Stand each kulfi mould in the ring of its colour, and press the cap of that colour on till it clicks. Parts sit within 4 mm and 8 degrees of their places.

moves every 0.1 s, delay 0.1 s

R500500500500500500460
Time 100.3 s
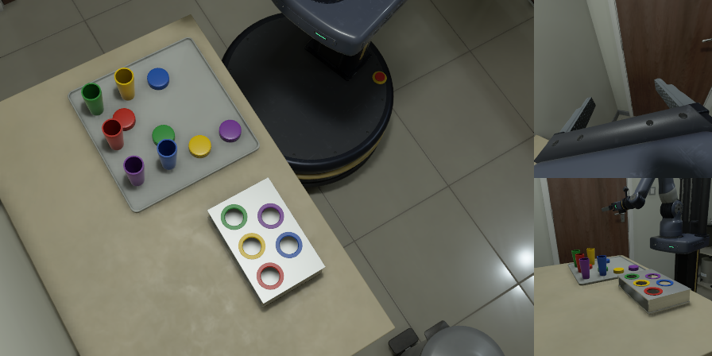C570 R464808506422514560559487580110e542726496

R500501498500499500460
R501502493500498499460
R502506481499495497464
R503512466498491496500
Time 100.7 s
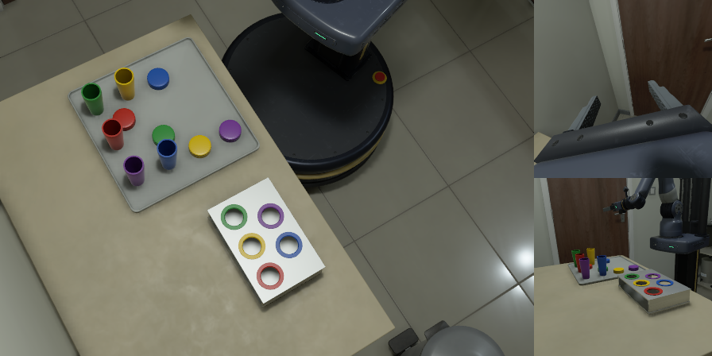C570 R464810502420516557556487582080e542727495

R505516455497488495500
R505518448497486494500
R506519445497485493500
R506520445497485493500
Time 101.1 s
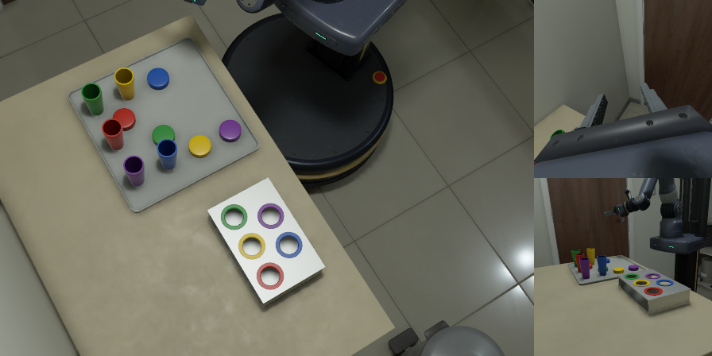C570 R467818480412525540537486592062e543728488

R506520445497484493500
R506519445497484493500
R507519444497485493500
R507520443497485493500
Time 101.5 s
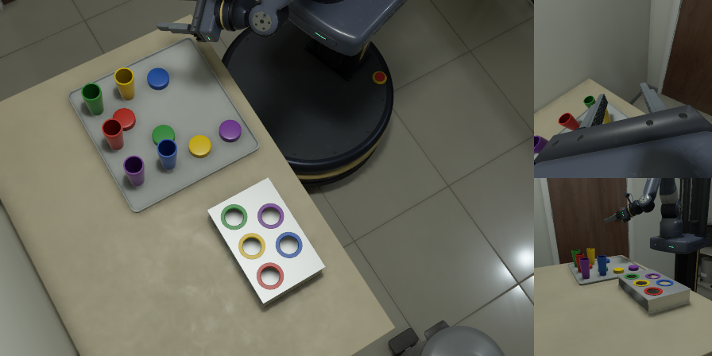C570 R469825459408534521517487598062e543730482

R507519443496484493500
R508519444496484493500
R508519444497484493500
R508519444497484493500
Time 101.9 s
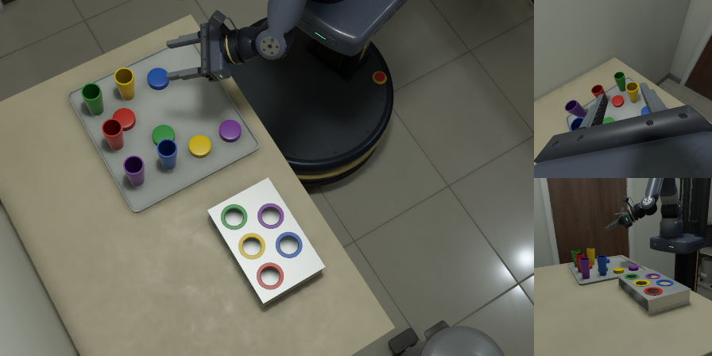C570 R473834434410543499494491599062e543734473

R508518444497484493500
R508517447497485493500
R507515454497487494500
R506512463497490496500
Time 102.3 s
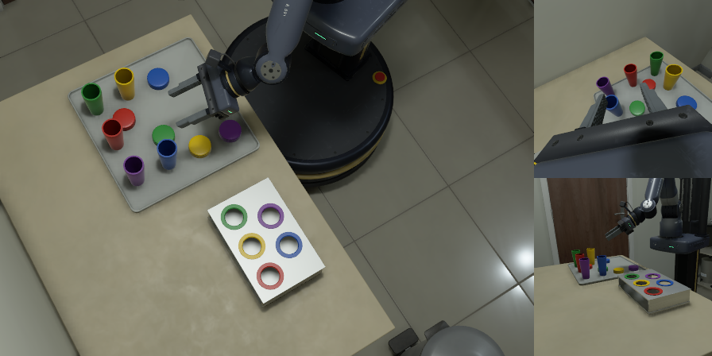C570 R476842410417552478472496596062e542739465

R503508475498492497500
R501504486499495498500
R500501495
hold
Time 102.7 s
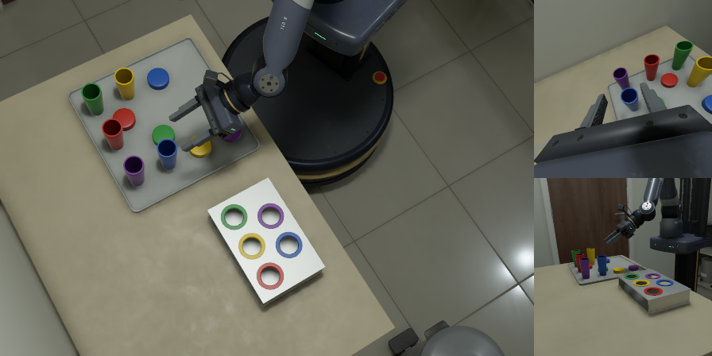C570 R478845400422554469463500593062e541742461

R500499501
R500499501
hold
hold
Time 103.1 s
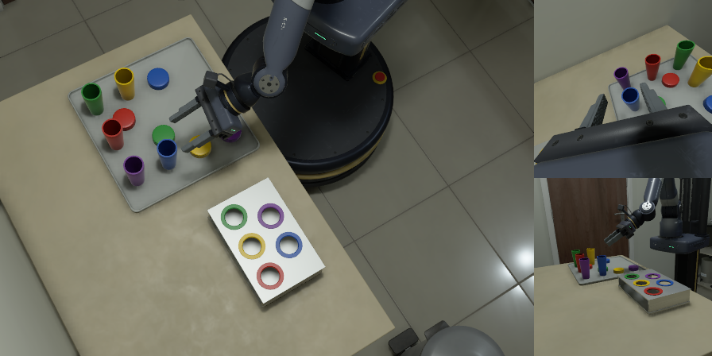C570 R478845400422554469463500593062e541742461

hold
hold
R500499502
hold
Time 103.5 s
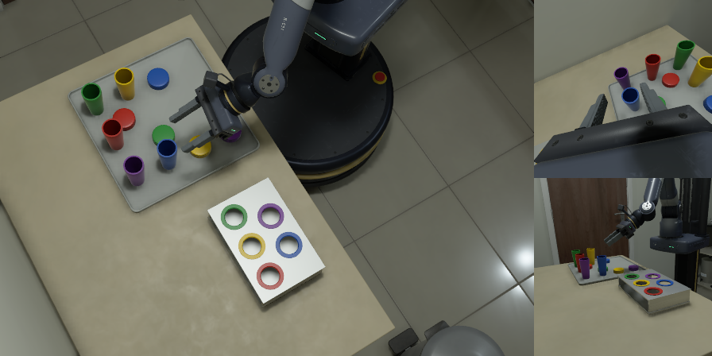C570 R478845400422554469463500593062e541742461

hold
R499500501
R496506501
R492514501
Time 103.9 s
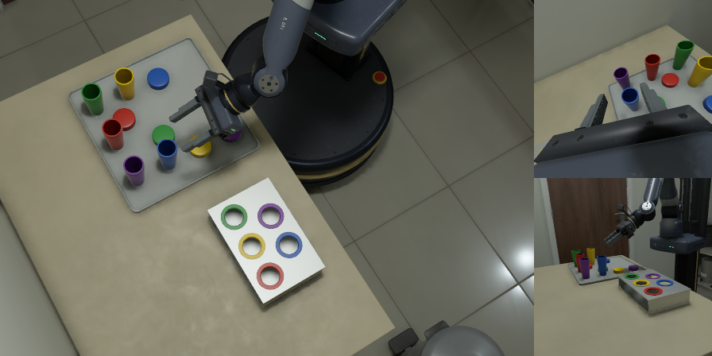C570 R477846400422554469463500593062e540743460

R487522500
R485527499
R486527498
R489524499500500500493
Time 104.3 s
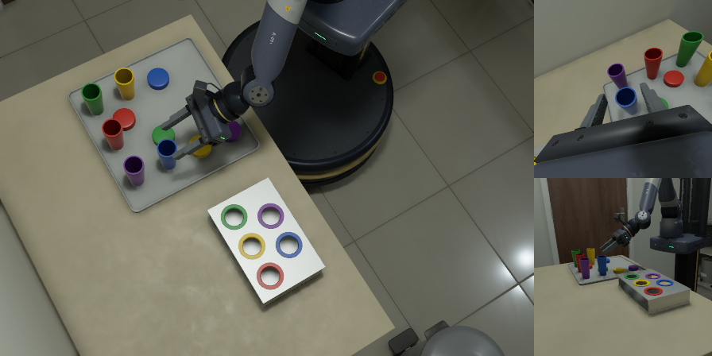C570 R472856400422554469463500593062e536748455

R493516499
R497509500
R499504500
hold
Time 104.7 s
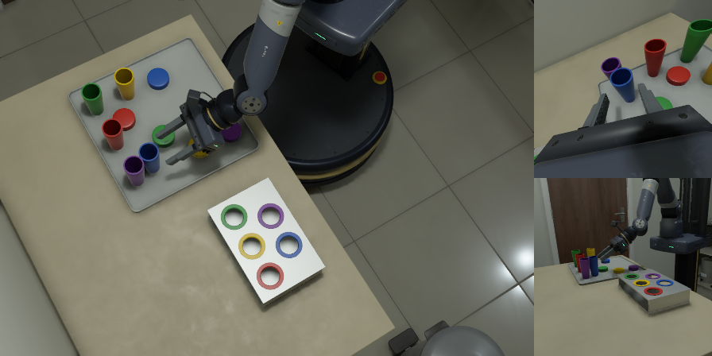C570 R469863399422555469463500593055e531755450

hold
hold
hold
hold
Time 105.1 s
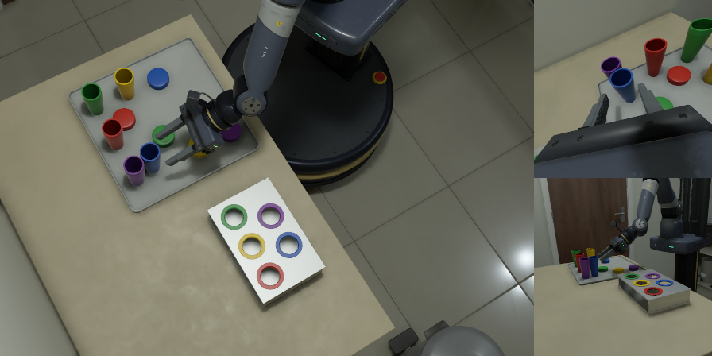C570 R469863399422555469463500593055e531755450

hold
R499497501499500500507
R497494500
R493488499500501500500
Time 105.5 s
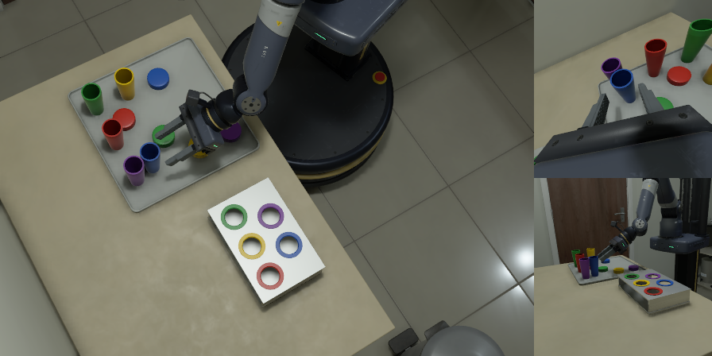C570 R469862399422554469463500593061e531754451

R489483498500503500500
R489483499500503500500
R490484499500502500500
R494489500
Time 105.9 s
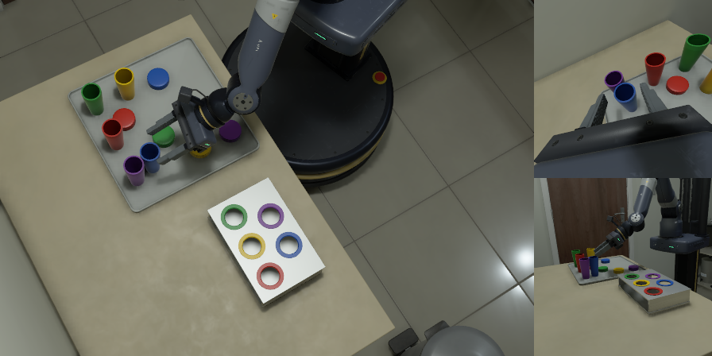C570 R465856398421554471466500594062e531752453

R497495500500501500500
hold
hold
R500499501
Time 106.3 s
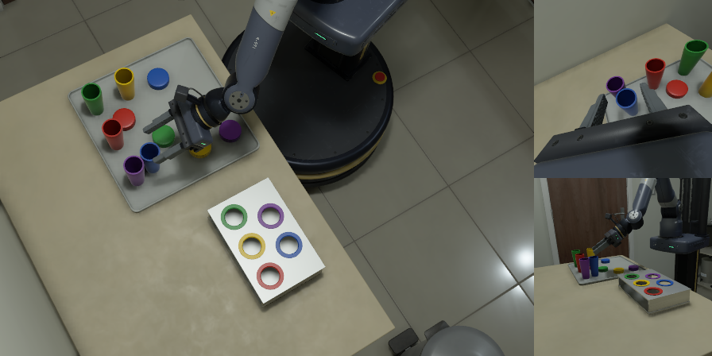C570 R463854397421554472467500594062e531751454

hold
hold
R498505501
R496512500
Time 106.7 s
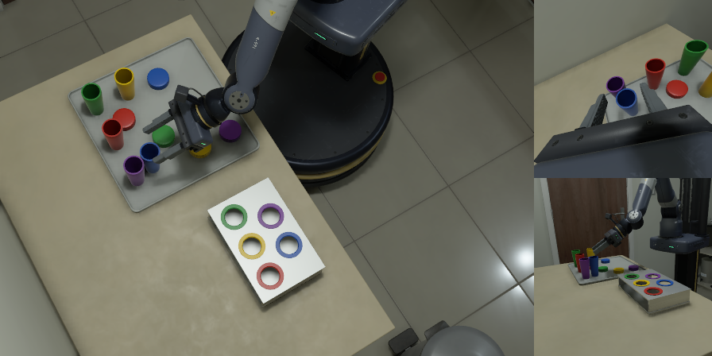C570 R463854397421554472467500594062e531751454

R494517499
R494517499500500500493
R496514500
R498508500
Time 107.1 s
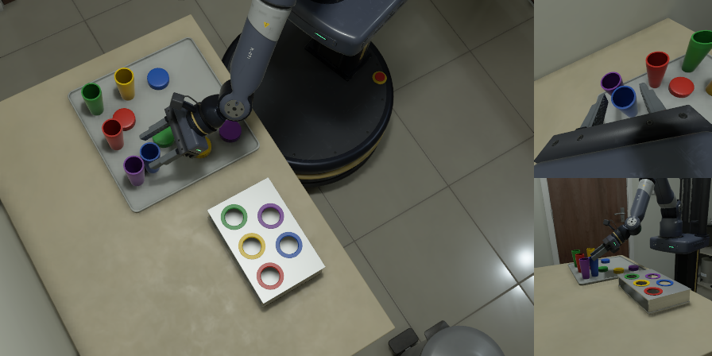C570 R461862397421555472467500594055e528757450

R499503500
hold
hold
hold
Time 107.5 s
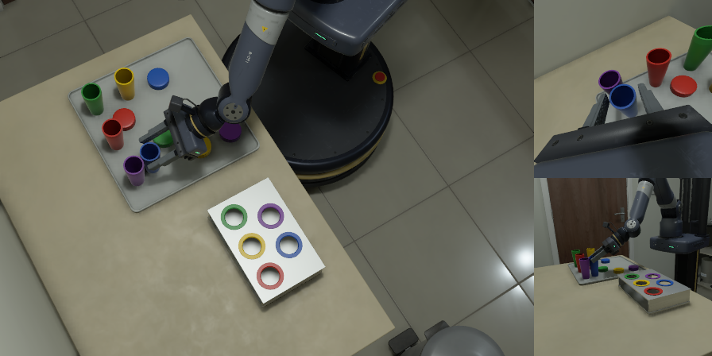C570 R460863396421554472467500594055e527758450

hold
hold
R500499501499500500483
hold
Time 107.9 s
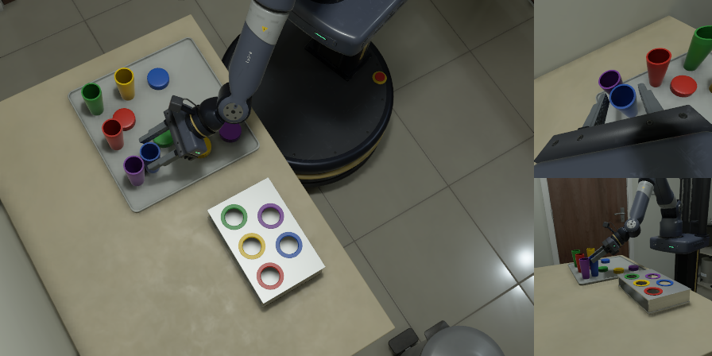C570 R460863396421554472467500594054e527757450

R500499502500500500500
hold
R500499501
hold
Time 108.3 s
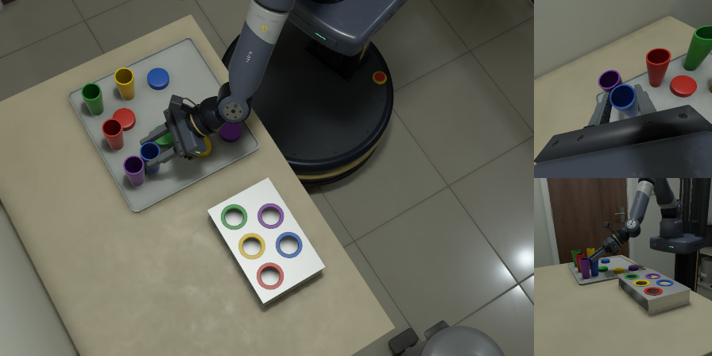C570 R460863396421554472467500594042e527757450

R500497501500500500495
R501493501
R503486499
R507477497500499500500
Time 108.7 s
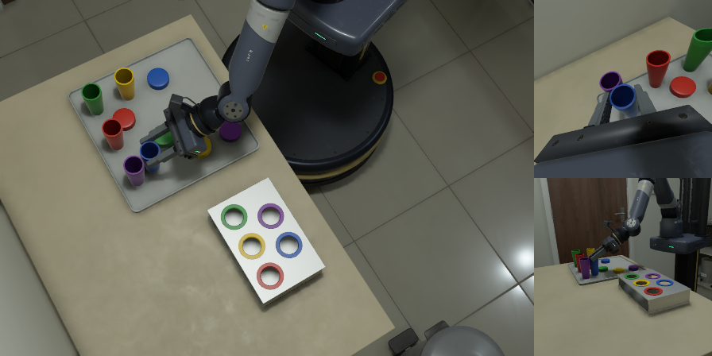C570 R461860396421554472467500594042e528756451

R513474493500498500500
R519475489500496500500
R527478484500494500500
R535481479499492500500
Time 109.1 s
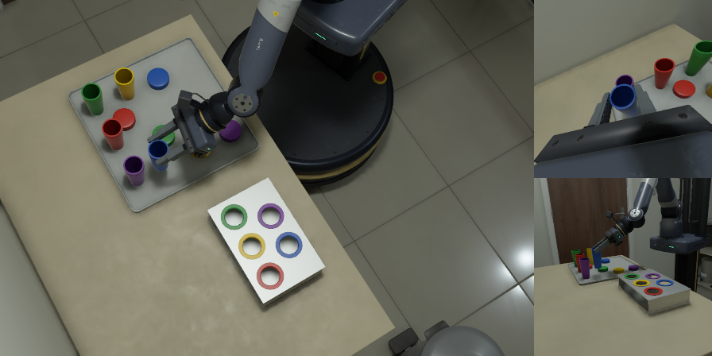C570 R469850391423555468461500592042e535749455

R541486474499491500500
R545490471500490500500
R547494470500489500500
R548497470500488500500
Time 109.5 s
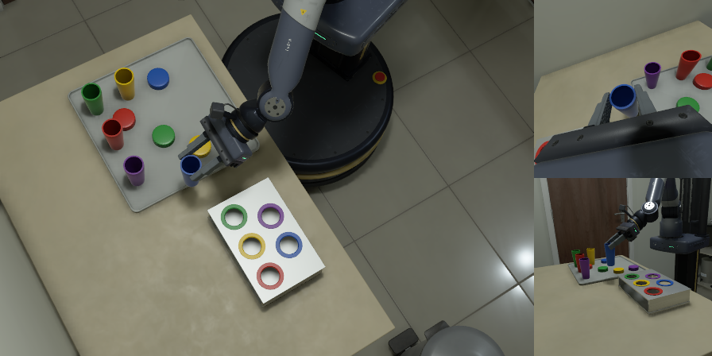C570 R488845378428554456448500585042e545746454

R548498470500488500500
R550498469500488500500
R549499470500488499500
R549499470500489499500
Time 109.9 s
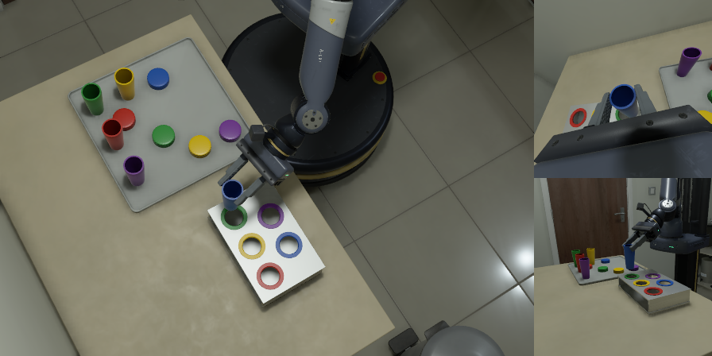C570 R510845364437555445434500575042e554748451

R548498470499489500500
R548499471499490500500
R543500475500491500500
R535501479500494500500
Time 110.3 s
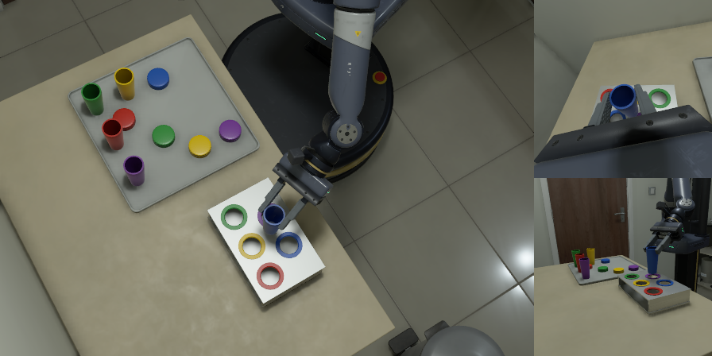C570 R528845353445554437425500566042e560750448

R523502486499496499500
R512504494
R504502498
R501501500
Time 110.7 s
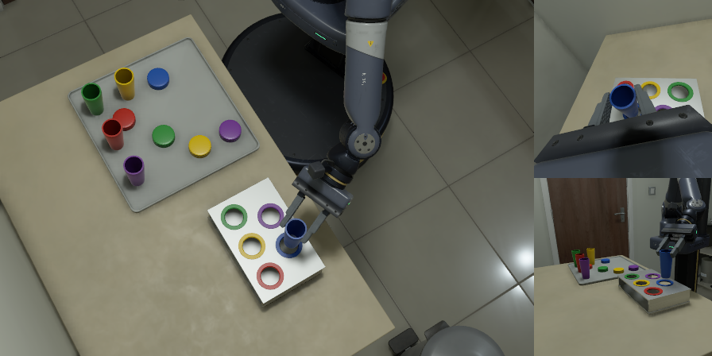C570 R537847347448554434421501562042e565753445

hold
hold
hold
R498506501
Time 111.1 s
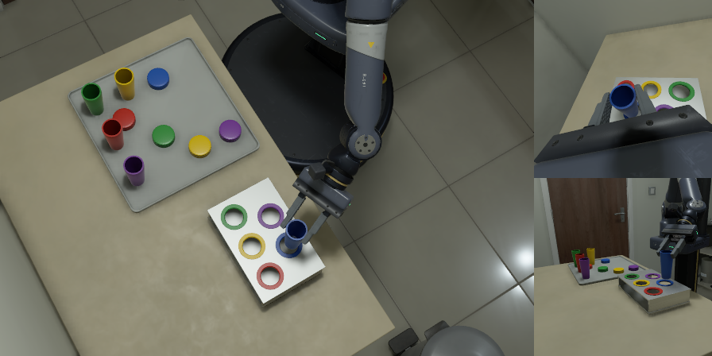C570 R537847347448554434421501562042e565753445

R497513501
R498520500
R499523501
R500522501
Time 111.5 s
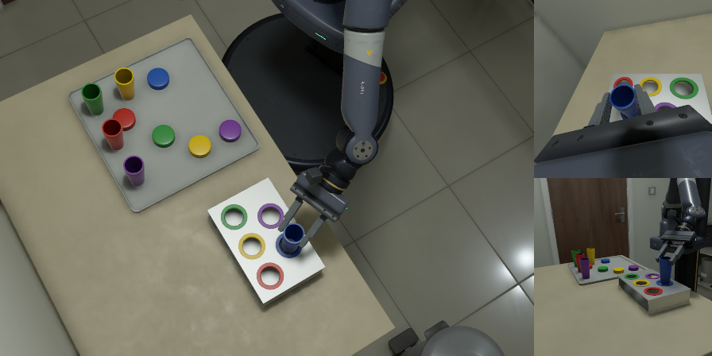C570 R536854347448555434421501562042e564756442

R500518501
R500512501
R500508501
R500503501
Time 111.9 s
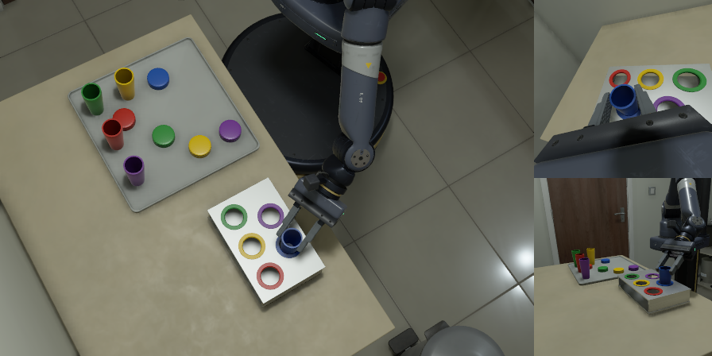C570 R536861347448554434421501562042e565762438

hold
hold
R500499501500500500515
hold
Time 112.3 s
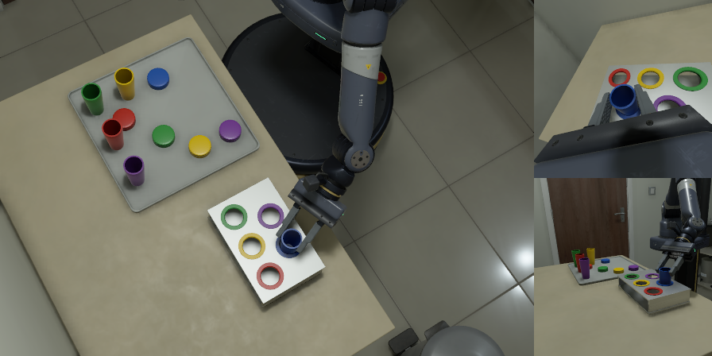C570 R536862347448554434421501562044e565762437

hold
hold
hold
hold
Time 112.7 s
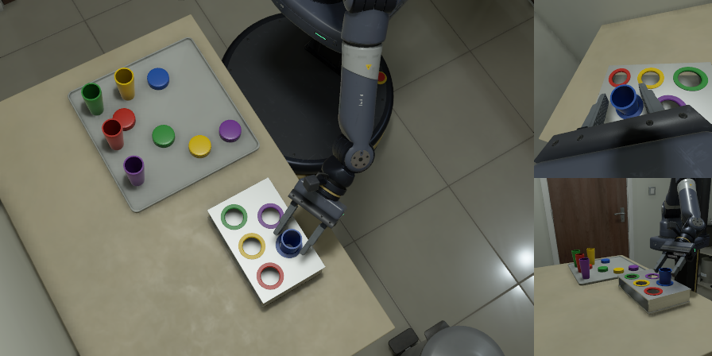C570 R536862347448554434421501562057e565762437

R500495502
R499489502
R498480502500501500500
R494474504500502500500
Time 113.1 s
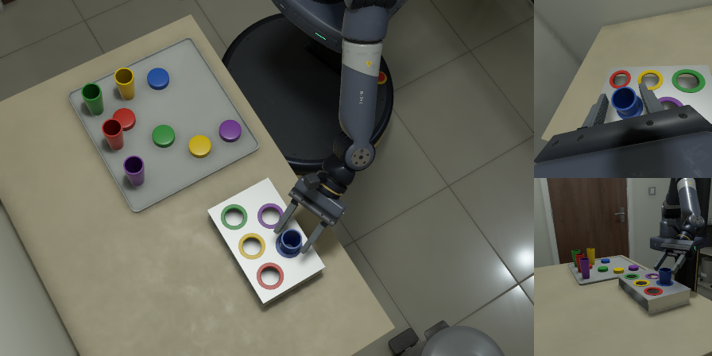C570 R536859347448554434422501562057e565761438

R482478511500503500500
R468486517500506500505
R457493522500508500500
R452498526500509500500
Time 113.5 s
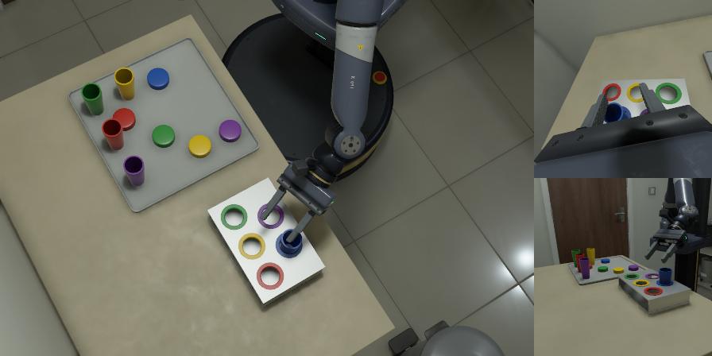C570 R524851354443555439427500568062e559754444

R449500527500511500500
R449501528500512500500
R450500528500511501500
R449499528500511501500
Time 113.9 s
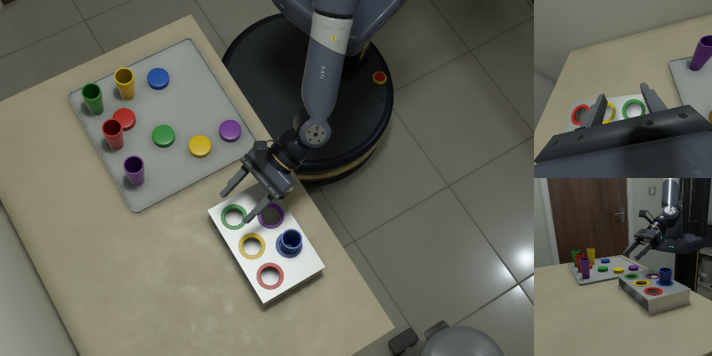C570 R502851365434554449439500579062e550752446

R448500528500512500500
R450500528500512500500
R451500528500512500500
R450500528500511500500
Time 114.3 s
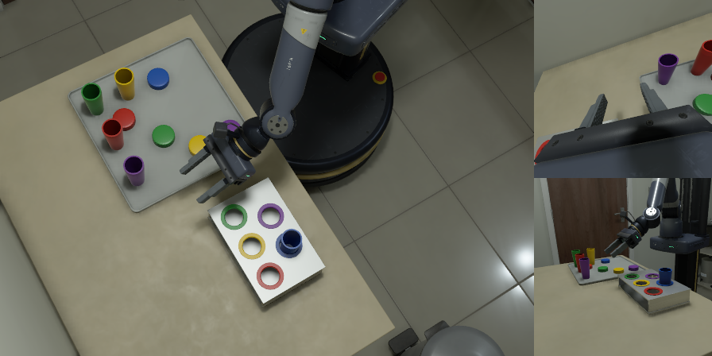C570 R480852377426555461454500589062e540752449

R451501527500510500500
R454501525500509500500
R462501522500507500500
R472502517500505501500
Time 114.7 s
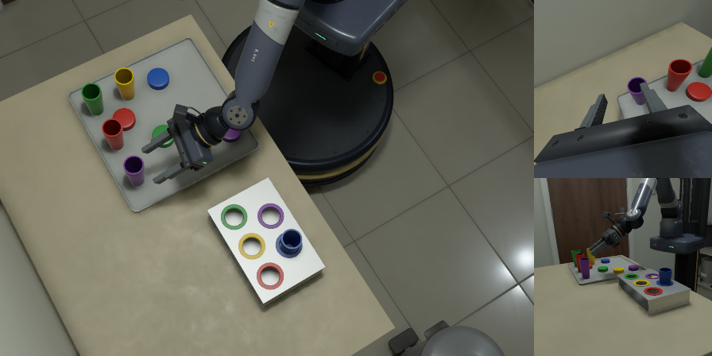C570 R460853387422555471466500594062e530754451

R483502510
R492502505
R498501502
hold
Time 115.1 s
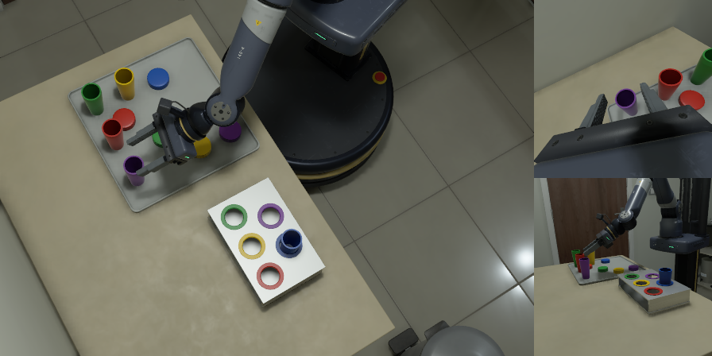C570 R455854390420554473468500595062e528755452

hold
R498506500
R496513499
R494518499
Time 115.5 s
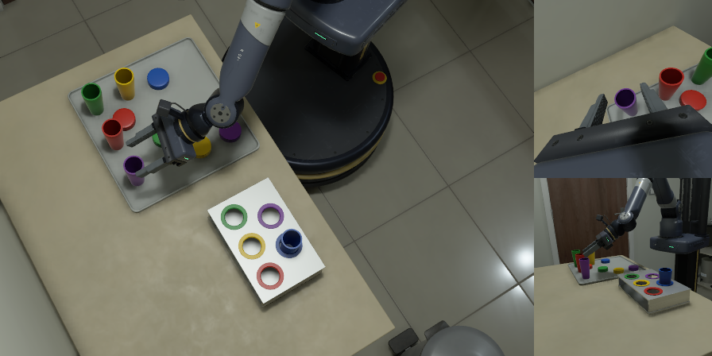C570 R454856390420554473468500595062e527756451

R493518499500500500493
R495514499
R497508500
R499503500
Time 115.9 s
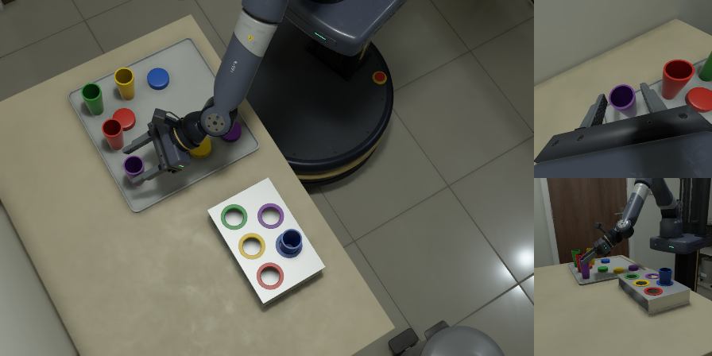C570 R452863389420554473468500595062e524762447

hold
hold
hold
hold
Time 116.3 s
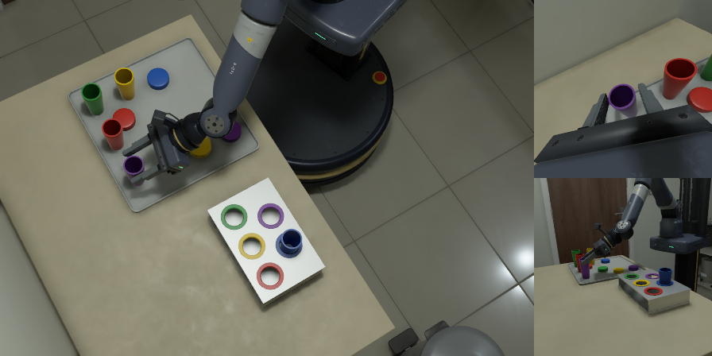C570 R452864389420554473468500595055e524763447

hold
R500499501500500500482
hold
hold
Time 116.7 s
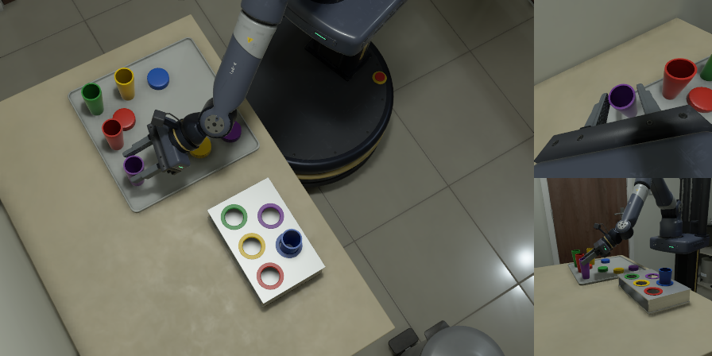C570 R452863389420554473468500595046e524763447

hold
hold
hold
R500497501
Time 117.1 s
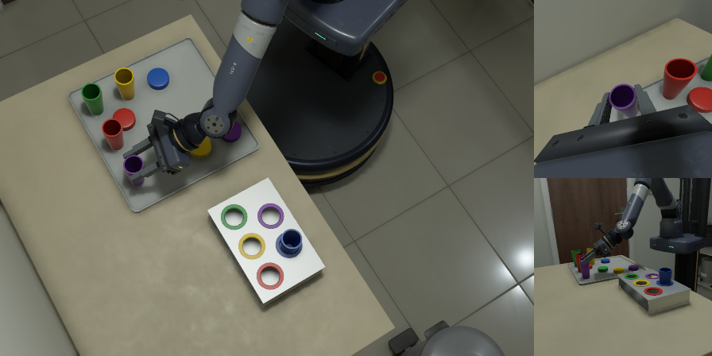C570 R452863388420554473468500595042e524763447

R501493501
R506486500
R513480497499499500500
R521477494499497500500
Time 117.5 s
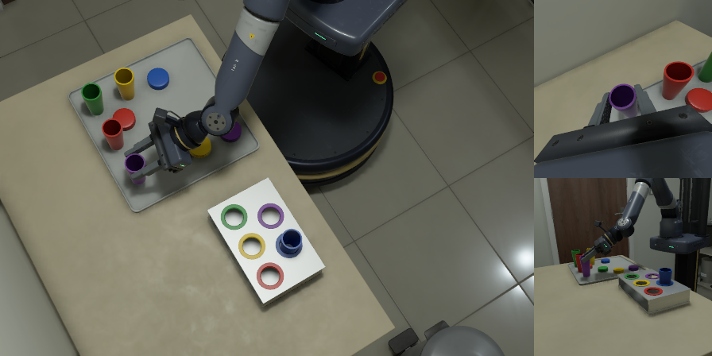C570 R454858388421554472467500594042e526759449

R530480491500495500500
R539483488500493500500
R546486485500491500500
R550488484500490500500
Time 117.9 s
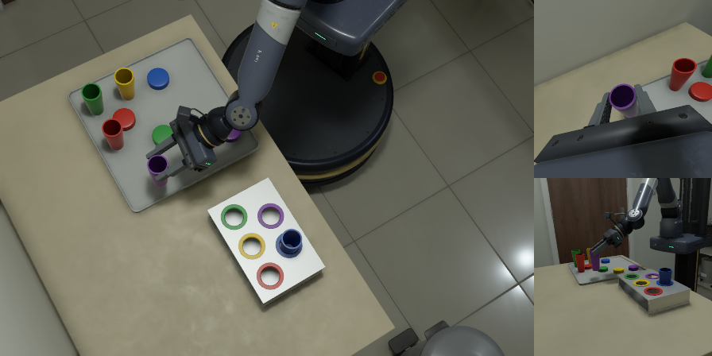C570 R468851383423554466459500591042e533754451

R552490483500489500500
R553491483500488499500
R553491483500488499500
R552492484500488500500
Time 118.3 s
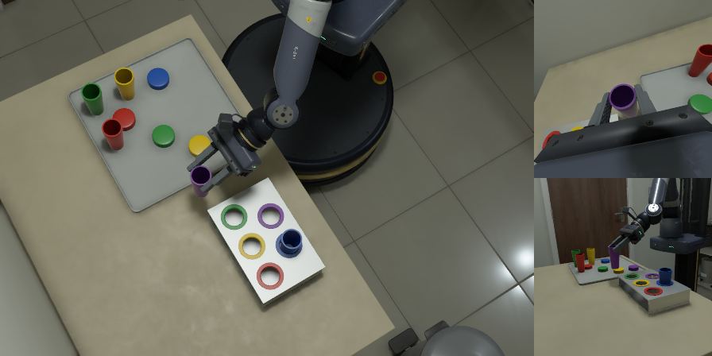C570 R491847375430555454445500583042e544748452

R553491483500488500500
R552493484500489500500
R549495485500491500500
R542500487500493500500
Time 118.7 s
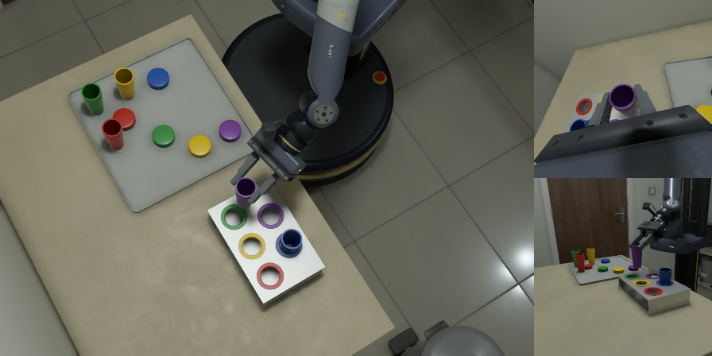C570 R516844367440554442430499572042e557745453

R532505490500495500500
R520508494
R509507498499499499500
R502505500
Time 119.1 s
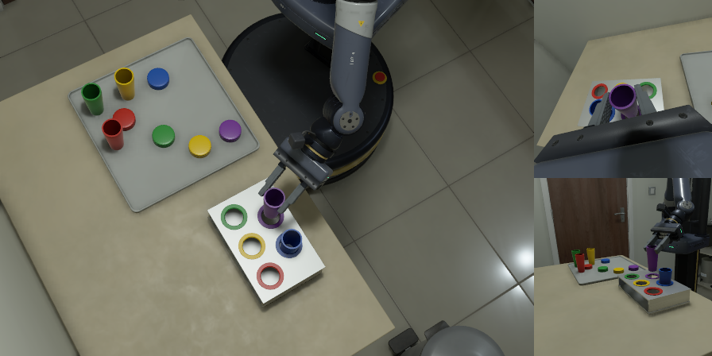C570 R526847363442554439427500569042e561747450

R500502501
hold
hold
R499506501
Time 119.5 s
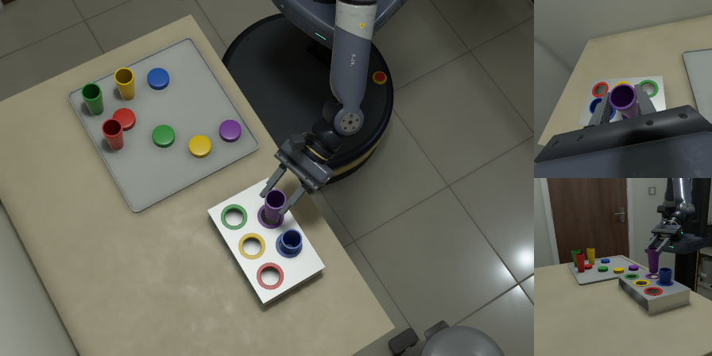C570 R526848363443554439427500568042e561748450

R499514501
R499520501
R500523501
R500522501
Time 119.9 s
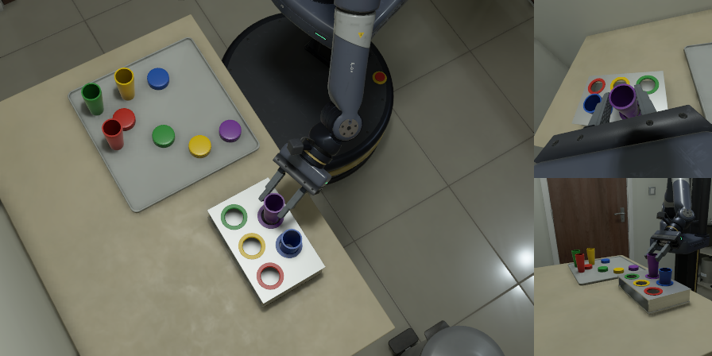C570 R526856363443555439427500568042e561753445

R499519501
R499512501
R500508501
hold
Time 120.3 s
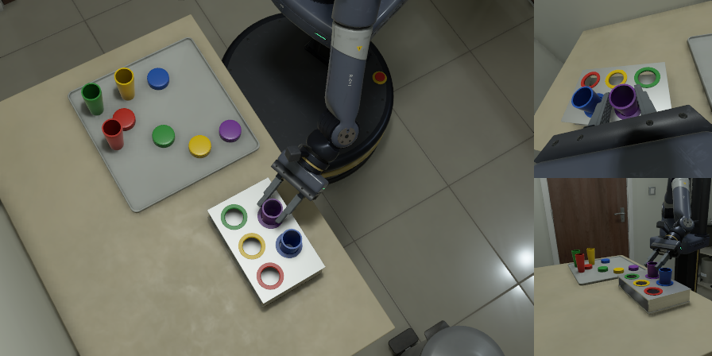C570 R526863363443554439427500568042e561757441

R500501502
hold
hold
R500499501500500500500
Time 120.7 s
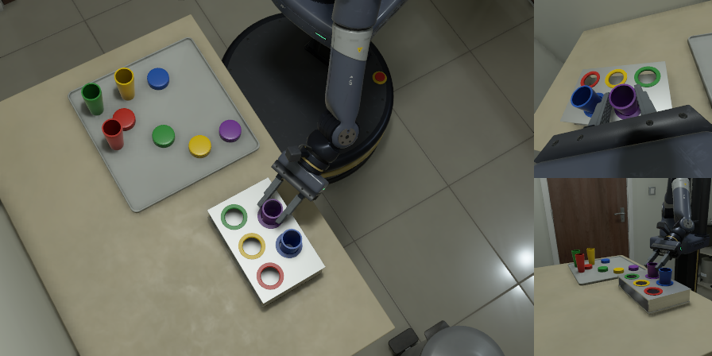C570 R526863363443554438427500568042e561757441

hold
hold
hold
R499499501500500500515
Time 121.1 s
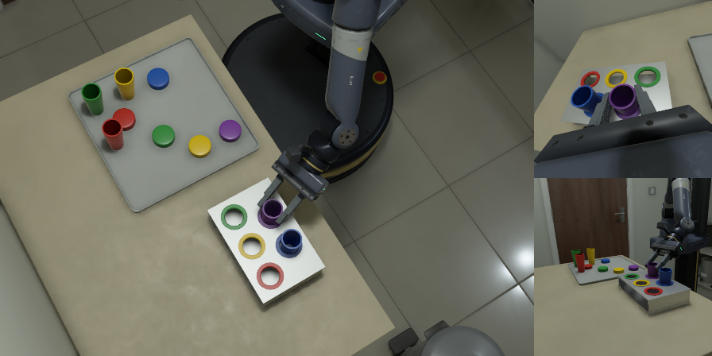C570 R526863363443554438427500568042e561757441

hold
hold
hold
hold
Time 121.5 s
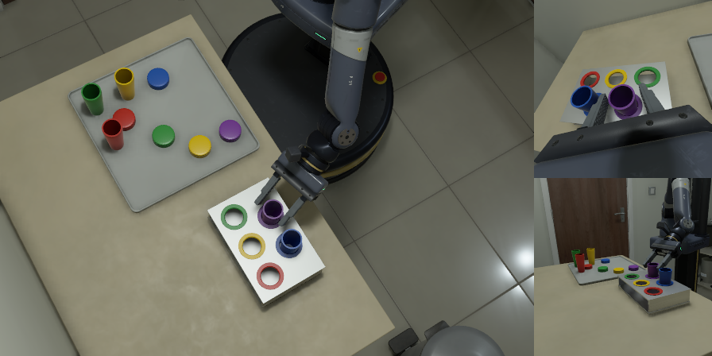C570 R526863363442554439427500568057e561757441

hold
R500496501
R500491502
R500481502500501499500
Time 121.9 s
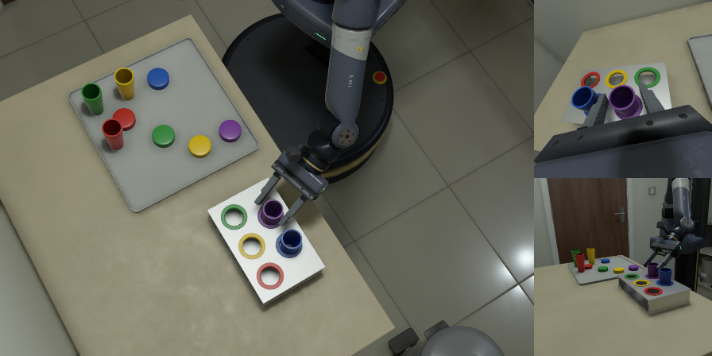C570 R526862363442554439427500568057e561757441

R498472502500502499500
R491471506501503499500
R481478512501504500505
R468487518500507499500
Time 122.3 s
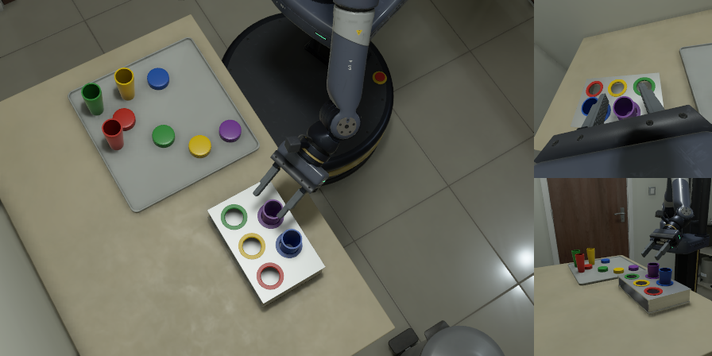C570 R523851365441555441429500571058e560750447

R458494524500509499500
R453499527501510499500
R452502528501510498500
R451502529501511498500
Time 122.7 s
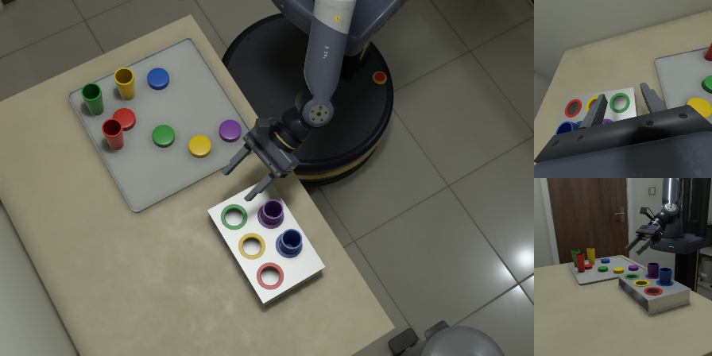C570 R503850377434557451441501581062e550746453

R451502529501512499500
R451502529501512499500
R452502529501512498500
R452502529501512498500
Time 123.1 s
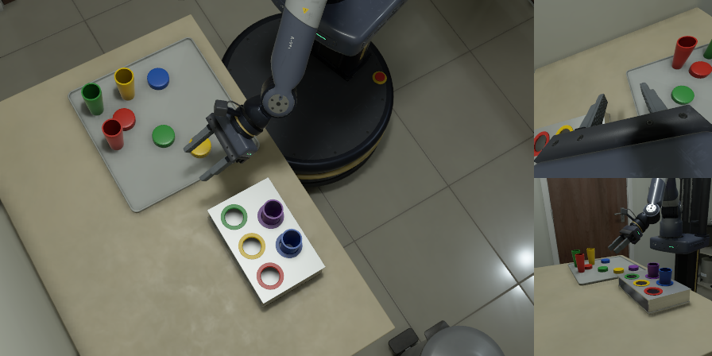C570 R481851389428560464456501590062e541746455

R452502529501512499500
R452502529501511499500
R453502528501510499500
R454502528501510499500
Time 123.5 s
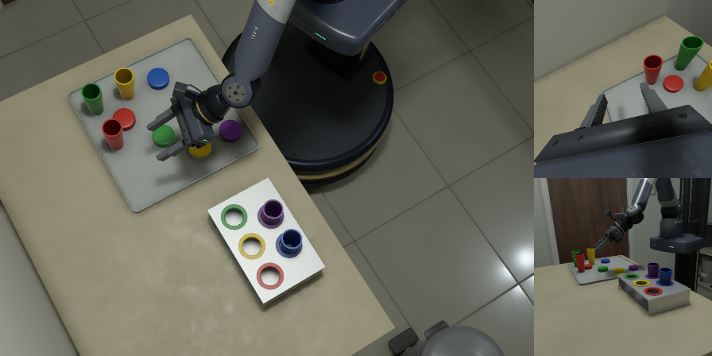C570 R460852401425562477471500596062e530748458

R456502527500509499500
R464502522500507499500
R473503516500505499500
R485503510
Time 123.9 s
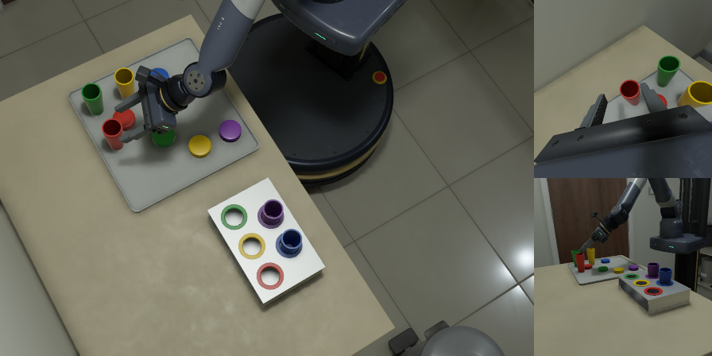C570 R446853410424563485481500598062e523750460

R493503505
hold
hold
hold
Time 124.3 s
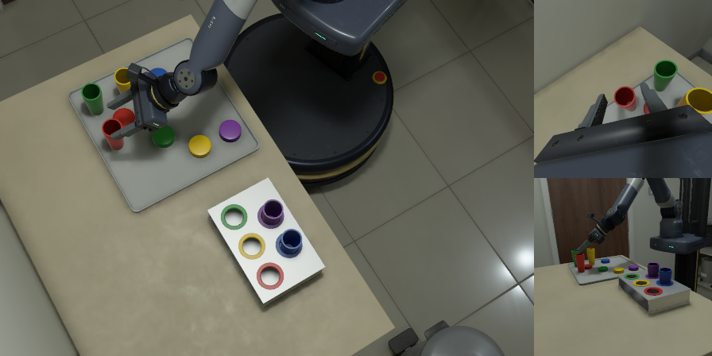C570 R442855411424563486482500598062e520751461

hold
hold
R501499501
hold
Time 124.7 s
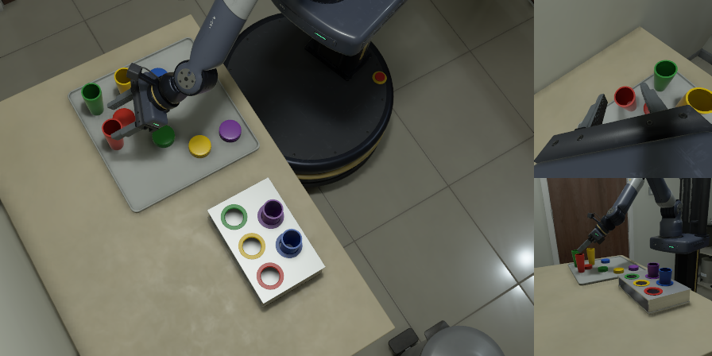C570 R442855411424563486482500598062e520751461

hold
hold
R499505500
R497512499
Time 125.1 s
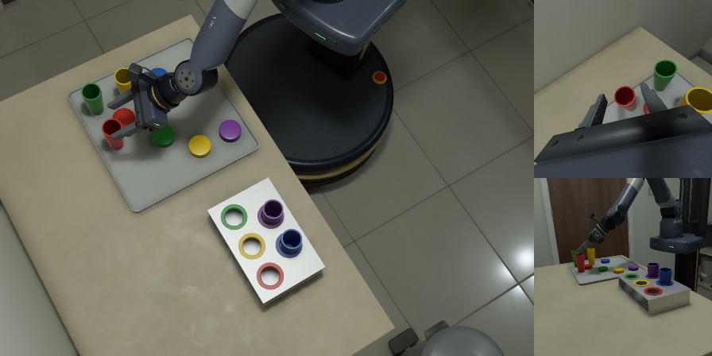C570 R443855411424563486482500598062e521751461

R494516499
R493517499500500501493
R495513499
R498508500500500500500
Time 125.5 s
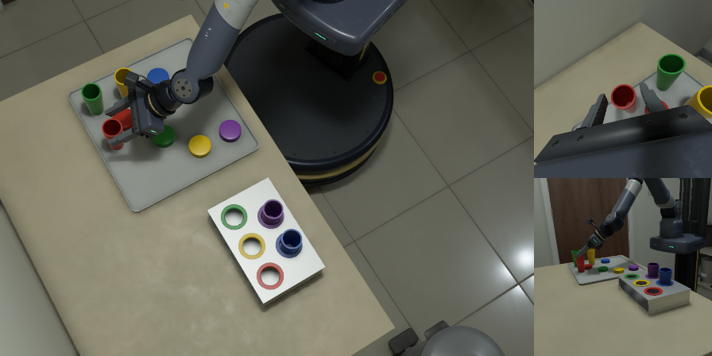C570 R440862411423563486483500598056e517756458

R499502501
hold
hold
hold
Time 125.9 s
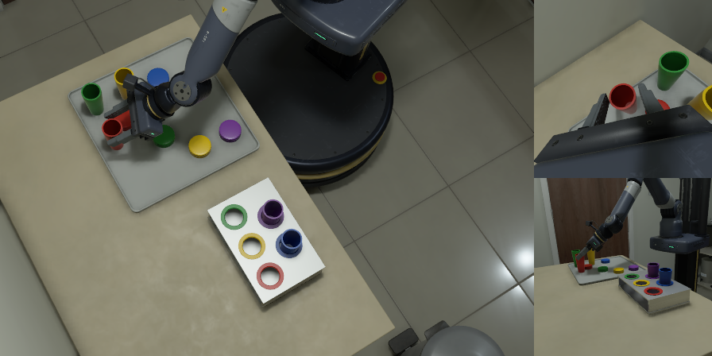C570 R440863410424563486483500598055e516758457

hold
hold
R501499501500500500482
hold
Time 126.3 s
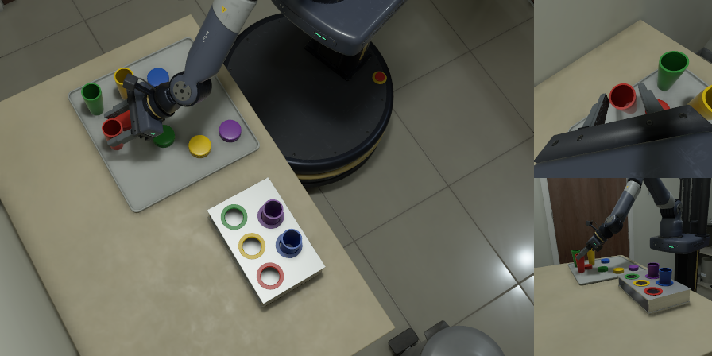C570 R440863410424563486483500598053e516758457

hold
hold
hold
hold
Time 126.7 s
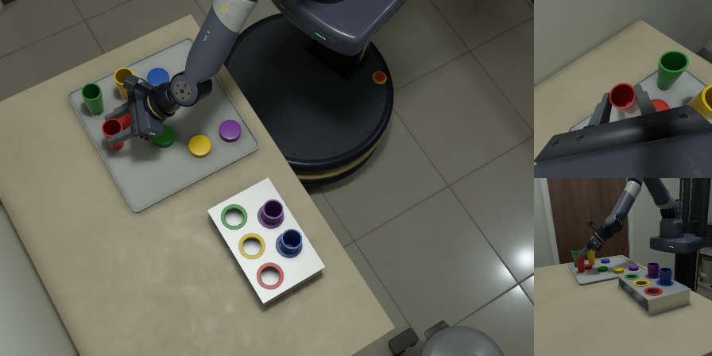C570 R440863410424563486483500598042e516758457

R500497500
R500493500
R504486498
R509478494500499500500
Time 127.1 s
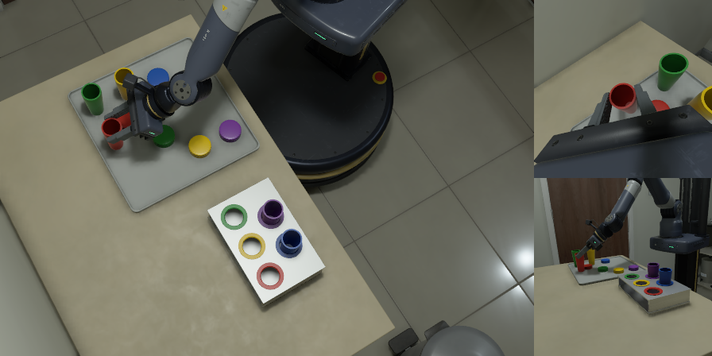C570 R440861410424563486482500598042e518756458

R516475486500497500500
R524477479500495500500
R532481471500493500500
R537487466500492500500
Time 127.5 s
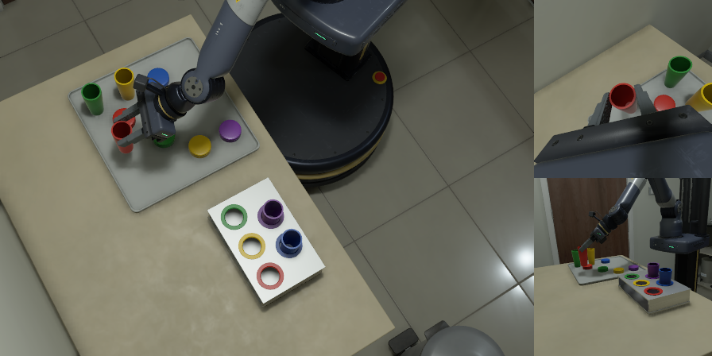C570 R448852402424563482477500597042e523751459

R540492464500491500500
R540495463500491500500
R540496463499490500500
R541498463499489500500
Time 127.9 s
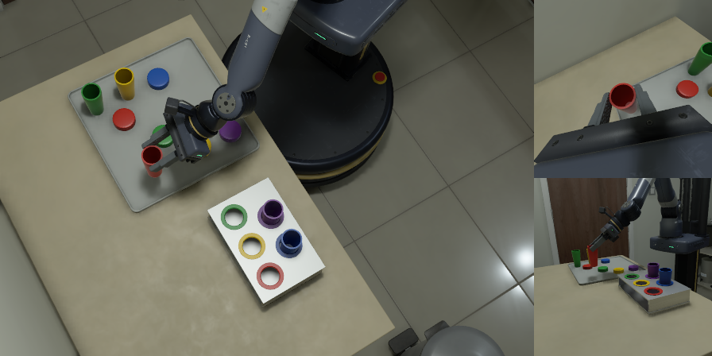C570 R465849386427563473465499594042e532750455

R542498463500489500500
R541498463500489500500
R541498463500489499500
R541498463500489499500
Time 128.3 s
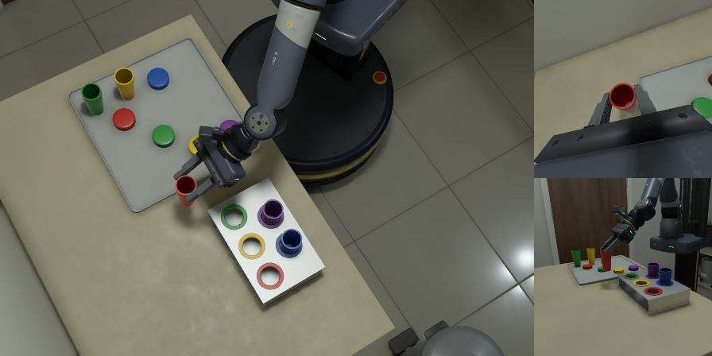C570 R485848367434563460448499585042e542752449

R542497463499489500500
R542497463499489500500
R541498464500490500500
R541498463500490500500
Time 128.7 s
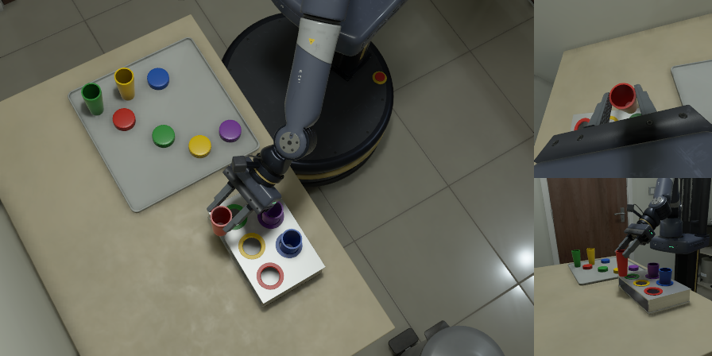C570 R503848351441563450435499576042e550756444

R541497464499491500500
R539497466499492500500
R534499470500493500500
R527501477500495500500
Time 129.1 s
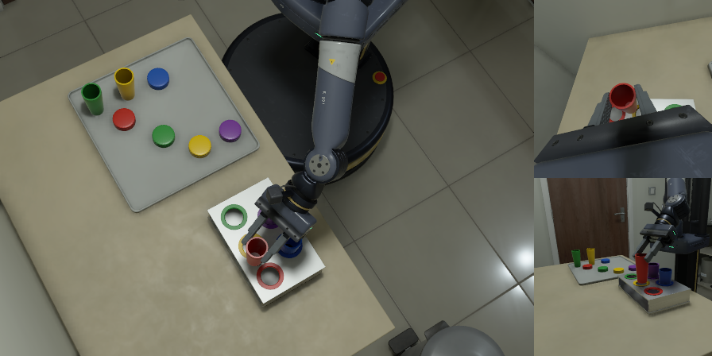C570 R520848335447563443427499568042e557762438

R518502485499497499500
R510502493
R504501498500499500500
hold
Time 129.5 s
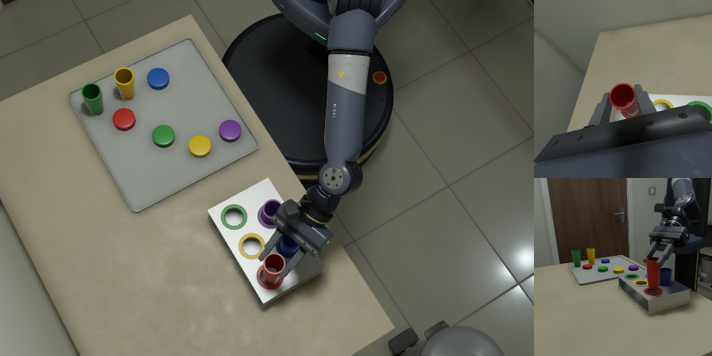C570 R526849330449563442425500566042e559765436

hold
R499499501
hold
hold
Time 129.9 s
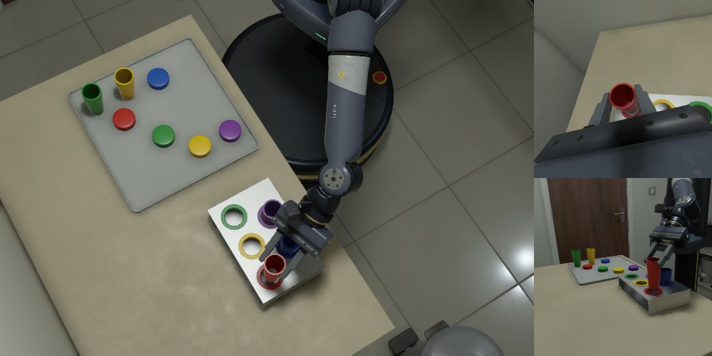C570 R526849330449563442424500565042e559765436

hold
hold
hold
R499498502
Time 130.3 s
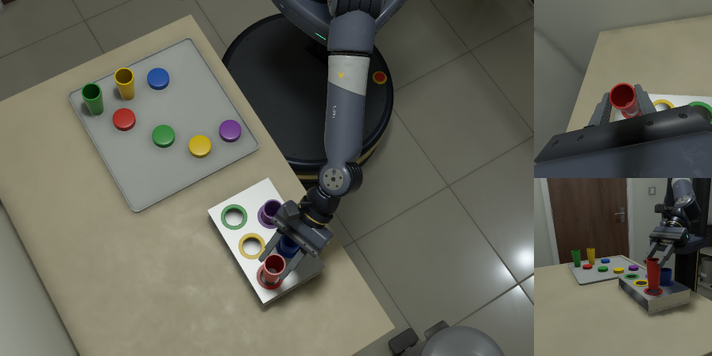C570 R526849330449563442424500566042e559765436

hold
hold
hold
R500505502
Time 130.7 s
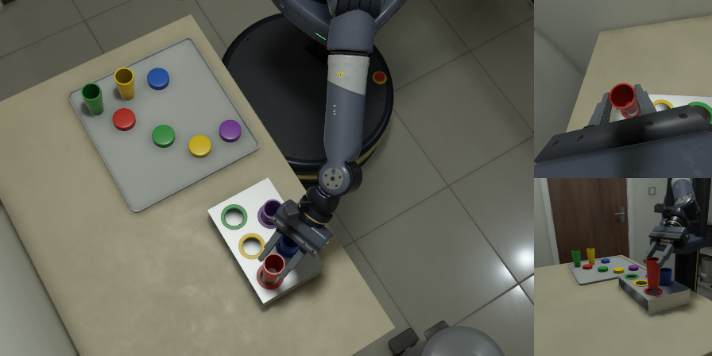C570 R525849330449563442424500566042e559765436

R500512502
R500519501
R500521501
R500520501
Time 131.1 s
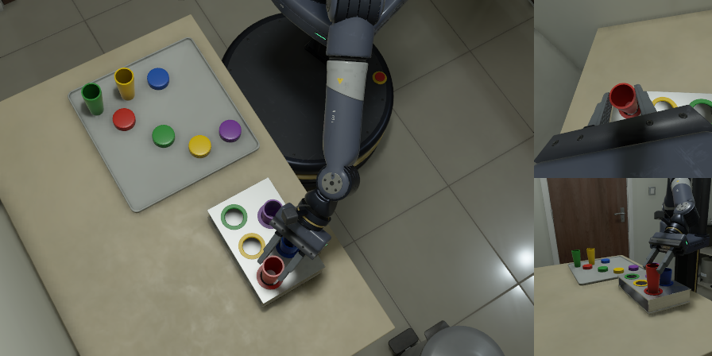C570 R525857331449563442424500566042e559769433

R500516501
R500511501
R500506502
R500503502
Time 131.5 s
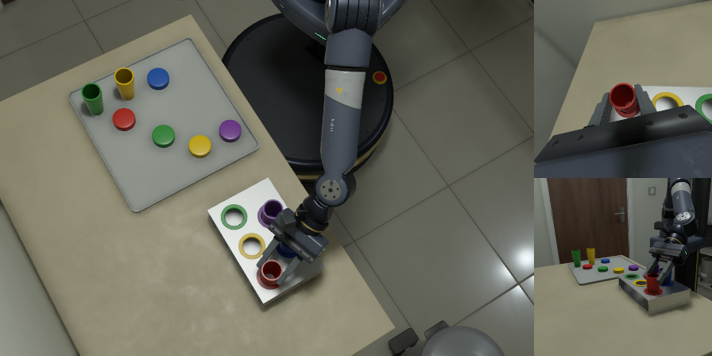C570 R525862331449563442424500566042e559772432

hold
R500499501
hold
R500498501500500500515
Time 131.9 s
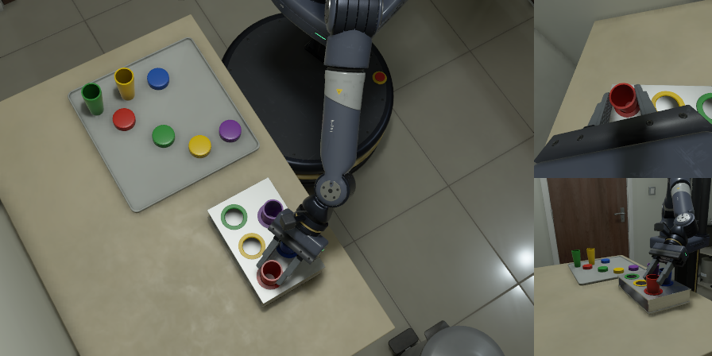C570 R525863331449563442424500566042e558773431

hold
hold
hold
hold
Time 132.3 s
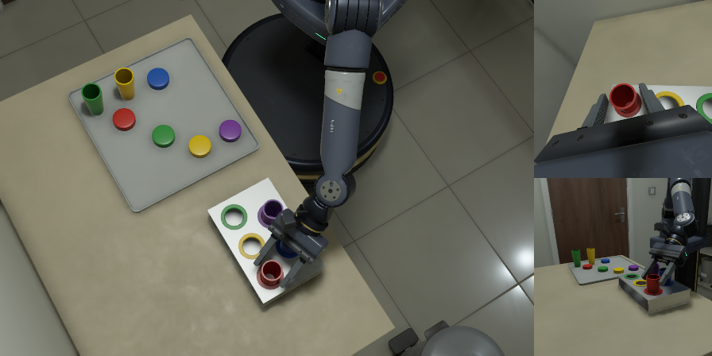C570 R525862331449563442424500566057e559773431

hold
R500495501
R500490502
R499481503
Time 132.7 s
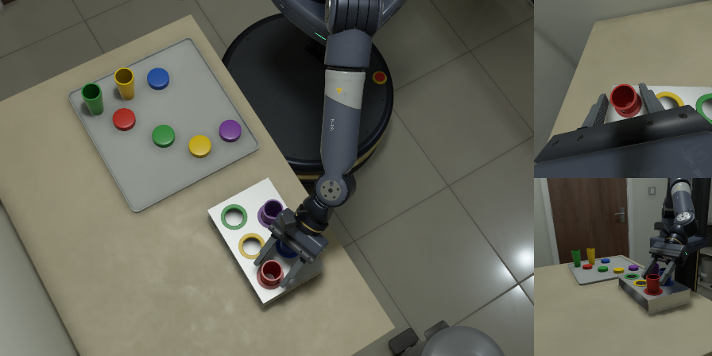C570 R526861331449563442424500565057e559771432

R496475506500502500500
R488477517499504500500
R480484529500505500505
R472492539500507500500
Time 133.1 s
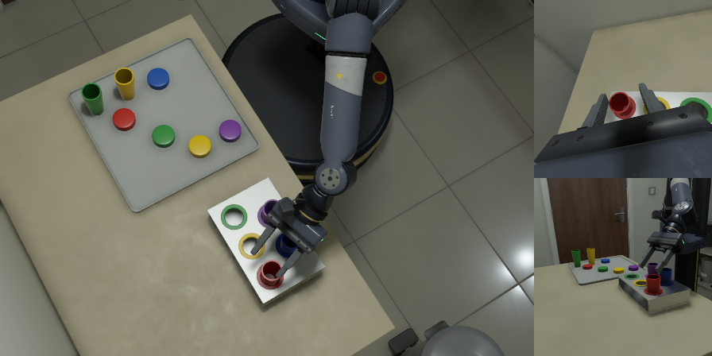C570 R521852337446563444428500569061e557763437

R469497544500509500500
R468500546500509500500
R468500546500510500500
R468500546500511500500
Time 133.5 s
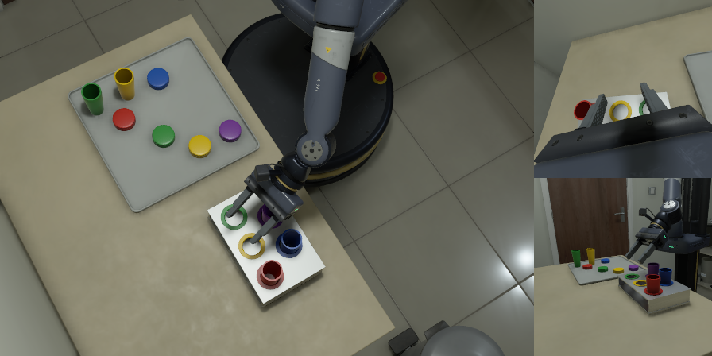C570 R507852357439563451437500578062e552754444

R468500546500511500500
R467500547500511500500
R467500546500511500500
R468501546501511500500
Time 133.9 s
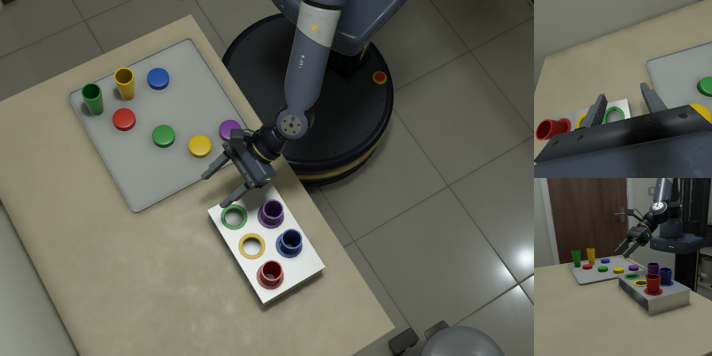C570 R493852376432563461451501587062e546749451

R468501547501511500500
R468500546500511500500
R468500547500512500500
R468500547500512500500
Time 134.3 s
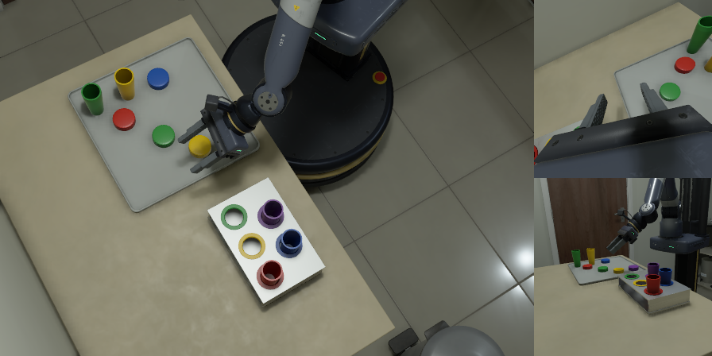C570 R479852396427563474466500594062e540745457

R469500546500511501500
R468500547500511501500
R469500546500510500500
R468500547500510500500
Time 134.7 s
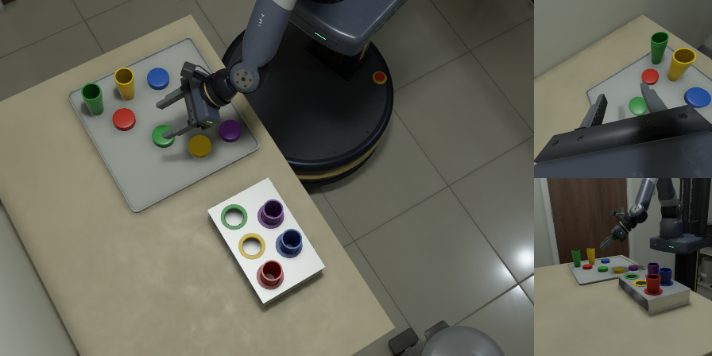C570 R465853416424563485481501598062e533743463

R469500546500510500500
R470500545501509500500
R472501542501507500500
R477502535500506500500
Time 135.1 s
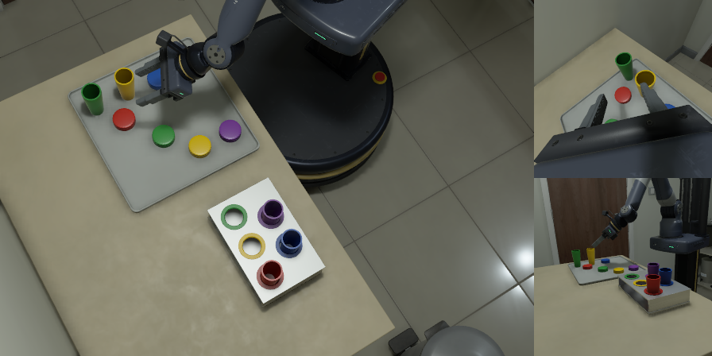C570 R452853436423563496494500600062e525742470

R483502526500505501500
R490503517
R495503508
R499501503
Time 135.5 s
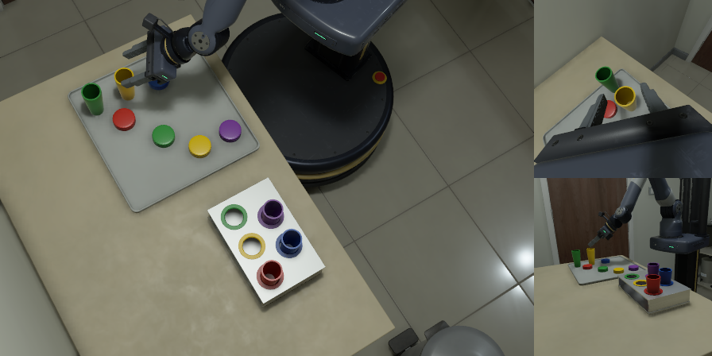C570 R447855443422563499499500600062e521743472

hold
hold
hold
hold
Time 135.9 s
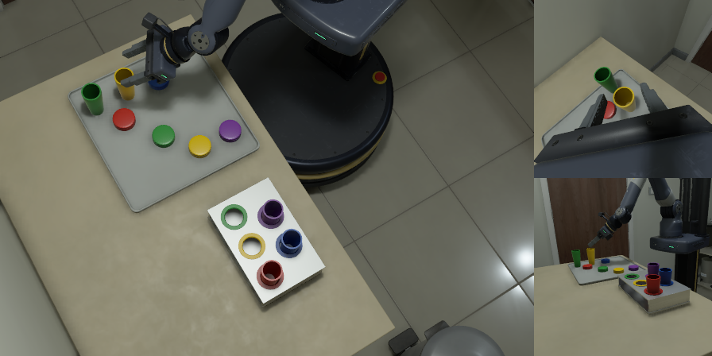C570 R447855443422563499499500600062e521743472

hold
R500500500
hold
hold
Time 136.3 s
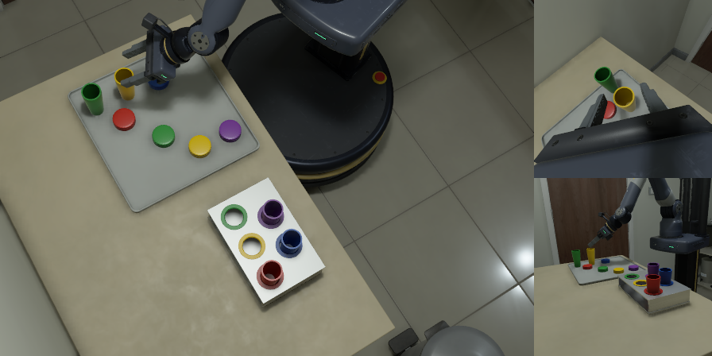C570 R447855443422563499499500600062e521743472

hold
R499506499
R497512498
R495516498
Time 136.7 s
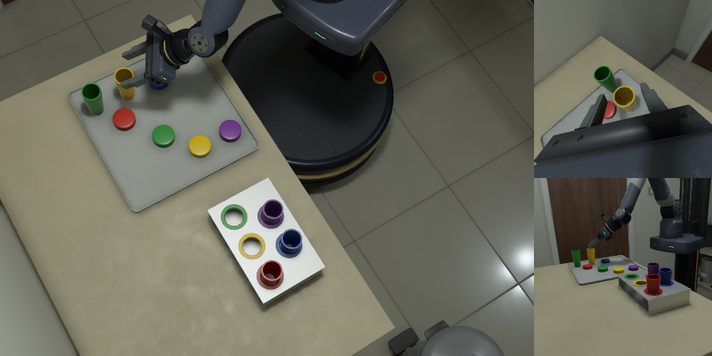C570 R446857443422563499499500600062e519745470

R494516499499500500493
R495513500
R497509501500500500500
hold
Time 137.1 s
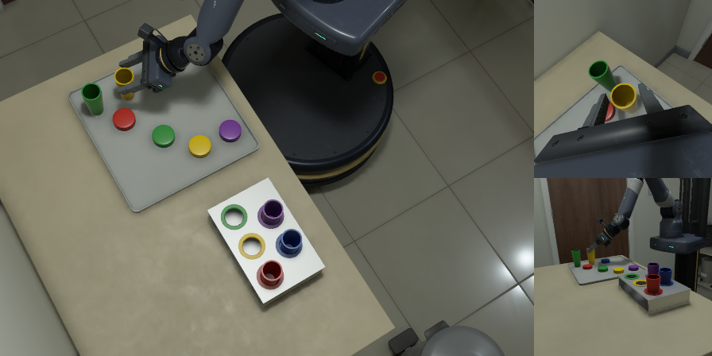C570 R444863442422563499499500600055e516749468

hold
hold
hold
R500500501500500500482
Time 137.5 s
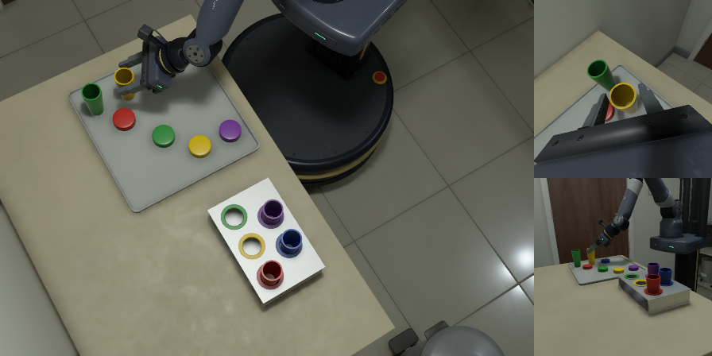C570 R444864442422563499499500600055e515750467

hold
R500499500
hold
hold
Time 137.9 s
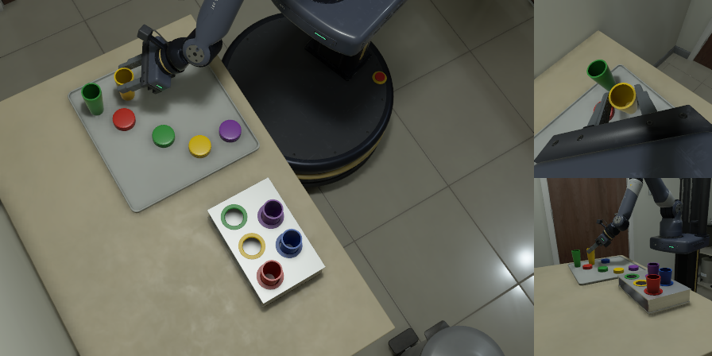C570 R444864442422563499499500600043e515750467

hold
hold
R501495501
R502490500
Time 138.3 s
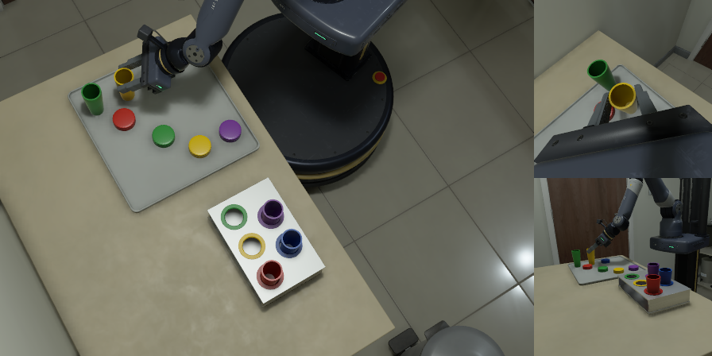C570 R444863442422563499499500600043e516749468

R505482494500499500500
R510476488500498500500
R517475479500496500500
R523479471500494500500
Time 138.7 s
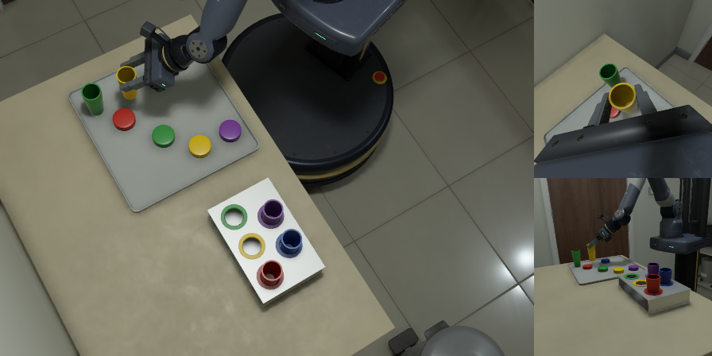C570 R448854437422563497495500600043e523744469

R528485463500492500500
R531489458500490500500
R533493456500489500500
R534496455499489500500
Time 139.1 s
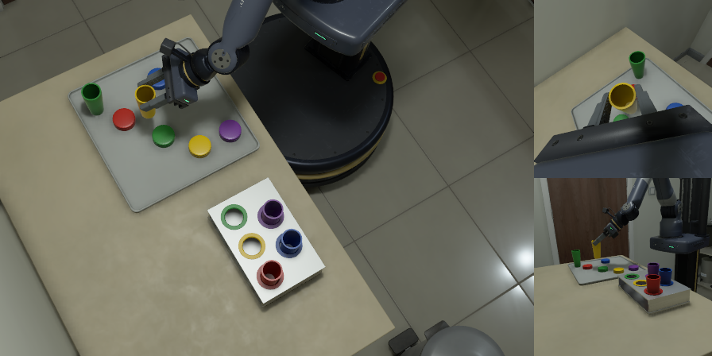C570 R461849419423563486482499598043e532741466

R534498455499488499500
R535498455500488499500
R534498456500488500500
R535498455499487500500
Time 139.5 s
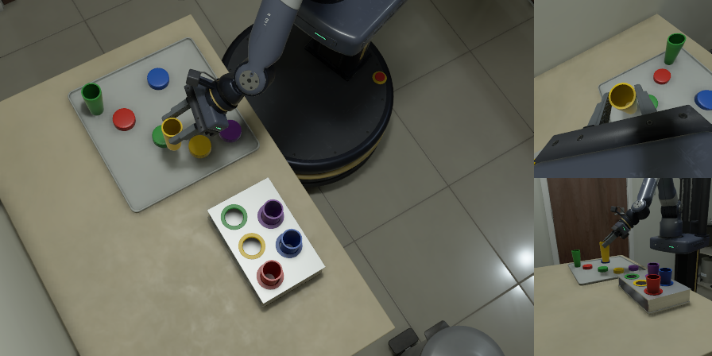C570 R477848399427563473465500594043e539743460

R534498456499487500500
R535498455500488500500
R534498456500488500500
R535497455499488500500
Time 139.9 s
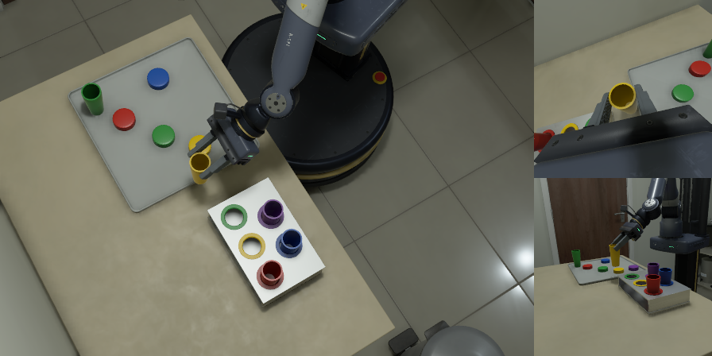C570 R491848379433563460448500586043e545746454

R535497455499488500500
R535497455500489500500
R534498457500490500500
R532498460500491499500
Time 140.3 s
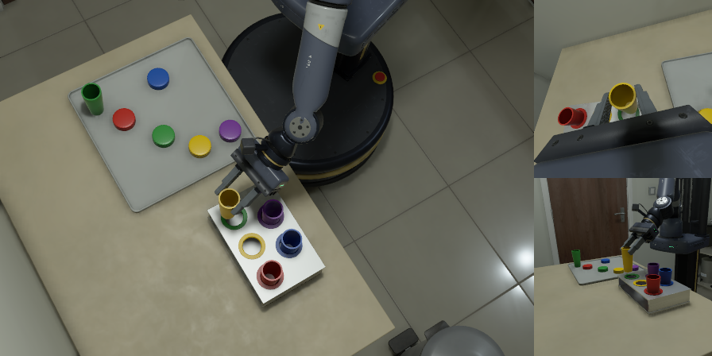C570 R507847359440563450435499576043e551751448

R526500467499493499500
R521501475499495500500
R512502486
R505502494500499500500
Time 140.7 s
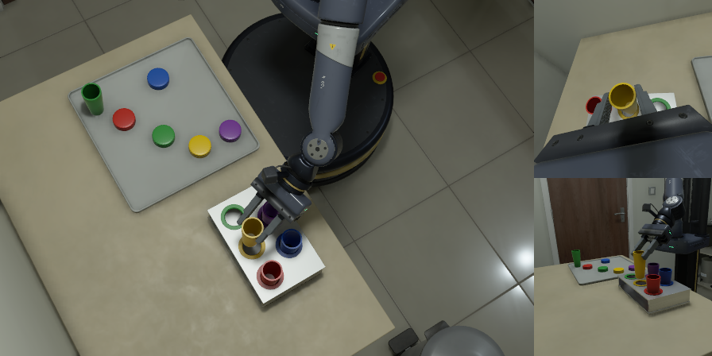C570 R516848347444563446430500571043e555755443

R501502499
hold
hold
hold
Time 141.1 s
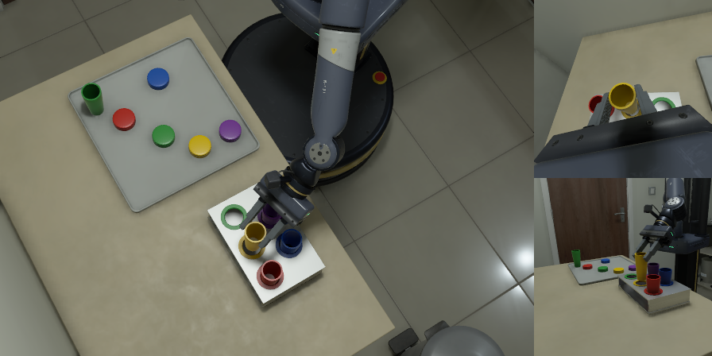C570 R516849347445563445430500571043e555756442

hold
hold
R499498502
hold
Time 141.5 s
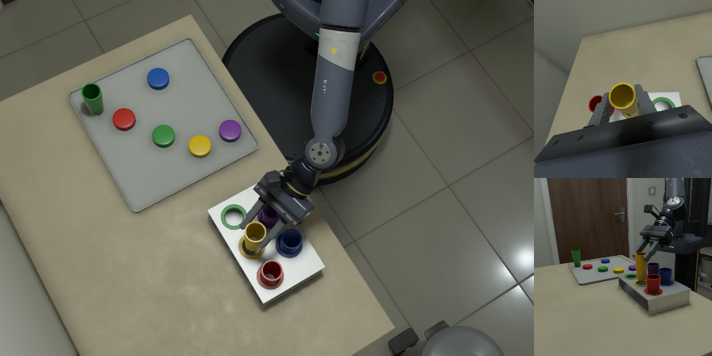C570 R516849347445563445430500571043e555756442

hold
R500499502
hold
R500500501
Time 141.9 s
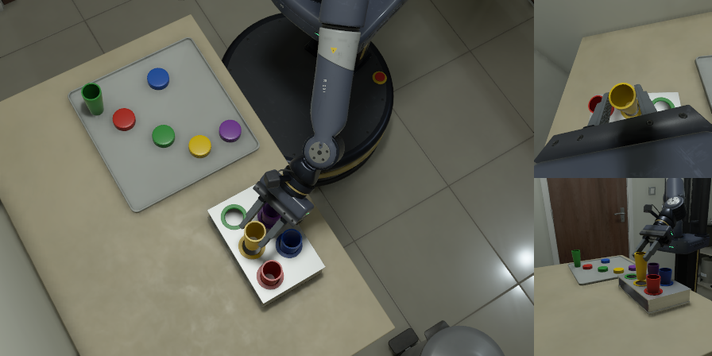C570 R516849347445563445430500571043e555756443

R500506501
R500512501
R499518500
R499523500
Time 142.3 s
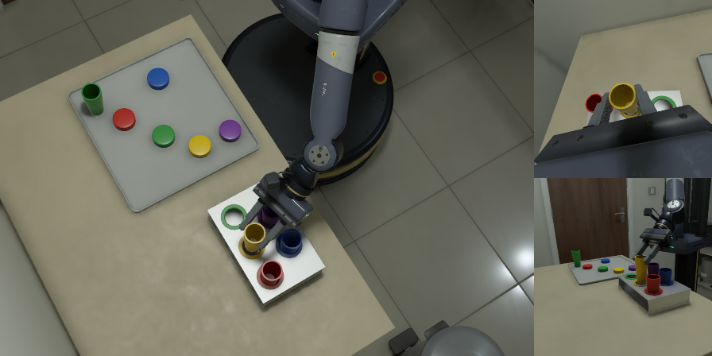C570 R516854347445563445430500571043e555759440

R500522501
R500517502
R500511502
R500507501
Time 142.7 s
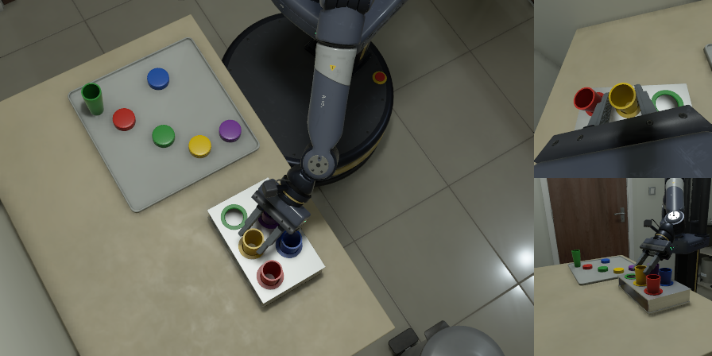C570 R516862347445563445430500571043e554763437

R500502501
hold
hold
R500499501500500500514
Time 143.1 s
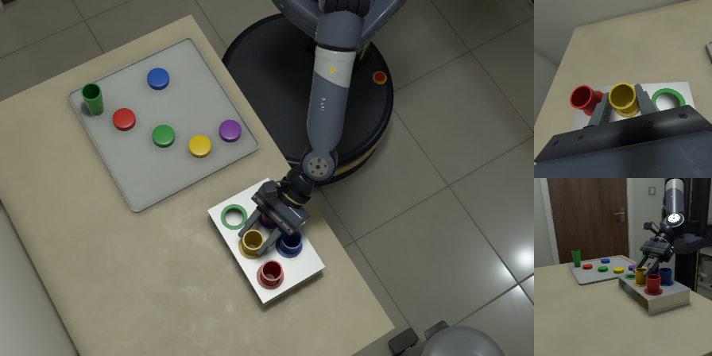C570 R516863347445563445430500571043e554764437

hold
hold
hold
hold
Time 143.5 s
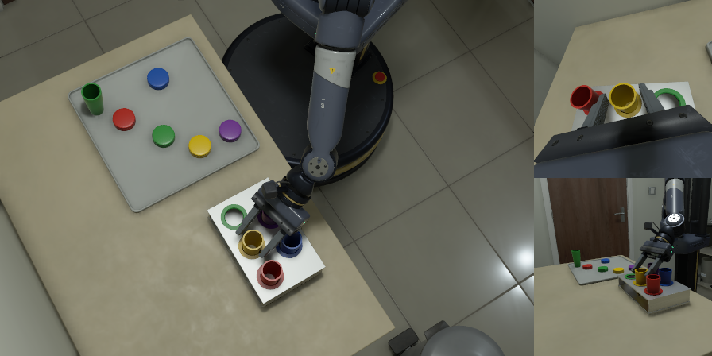C570 R516863347445563445430500571057e554764437

hold
hold
hold
R500495501
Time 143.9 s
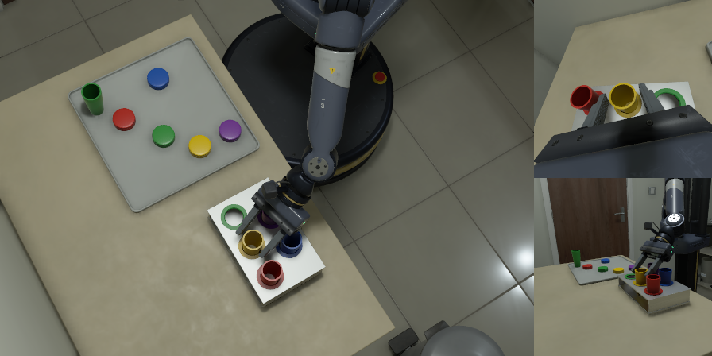C570 R516863347445563445430500571057e554764437

R500489501
R499478502499501500500
R497470504
R490471511500503500500
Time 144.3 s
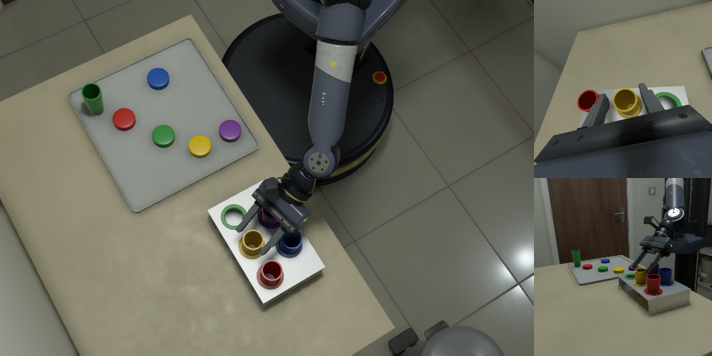C570 R515855347444563445430500572057e555759440

R481478520500506501505
R471488529500507501500
R464495536499508501500
R460499539499509501500
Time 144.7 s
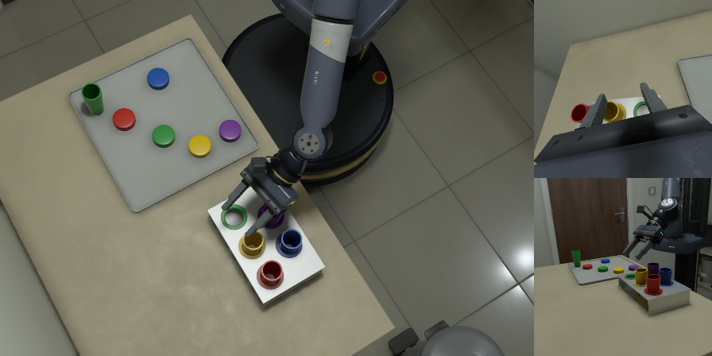C570 R504849358438562451438500578062e550752446

R460501540500510501500
R461501539500511502500
R460501540499511502500
R460501540499511501500
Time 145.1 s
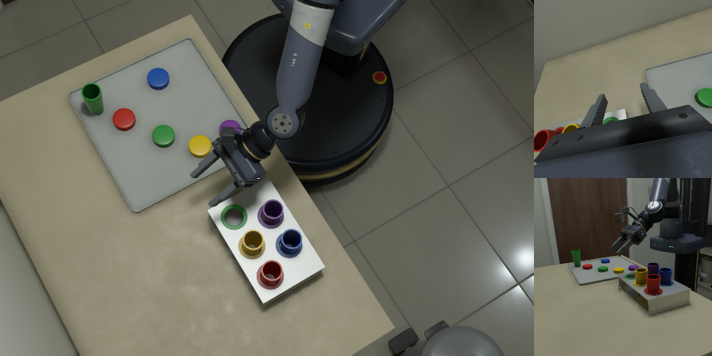C570 R489849373431560459449499586062e545750450

R460501541500511501500
R460502541500511502500
R460502541499512502500
R461501539499512502500
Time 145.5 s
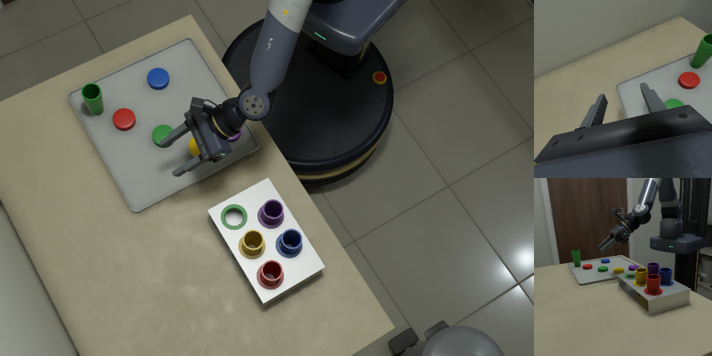C570 R469851393424558472466499594062e535748455

R461501540500511502500
R462501540500510501500
R462501541499511501500
R461501541499510502500
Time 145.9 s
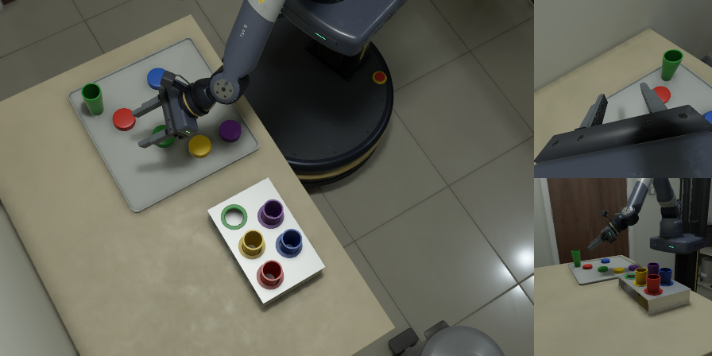C570 R454851408419557483479500598062e529748458

R461502540500510501500
R463502538500509501500
R466502536499508501500
R472502530499506501500
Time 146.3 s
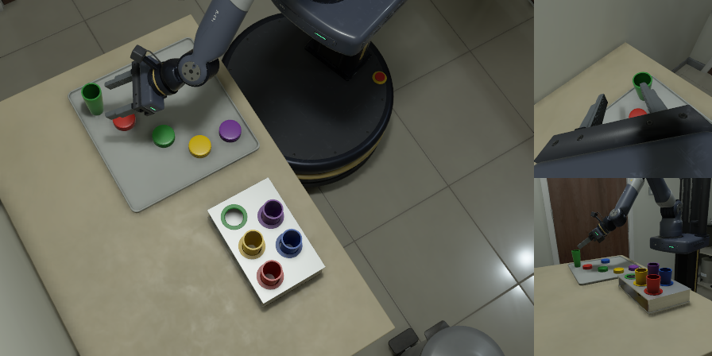C570 R436853426417555495494500600062e518750464

R478502523500504501500
R488503514
R495503507
R499502503
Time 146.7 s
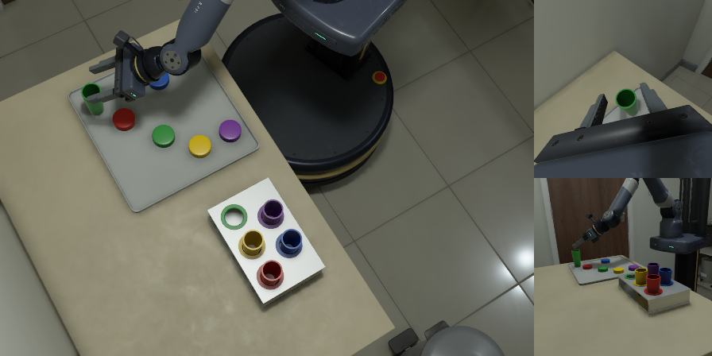C570 R430854433416555498498500600062e513752467

R500500501
hold
hold
hold
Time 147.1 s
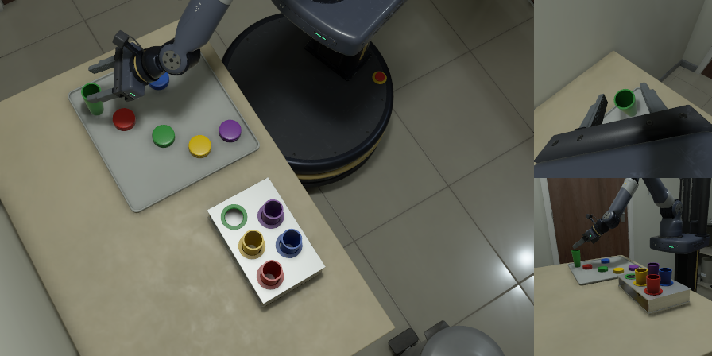C570 R429854433416555498498500600062e513752467

hold
R501499500
hold
R501499500
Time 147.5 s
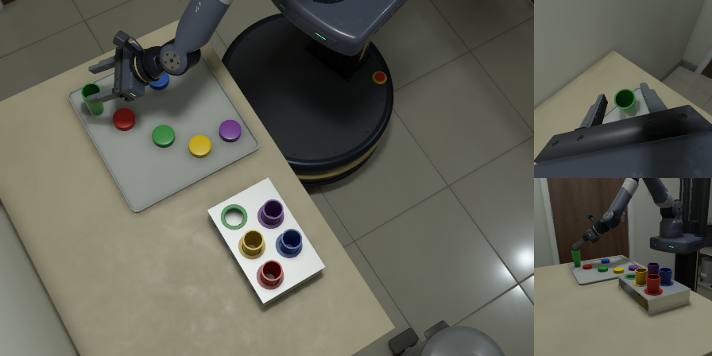C570 R430854433416555498498500600062e513752466

hold
hold
R499505500
R497511499
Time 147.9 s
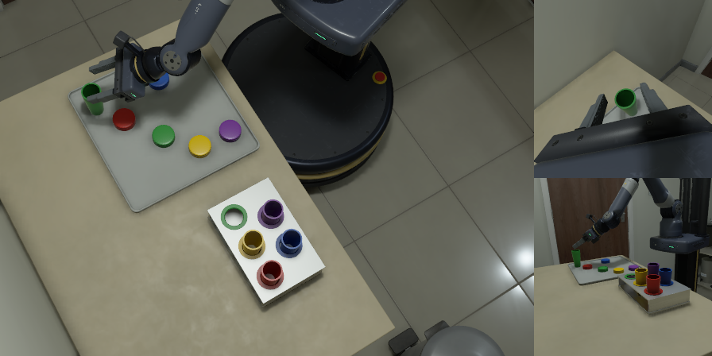C570 R430855433416555498498500600062e513752466

R495516499500501500500
R494517500500501500493
R495513500
R497507501
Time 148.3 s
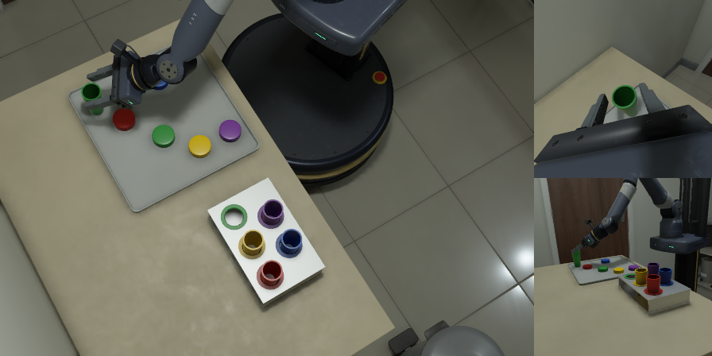C570 R427861432416555499499500600055e510757464

R499503501
hold
hold
hold
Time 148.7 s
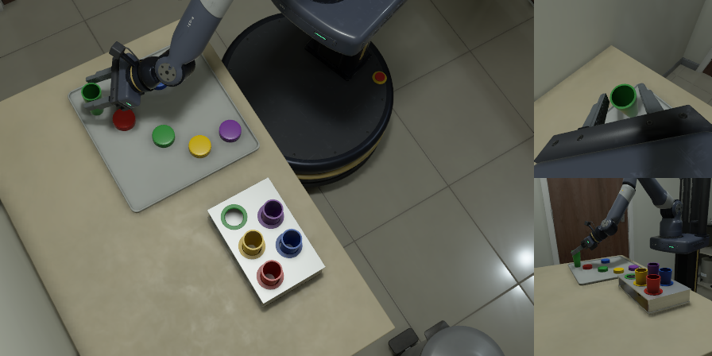C570 R427863432416555499499500600055e509759463

hold
hold
R500499501500500500482
hold
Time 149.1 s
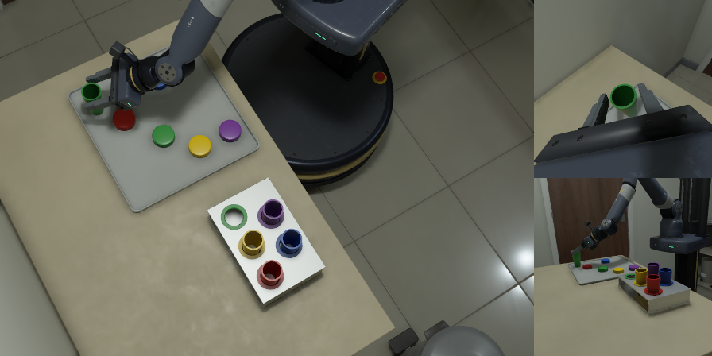C570 R427863432416555499499500600055e509759463

hold
hold
hold
hold
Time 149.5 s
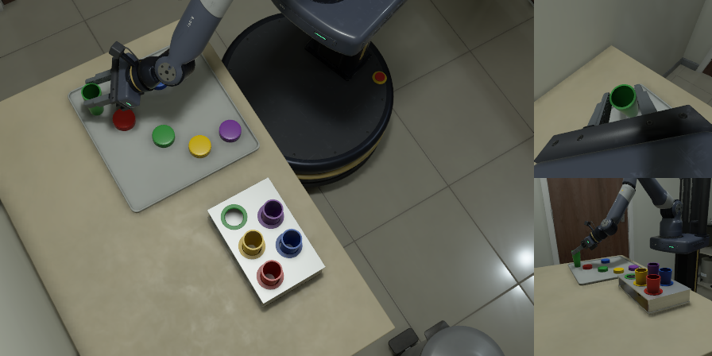C570 R427863432416555499499500600043e509759463

R501497501
R501493500
R504486498
R509479494500499500500
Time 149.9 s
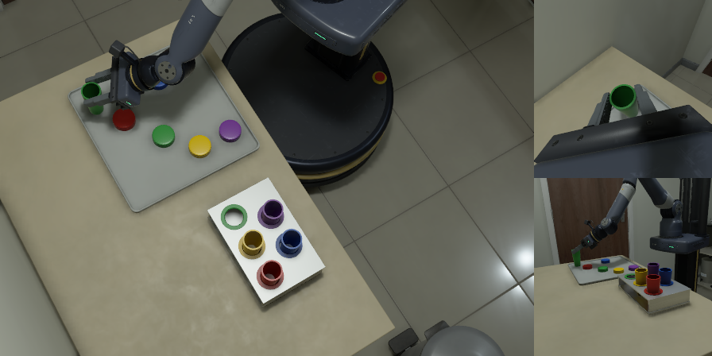C570 R427860432416555499499500600043e510757464

R515476488500497500500
R522479482500495500500
R529483476500493500500
R535486470500492500500
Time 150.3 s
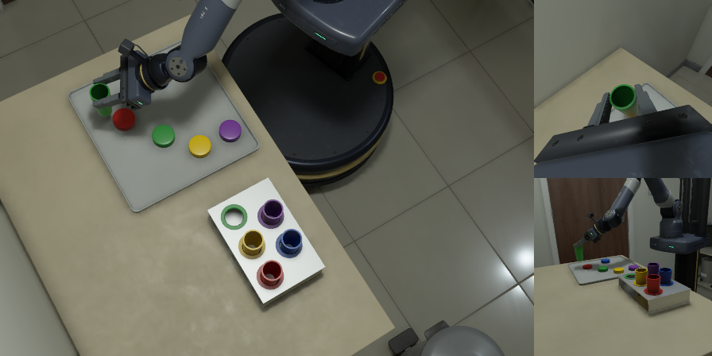C570 R436851424417555493491500600043e518750464

R539490466500490500500
R543493463500489500500
R544496463499488500500
R542498464499488500500
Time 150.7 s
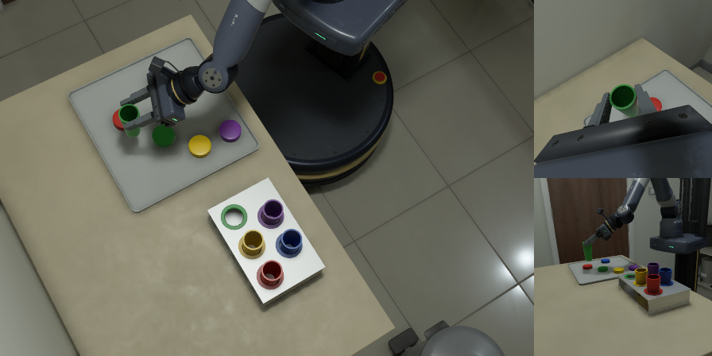C570 R454848408419554480476500597043e529747461

R543498463500488500500
R543498463500487500500
R543498463500487500500
R543498464500488500500
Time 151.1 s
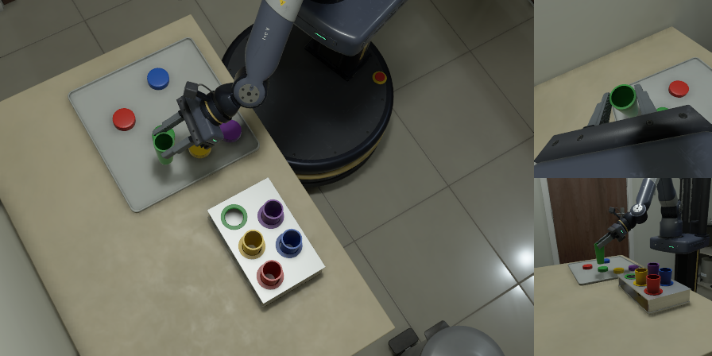C570 R471848393423554467460500592043e535746457

R543498464499488500500
R543498464499488499500
R543498465500489499500
R542498466500490500500
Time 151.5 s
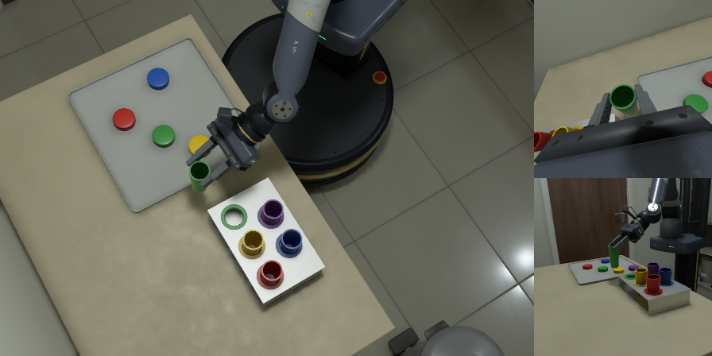C570 R492847375431555452443500582043e546747452

R537499469500492500500
R529500476500494500500
R520502484
R511503492
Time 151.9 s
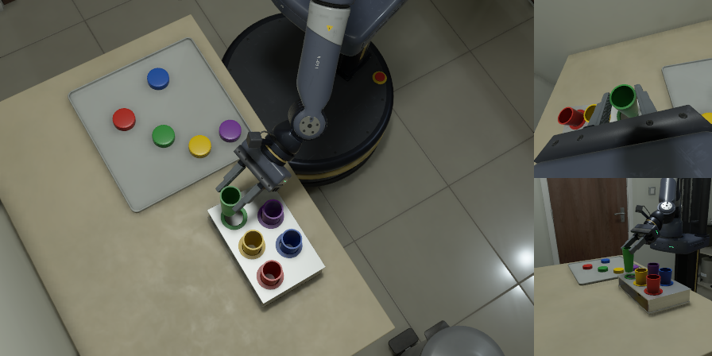C570 R505847364435555447436500577043e552750448

R504502498499499500500
hold
hold
R499499501
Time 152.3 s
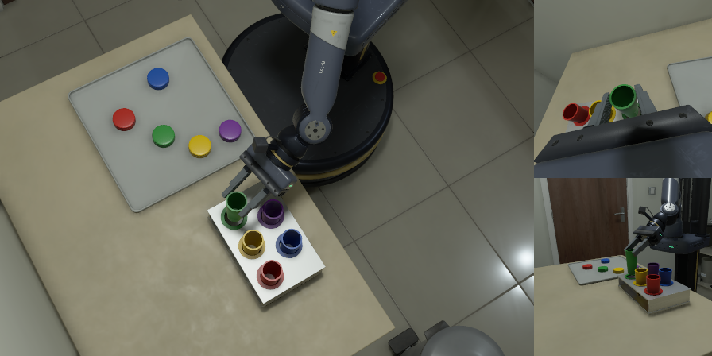C570 R506848363436554446436500576043e552751448

hold
hold
hold
hold
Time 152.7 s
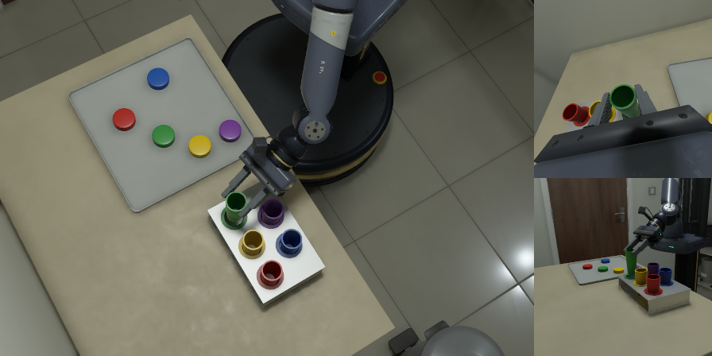C570 R506848363436554446436500576043e552751448

hold
R499499502
hold
hold
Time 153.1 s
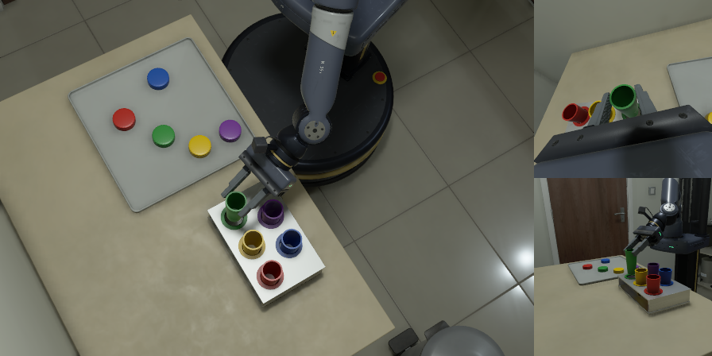C570 R506848363436554446436500576043e552751448

hold
R500505501
R500512501
R500519501
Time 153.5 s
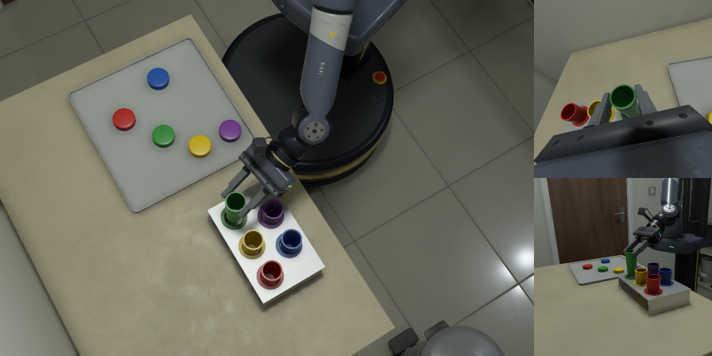C570 R506851363436554446436500576043e552752446

R500522501
R500520501
R500515501
R500511501
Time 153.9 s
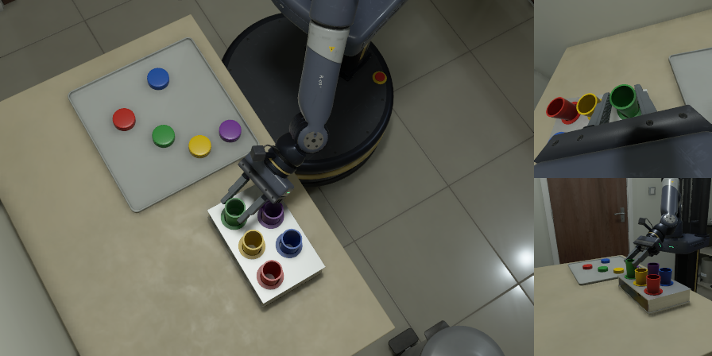C570 R506860363436554446436500577043e551758442

R499507502
R499503502
hold
hold
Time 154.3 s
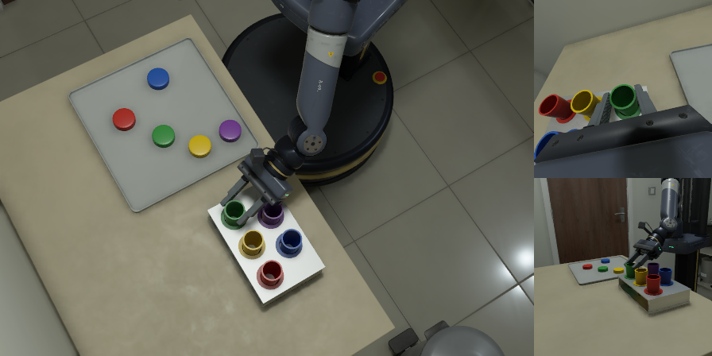C570 R506862363436554446436500576043e551759441

R500499501
R500499501500500500514
hold
hold
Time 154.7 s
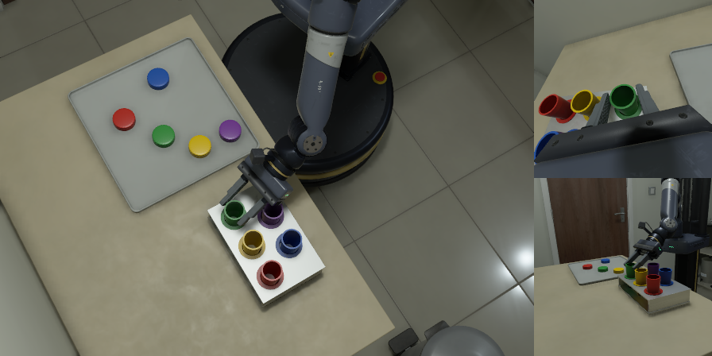C570 R506862363436554446436500576056e551759441

hold
hold
hold
R500495501
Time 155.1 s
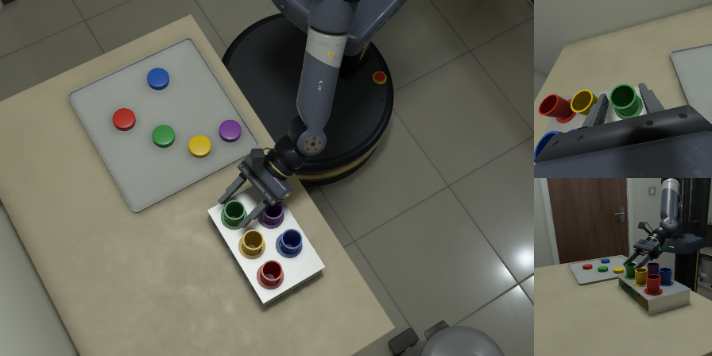C570 R506862363436554446436500576057e551759441

R500489502
R500481503
R498477505500501500500
R495482514500503499500
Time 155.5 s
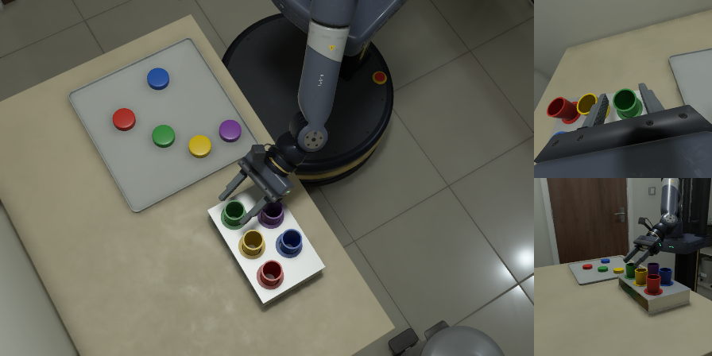C570 R506855364435554446436500577057e551754444

R492491525501504499509
R487500536501505500500
R484507546500507500500
R482512552500509499500
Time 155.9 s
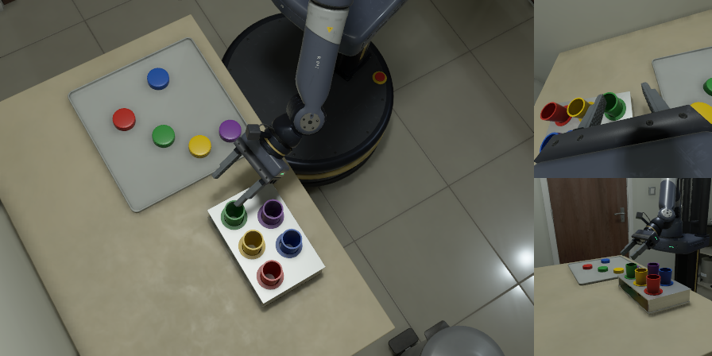C570 R502854375433555451441500581066e550750448

R482513553501509499500
R482515551501509499500
R485516546501508499500
R487518540501507499500
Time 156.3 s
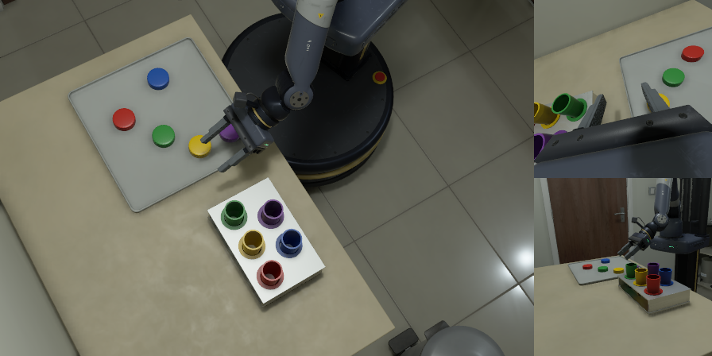C570 R495860397428557460452500588066e546748451

R489519532500506499500
R492520523500504500500
R495519516500502500500
R498515509
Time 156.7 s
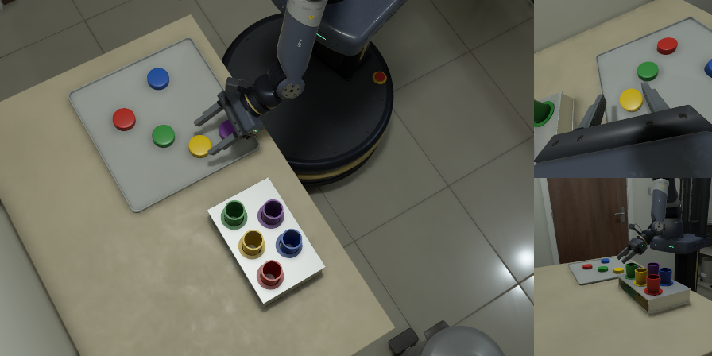C570 R490870410426557465458500591066e540753448

R499508504
R499503501
hold
R500500501
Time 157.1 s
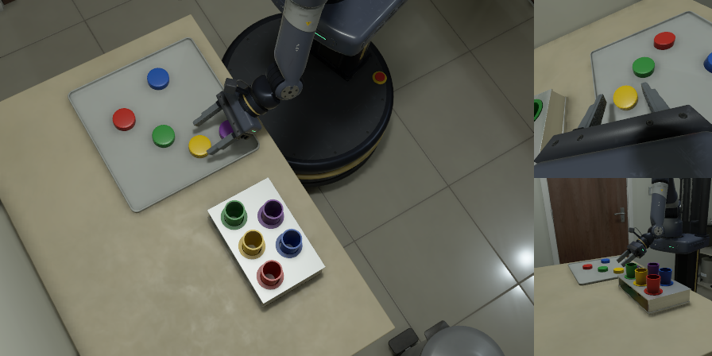C570 R490872411426557466458500591066e539755446

hold
hold
hold
R498504499
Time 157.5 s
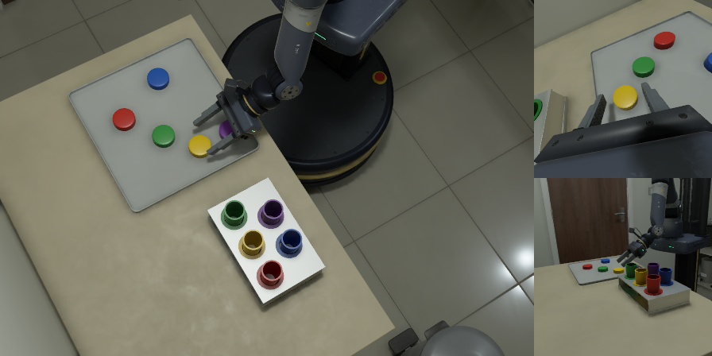C570 R490872411426557466458500591066e539755446

R496510498
R495514498
R494515497500500500497
R495512498
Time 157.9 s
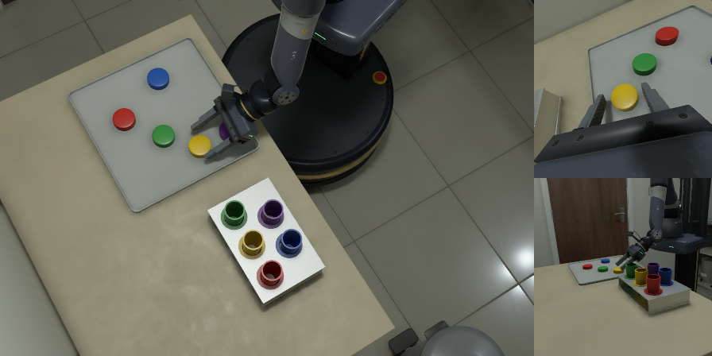C570 R488877410426557466458500591066e538759444

R497507500
R499502500
hold
hold
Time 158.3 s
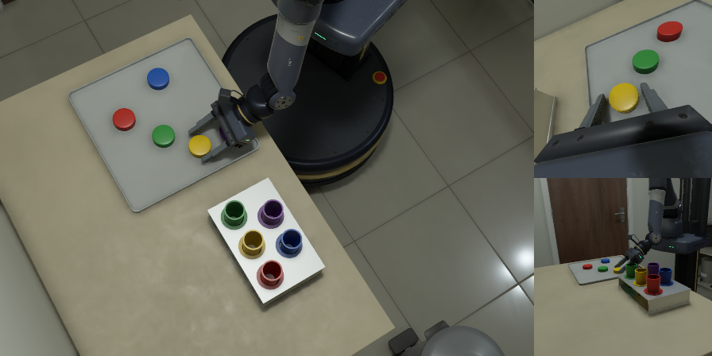C570 R487880409426558466458500591063e536762442

hold
hold
hold
R500499501500500500476
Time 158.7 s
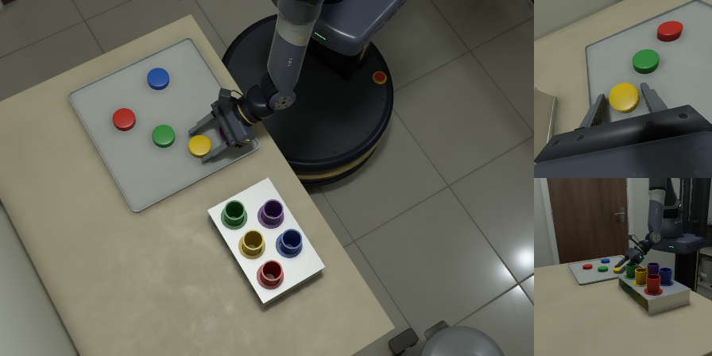C570 R487880409426558466458500591063e536762442

hold
hold
R500500501
hold
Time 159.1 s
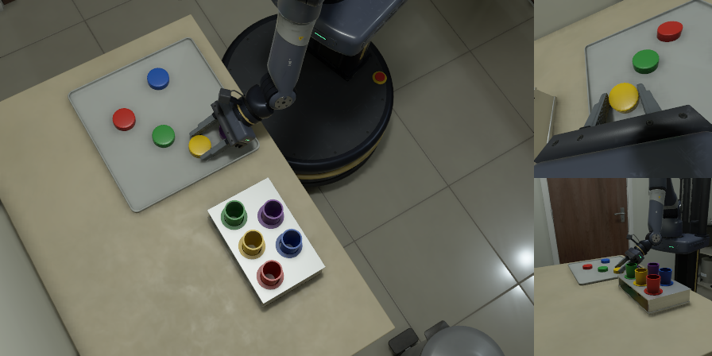C570 R487880409426558466458500591051e536762442

hold
R500498501
R500494501
R501486499
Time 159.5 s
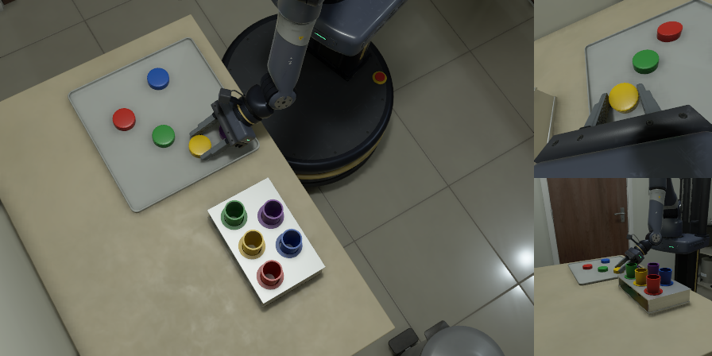C570 R487879409426558466458500591051e536762442

R502477495
R505472490500499500500
R508472485500497500500
R510473479500496500500
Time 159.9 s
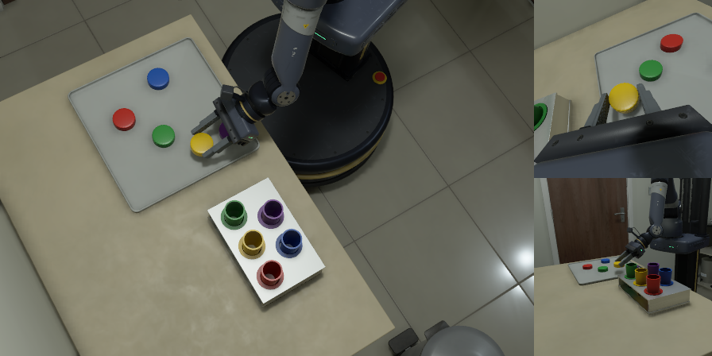C570 R490868404426558464456500590051e540753448

R512474474500495500500
R515475468499494500500
R517478463499493500500
R519481459500492500500
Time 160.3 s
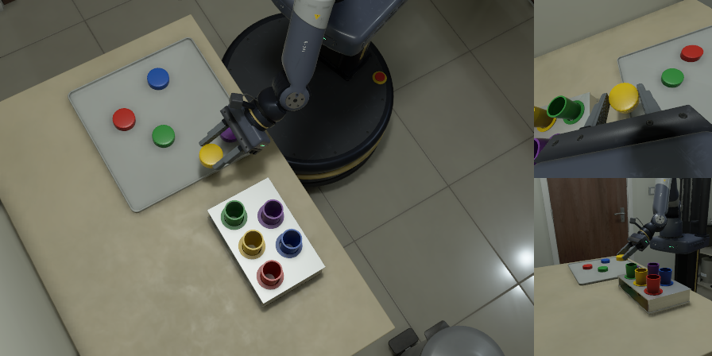C570 R496858390430558458449500586051e546748451

R521482457500491500500
R522483455500491500500
R522485454499492500500
R522487455499492500500
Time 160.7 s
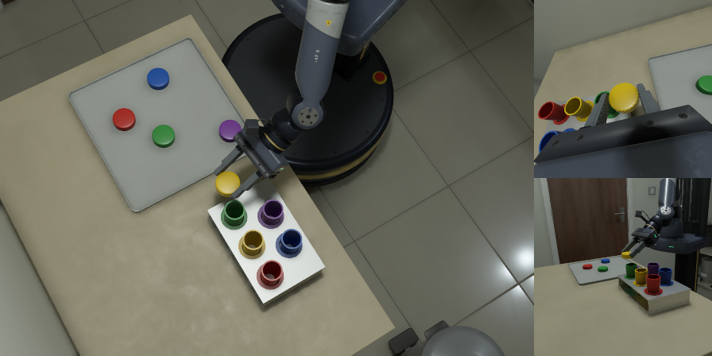C570 R504852373435558451440499580051e550748450

R521489456500492500500
R519493460500493500500
R517498466499495500500
R513504474499496500500
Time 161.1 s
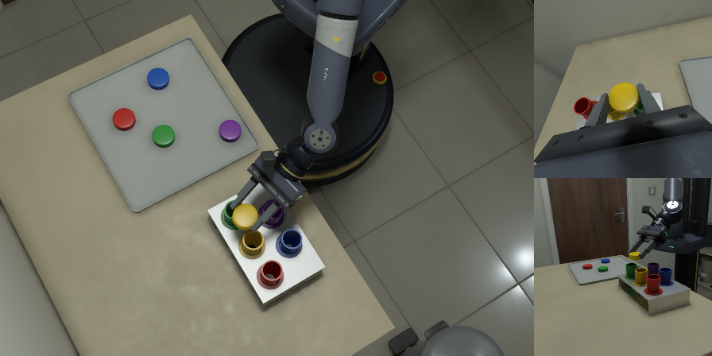C570 R513849354440558444432500573051e554752446

R508510483
R505512490
R502508496
R500504500
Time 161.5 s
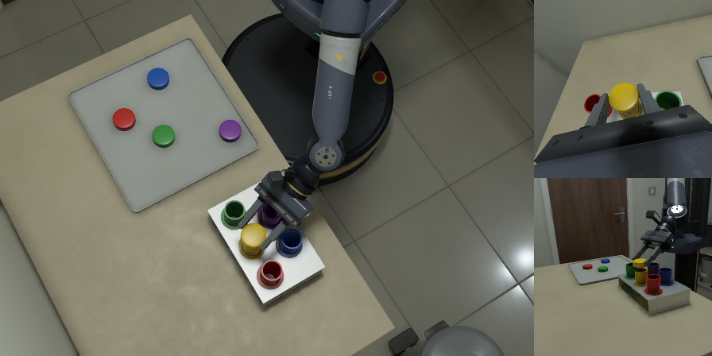C570 R516853347442557443430500571051e556758440

R500501502
hold
hold
hold
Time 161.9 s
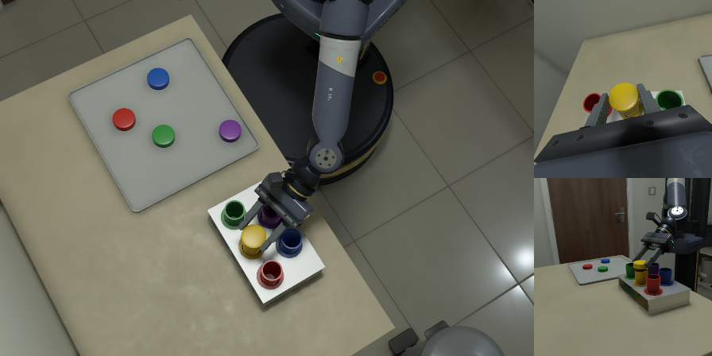C570 R516854347442557443430500571051e556759440

R500502501
R500506501
R500508502
R500509502
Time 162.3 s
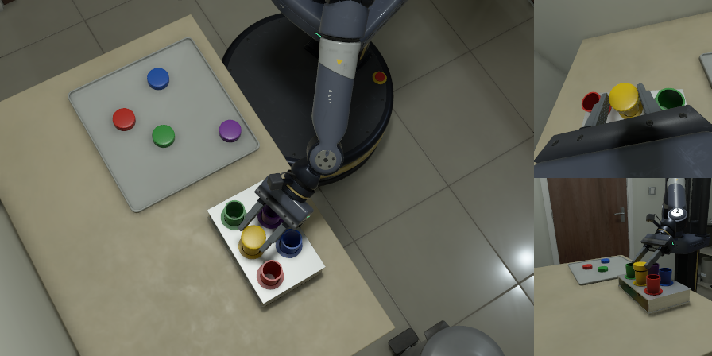C570 R516856347442557443430500571051e556761439

R500509501
R500509501
R500507501
R500508502
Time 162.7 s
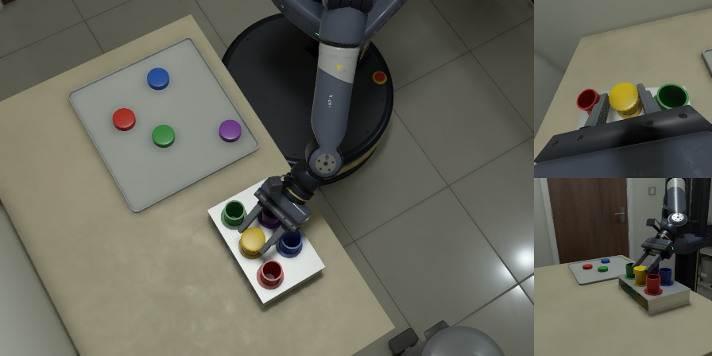C570 R516859347441557442430500571051e556763437

R500509502501499499500
hold
hold
R499504501
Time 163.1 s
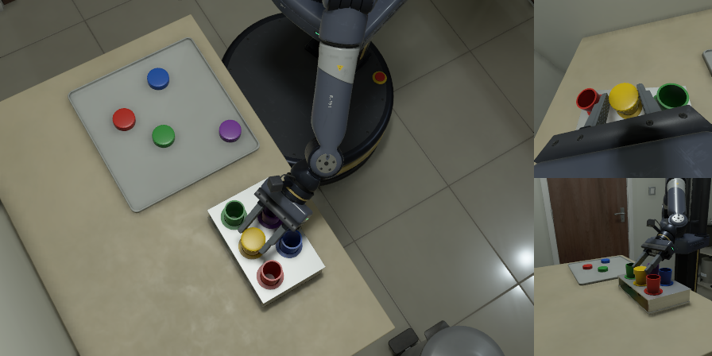C570 R516859347441556442430500571051e556763437

R499501501501500498511
R500500502501500499500
hold
hold
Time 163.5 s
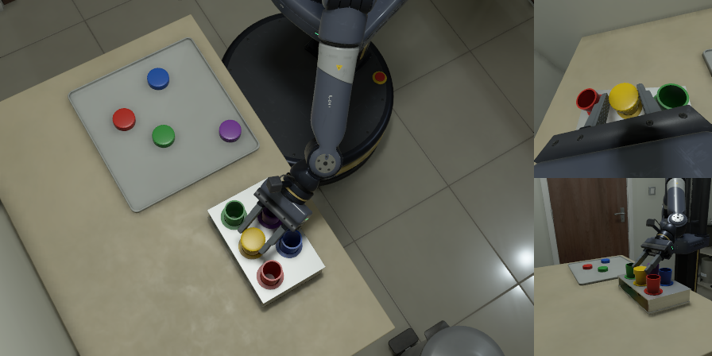C570 R516859347442557442429500571051e556763438

hold
R499499501
hold
hold
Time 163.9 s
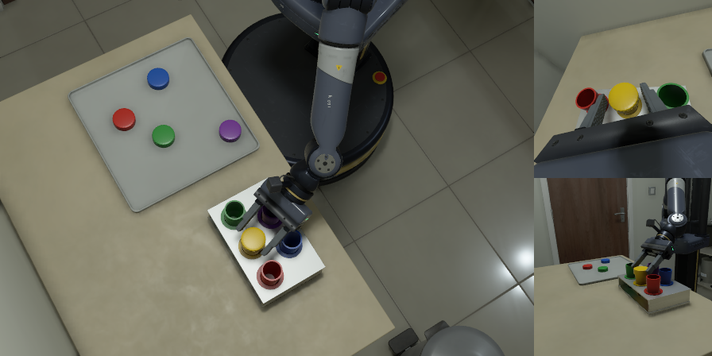C570 R516860347442557442429500571062e555763437

hold
R500495501
R500490501
R500483502
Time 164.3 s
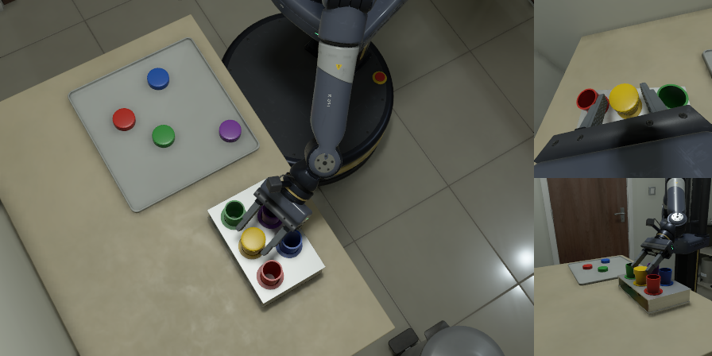C570 R516858347442557442429500571062e555762438

R500477505500501500500
R498480516500502500500
R497488528500503500504
R495498540500504500500
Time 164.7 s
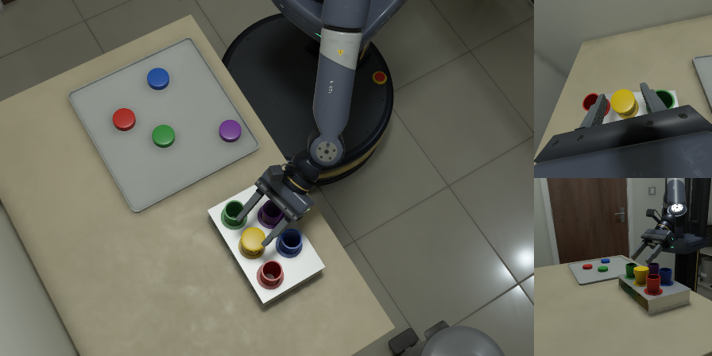C570 R515851353440558444431500573066e556754444

R494505548500505500500
R493509552500505500500
R493510553500506500500
R493510553500507500500
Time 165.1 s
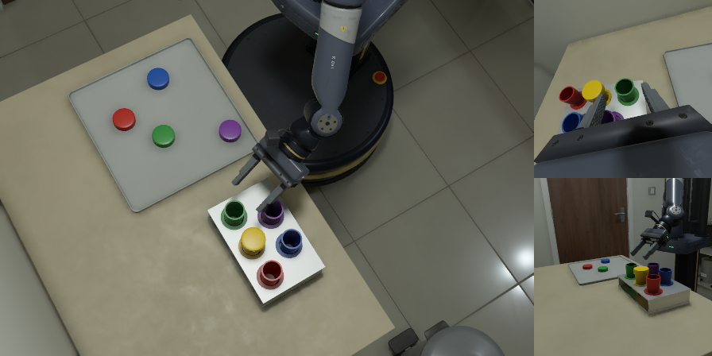C570 R513854375437557448437500577066e555748450

R492510553500507500500
R492511552500506500500
R493511552500506500500
R494512552500506500500
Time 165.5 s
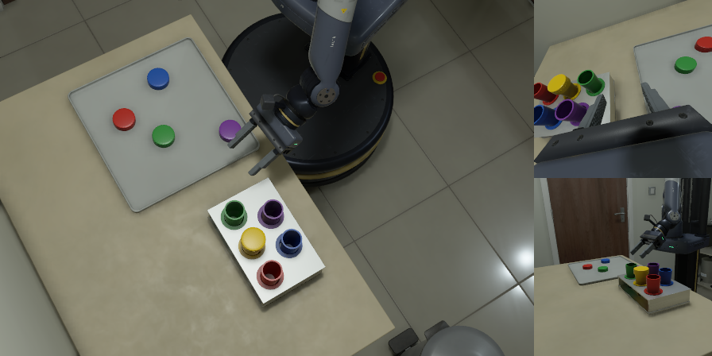C570 R510858398432557454444500583066e554745453

R494513550500506500500
R494516544501505500500
R495519536501504500500
R496521526500503500500
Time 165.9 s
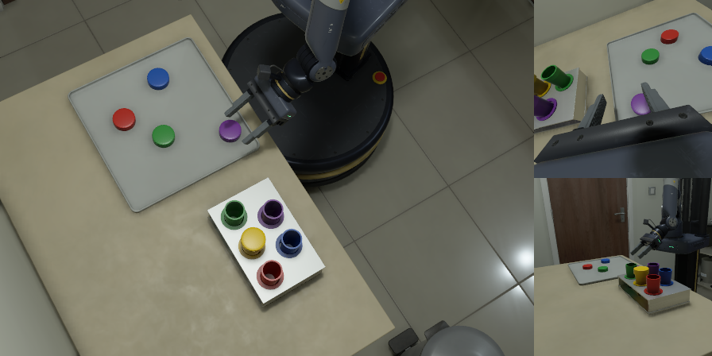C570 R508865416429558459450500587066e552748451

R497520518500502500500
R499515510
R500508504
R500503501
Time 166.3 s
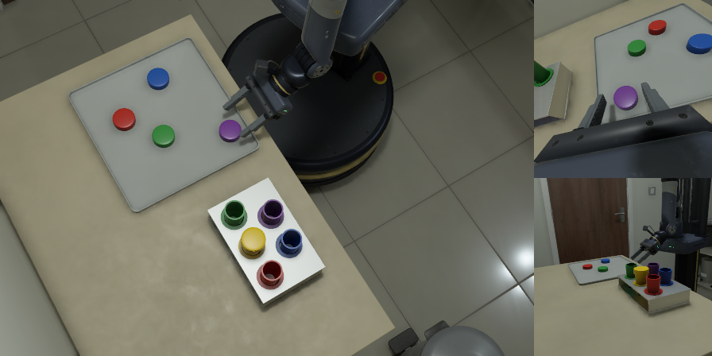C570 R508872421428558460452500587066e550753445

hold
hold
hold
R497505499
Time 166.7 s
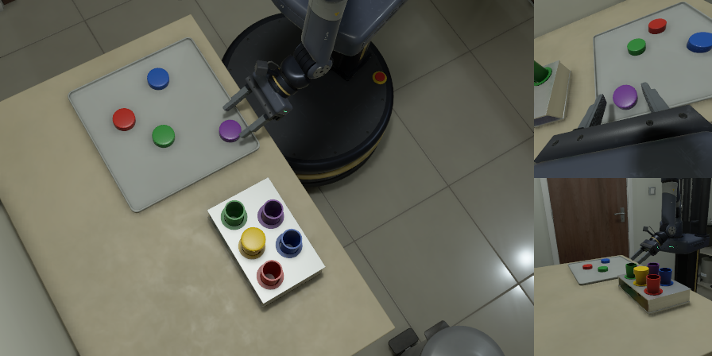C570 R508872421428558460452500587066e550754445

R495510497
R494514496
R494515497500500500497
R495512498
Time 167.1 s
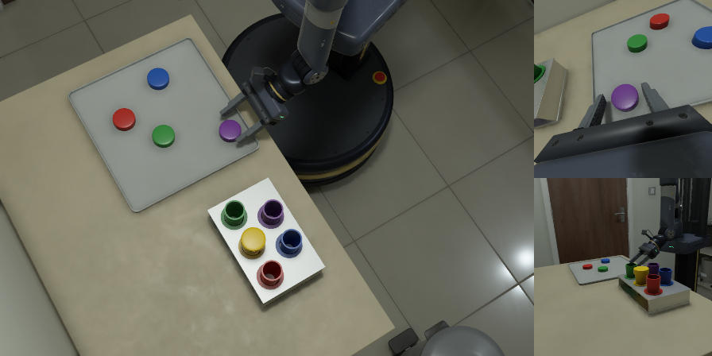C570 R505878419428558461452500588065e547759441

R497507499
hold
R499500501
hold
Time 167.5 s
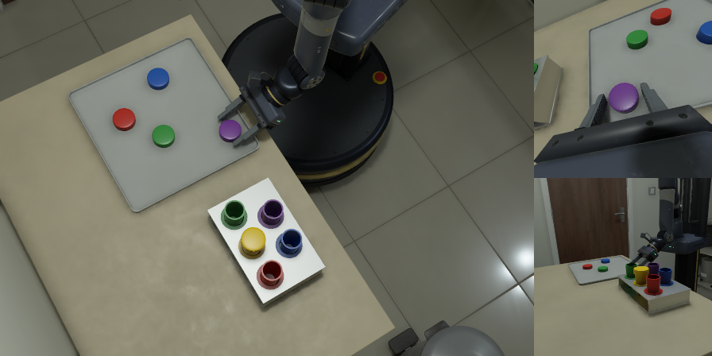C570 R504880419428558461452500588063e546761440

hold
hold
hold
R500499501500500500476
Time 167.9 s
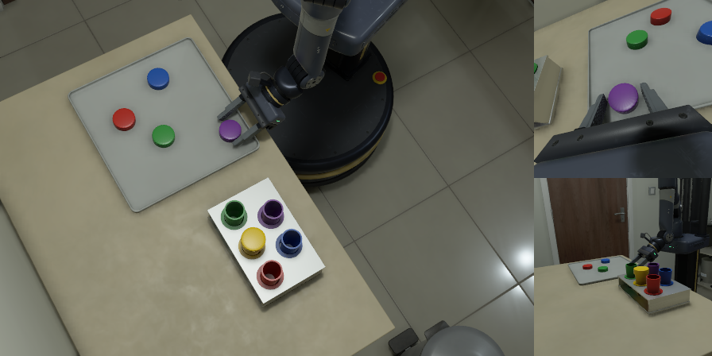C570 R504880419428558461452500588063e546761440

hold
hold
hold
hold
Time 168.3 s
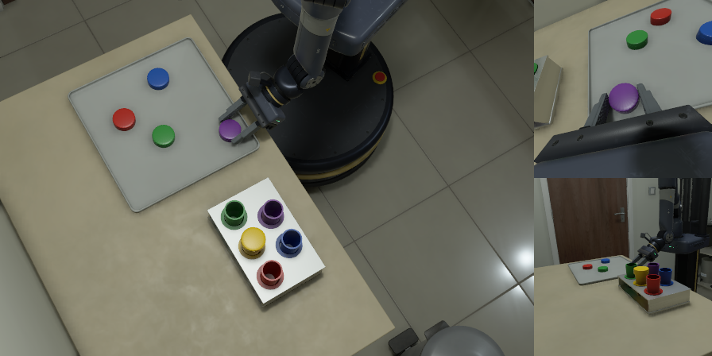C570 R504880419428558461452500588051e546761440

hold
R500498500
R500494500
R502487497
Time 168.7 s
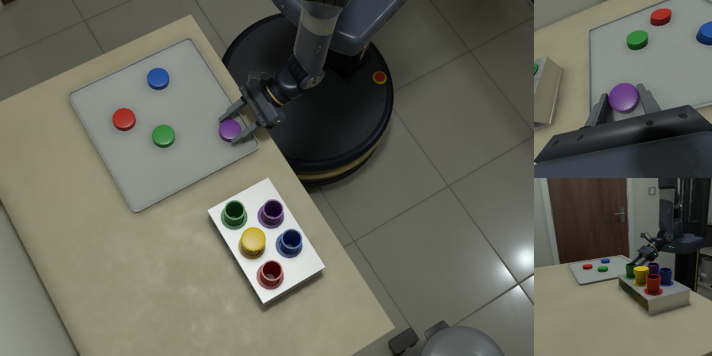C570 R504879419428558461452500588051e546760440

R504479491
R507475484500498500500
R510474475499496500500
R513475467499494500500
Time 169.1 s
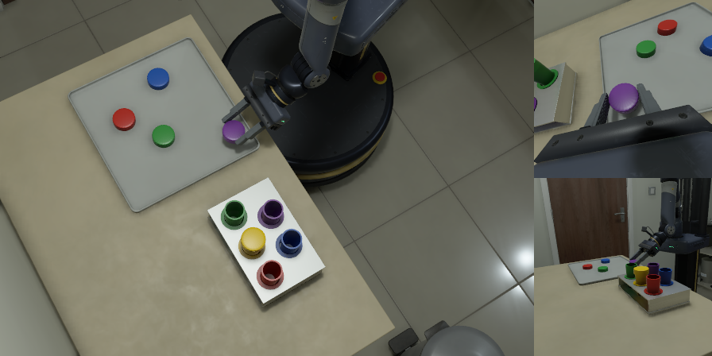C570 R507870413429558459450500587051e549754445

R516476460500492500500
R519477456500491500500
R520478453500490500500
R520480453500490500500
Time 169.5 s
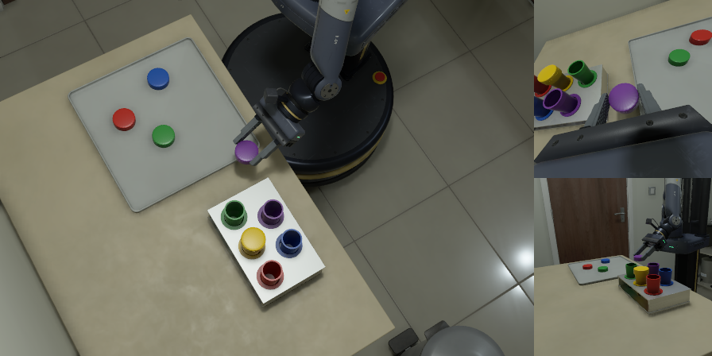C570 R515859392435558450439499579051e556746452

R519480453499491500500
R519482455499491500500
R517485458499492500500
R515491465500494499500
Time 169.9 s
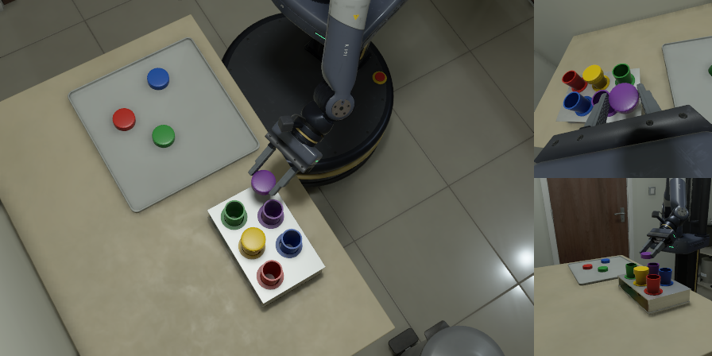C570 R523852372442557442429500570051e559747451

R511499474500497499500
R507504484
R503505493
R500503499
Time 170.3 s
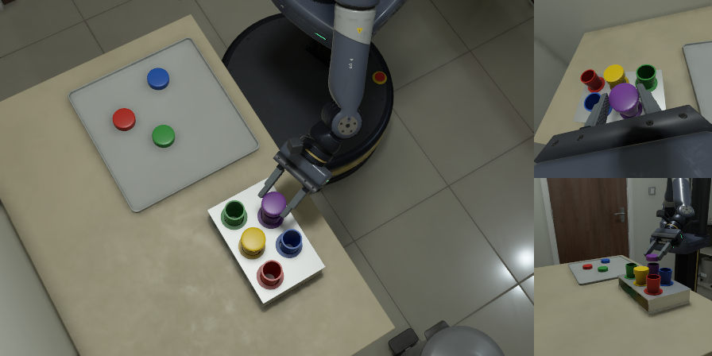C570 R527853364444558441427500569051e561750448

hold
R500500501
hold
R500499501
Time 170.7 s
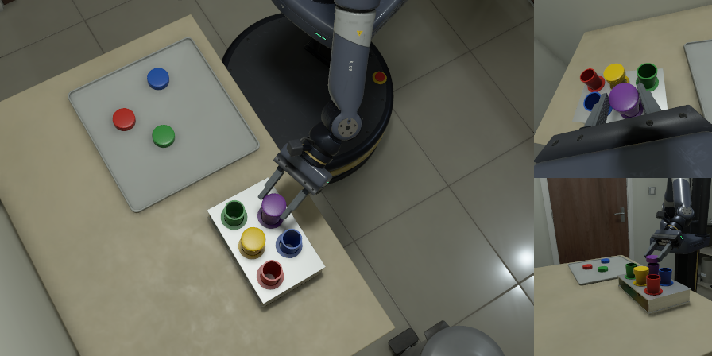C570 R527854364444558440427500569051e561750447

hold
hold
R500503501
R500506501
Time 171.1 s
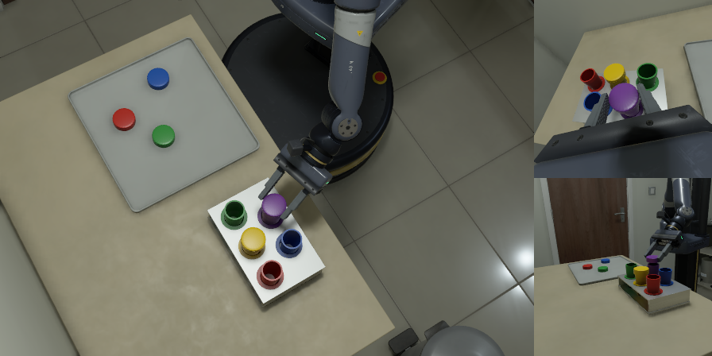C570 R527854364444558440427500569051e561750447

R499508501
R499509502
R500509501
R500509501
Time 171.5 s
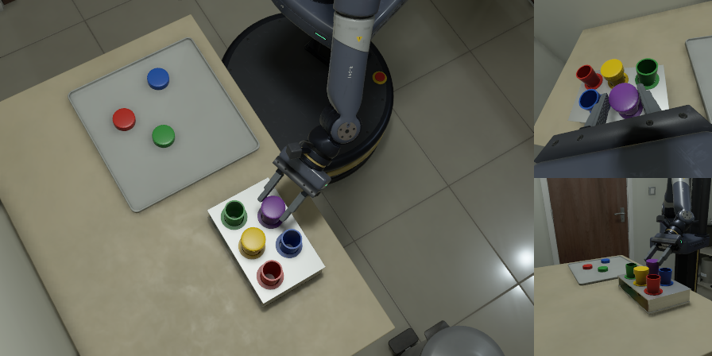C570 R527858364444558440427500569051e561753445

R500508501
R500508502500499500500
R500509502
hold
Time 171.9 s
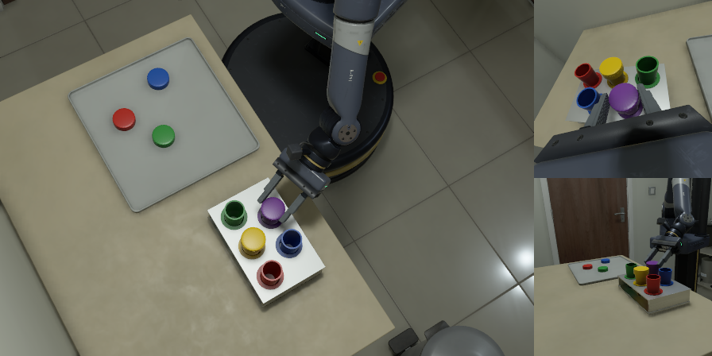C570 R527859364444556439427500568051e561754444

hold
R500504501
R500501502502500498511
hold
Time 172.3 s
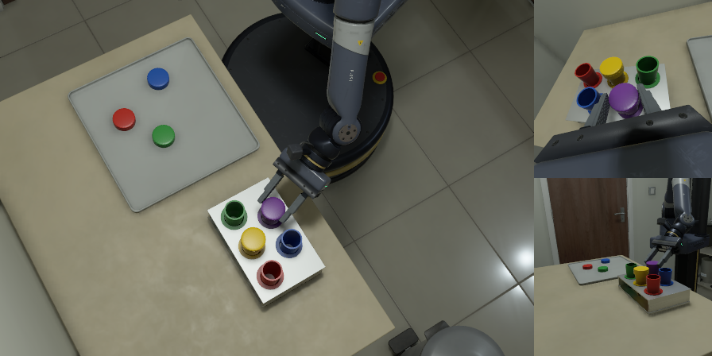C570 R527859364444556440427500568052e561754444

R499498501
R499498501
hold
hold
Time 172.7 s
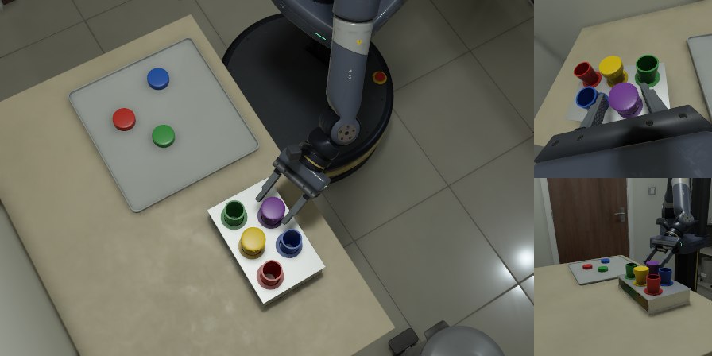C570 R527860364444558440427500568062e561754444

R500494501
R500489501
R499481502
R495477505500502500500
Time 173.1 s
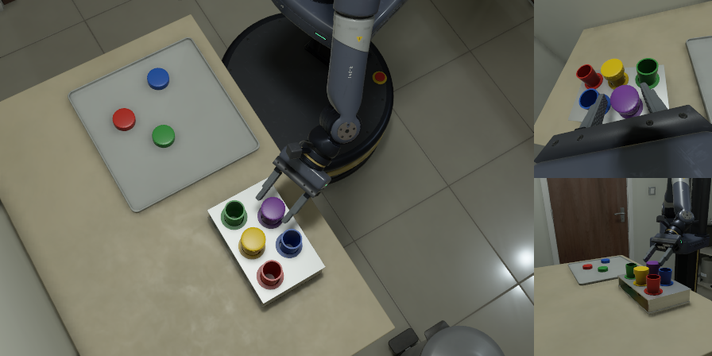C570 R527855364444558440427500568062e561751446

R485483514500504501500
R475494523500506501504
R466505531499508500500
R460512536499510500500
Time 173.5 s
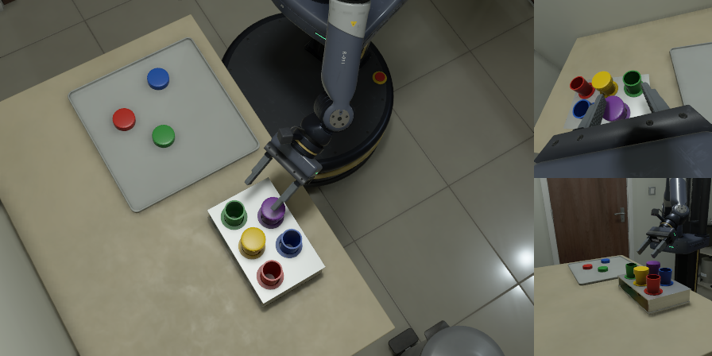C570 R517852373439557445433500574066e557747451

R458516539500512501500
R459516539500513501500
R458515539500513501500
R458515539500513501500
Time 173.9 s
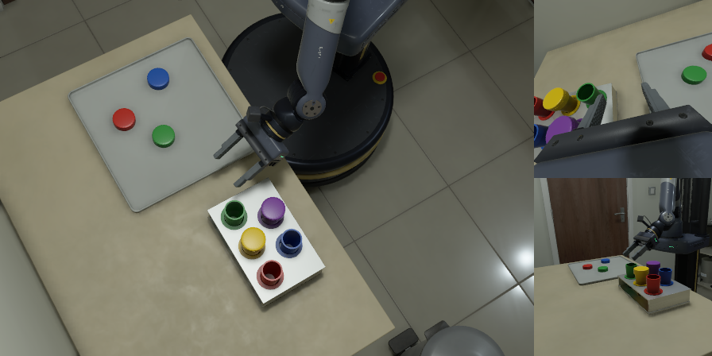C570 R501858387431556455446500584066e550749450

R458516540499513501500
R459515539499512501500
R459516539500512500500
R462515535500511500500
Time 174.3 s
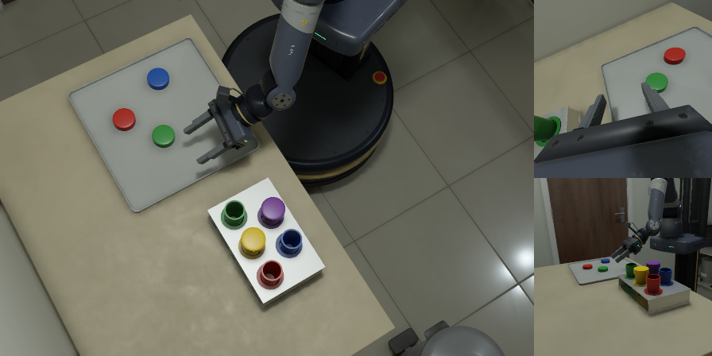C570 R481866406422556470464500593066e537754449

R469513530500508501500
R476510523500505501500
R486508515500503500500
R494505507
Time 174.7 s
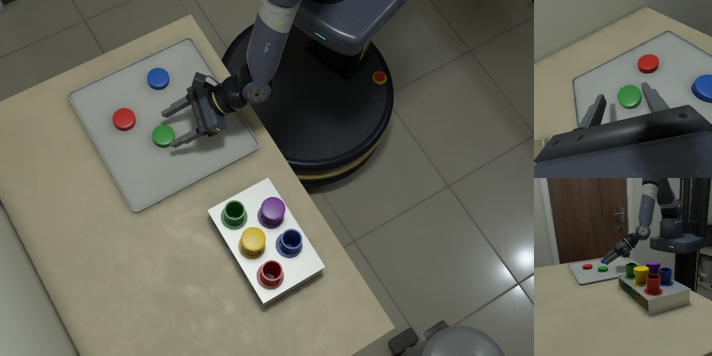C570 R470871416420555477473500596066e528757449

hold
hold
hold
R500500501
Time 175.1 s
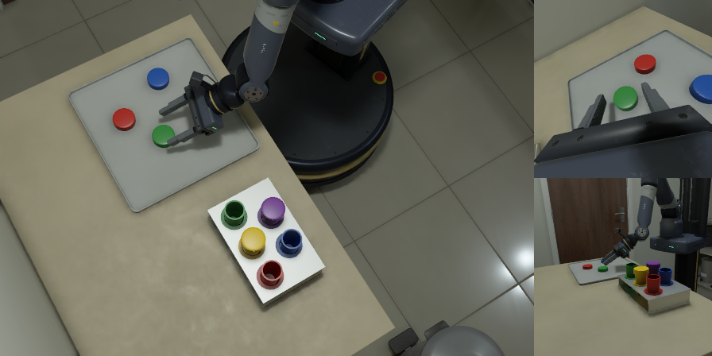C570 R469872416420555477473500596066e527758449

R500501500
R498505499
R496509498
R494513498
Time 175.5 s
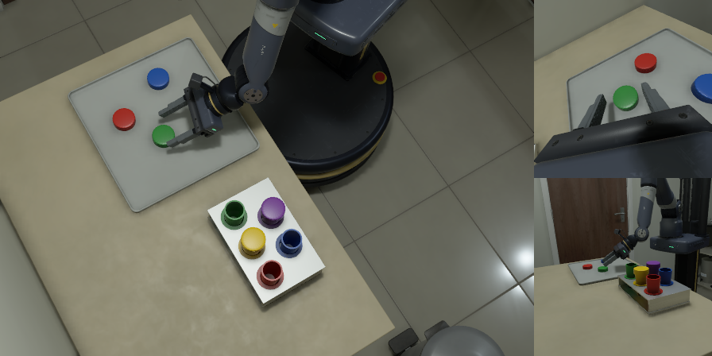C570 R469874416420555477473500596066e526760448

R494515499500500500497
R495512499
R497507500
hold
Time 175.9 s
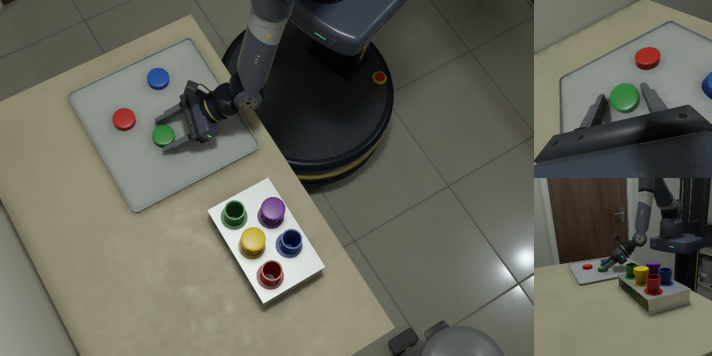C570 R466880415420555477473500596063e524765446

R500500501
hold
hold
hold
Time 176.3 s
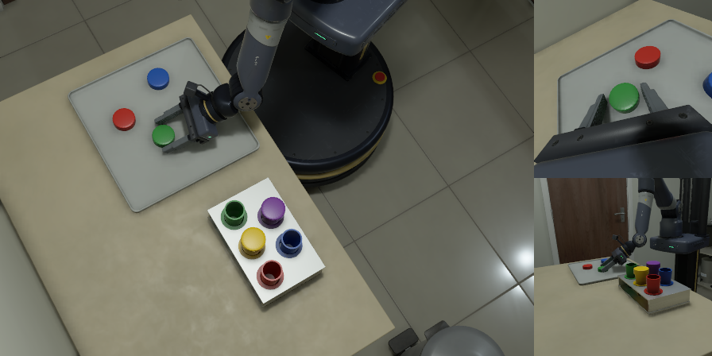C570 R466880415420555477473500596063e524765446

hold
R500499501500500500476
hold
hold
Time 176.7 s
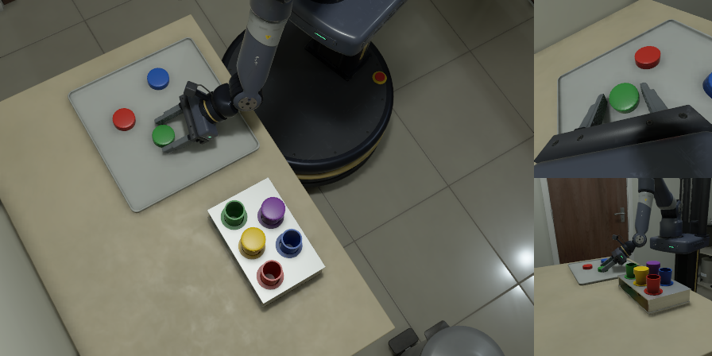C570 R466880415420555477473500596058e524765446

hold
hold
hold
R500497501
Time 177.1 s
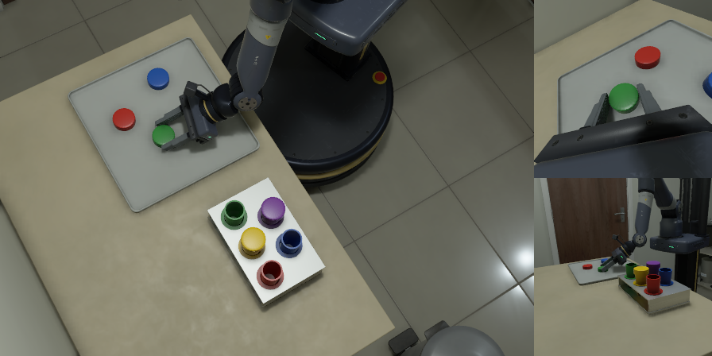C570 R466880415420555477473500596051e524765446

R500493500
R503486497
R508479492500499500500
R514475484500497500500
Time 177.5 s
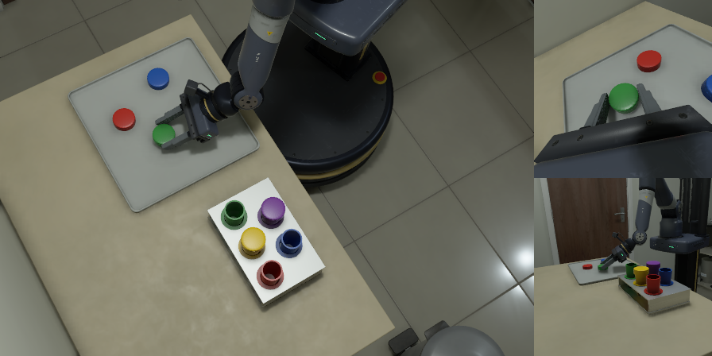C570 R468874413420555477472500596051e527761447

R520473476499494500500
R525475469499492500500
R530477463500490500500
R532478458500489500500
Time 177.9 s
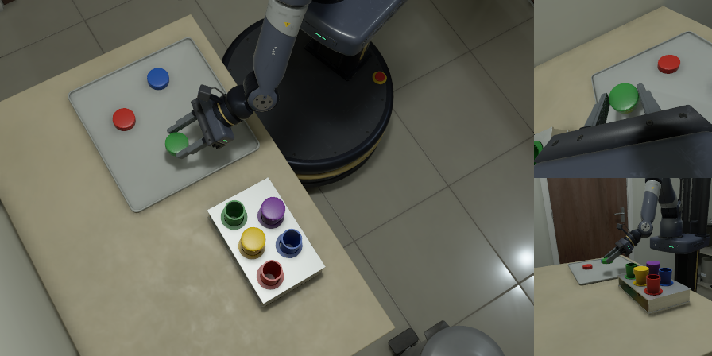C570 R477865402422555469463500593051e533755449

R533479457500488500500
R534481458500488500500
R534481458499488500500
R533482458499488500500
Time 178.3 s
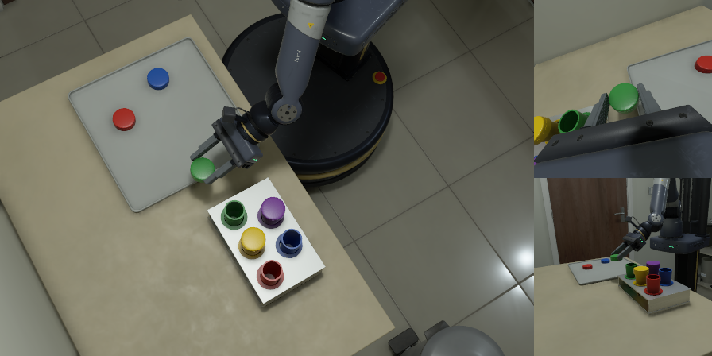C570 R493855381430555455446500584051e545751449

R532484460500490500500
R527490467500493500500
R522499474500495500500
R514504484
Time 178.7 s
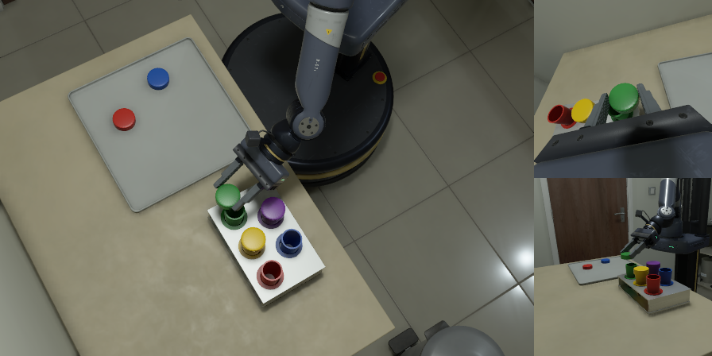C570 R504851367435555448437500578051e550751448

R506505493
R501504499499499499500
hold
hold
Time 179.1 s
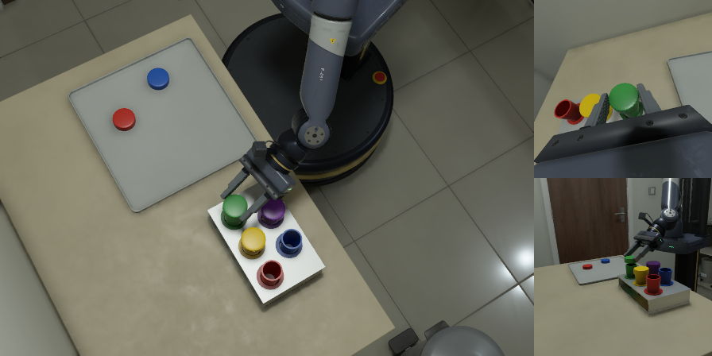C570 R506854363436555446436500577051e552753445

hold
R500503501
R500506501
R500508501
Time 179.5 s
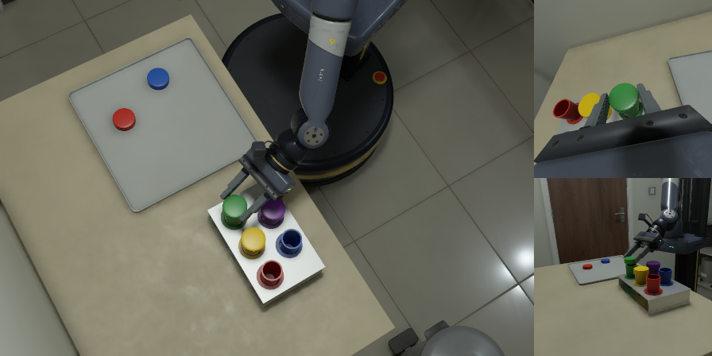C570 R506855363436555446436500577051e552754444

R500508502
R500509502
R500509501
R500508501
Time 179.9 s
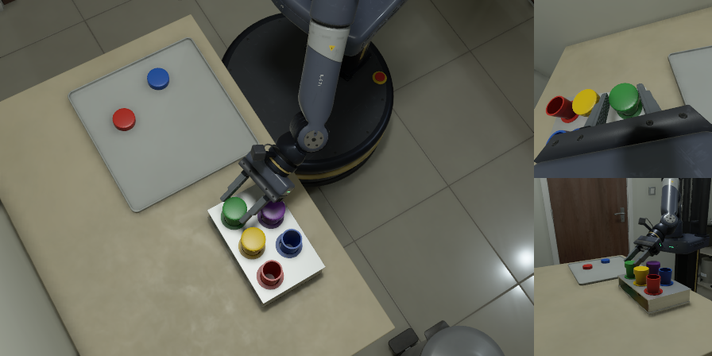C570 R506859363436555446436500577051e551757442

R500509501
hold
hold
hold
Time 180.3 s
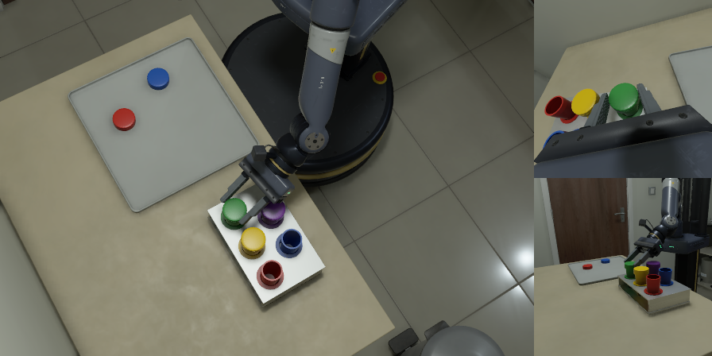C570 R507859363435553446436501577051e551758442

R500504502
R500501502502500499511
hold
R499499501
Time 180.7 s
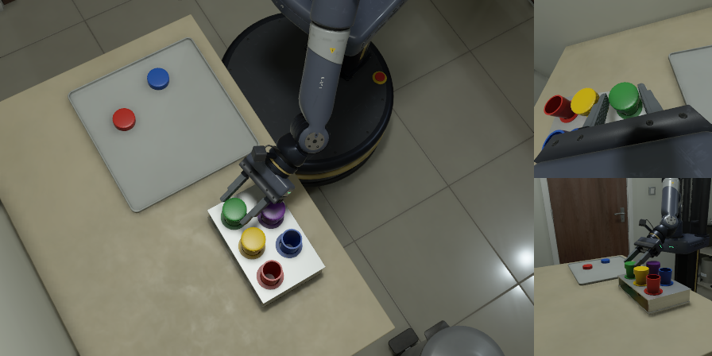C570 R507860363436555446436500577062e552758442

hold
hold
hold
R500495501
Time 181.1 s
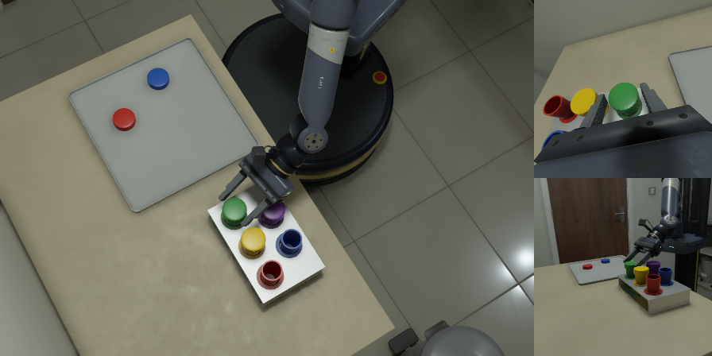C570 R506860363436555447436500577062e551757442

R500490502
R499482503
R496476505500501500500
R487482514500504500500
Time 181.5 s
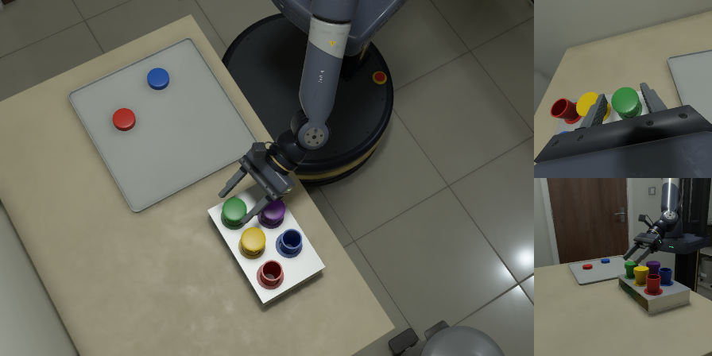C570 R506854364436555447436500577062e552755444

R478493524500506500504
R469503532499508500500
R463510538500509500500
R462513540500510500500
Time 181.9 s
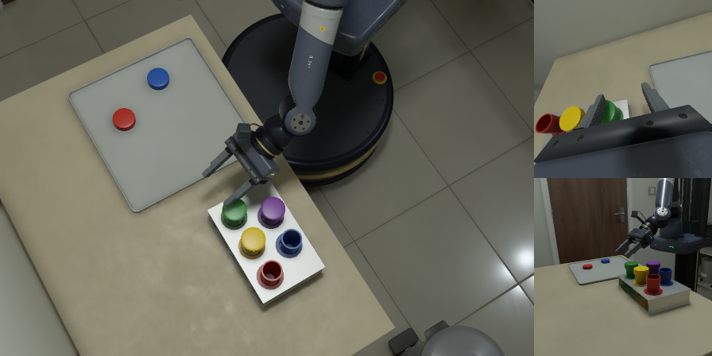C570 R493853377430555454445500584066e546750449

R462513541500512500500
R462513540500512500500
R461514541500512500500
R461514542500512501500
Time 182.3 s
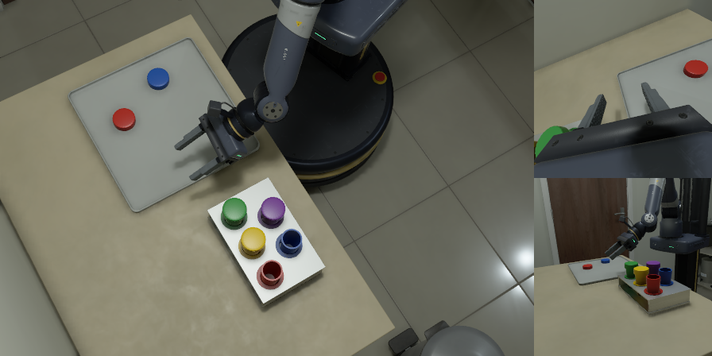C570 R477859394423555467460500592066e537752450

R462513541500512501500
R463513540500512500500
R463513541500512500500
R464513539500510500500
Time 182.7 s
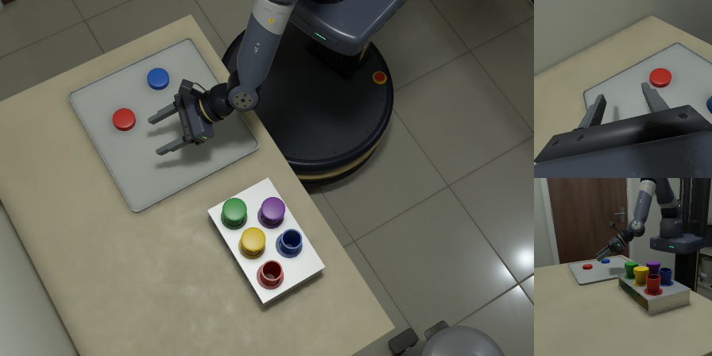C570 R462865409419555479475500597066e529755451

R466513537500509500500
R472511531500507501500
R479510524500505501500
R488507514500503500500
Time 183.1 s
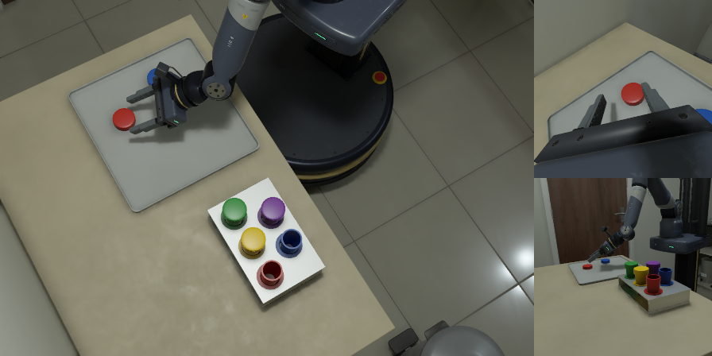C570 R448871425417554490488500599066e516760455

R494504507
hold
R500500501
hold
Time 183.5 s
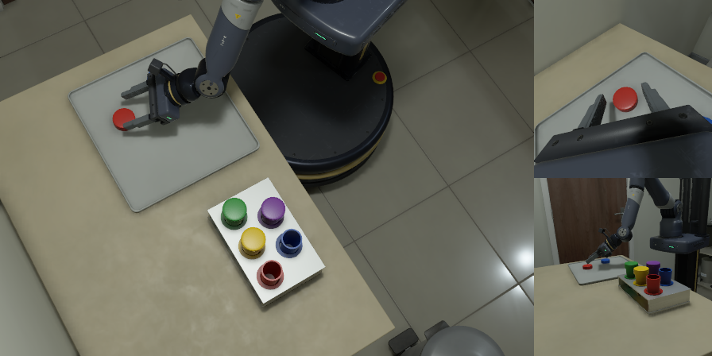C570 R446872426417555491489500599066e515761455

hold
hold
hold
hold
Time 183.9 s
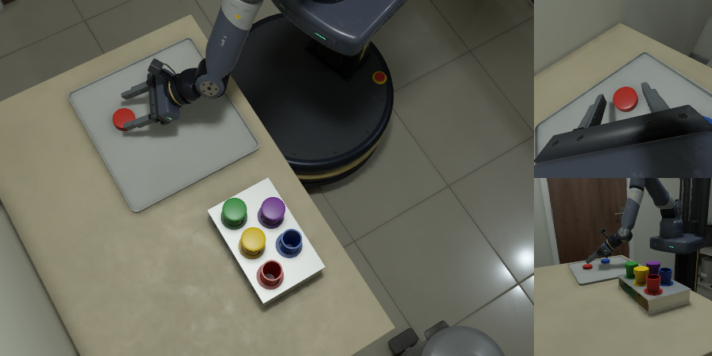C570 R446872426417555491489500599066e515761455

R501499500
hold
hold
hold
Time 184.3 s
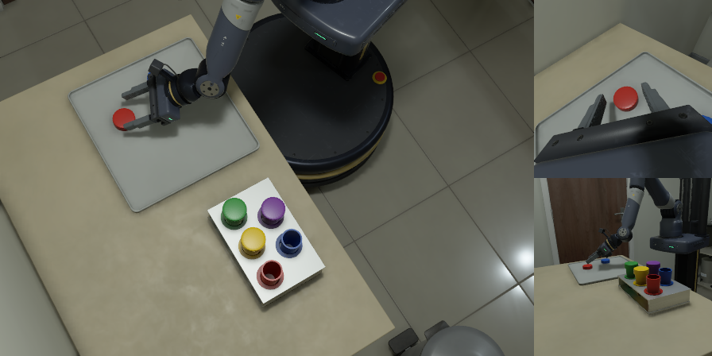C570 R447872426417555491489500599066e515761455

R499505500
R497510499
R495514499
R494515499500500500497
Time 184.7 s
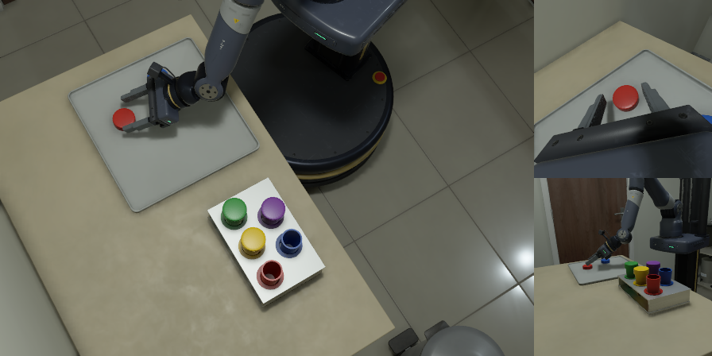C570 R445876425417555491489500599066e513765453

R495511500
R497506501
R499503501
hold
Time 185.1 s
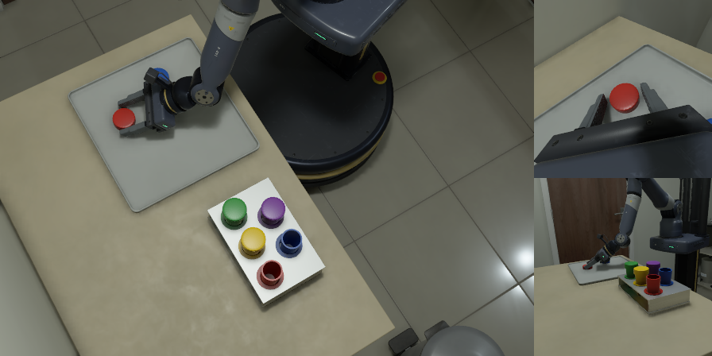C570 R444880425417555491489500599063e511768452

hold
hold
R500499501499500500476
hold
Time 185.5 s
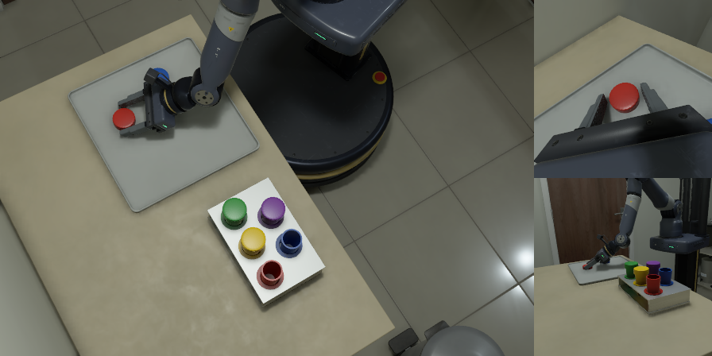C570 R444880425417555491489500599063e511768452

hold
hold
hold
hold
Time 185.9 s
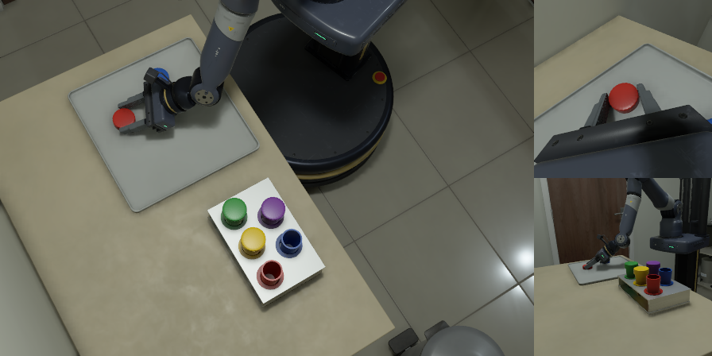C570 R444880425417555490489501599051e511768452

R501497501
R501493500
R505485495
R512476488500499500500
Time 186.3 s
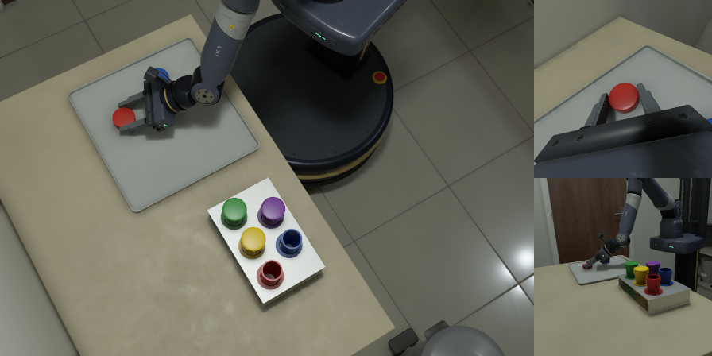C570 R444877424417555490489501599051e513766453

R520471478500498500500
R528474470500496500500
R533478464500495500500
R535482461500495500500
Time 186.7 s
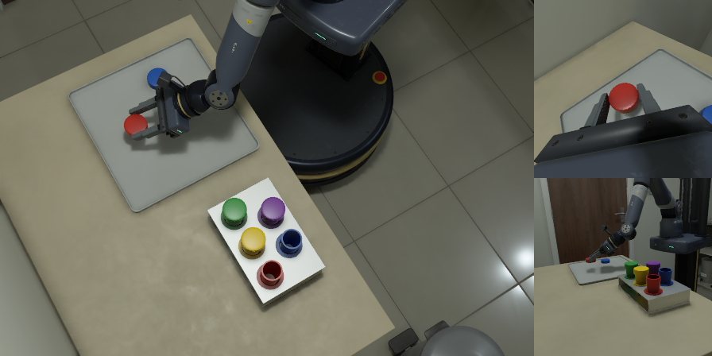C570 R454867414417555487484500599051e521759452

R536484459500494500500
R537485459500494500500
R537485459500494500500
R536486459500493500500
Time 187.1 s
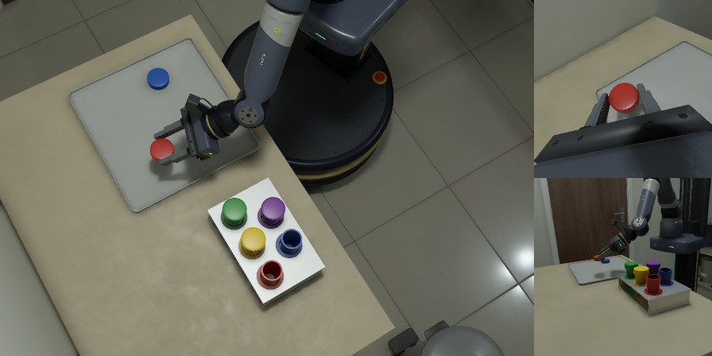C570 R469860396418554480476500597051e533756448

R535486460500493500500
R536486459499493500500
R537486459499493500500
R536486460500493500500
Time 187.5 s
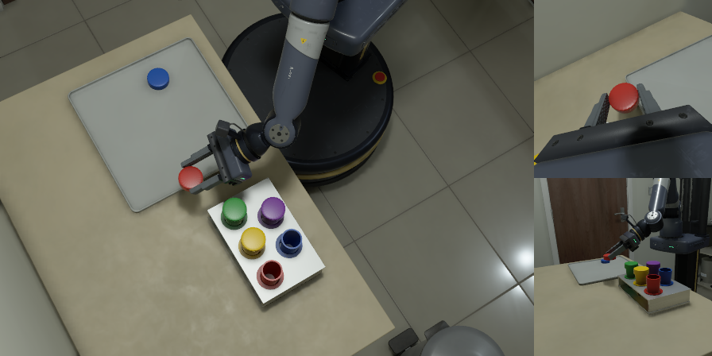C570 R487854375421554471465500594051e546756444

R537485459500493500500
R536485460500493499500
R537485459499493500500
R536487460499494500500
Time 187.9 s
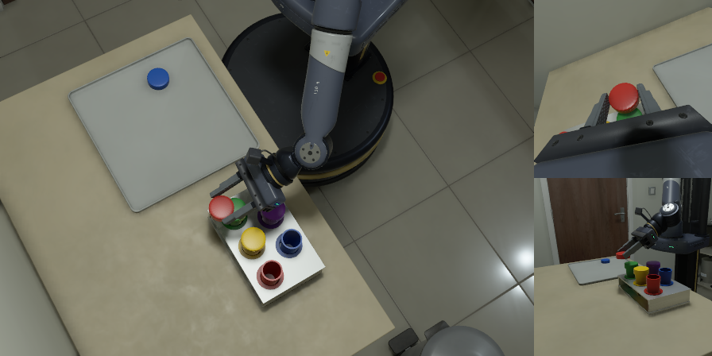C570 R501848359424555464457500590051e552757442

R536489460500494500500
R535492461500494500500
R533498464499494500500
R528505469499495500500
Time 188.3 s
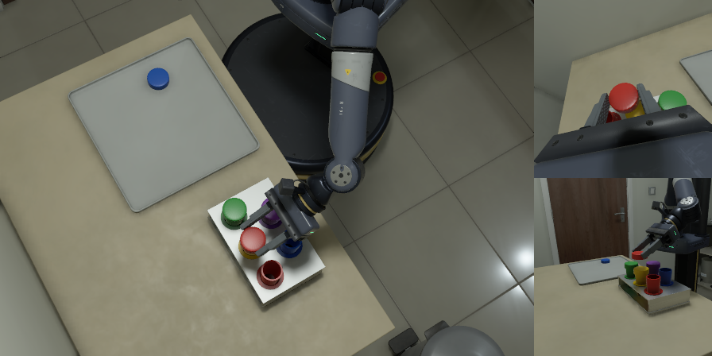C570 R519845339428554457449500586051e562766435

R521512477
R514519485500498500500
R507518492
R503511498
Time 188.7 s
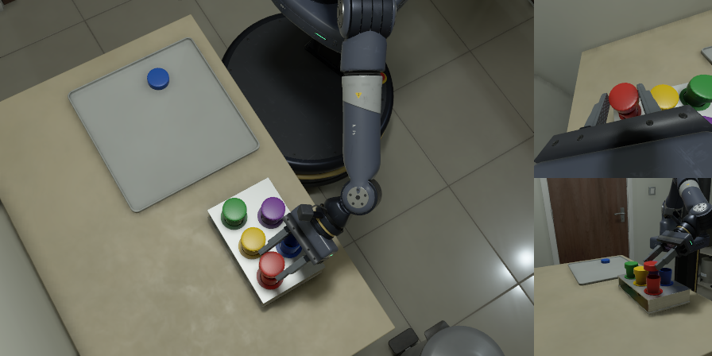C570 R525852331429554455446499584051e565776430

R501505501
R500501501
hold
hold
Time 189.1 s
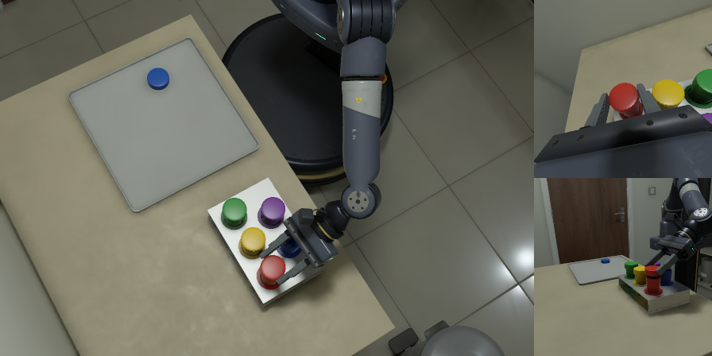C570 R525854331429554455446500584051e565777429

hold
hold
hold
R500498502
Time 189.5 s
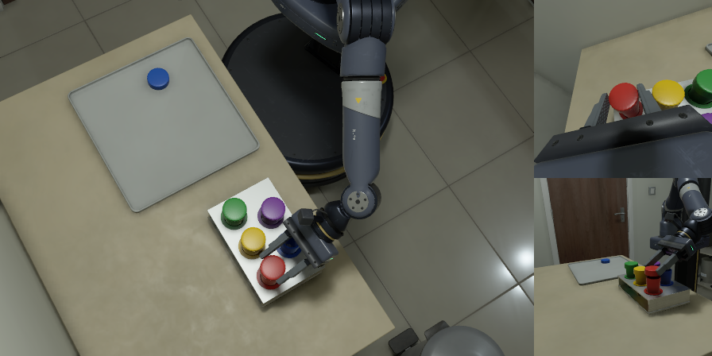C570 R525854331429554455446500584051e565777429

hold
hold
hold
R499502501
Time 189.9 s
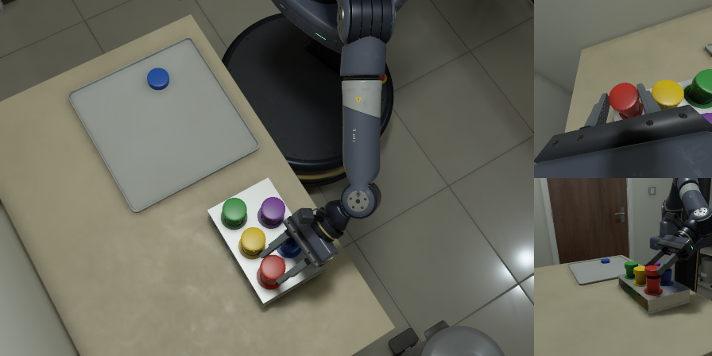C570 R525854331429554455446500584051e565776430

R499506501
R500508502
R500508502
R500509501
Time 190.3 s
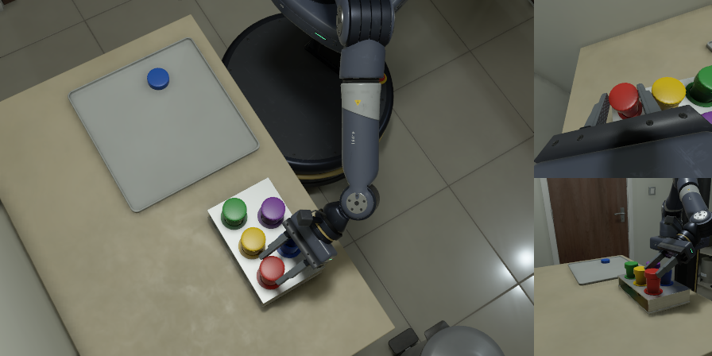C570 R525857331429554455446500584051e565778429

R500509501
R500507501
R500508502
hold
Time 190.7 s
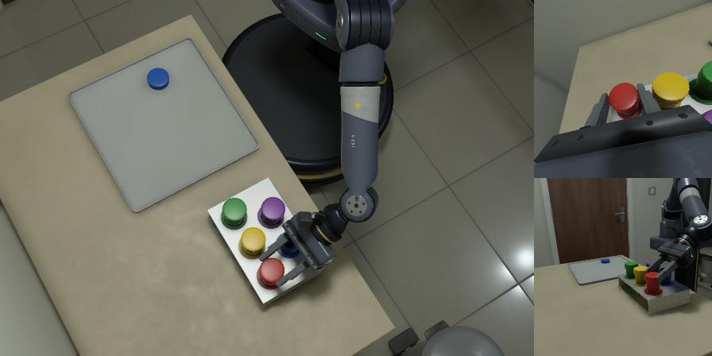C570 R525859331429554454446500584051e565780428

hold
hold
R499504502
R499500502501500498511
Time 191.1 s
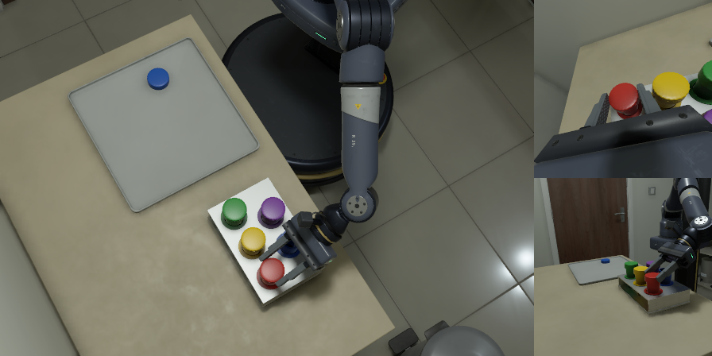C570 R525859331429553454446500584051e565780428

hold
hold
R500498502500500500500
hold
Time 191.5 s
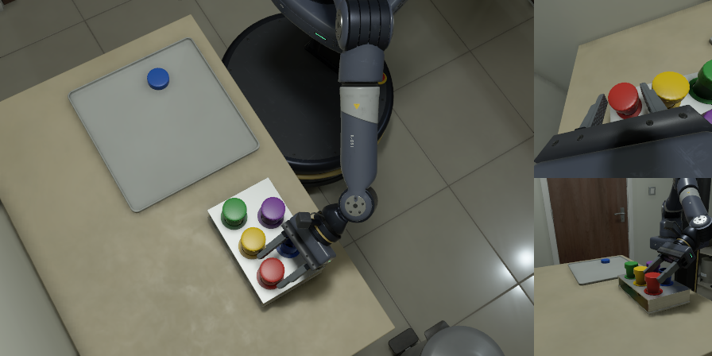C570 R525860331429555455446500584062e565780428

hold
R500499501
hold
hold
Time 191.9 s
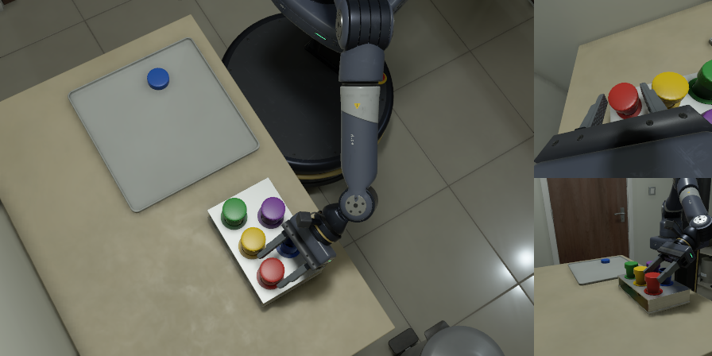C570 R525860331429554455446500584062e565780428

R500495501
R500489501
R499480503
R497475507
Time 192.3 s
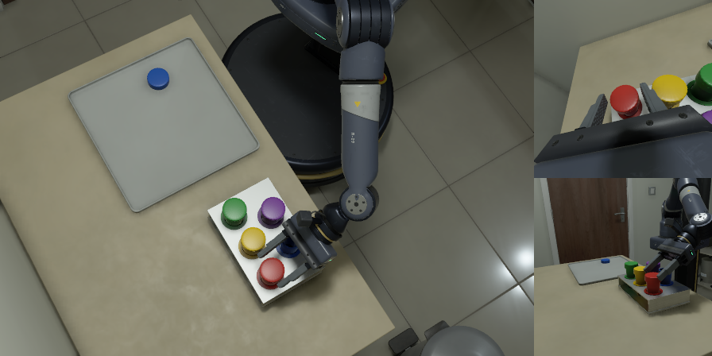C570 R525855331429554455446500584062e565777429

R490477519500502500500
R484485533500504500504
R478493543500505500500
R476498548500506500500
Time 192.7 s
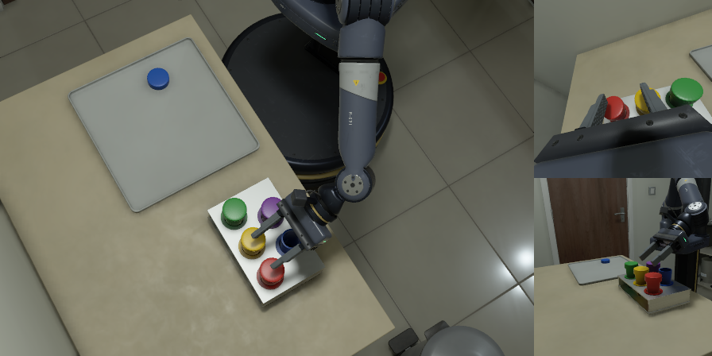C570 R519849344427554458450500586066e562765436

R475501550500506500500
R475501550500506500500
R475501550500507499500
R474501551500507499500
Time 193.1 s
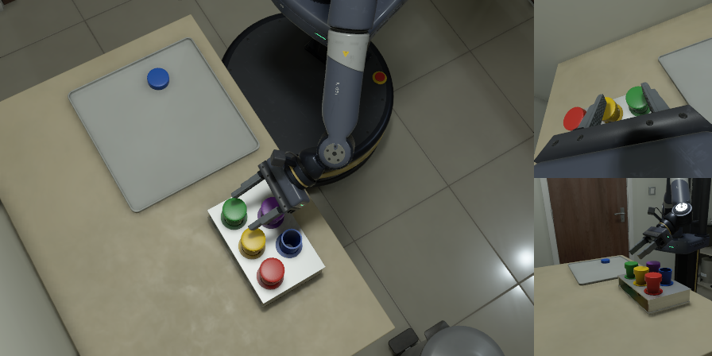C570 R508849365424555464458501591066e557755444

R474501551500507500500
R474501551501508500500
R475501551501508500500
R475501551500507500500
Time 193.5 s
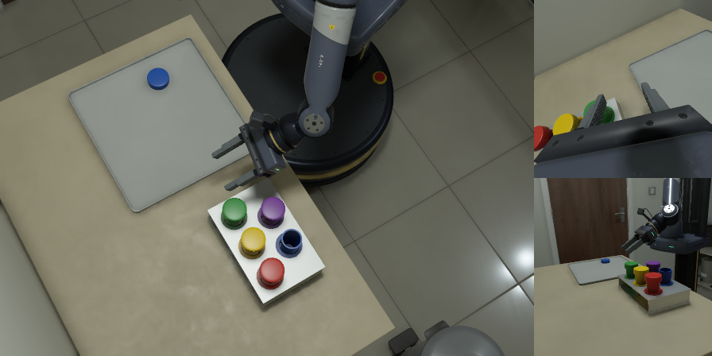C570 R499850384422555472466500594066e553749449

R475501550500507500500
R475501550500508500500
R475501551500508500500
R475501551500507500500
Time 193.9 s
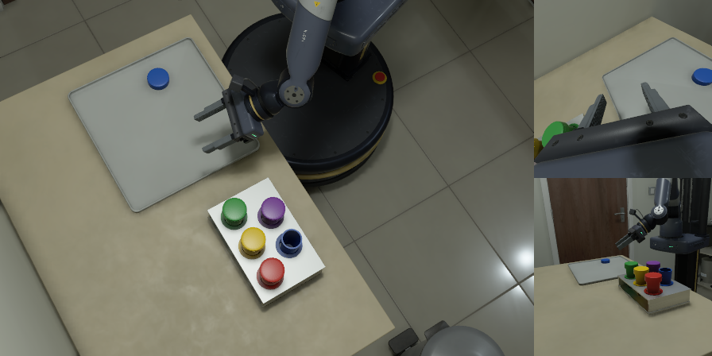C570 R488850406419555480476501597066e547744456

R475502550501507500500
R475504549501507500500
R476507549500507500500
R476509550500506500500
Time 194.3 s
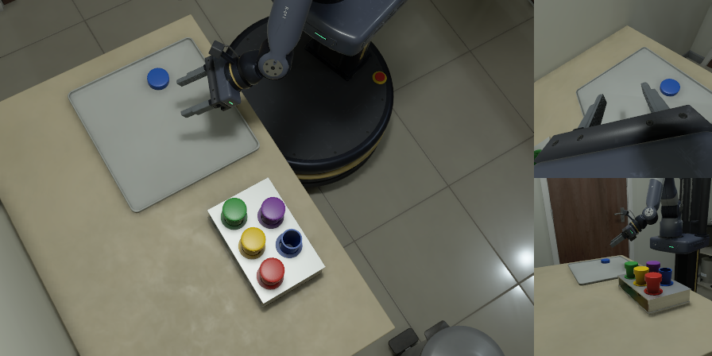C570 R476852430418555489487500599066e538741463

R477514547500506500500
R479519543500506500500
R483524535500505500500
R488527527500504500500
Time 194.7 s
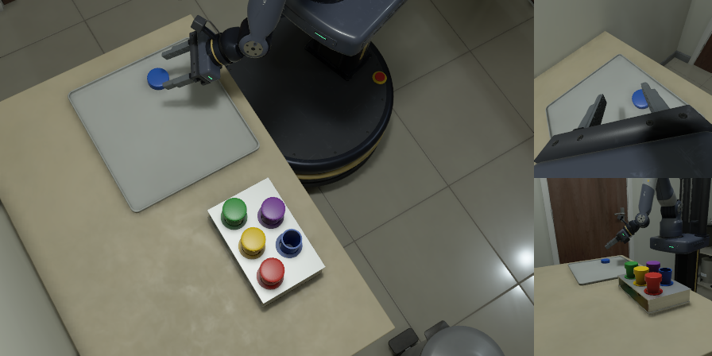C570 R468859447417556495495501600066e529743465

R492529518
R496526510500502500500
R498518505
R499510502
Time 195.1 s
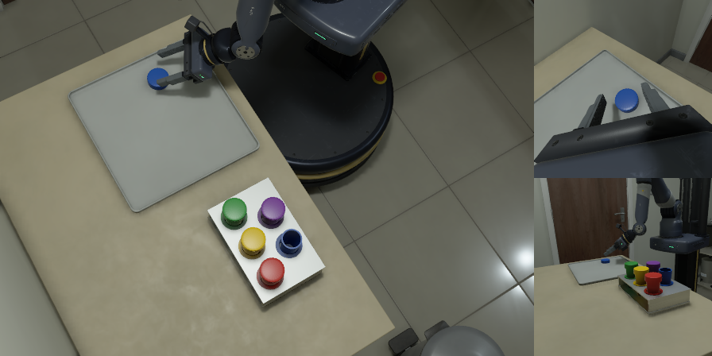C570 R465871453417556498498501600066e519753460

hold
hold
hold
hold
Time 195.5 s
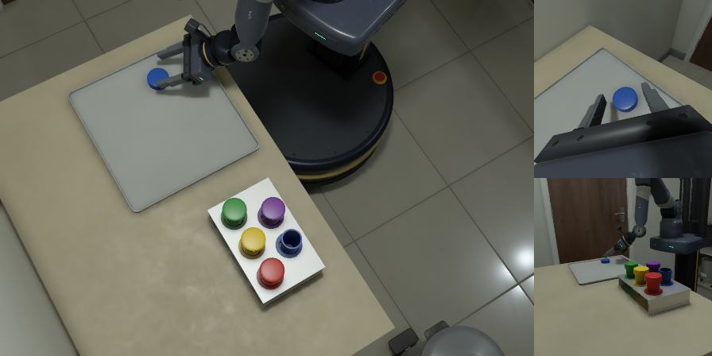C570 R465872453417556498498501600066e517755459

hold
R501500500
hold
hold
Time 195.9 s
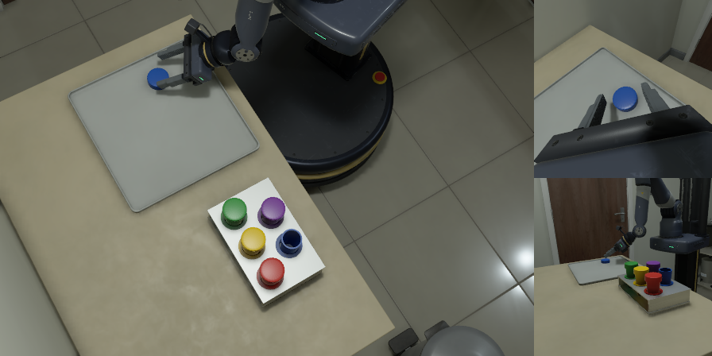C570 R465872453417556498498501600066e518755459

hold
R499505499
R497510498
R496514499
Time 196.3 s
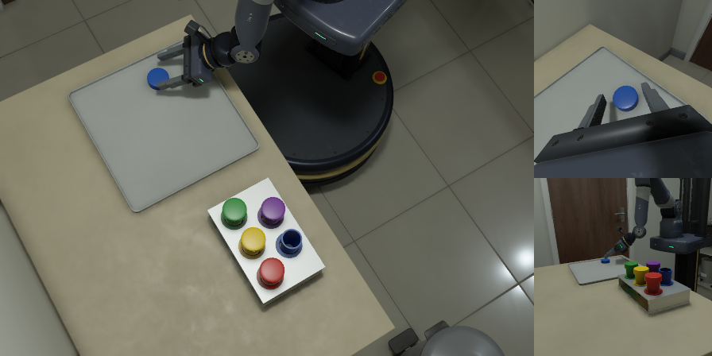C570 R464875453417556498498500600066e516757457

R495514500500500500497
R495511500
R497507501
R499503501
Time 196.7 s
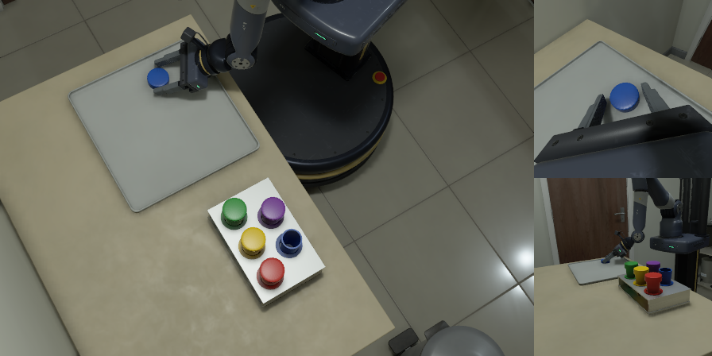C570 R462880452417556498498500600066e513762455

hold
hold
hold
hold
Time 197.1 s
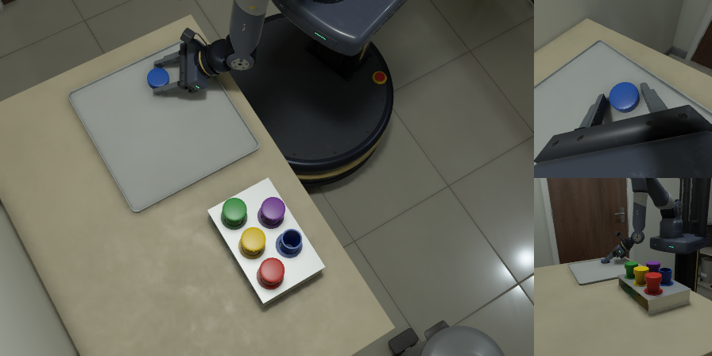C570 R462880452417556498498500600063e513763455

hold
R500499501500500500476
hold
hold
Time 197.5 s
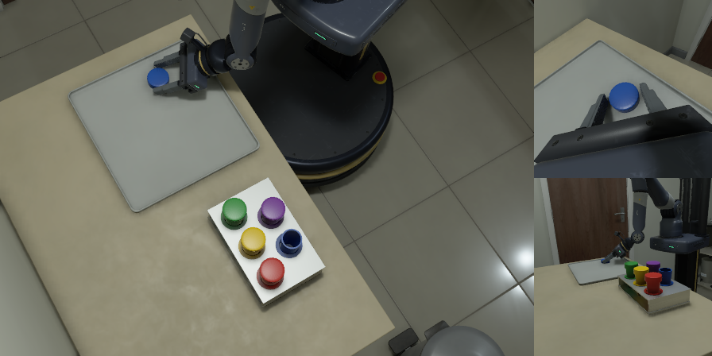C570 R462880452417556498498500600052e513762455

R500500500
hold
hold
R500498500
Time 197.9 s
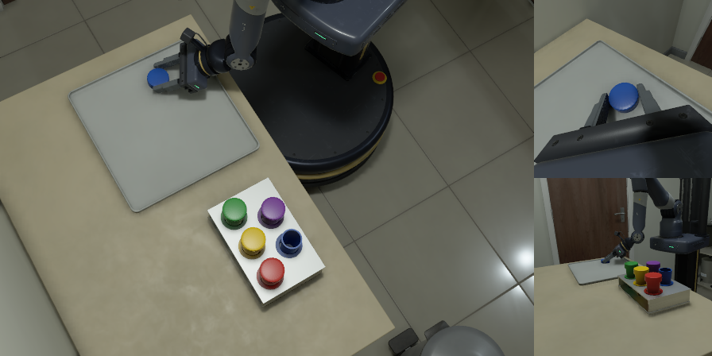C570 R462880452417556499498500600051e513762455

R501494500
R504486496
R509478488500499500500
R517474478500497500500
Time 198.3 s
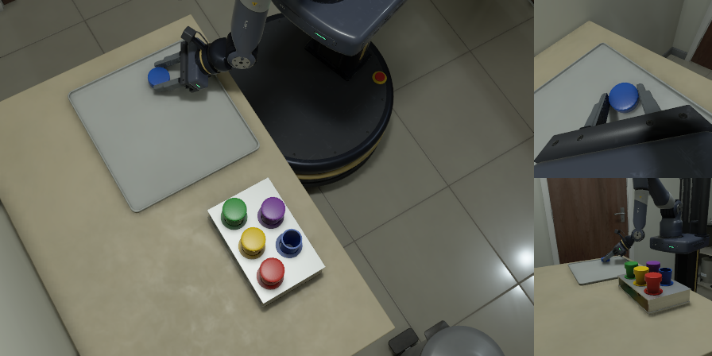C570 R464874450417556498498500600051e517757457

R524475468500495500500
R529480460500494500500
R530484457500494500500
R531487457500493500500
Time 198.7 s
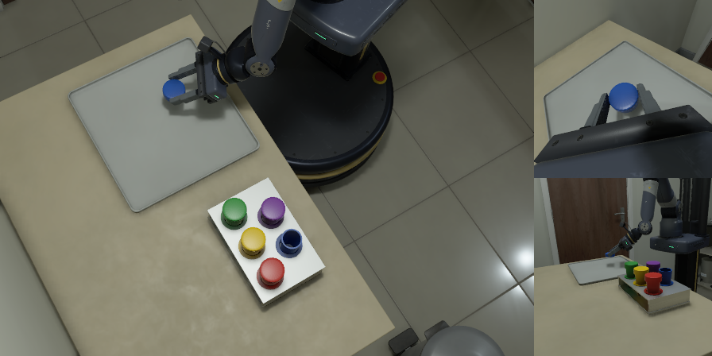C570 R476865433417556492490500599051e532750454

R532488456500492500500
R531489456499492500500
R531489456499491500500
R532488455500491500500
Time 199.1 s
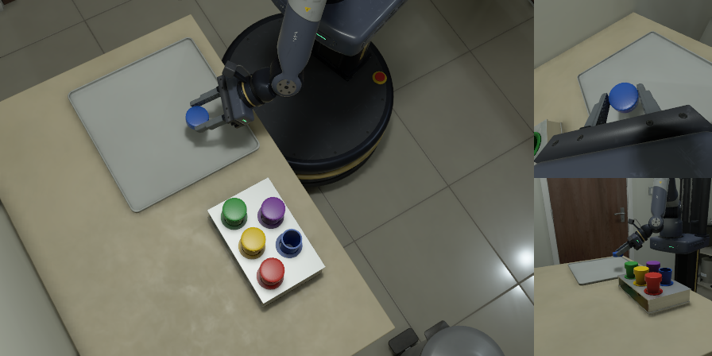C570 R489861414419555481478500597051e545748452

R532488456500491499500
R532488456500491499500
R531488457500491500500
R532488456500491500500
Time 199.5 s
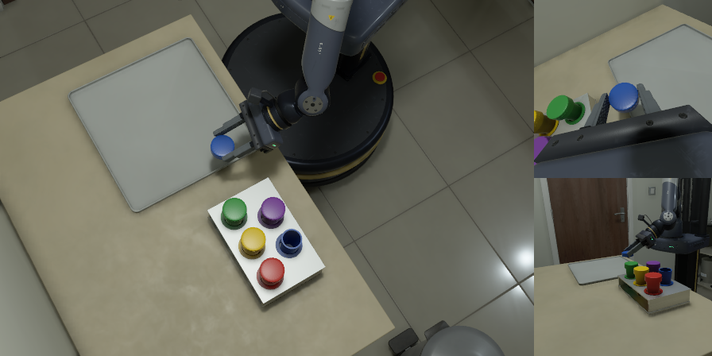C570 R502856396422556473467500594051e552748451

R532489456499491500500
R532488455499491500500
R532488456500492500500
R532489456500492500500
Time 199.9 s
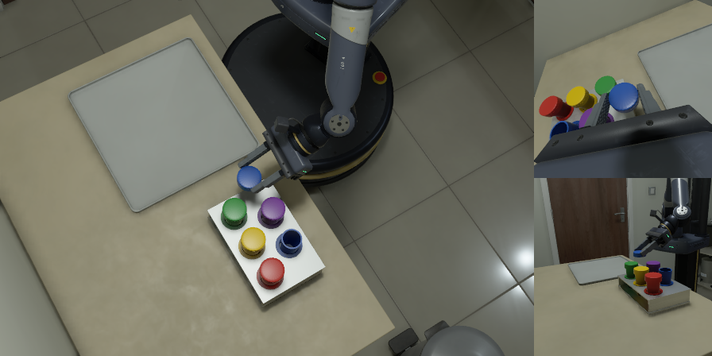C570 R517851374426556462454499589051e561750447

R532489456499492500500
R531492458499493499500
R530497460500494499500
R525505467500495500500
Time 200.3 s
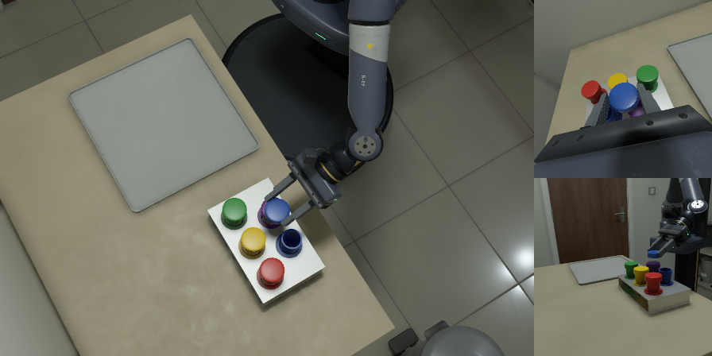C570 R529848357430556455446500584051e566754444

R518512476499496500500
R509513487
R504510496
R501505500
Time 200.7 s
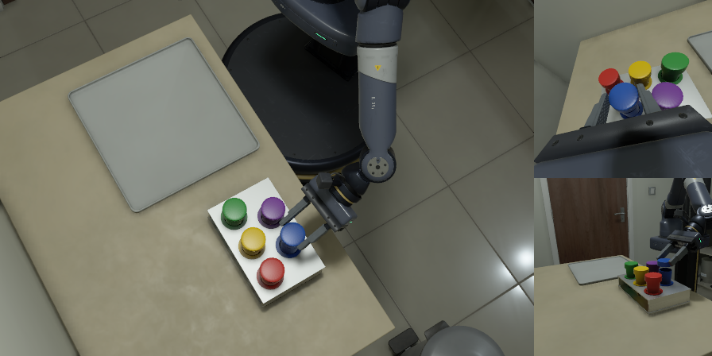C570 R536853348432556452442500582051e570762438

hold
hold
hold
hold
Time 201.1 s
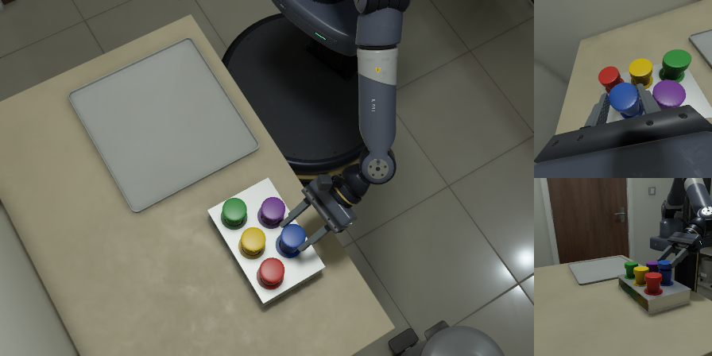C570 R536854348432556452442500582051e570763438

hold
R499498502
hold
hold
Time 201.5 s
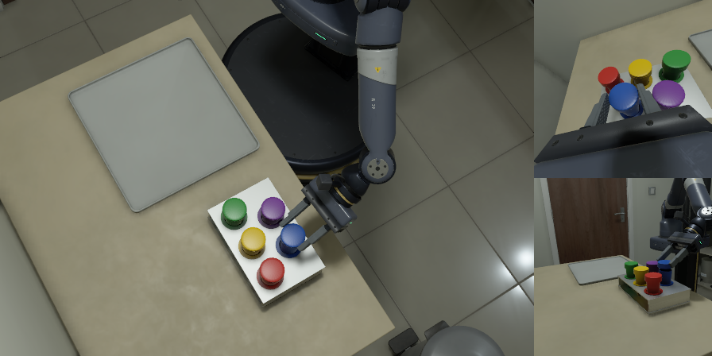C570 R536854348432556452442500582051e570763438

hold
R500503501
R500506501
R500508501
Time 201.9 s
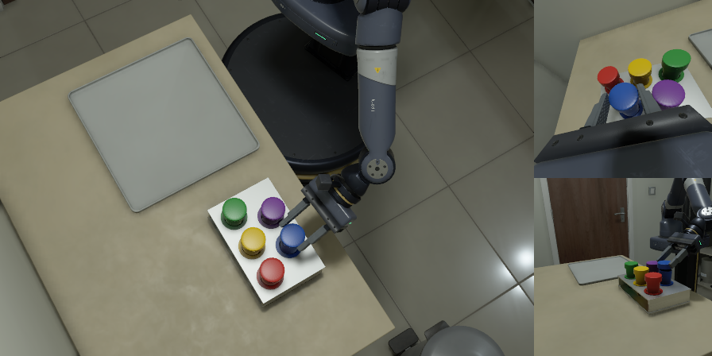C570 R536855348432556452442500582051e570763437

R500508501
R500509501
R500509501
R500508501
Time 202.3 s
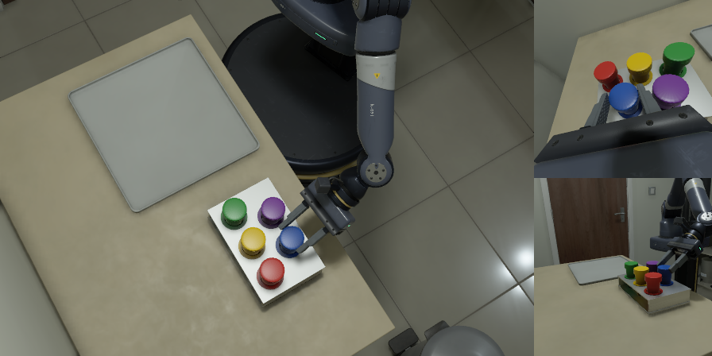C570 R536859348432556452442500582051e570765436

R500508502
R500508502
hold
R499508501
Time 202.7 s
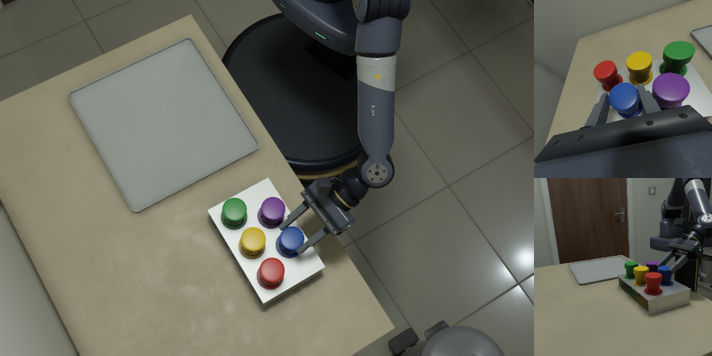C570 R536859348432555451442500582051e570767435

hold
hold
R499504502
R499501502501499499511
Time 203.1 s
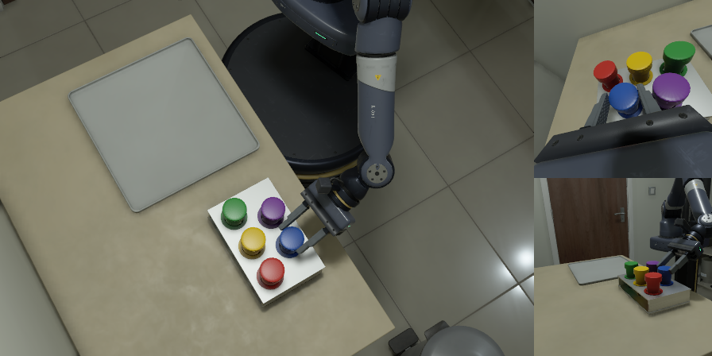C570 R536859348432555451442500582051e570766435

hold
R499500501501500499500
hold
R500498501
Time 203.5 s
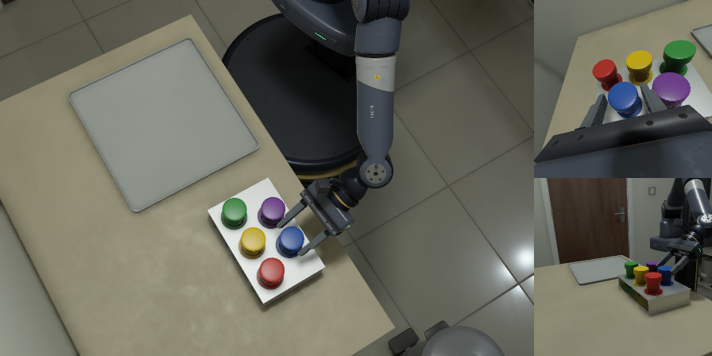C570 R536860348432556452442500581062e570766435

hold
hold
R500495502
R501490502
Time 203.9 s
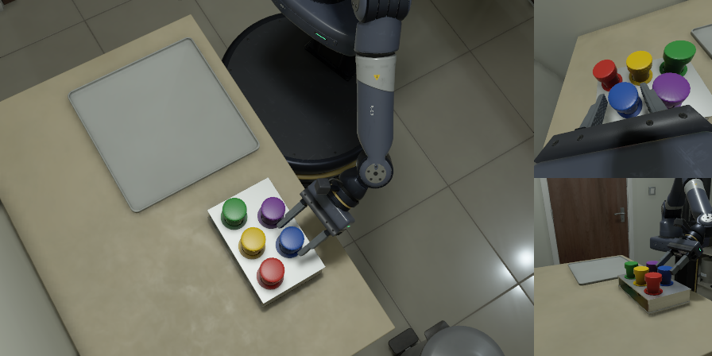C570 R536859348432556452442500581062e570766436

R504483504
R507477506500500500518
R510474509
R513475511
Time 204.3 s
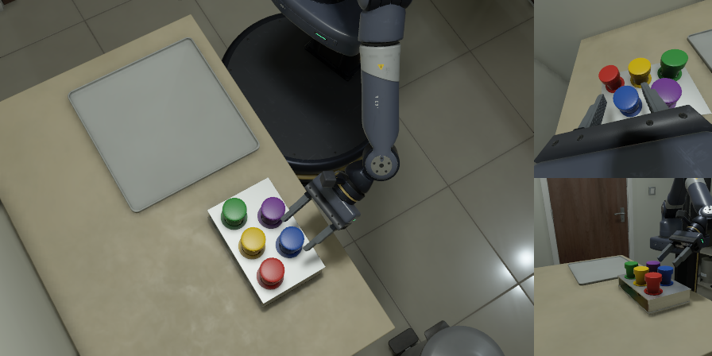C570 R539850350432556452442500581074e571759440

R519474514
R522474517
R521475517
R517480515
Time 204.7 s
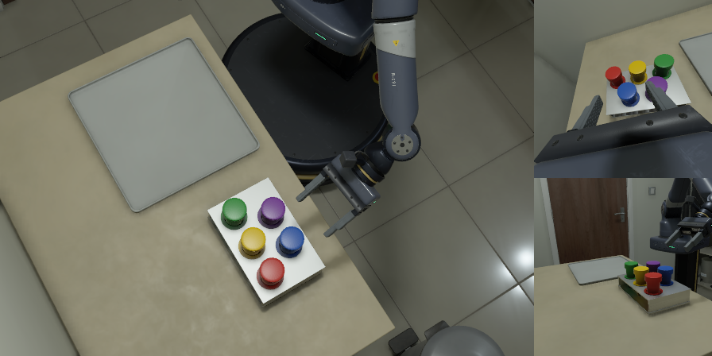C570 R548839357432556452442500581080e575751448

R512487510
R506492505
hold
R500499501
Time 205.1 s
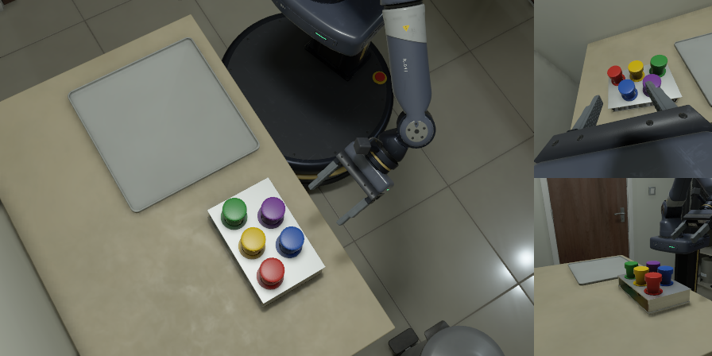C570 R551836359432556452442500581080e576749451

hold
hold
hold
hold
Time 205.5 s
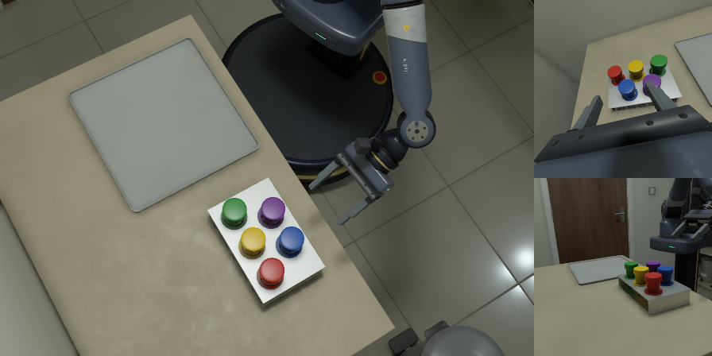C570 R551836359432556452442500581080e576749451

hold
hold
hold
hold
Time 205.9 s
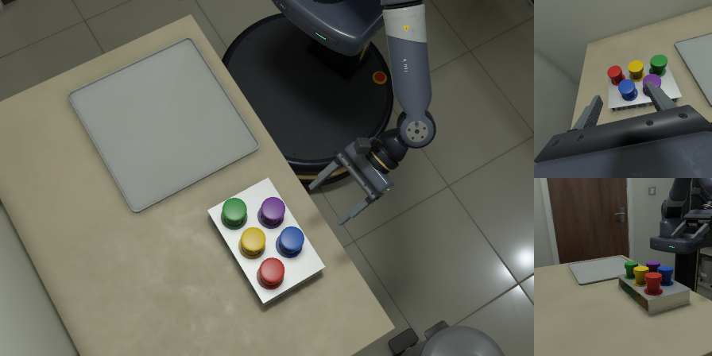C570 R551836359432556452442500581080e576749451

hold
hold
hold
hold
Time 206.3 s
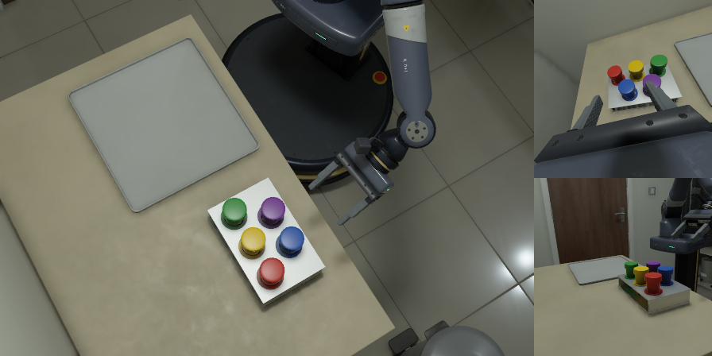C570 R551836359432556452442500581080e576749451

hold
hold
hold
hold
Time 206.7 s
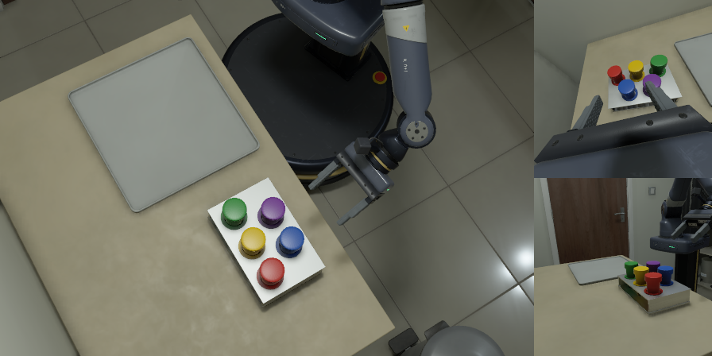C570 R551836359432556452442500581080e576749451

done
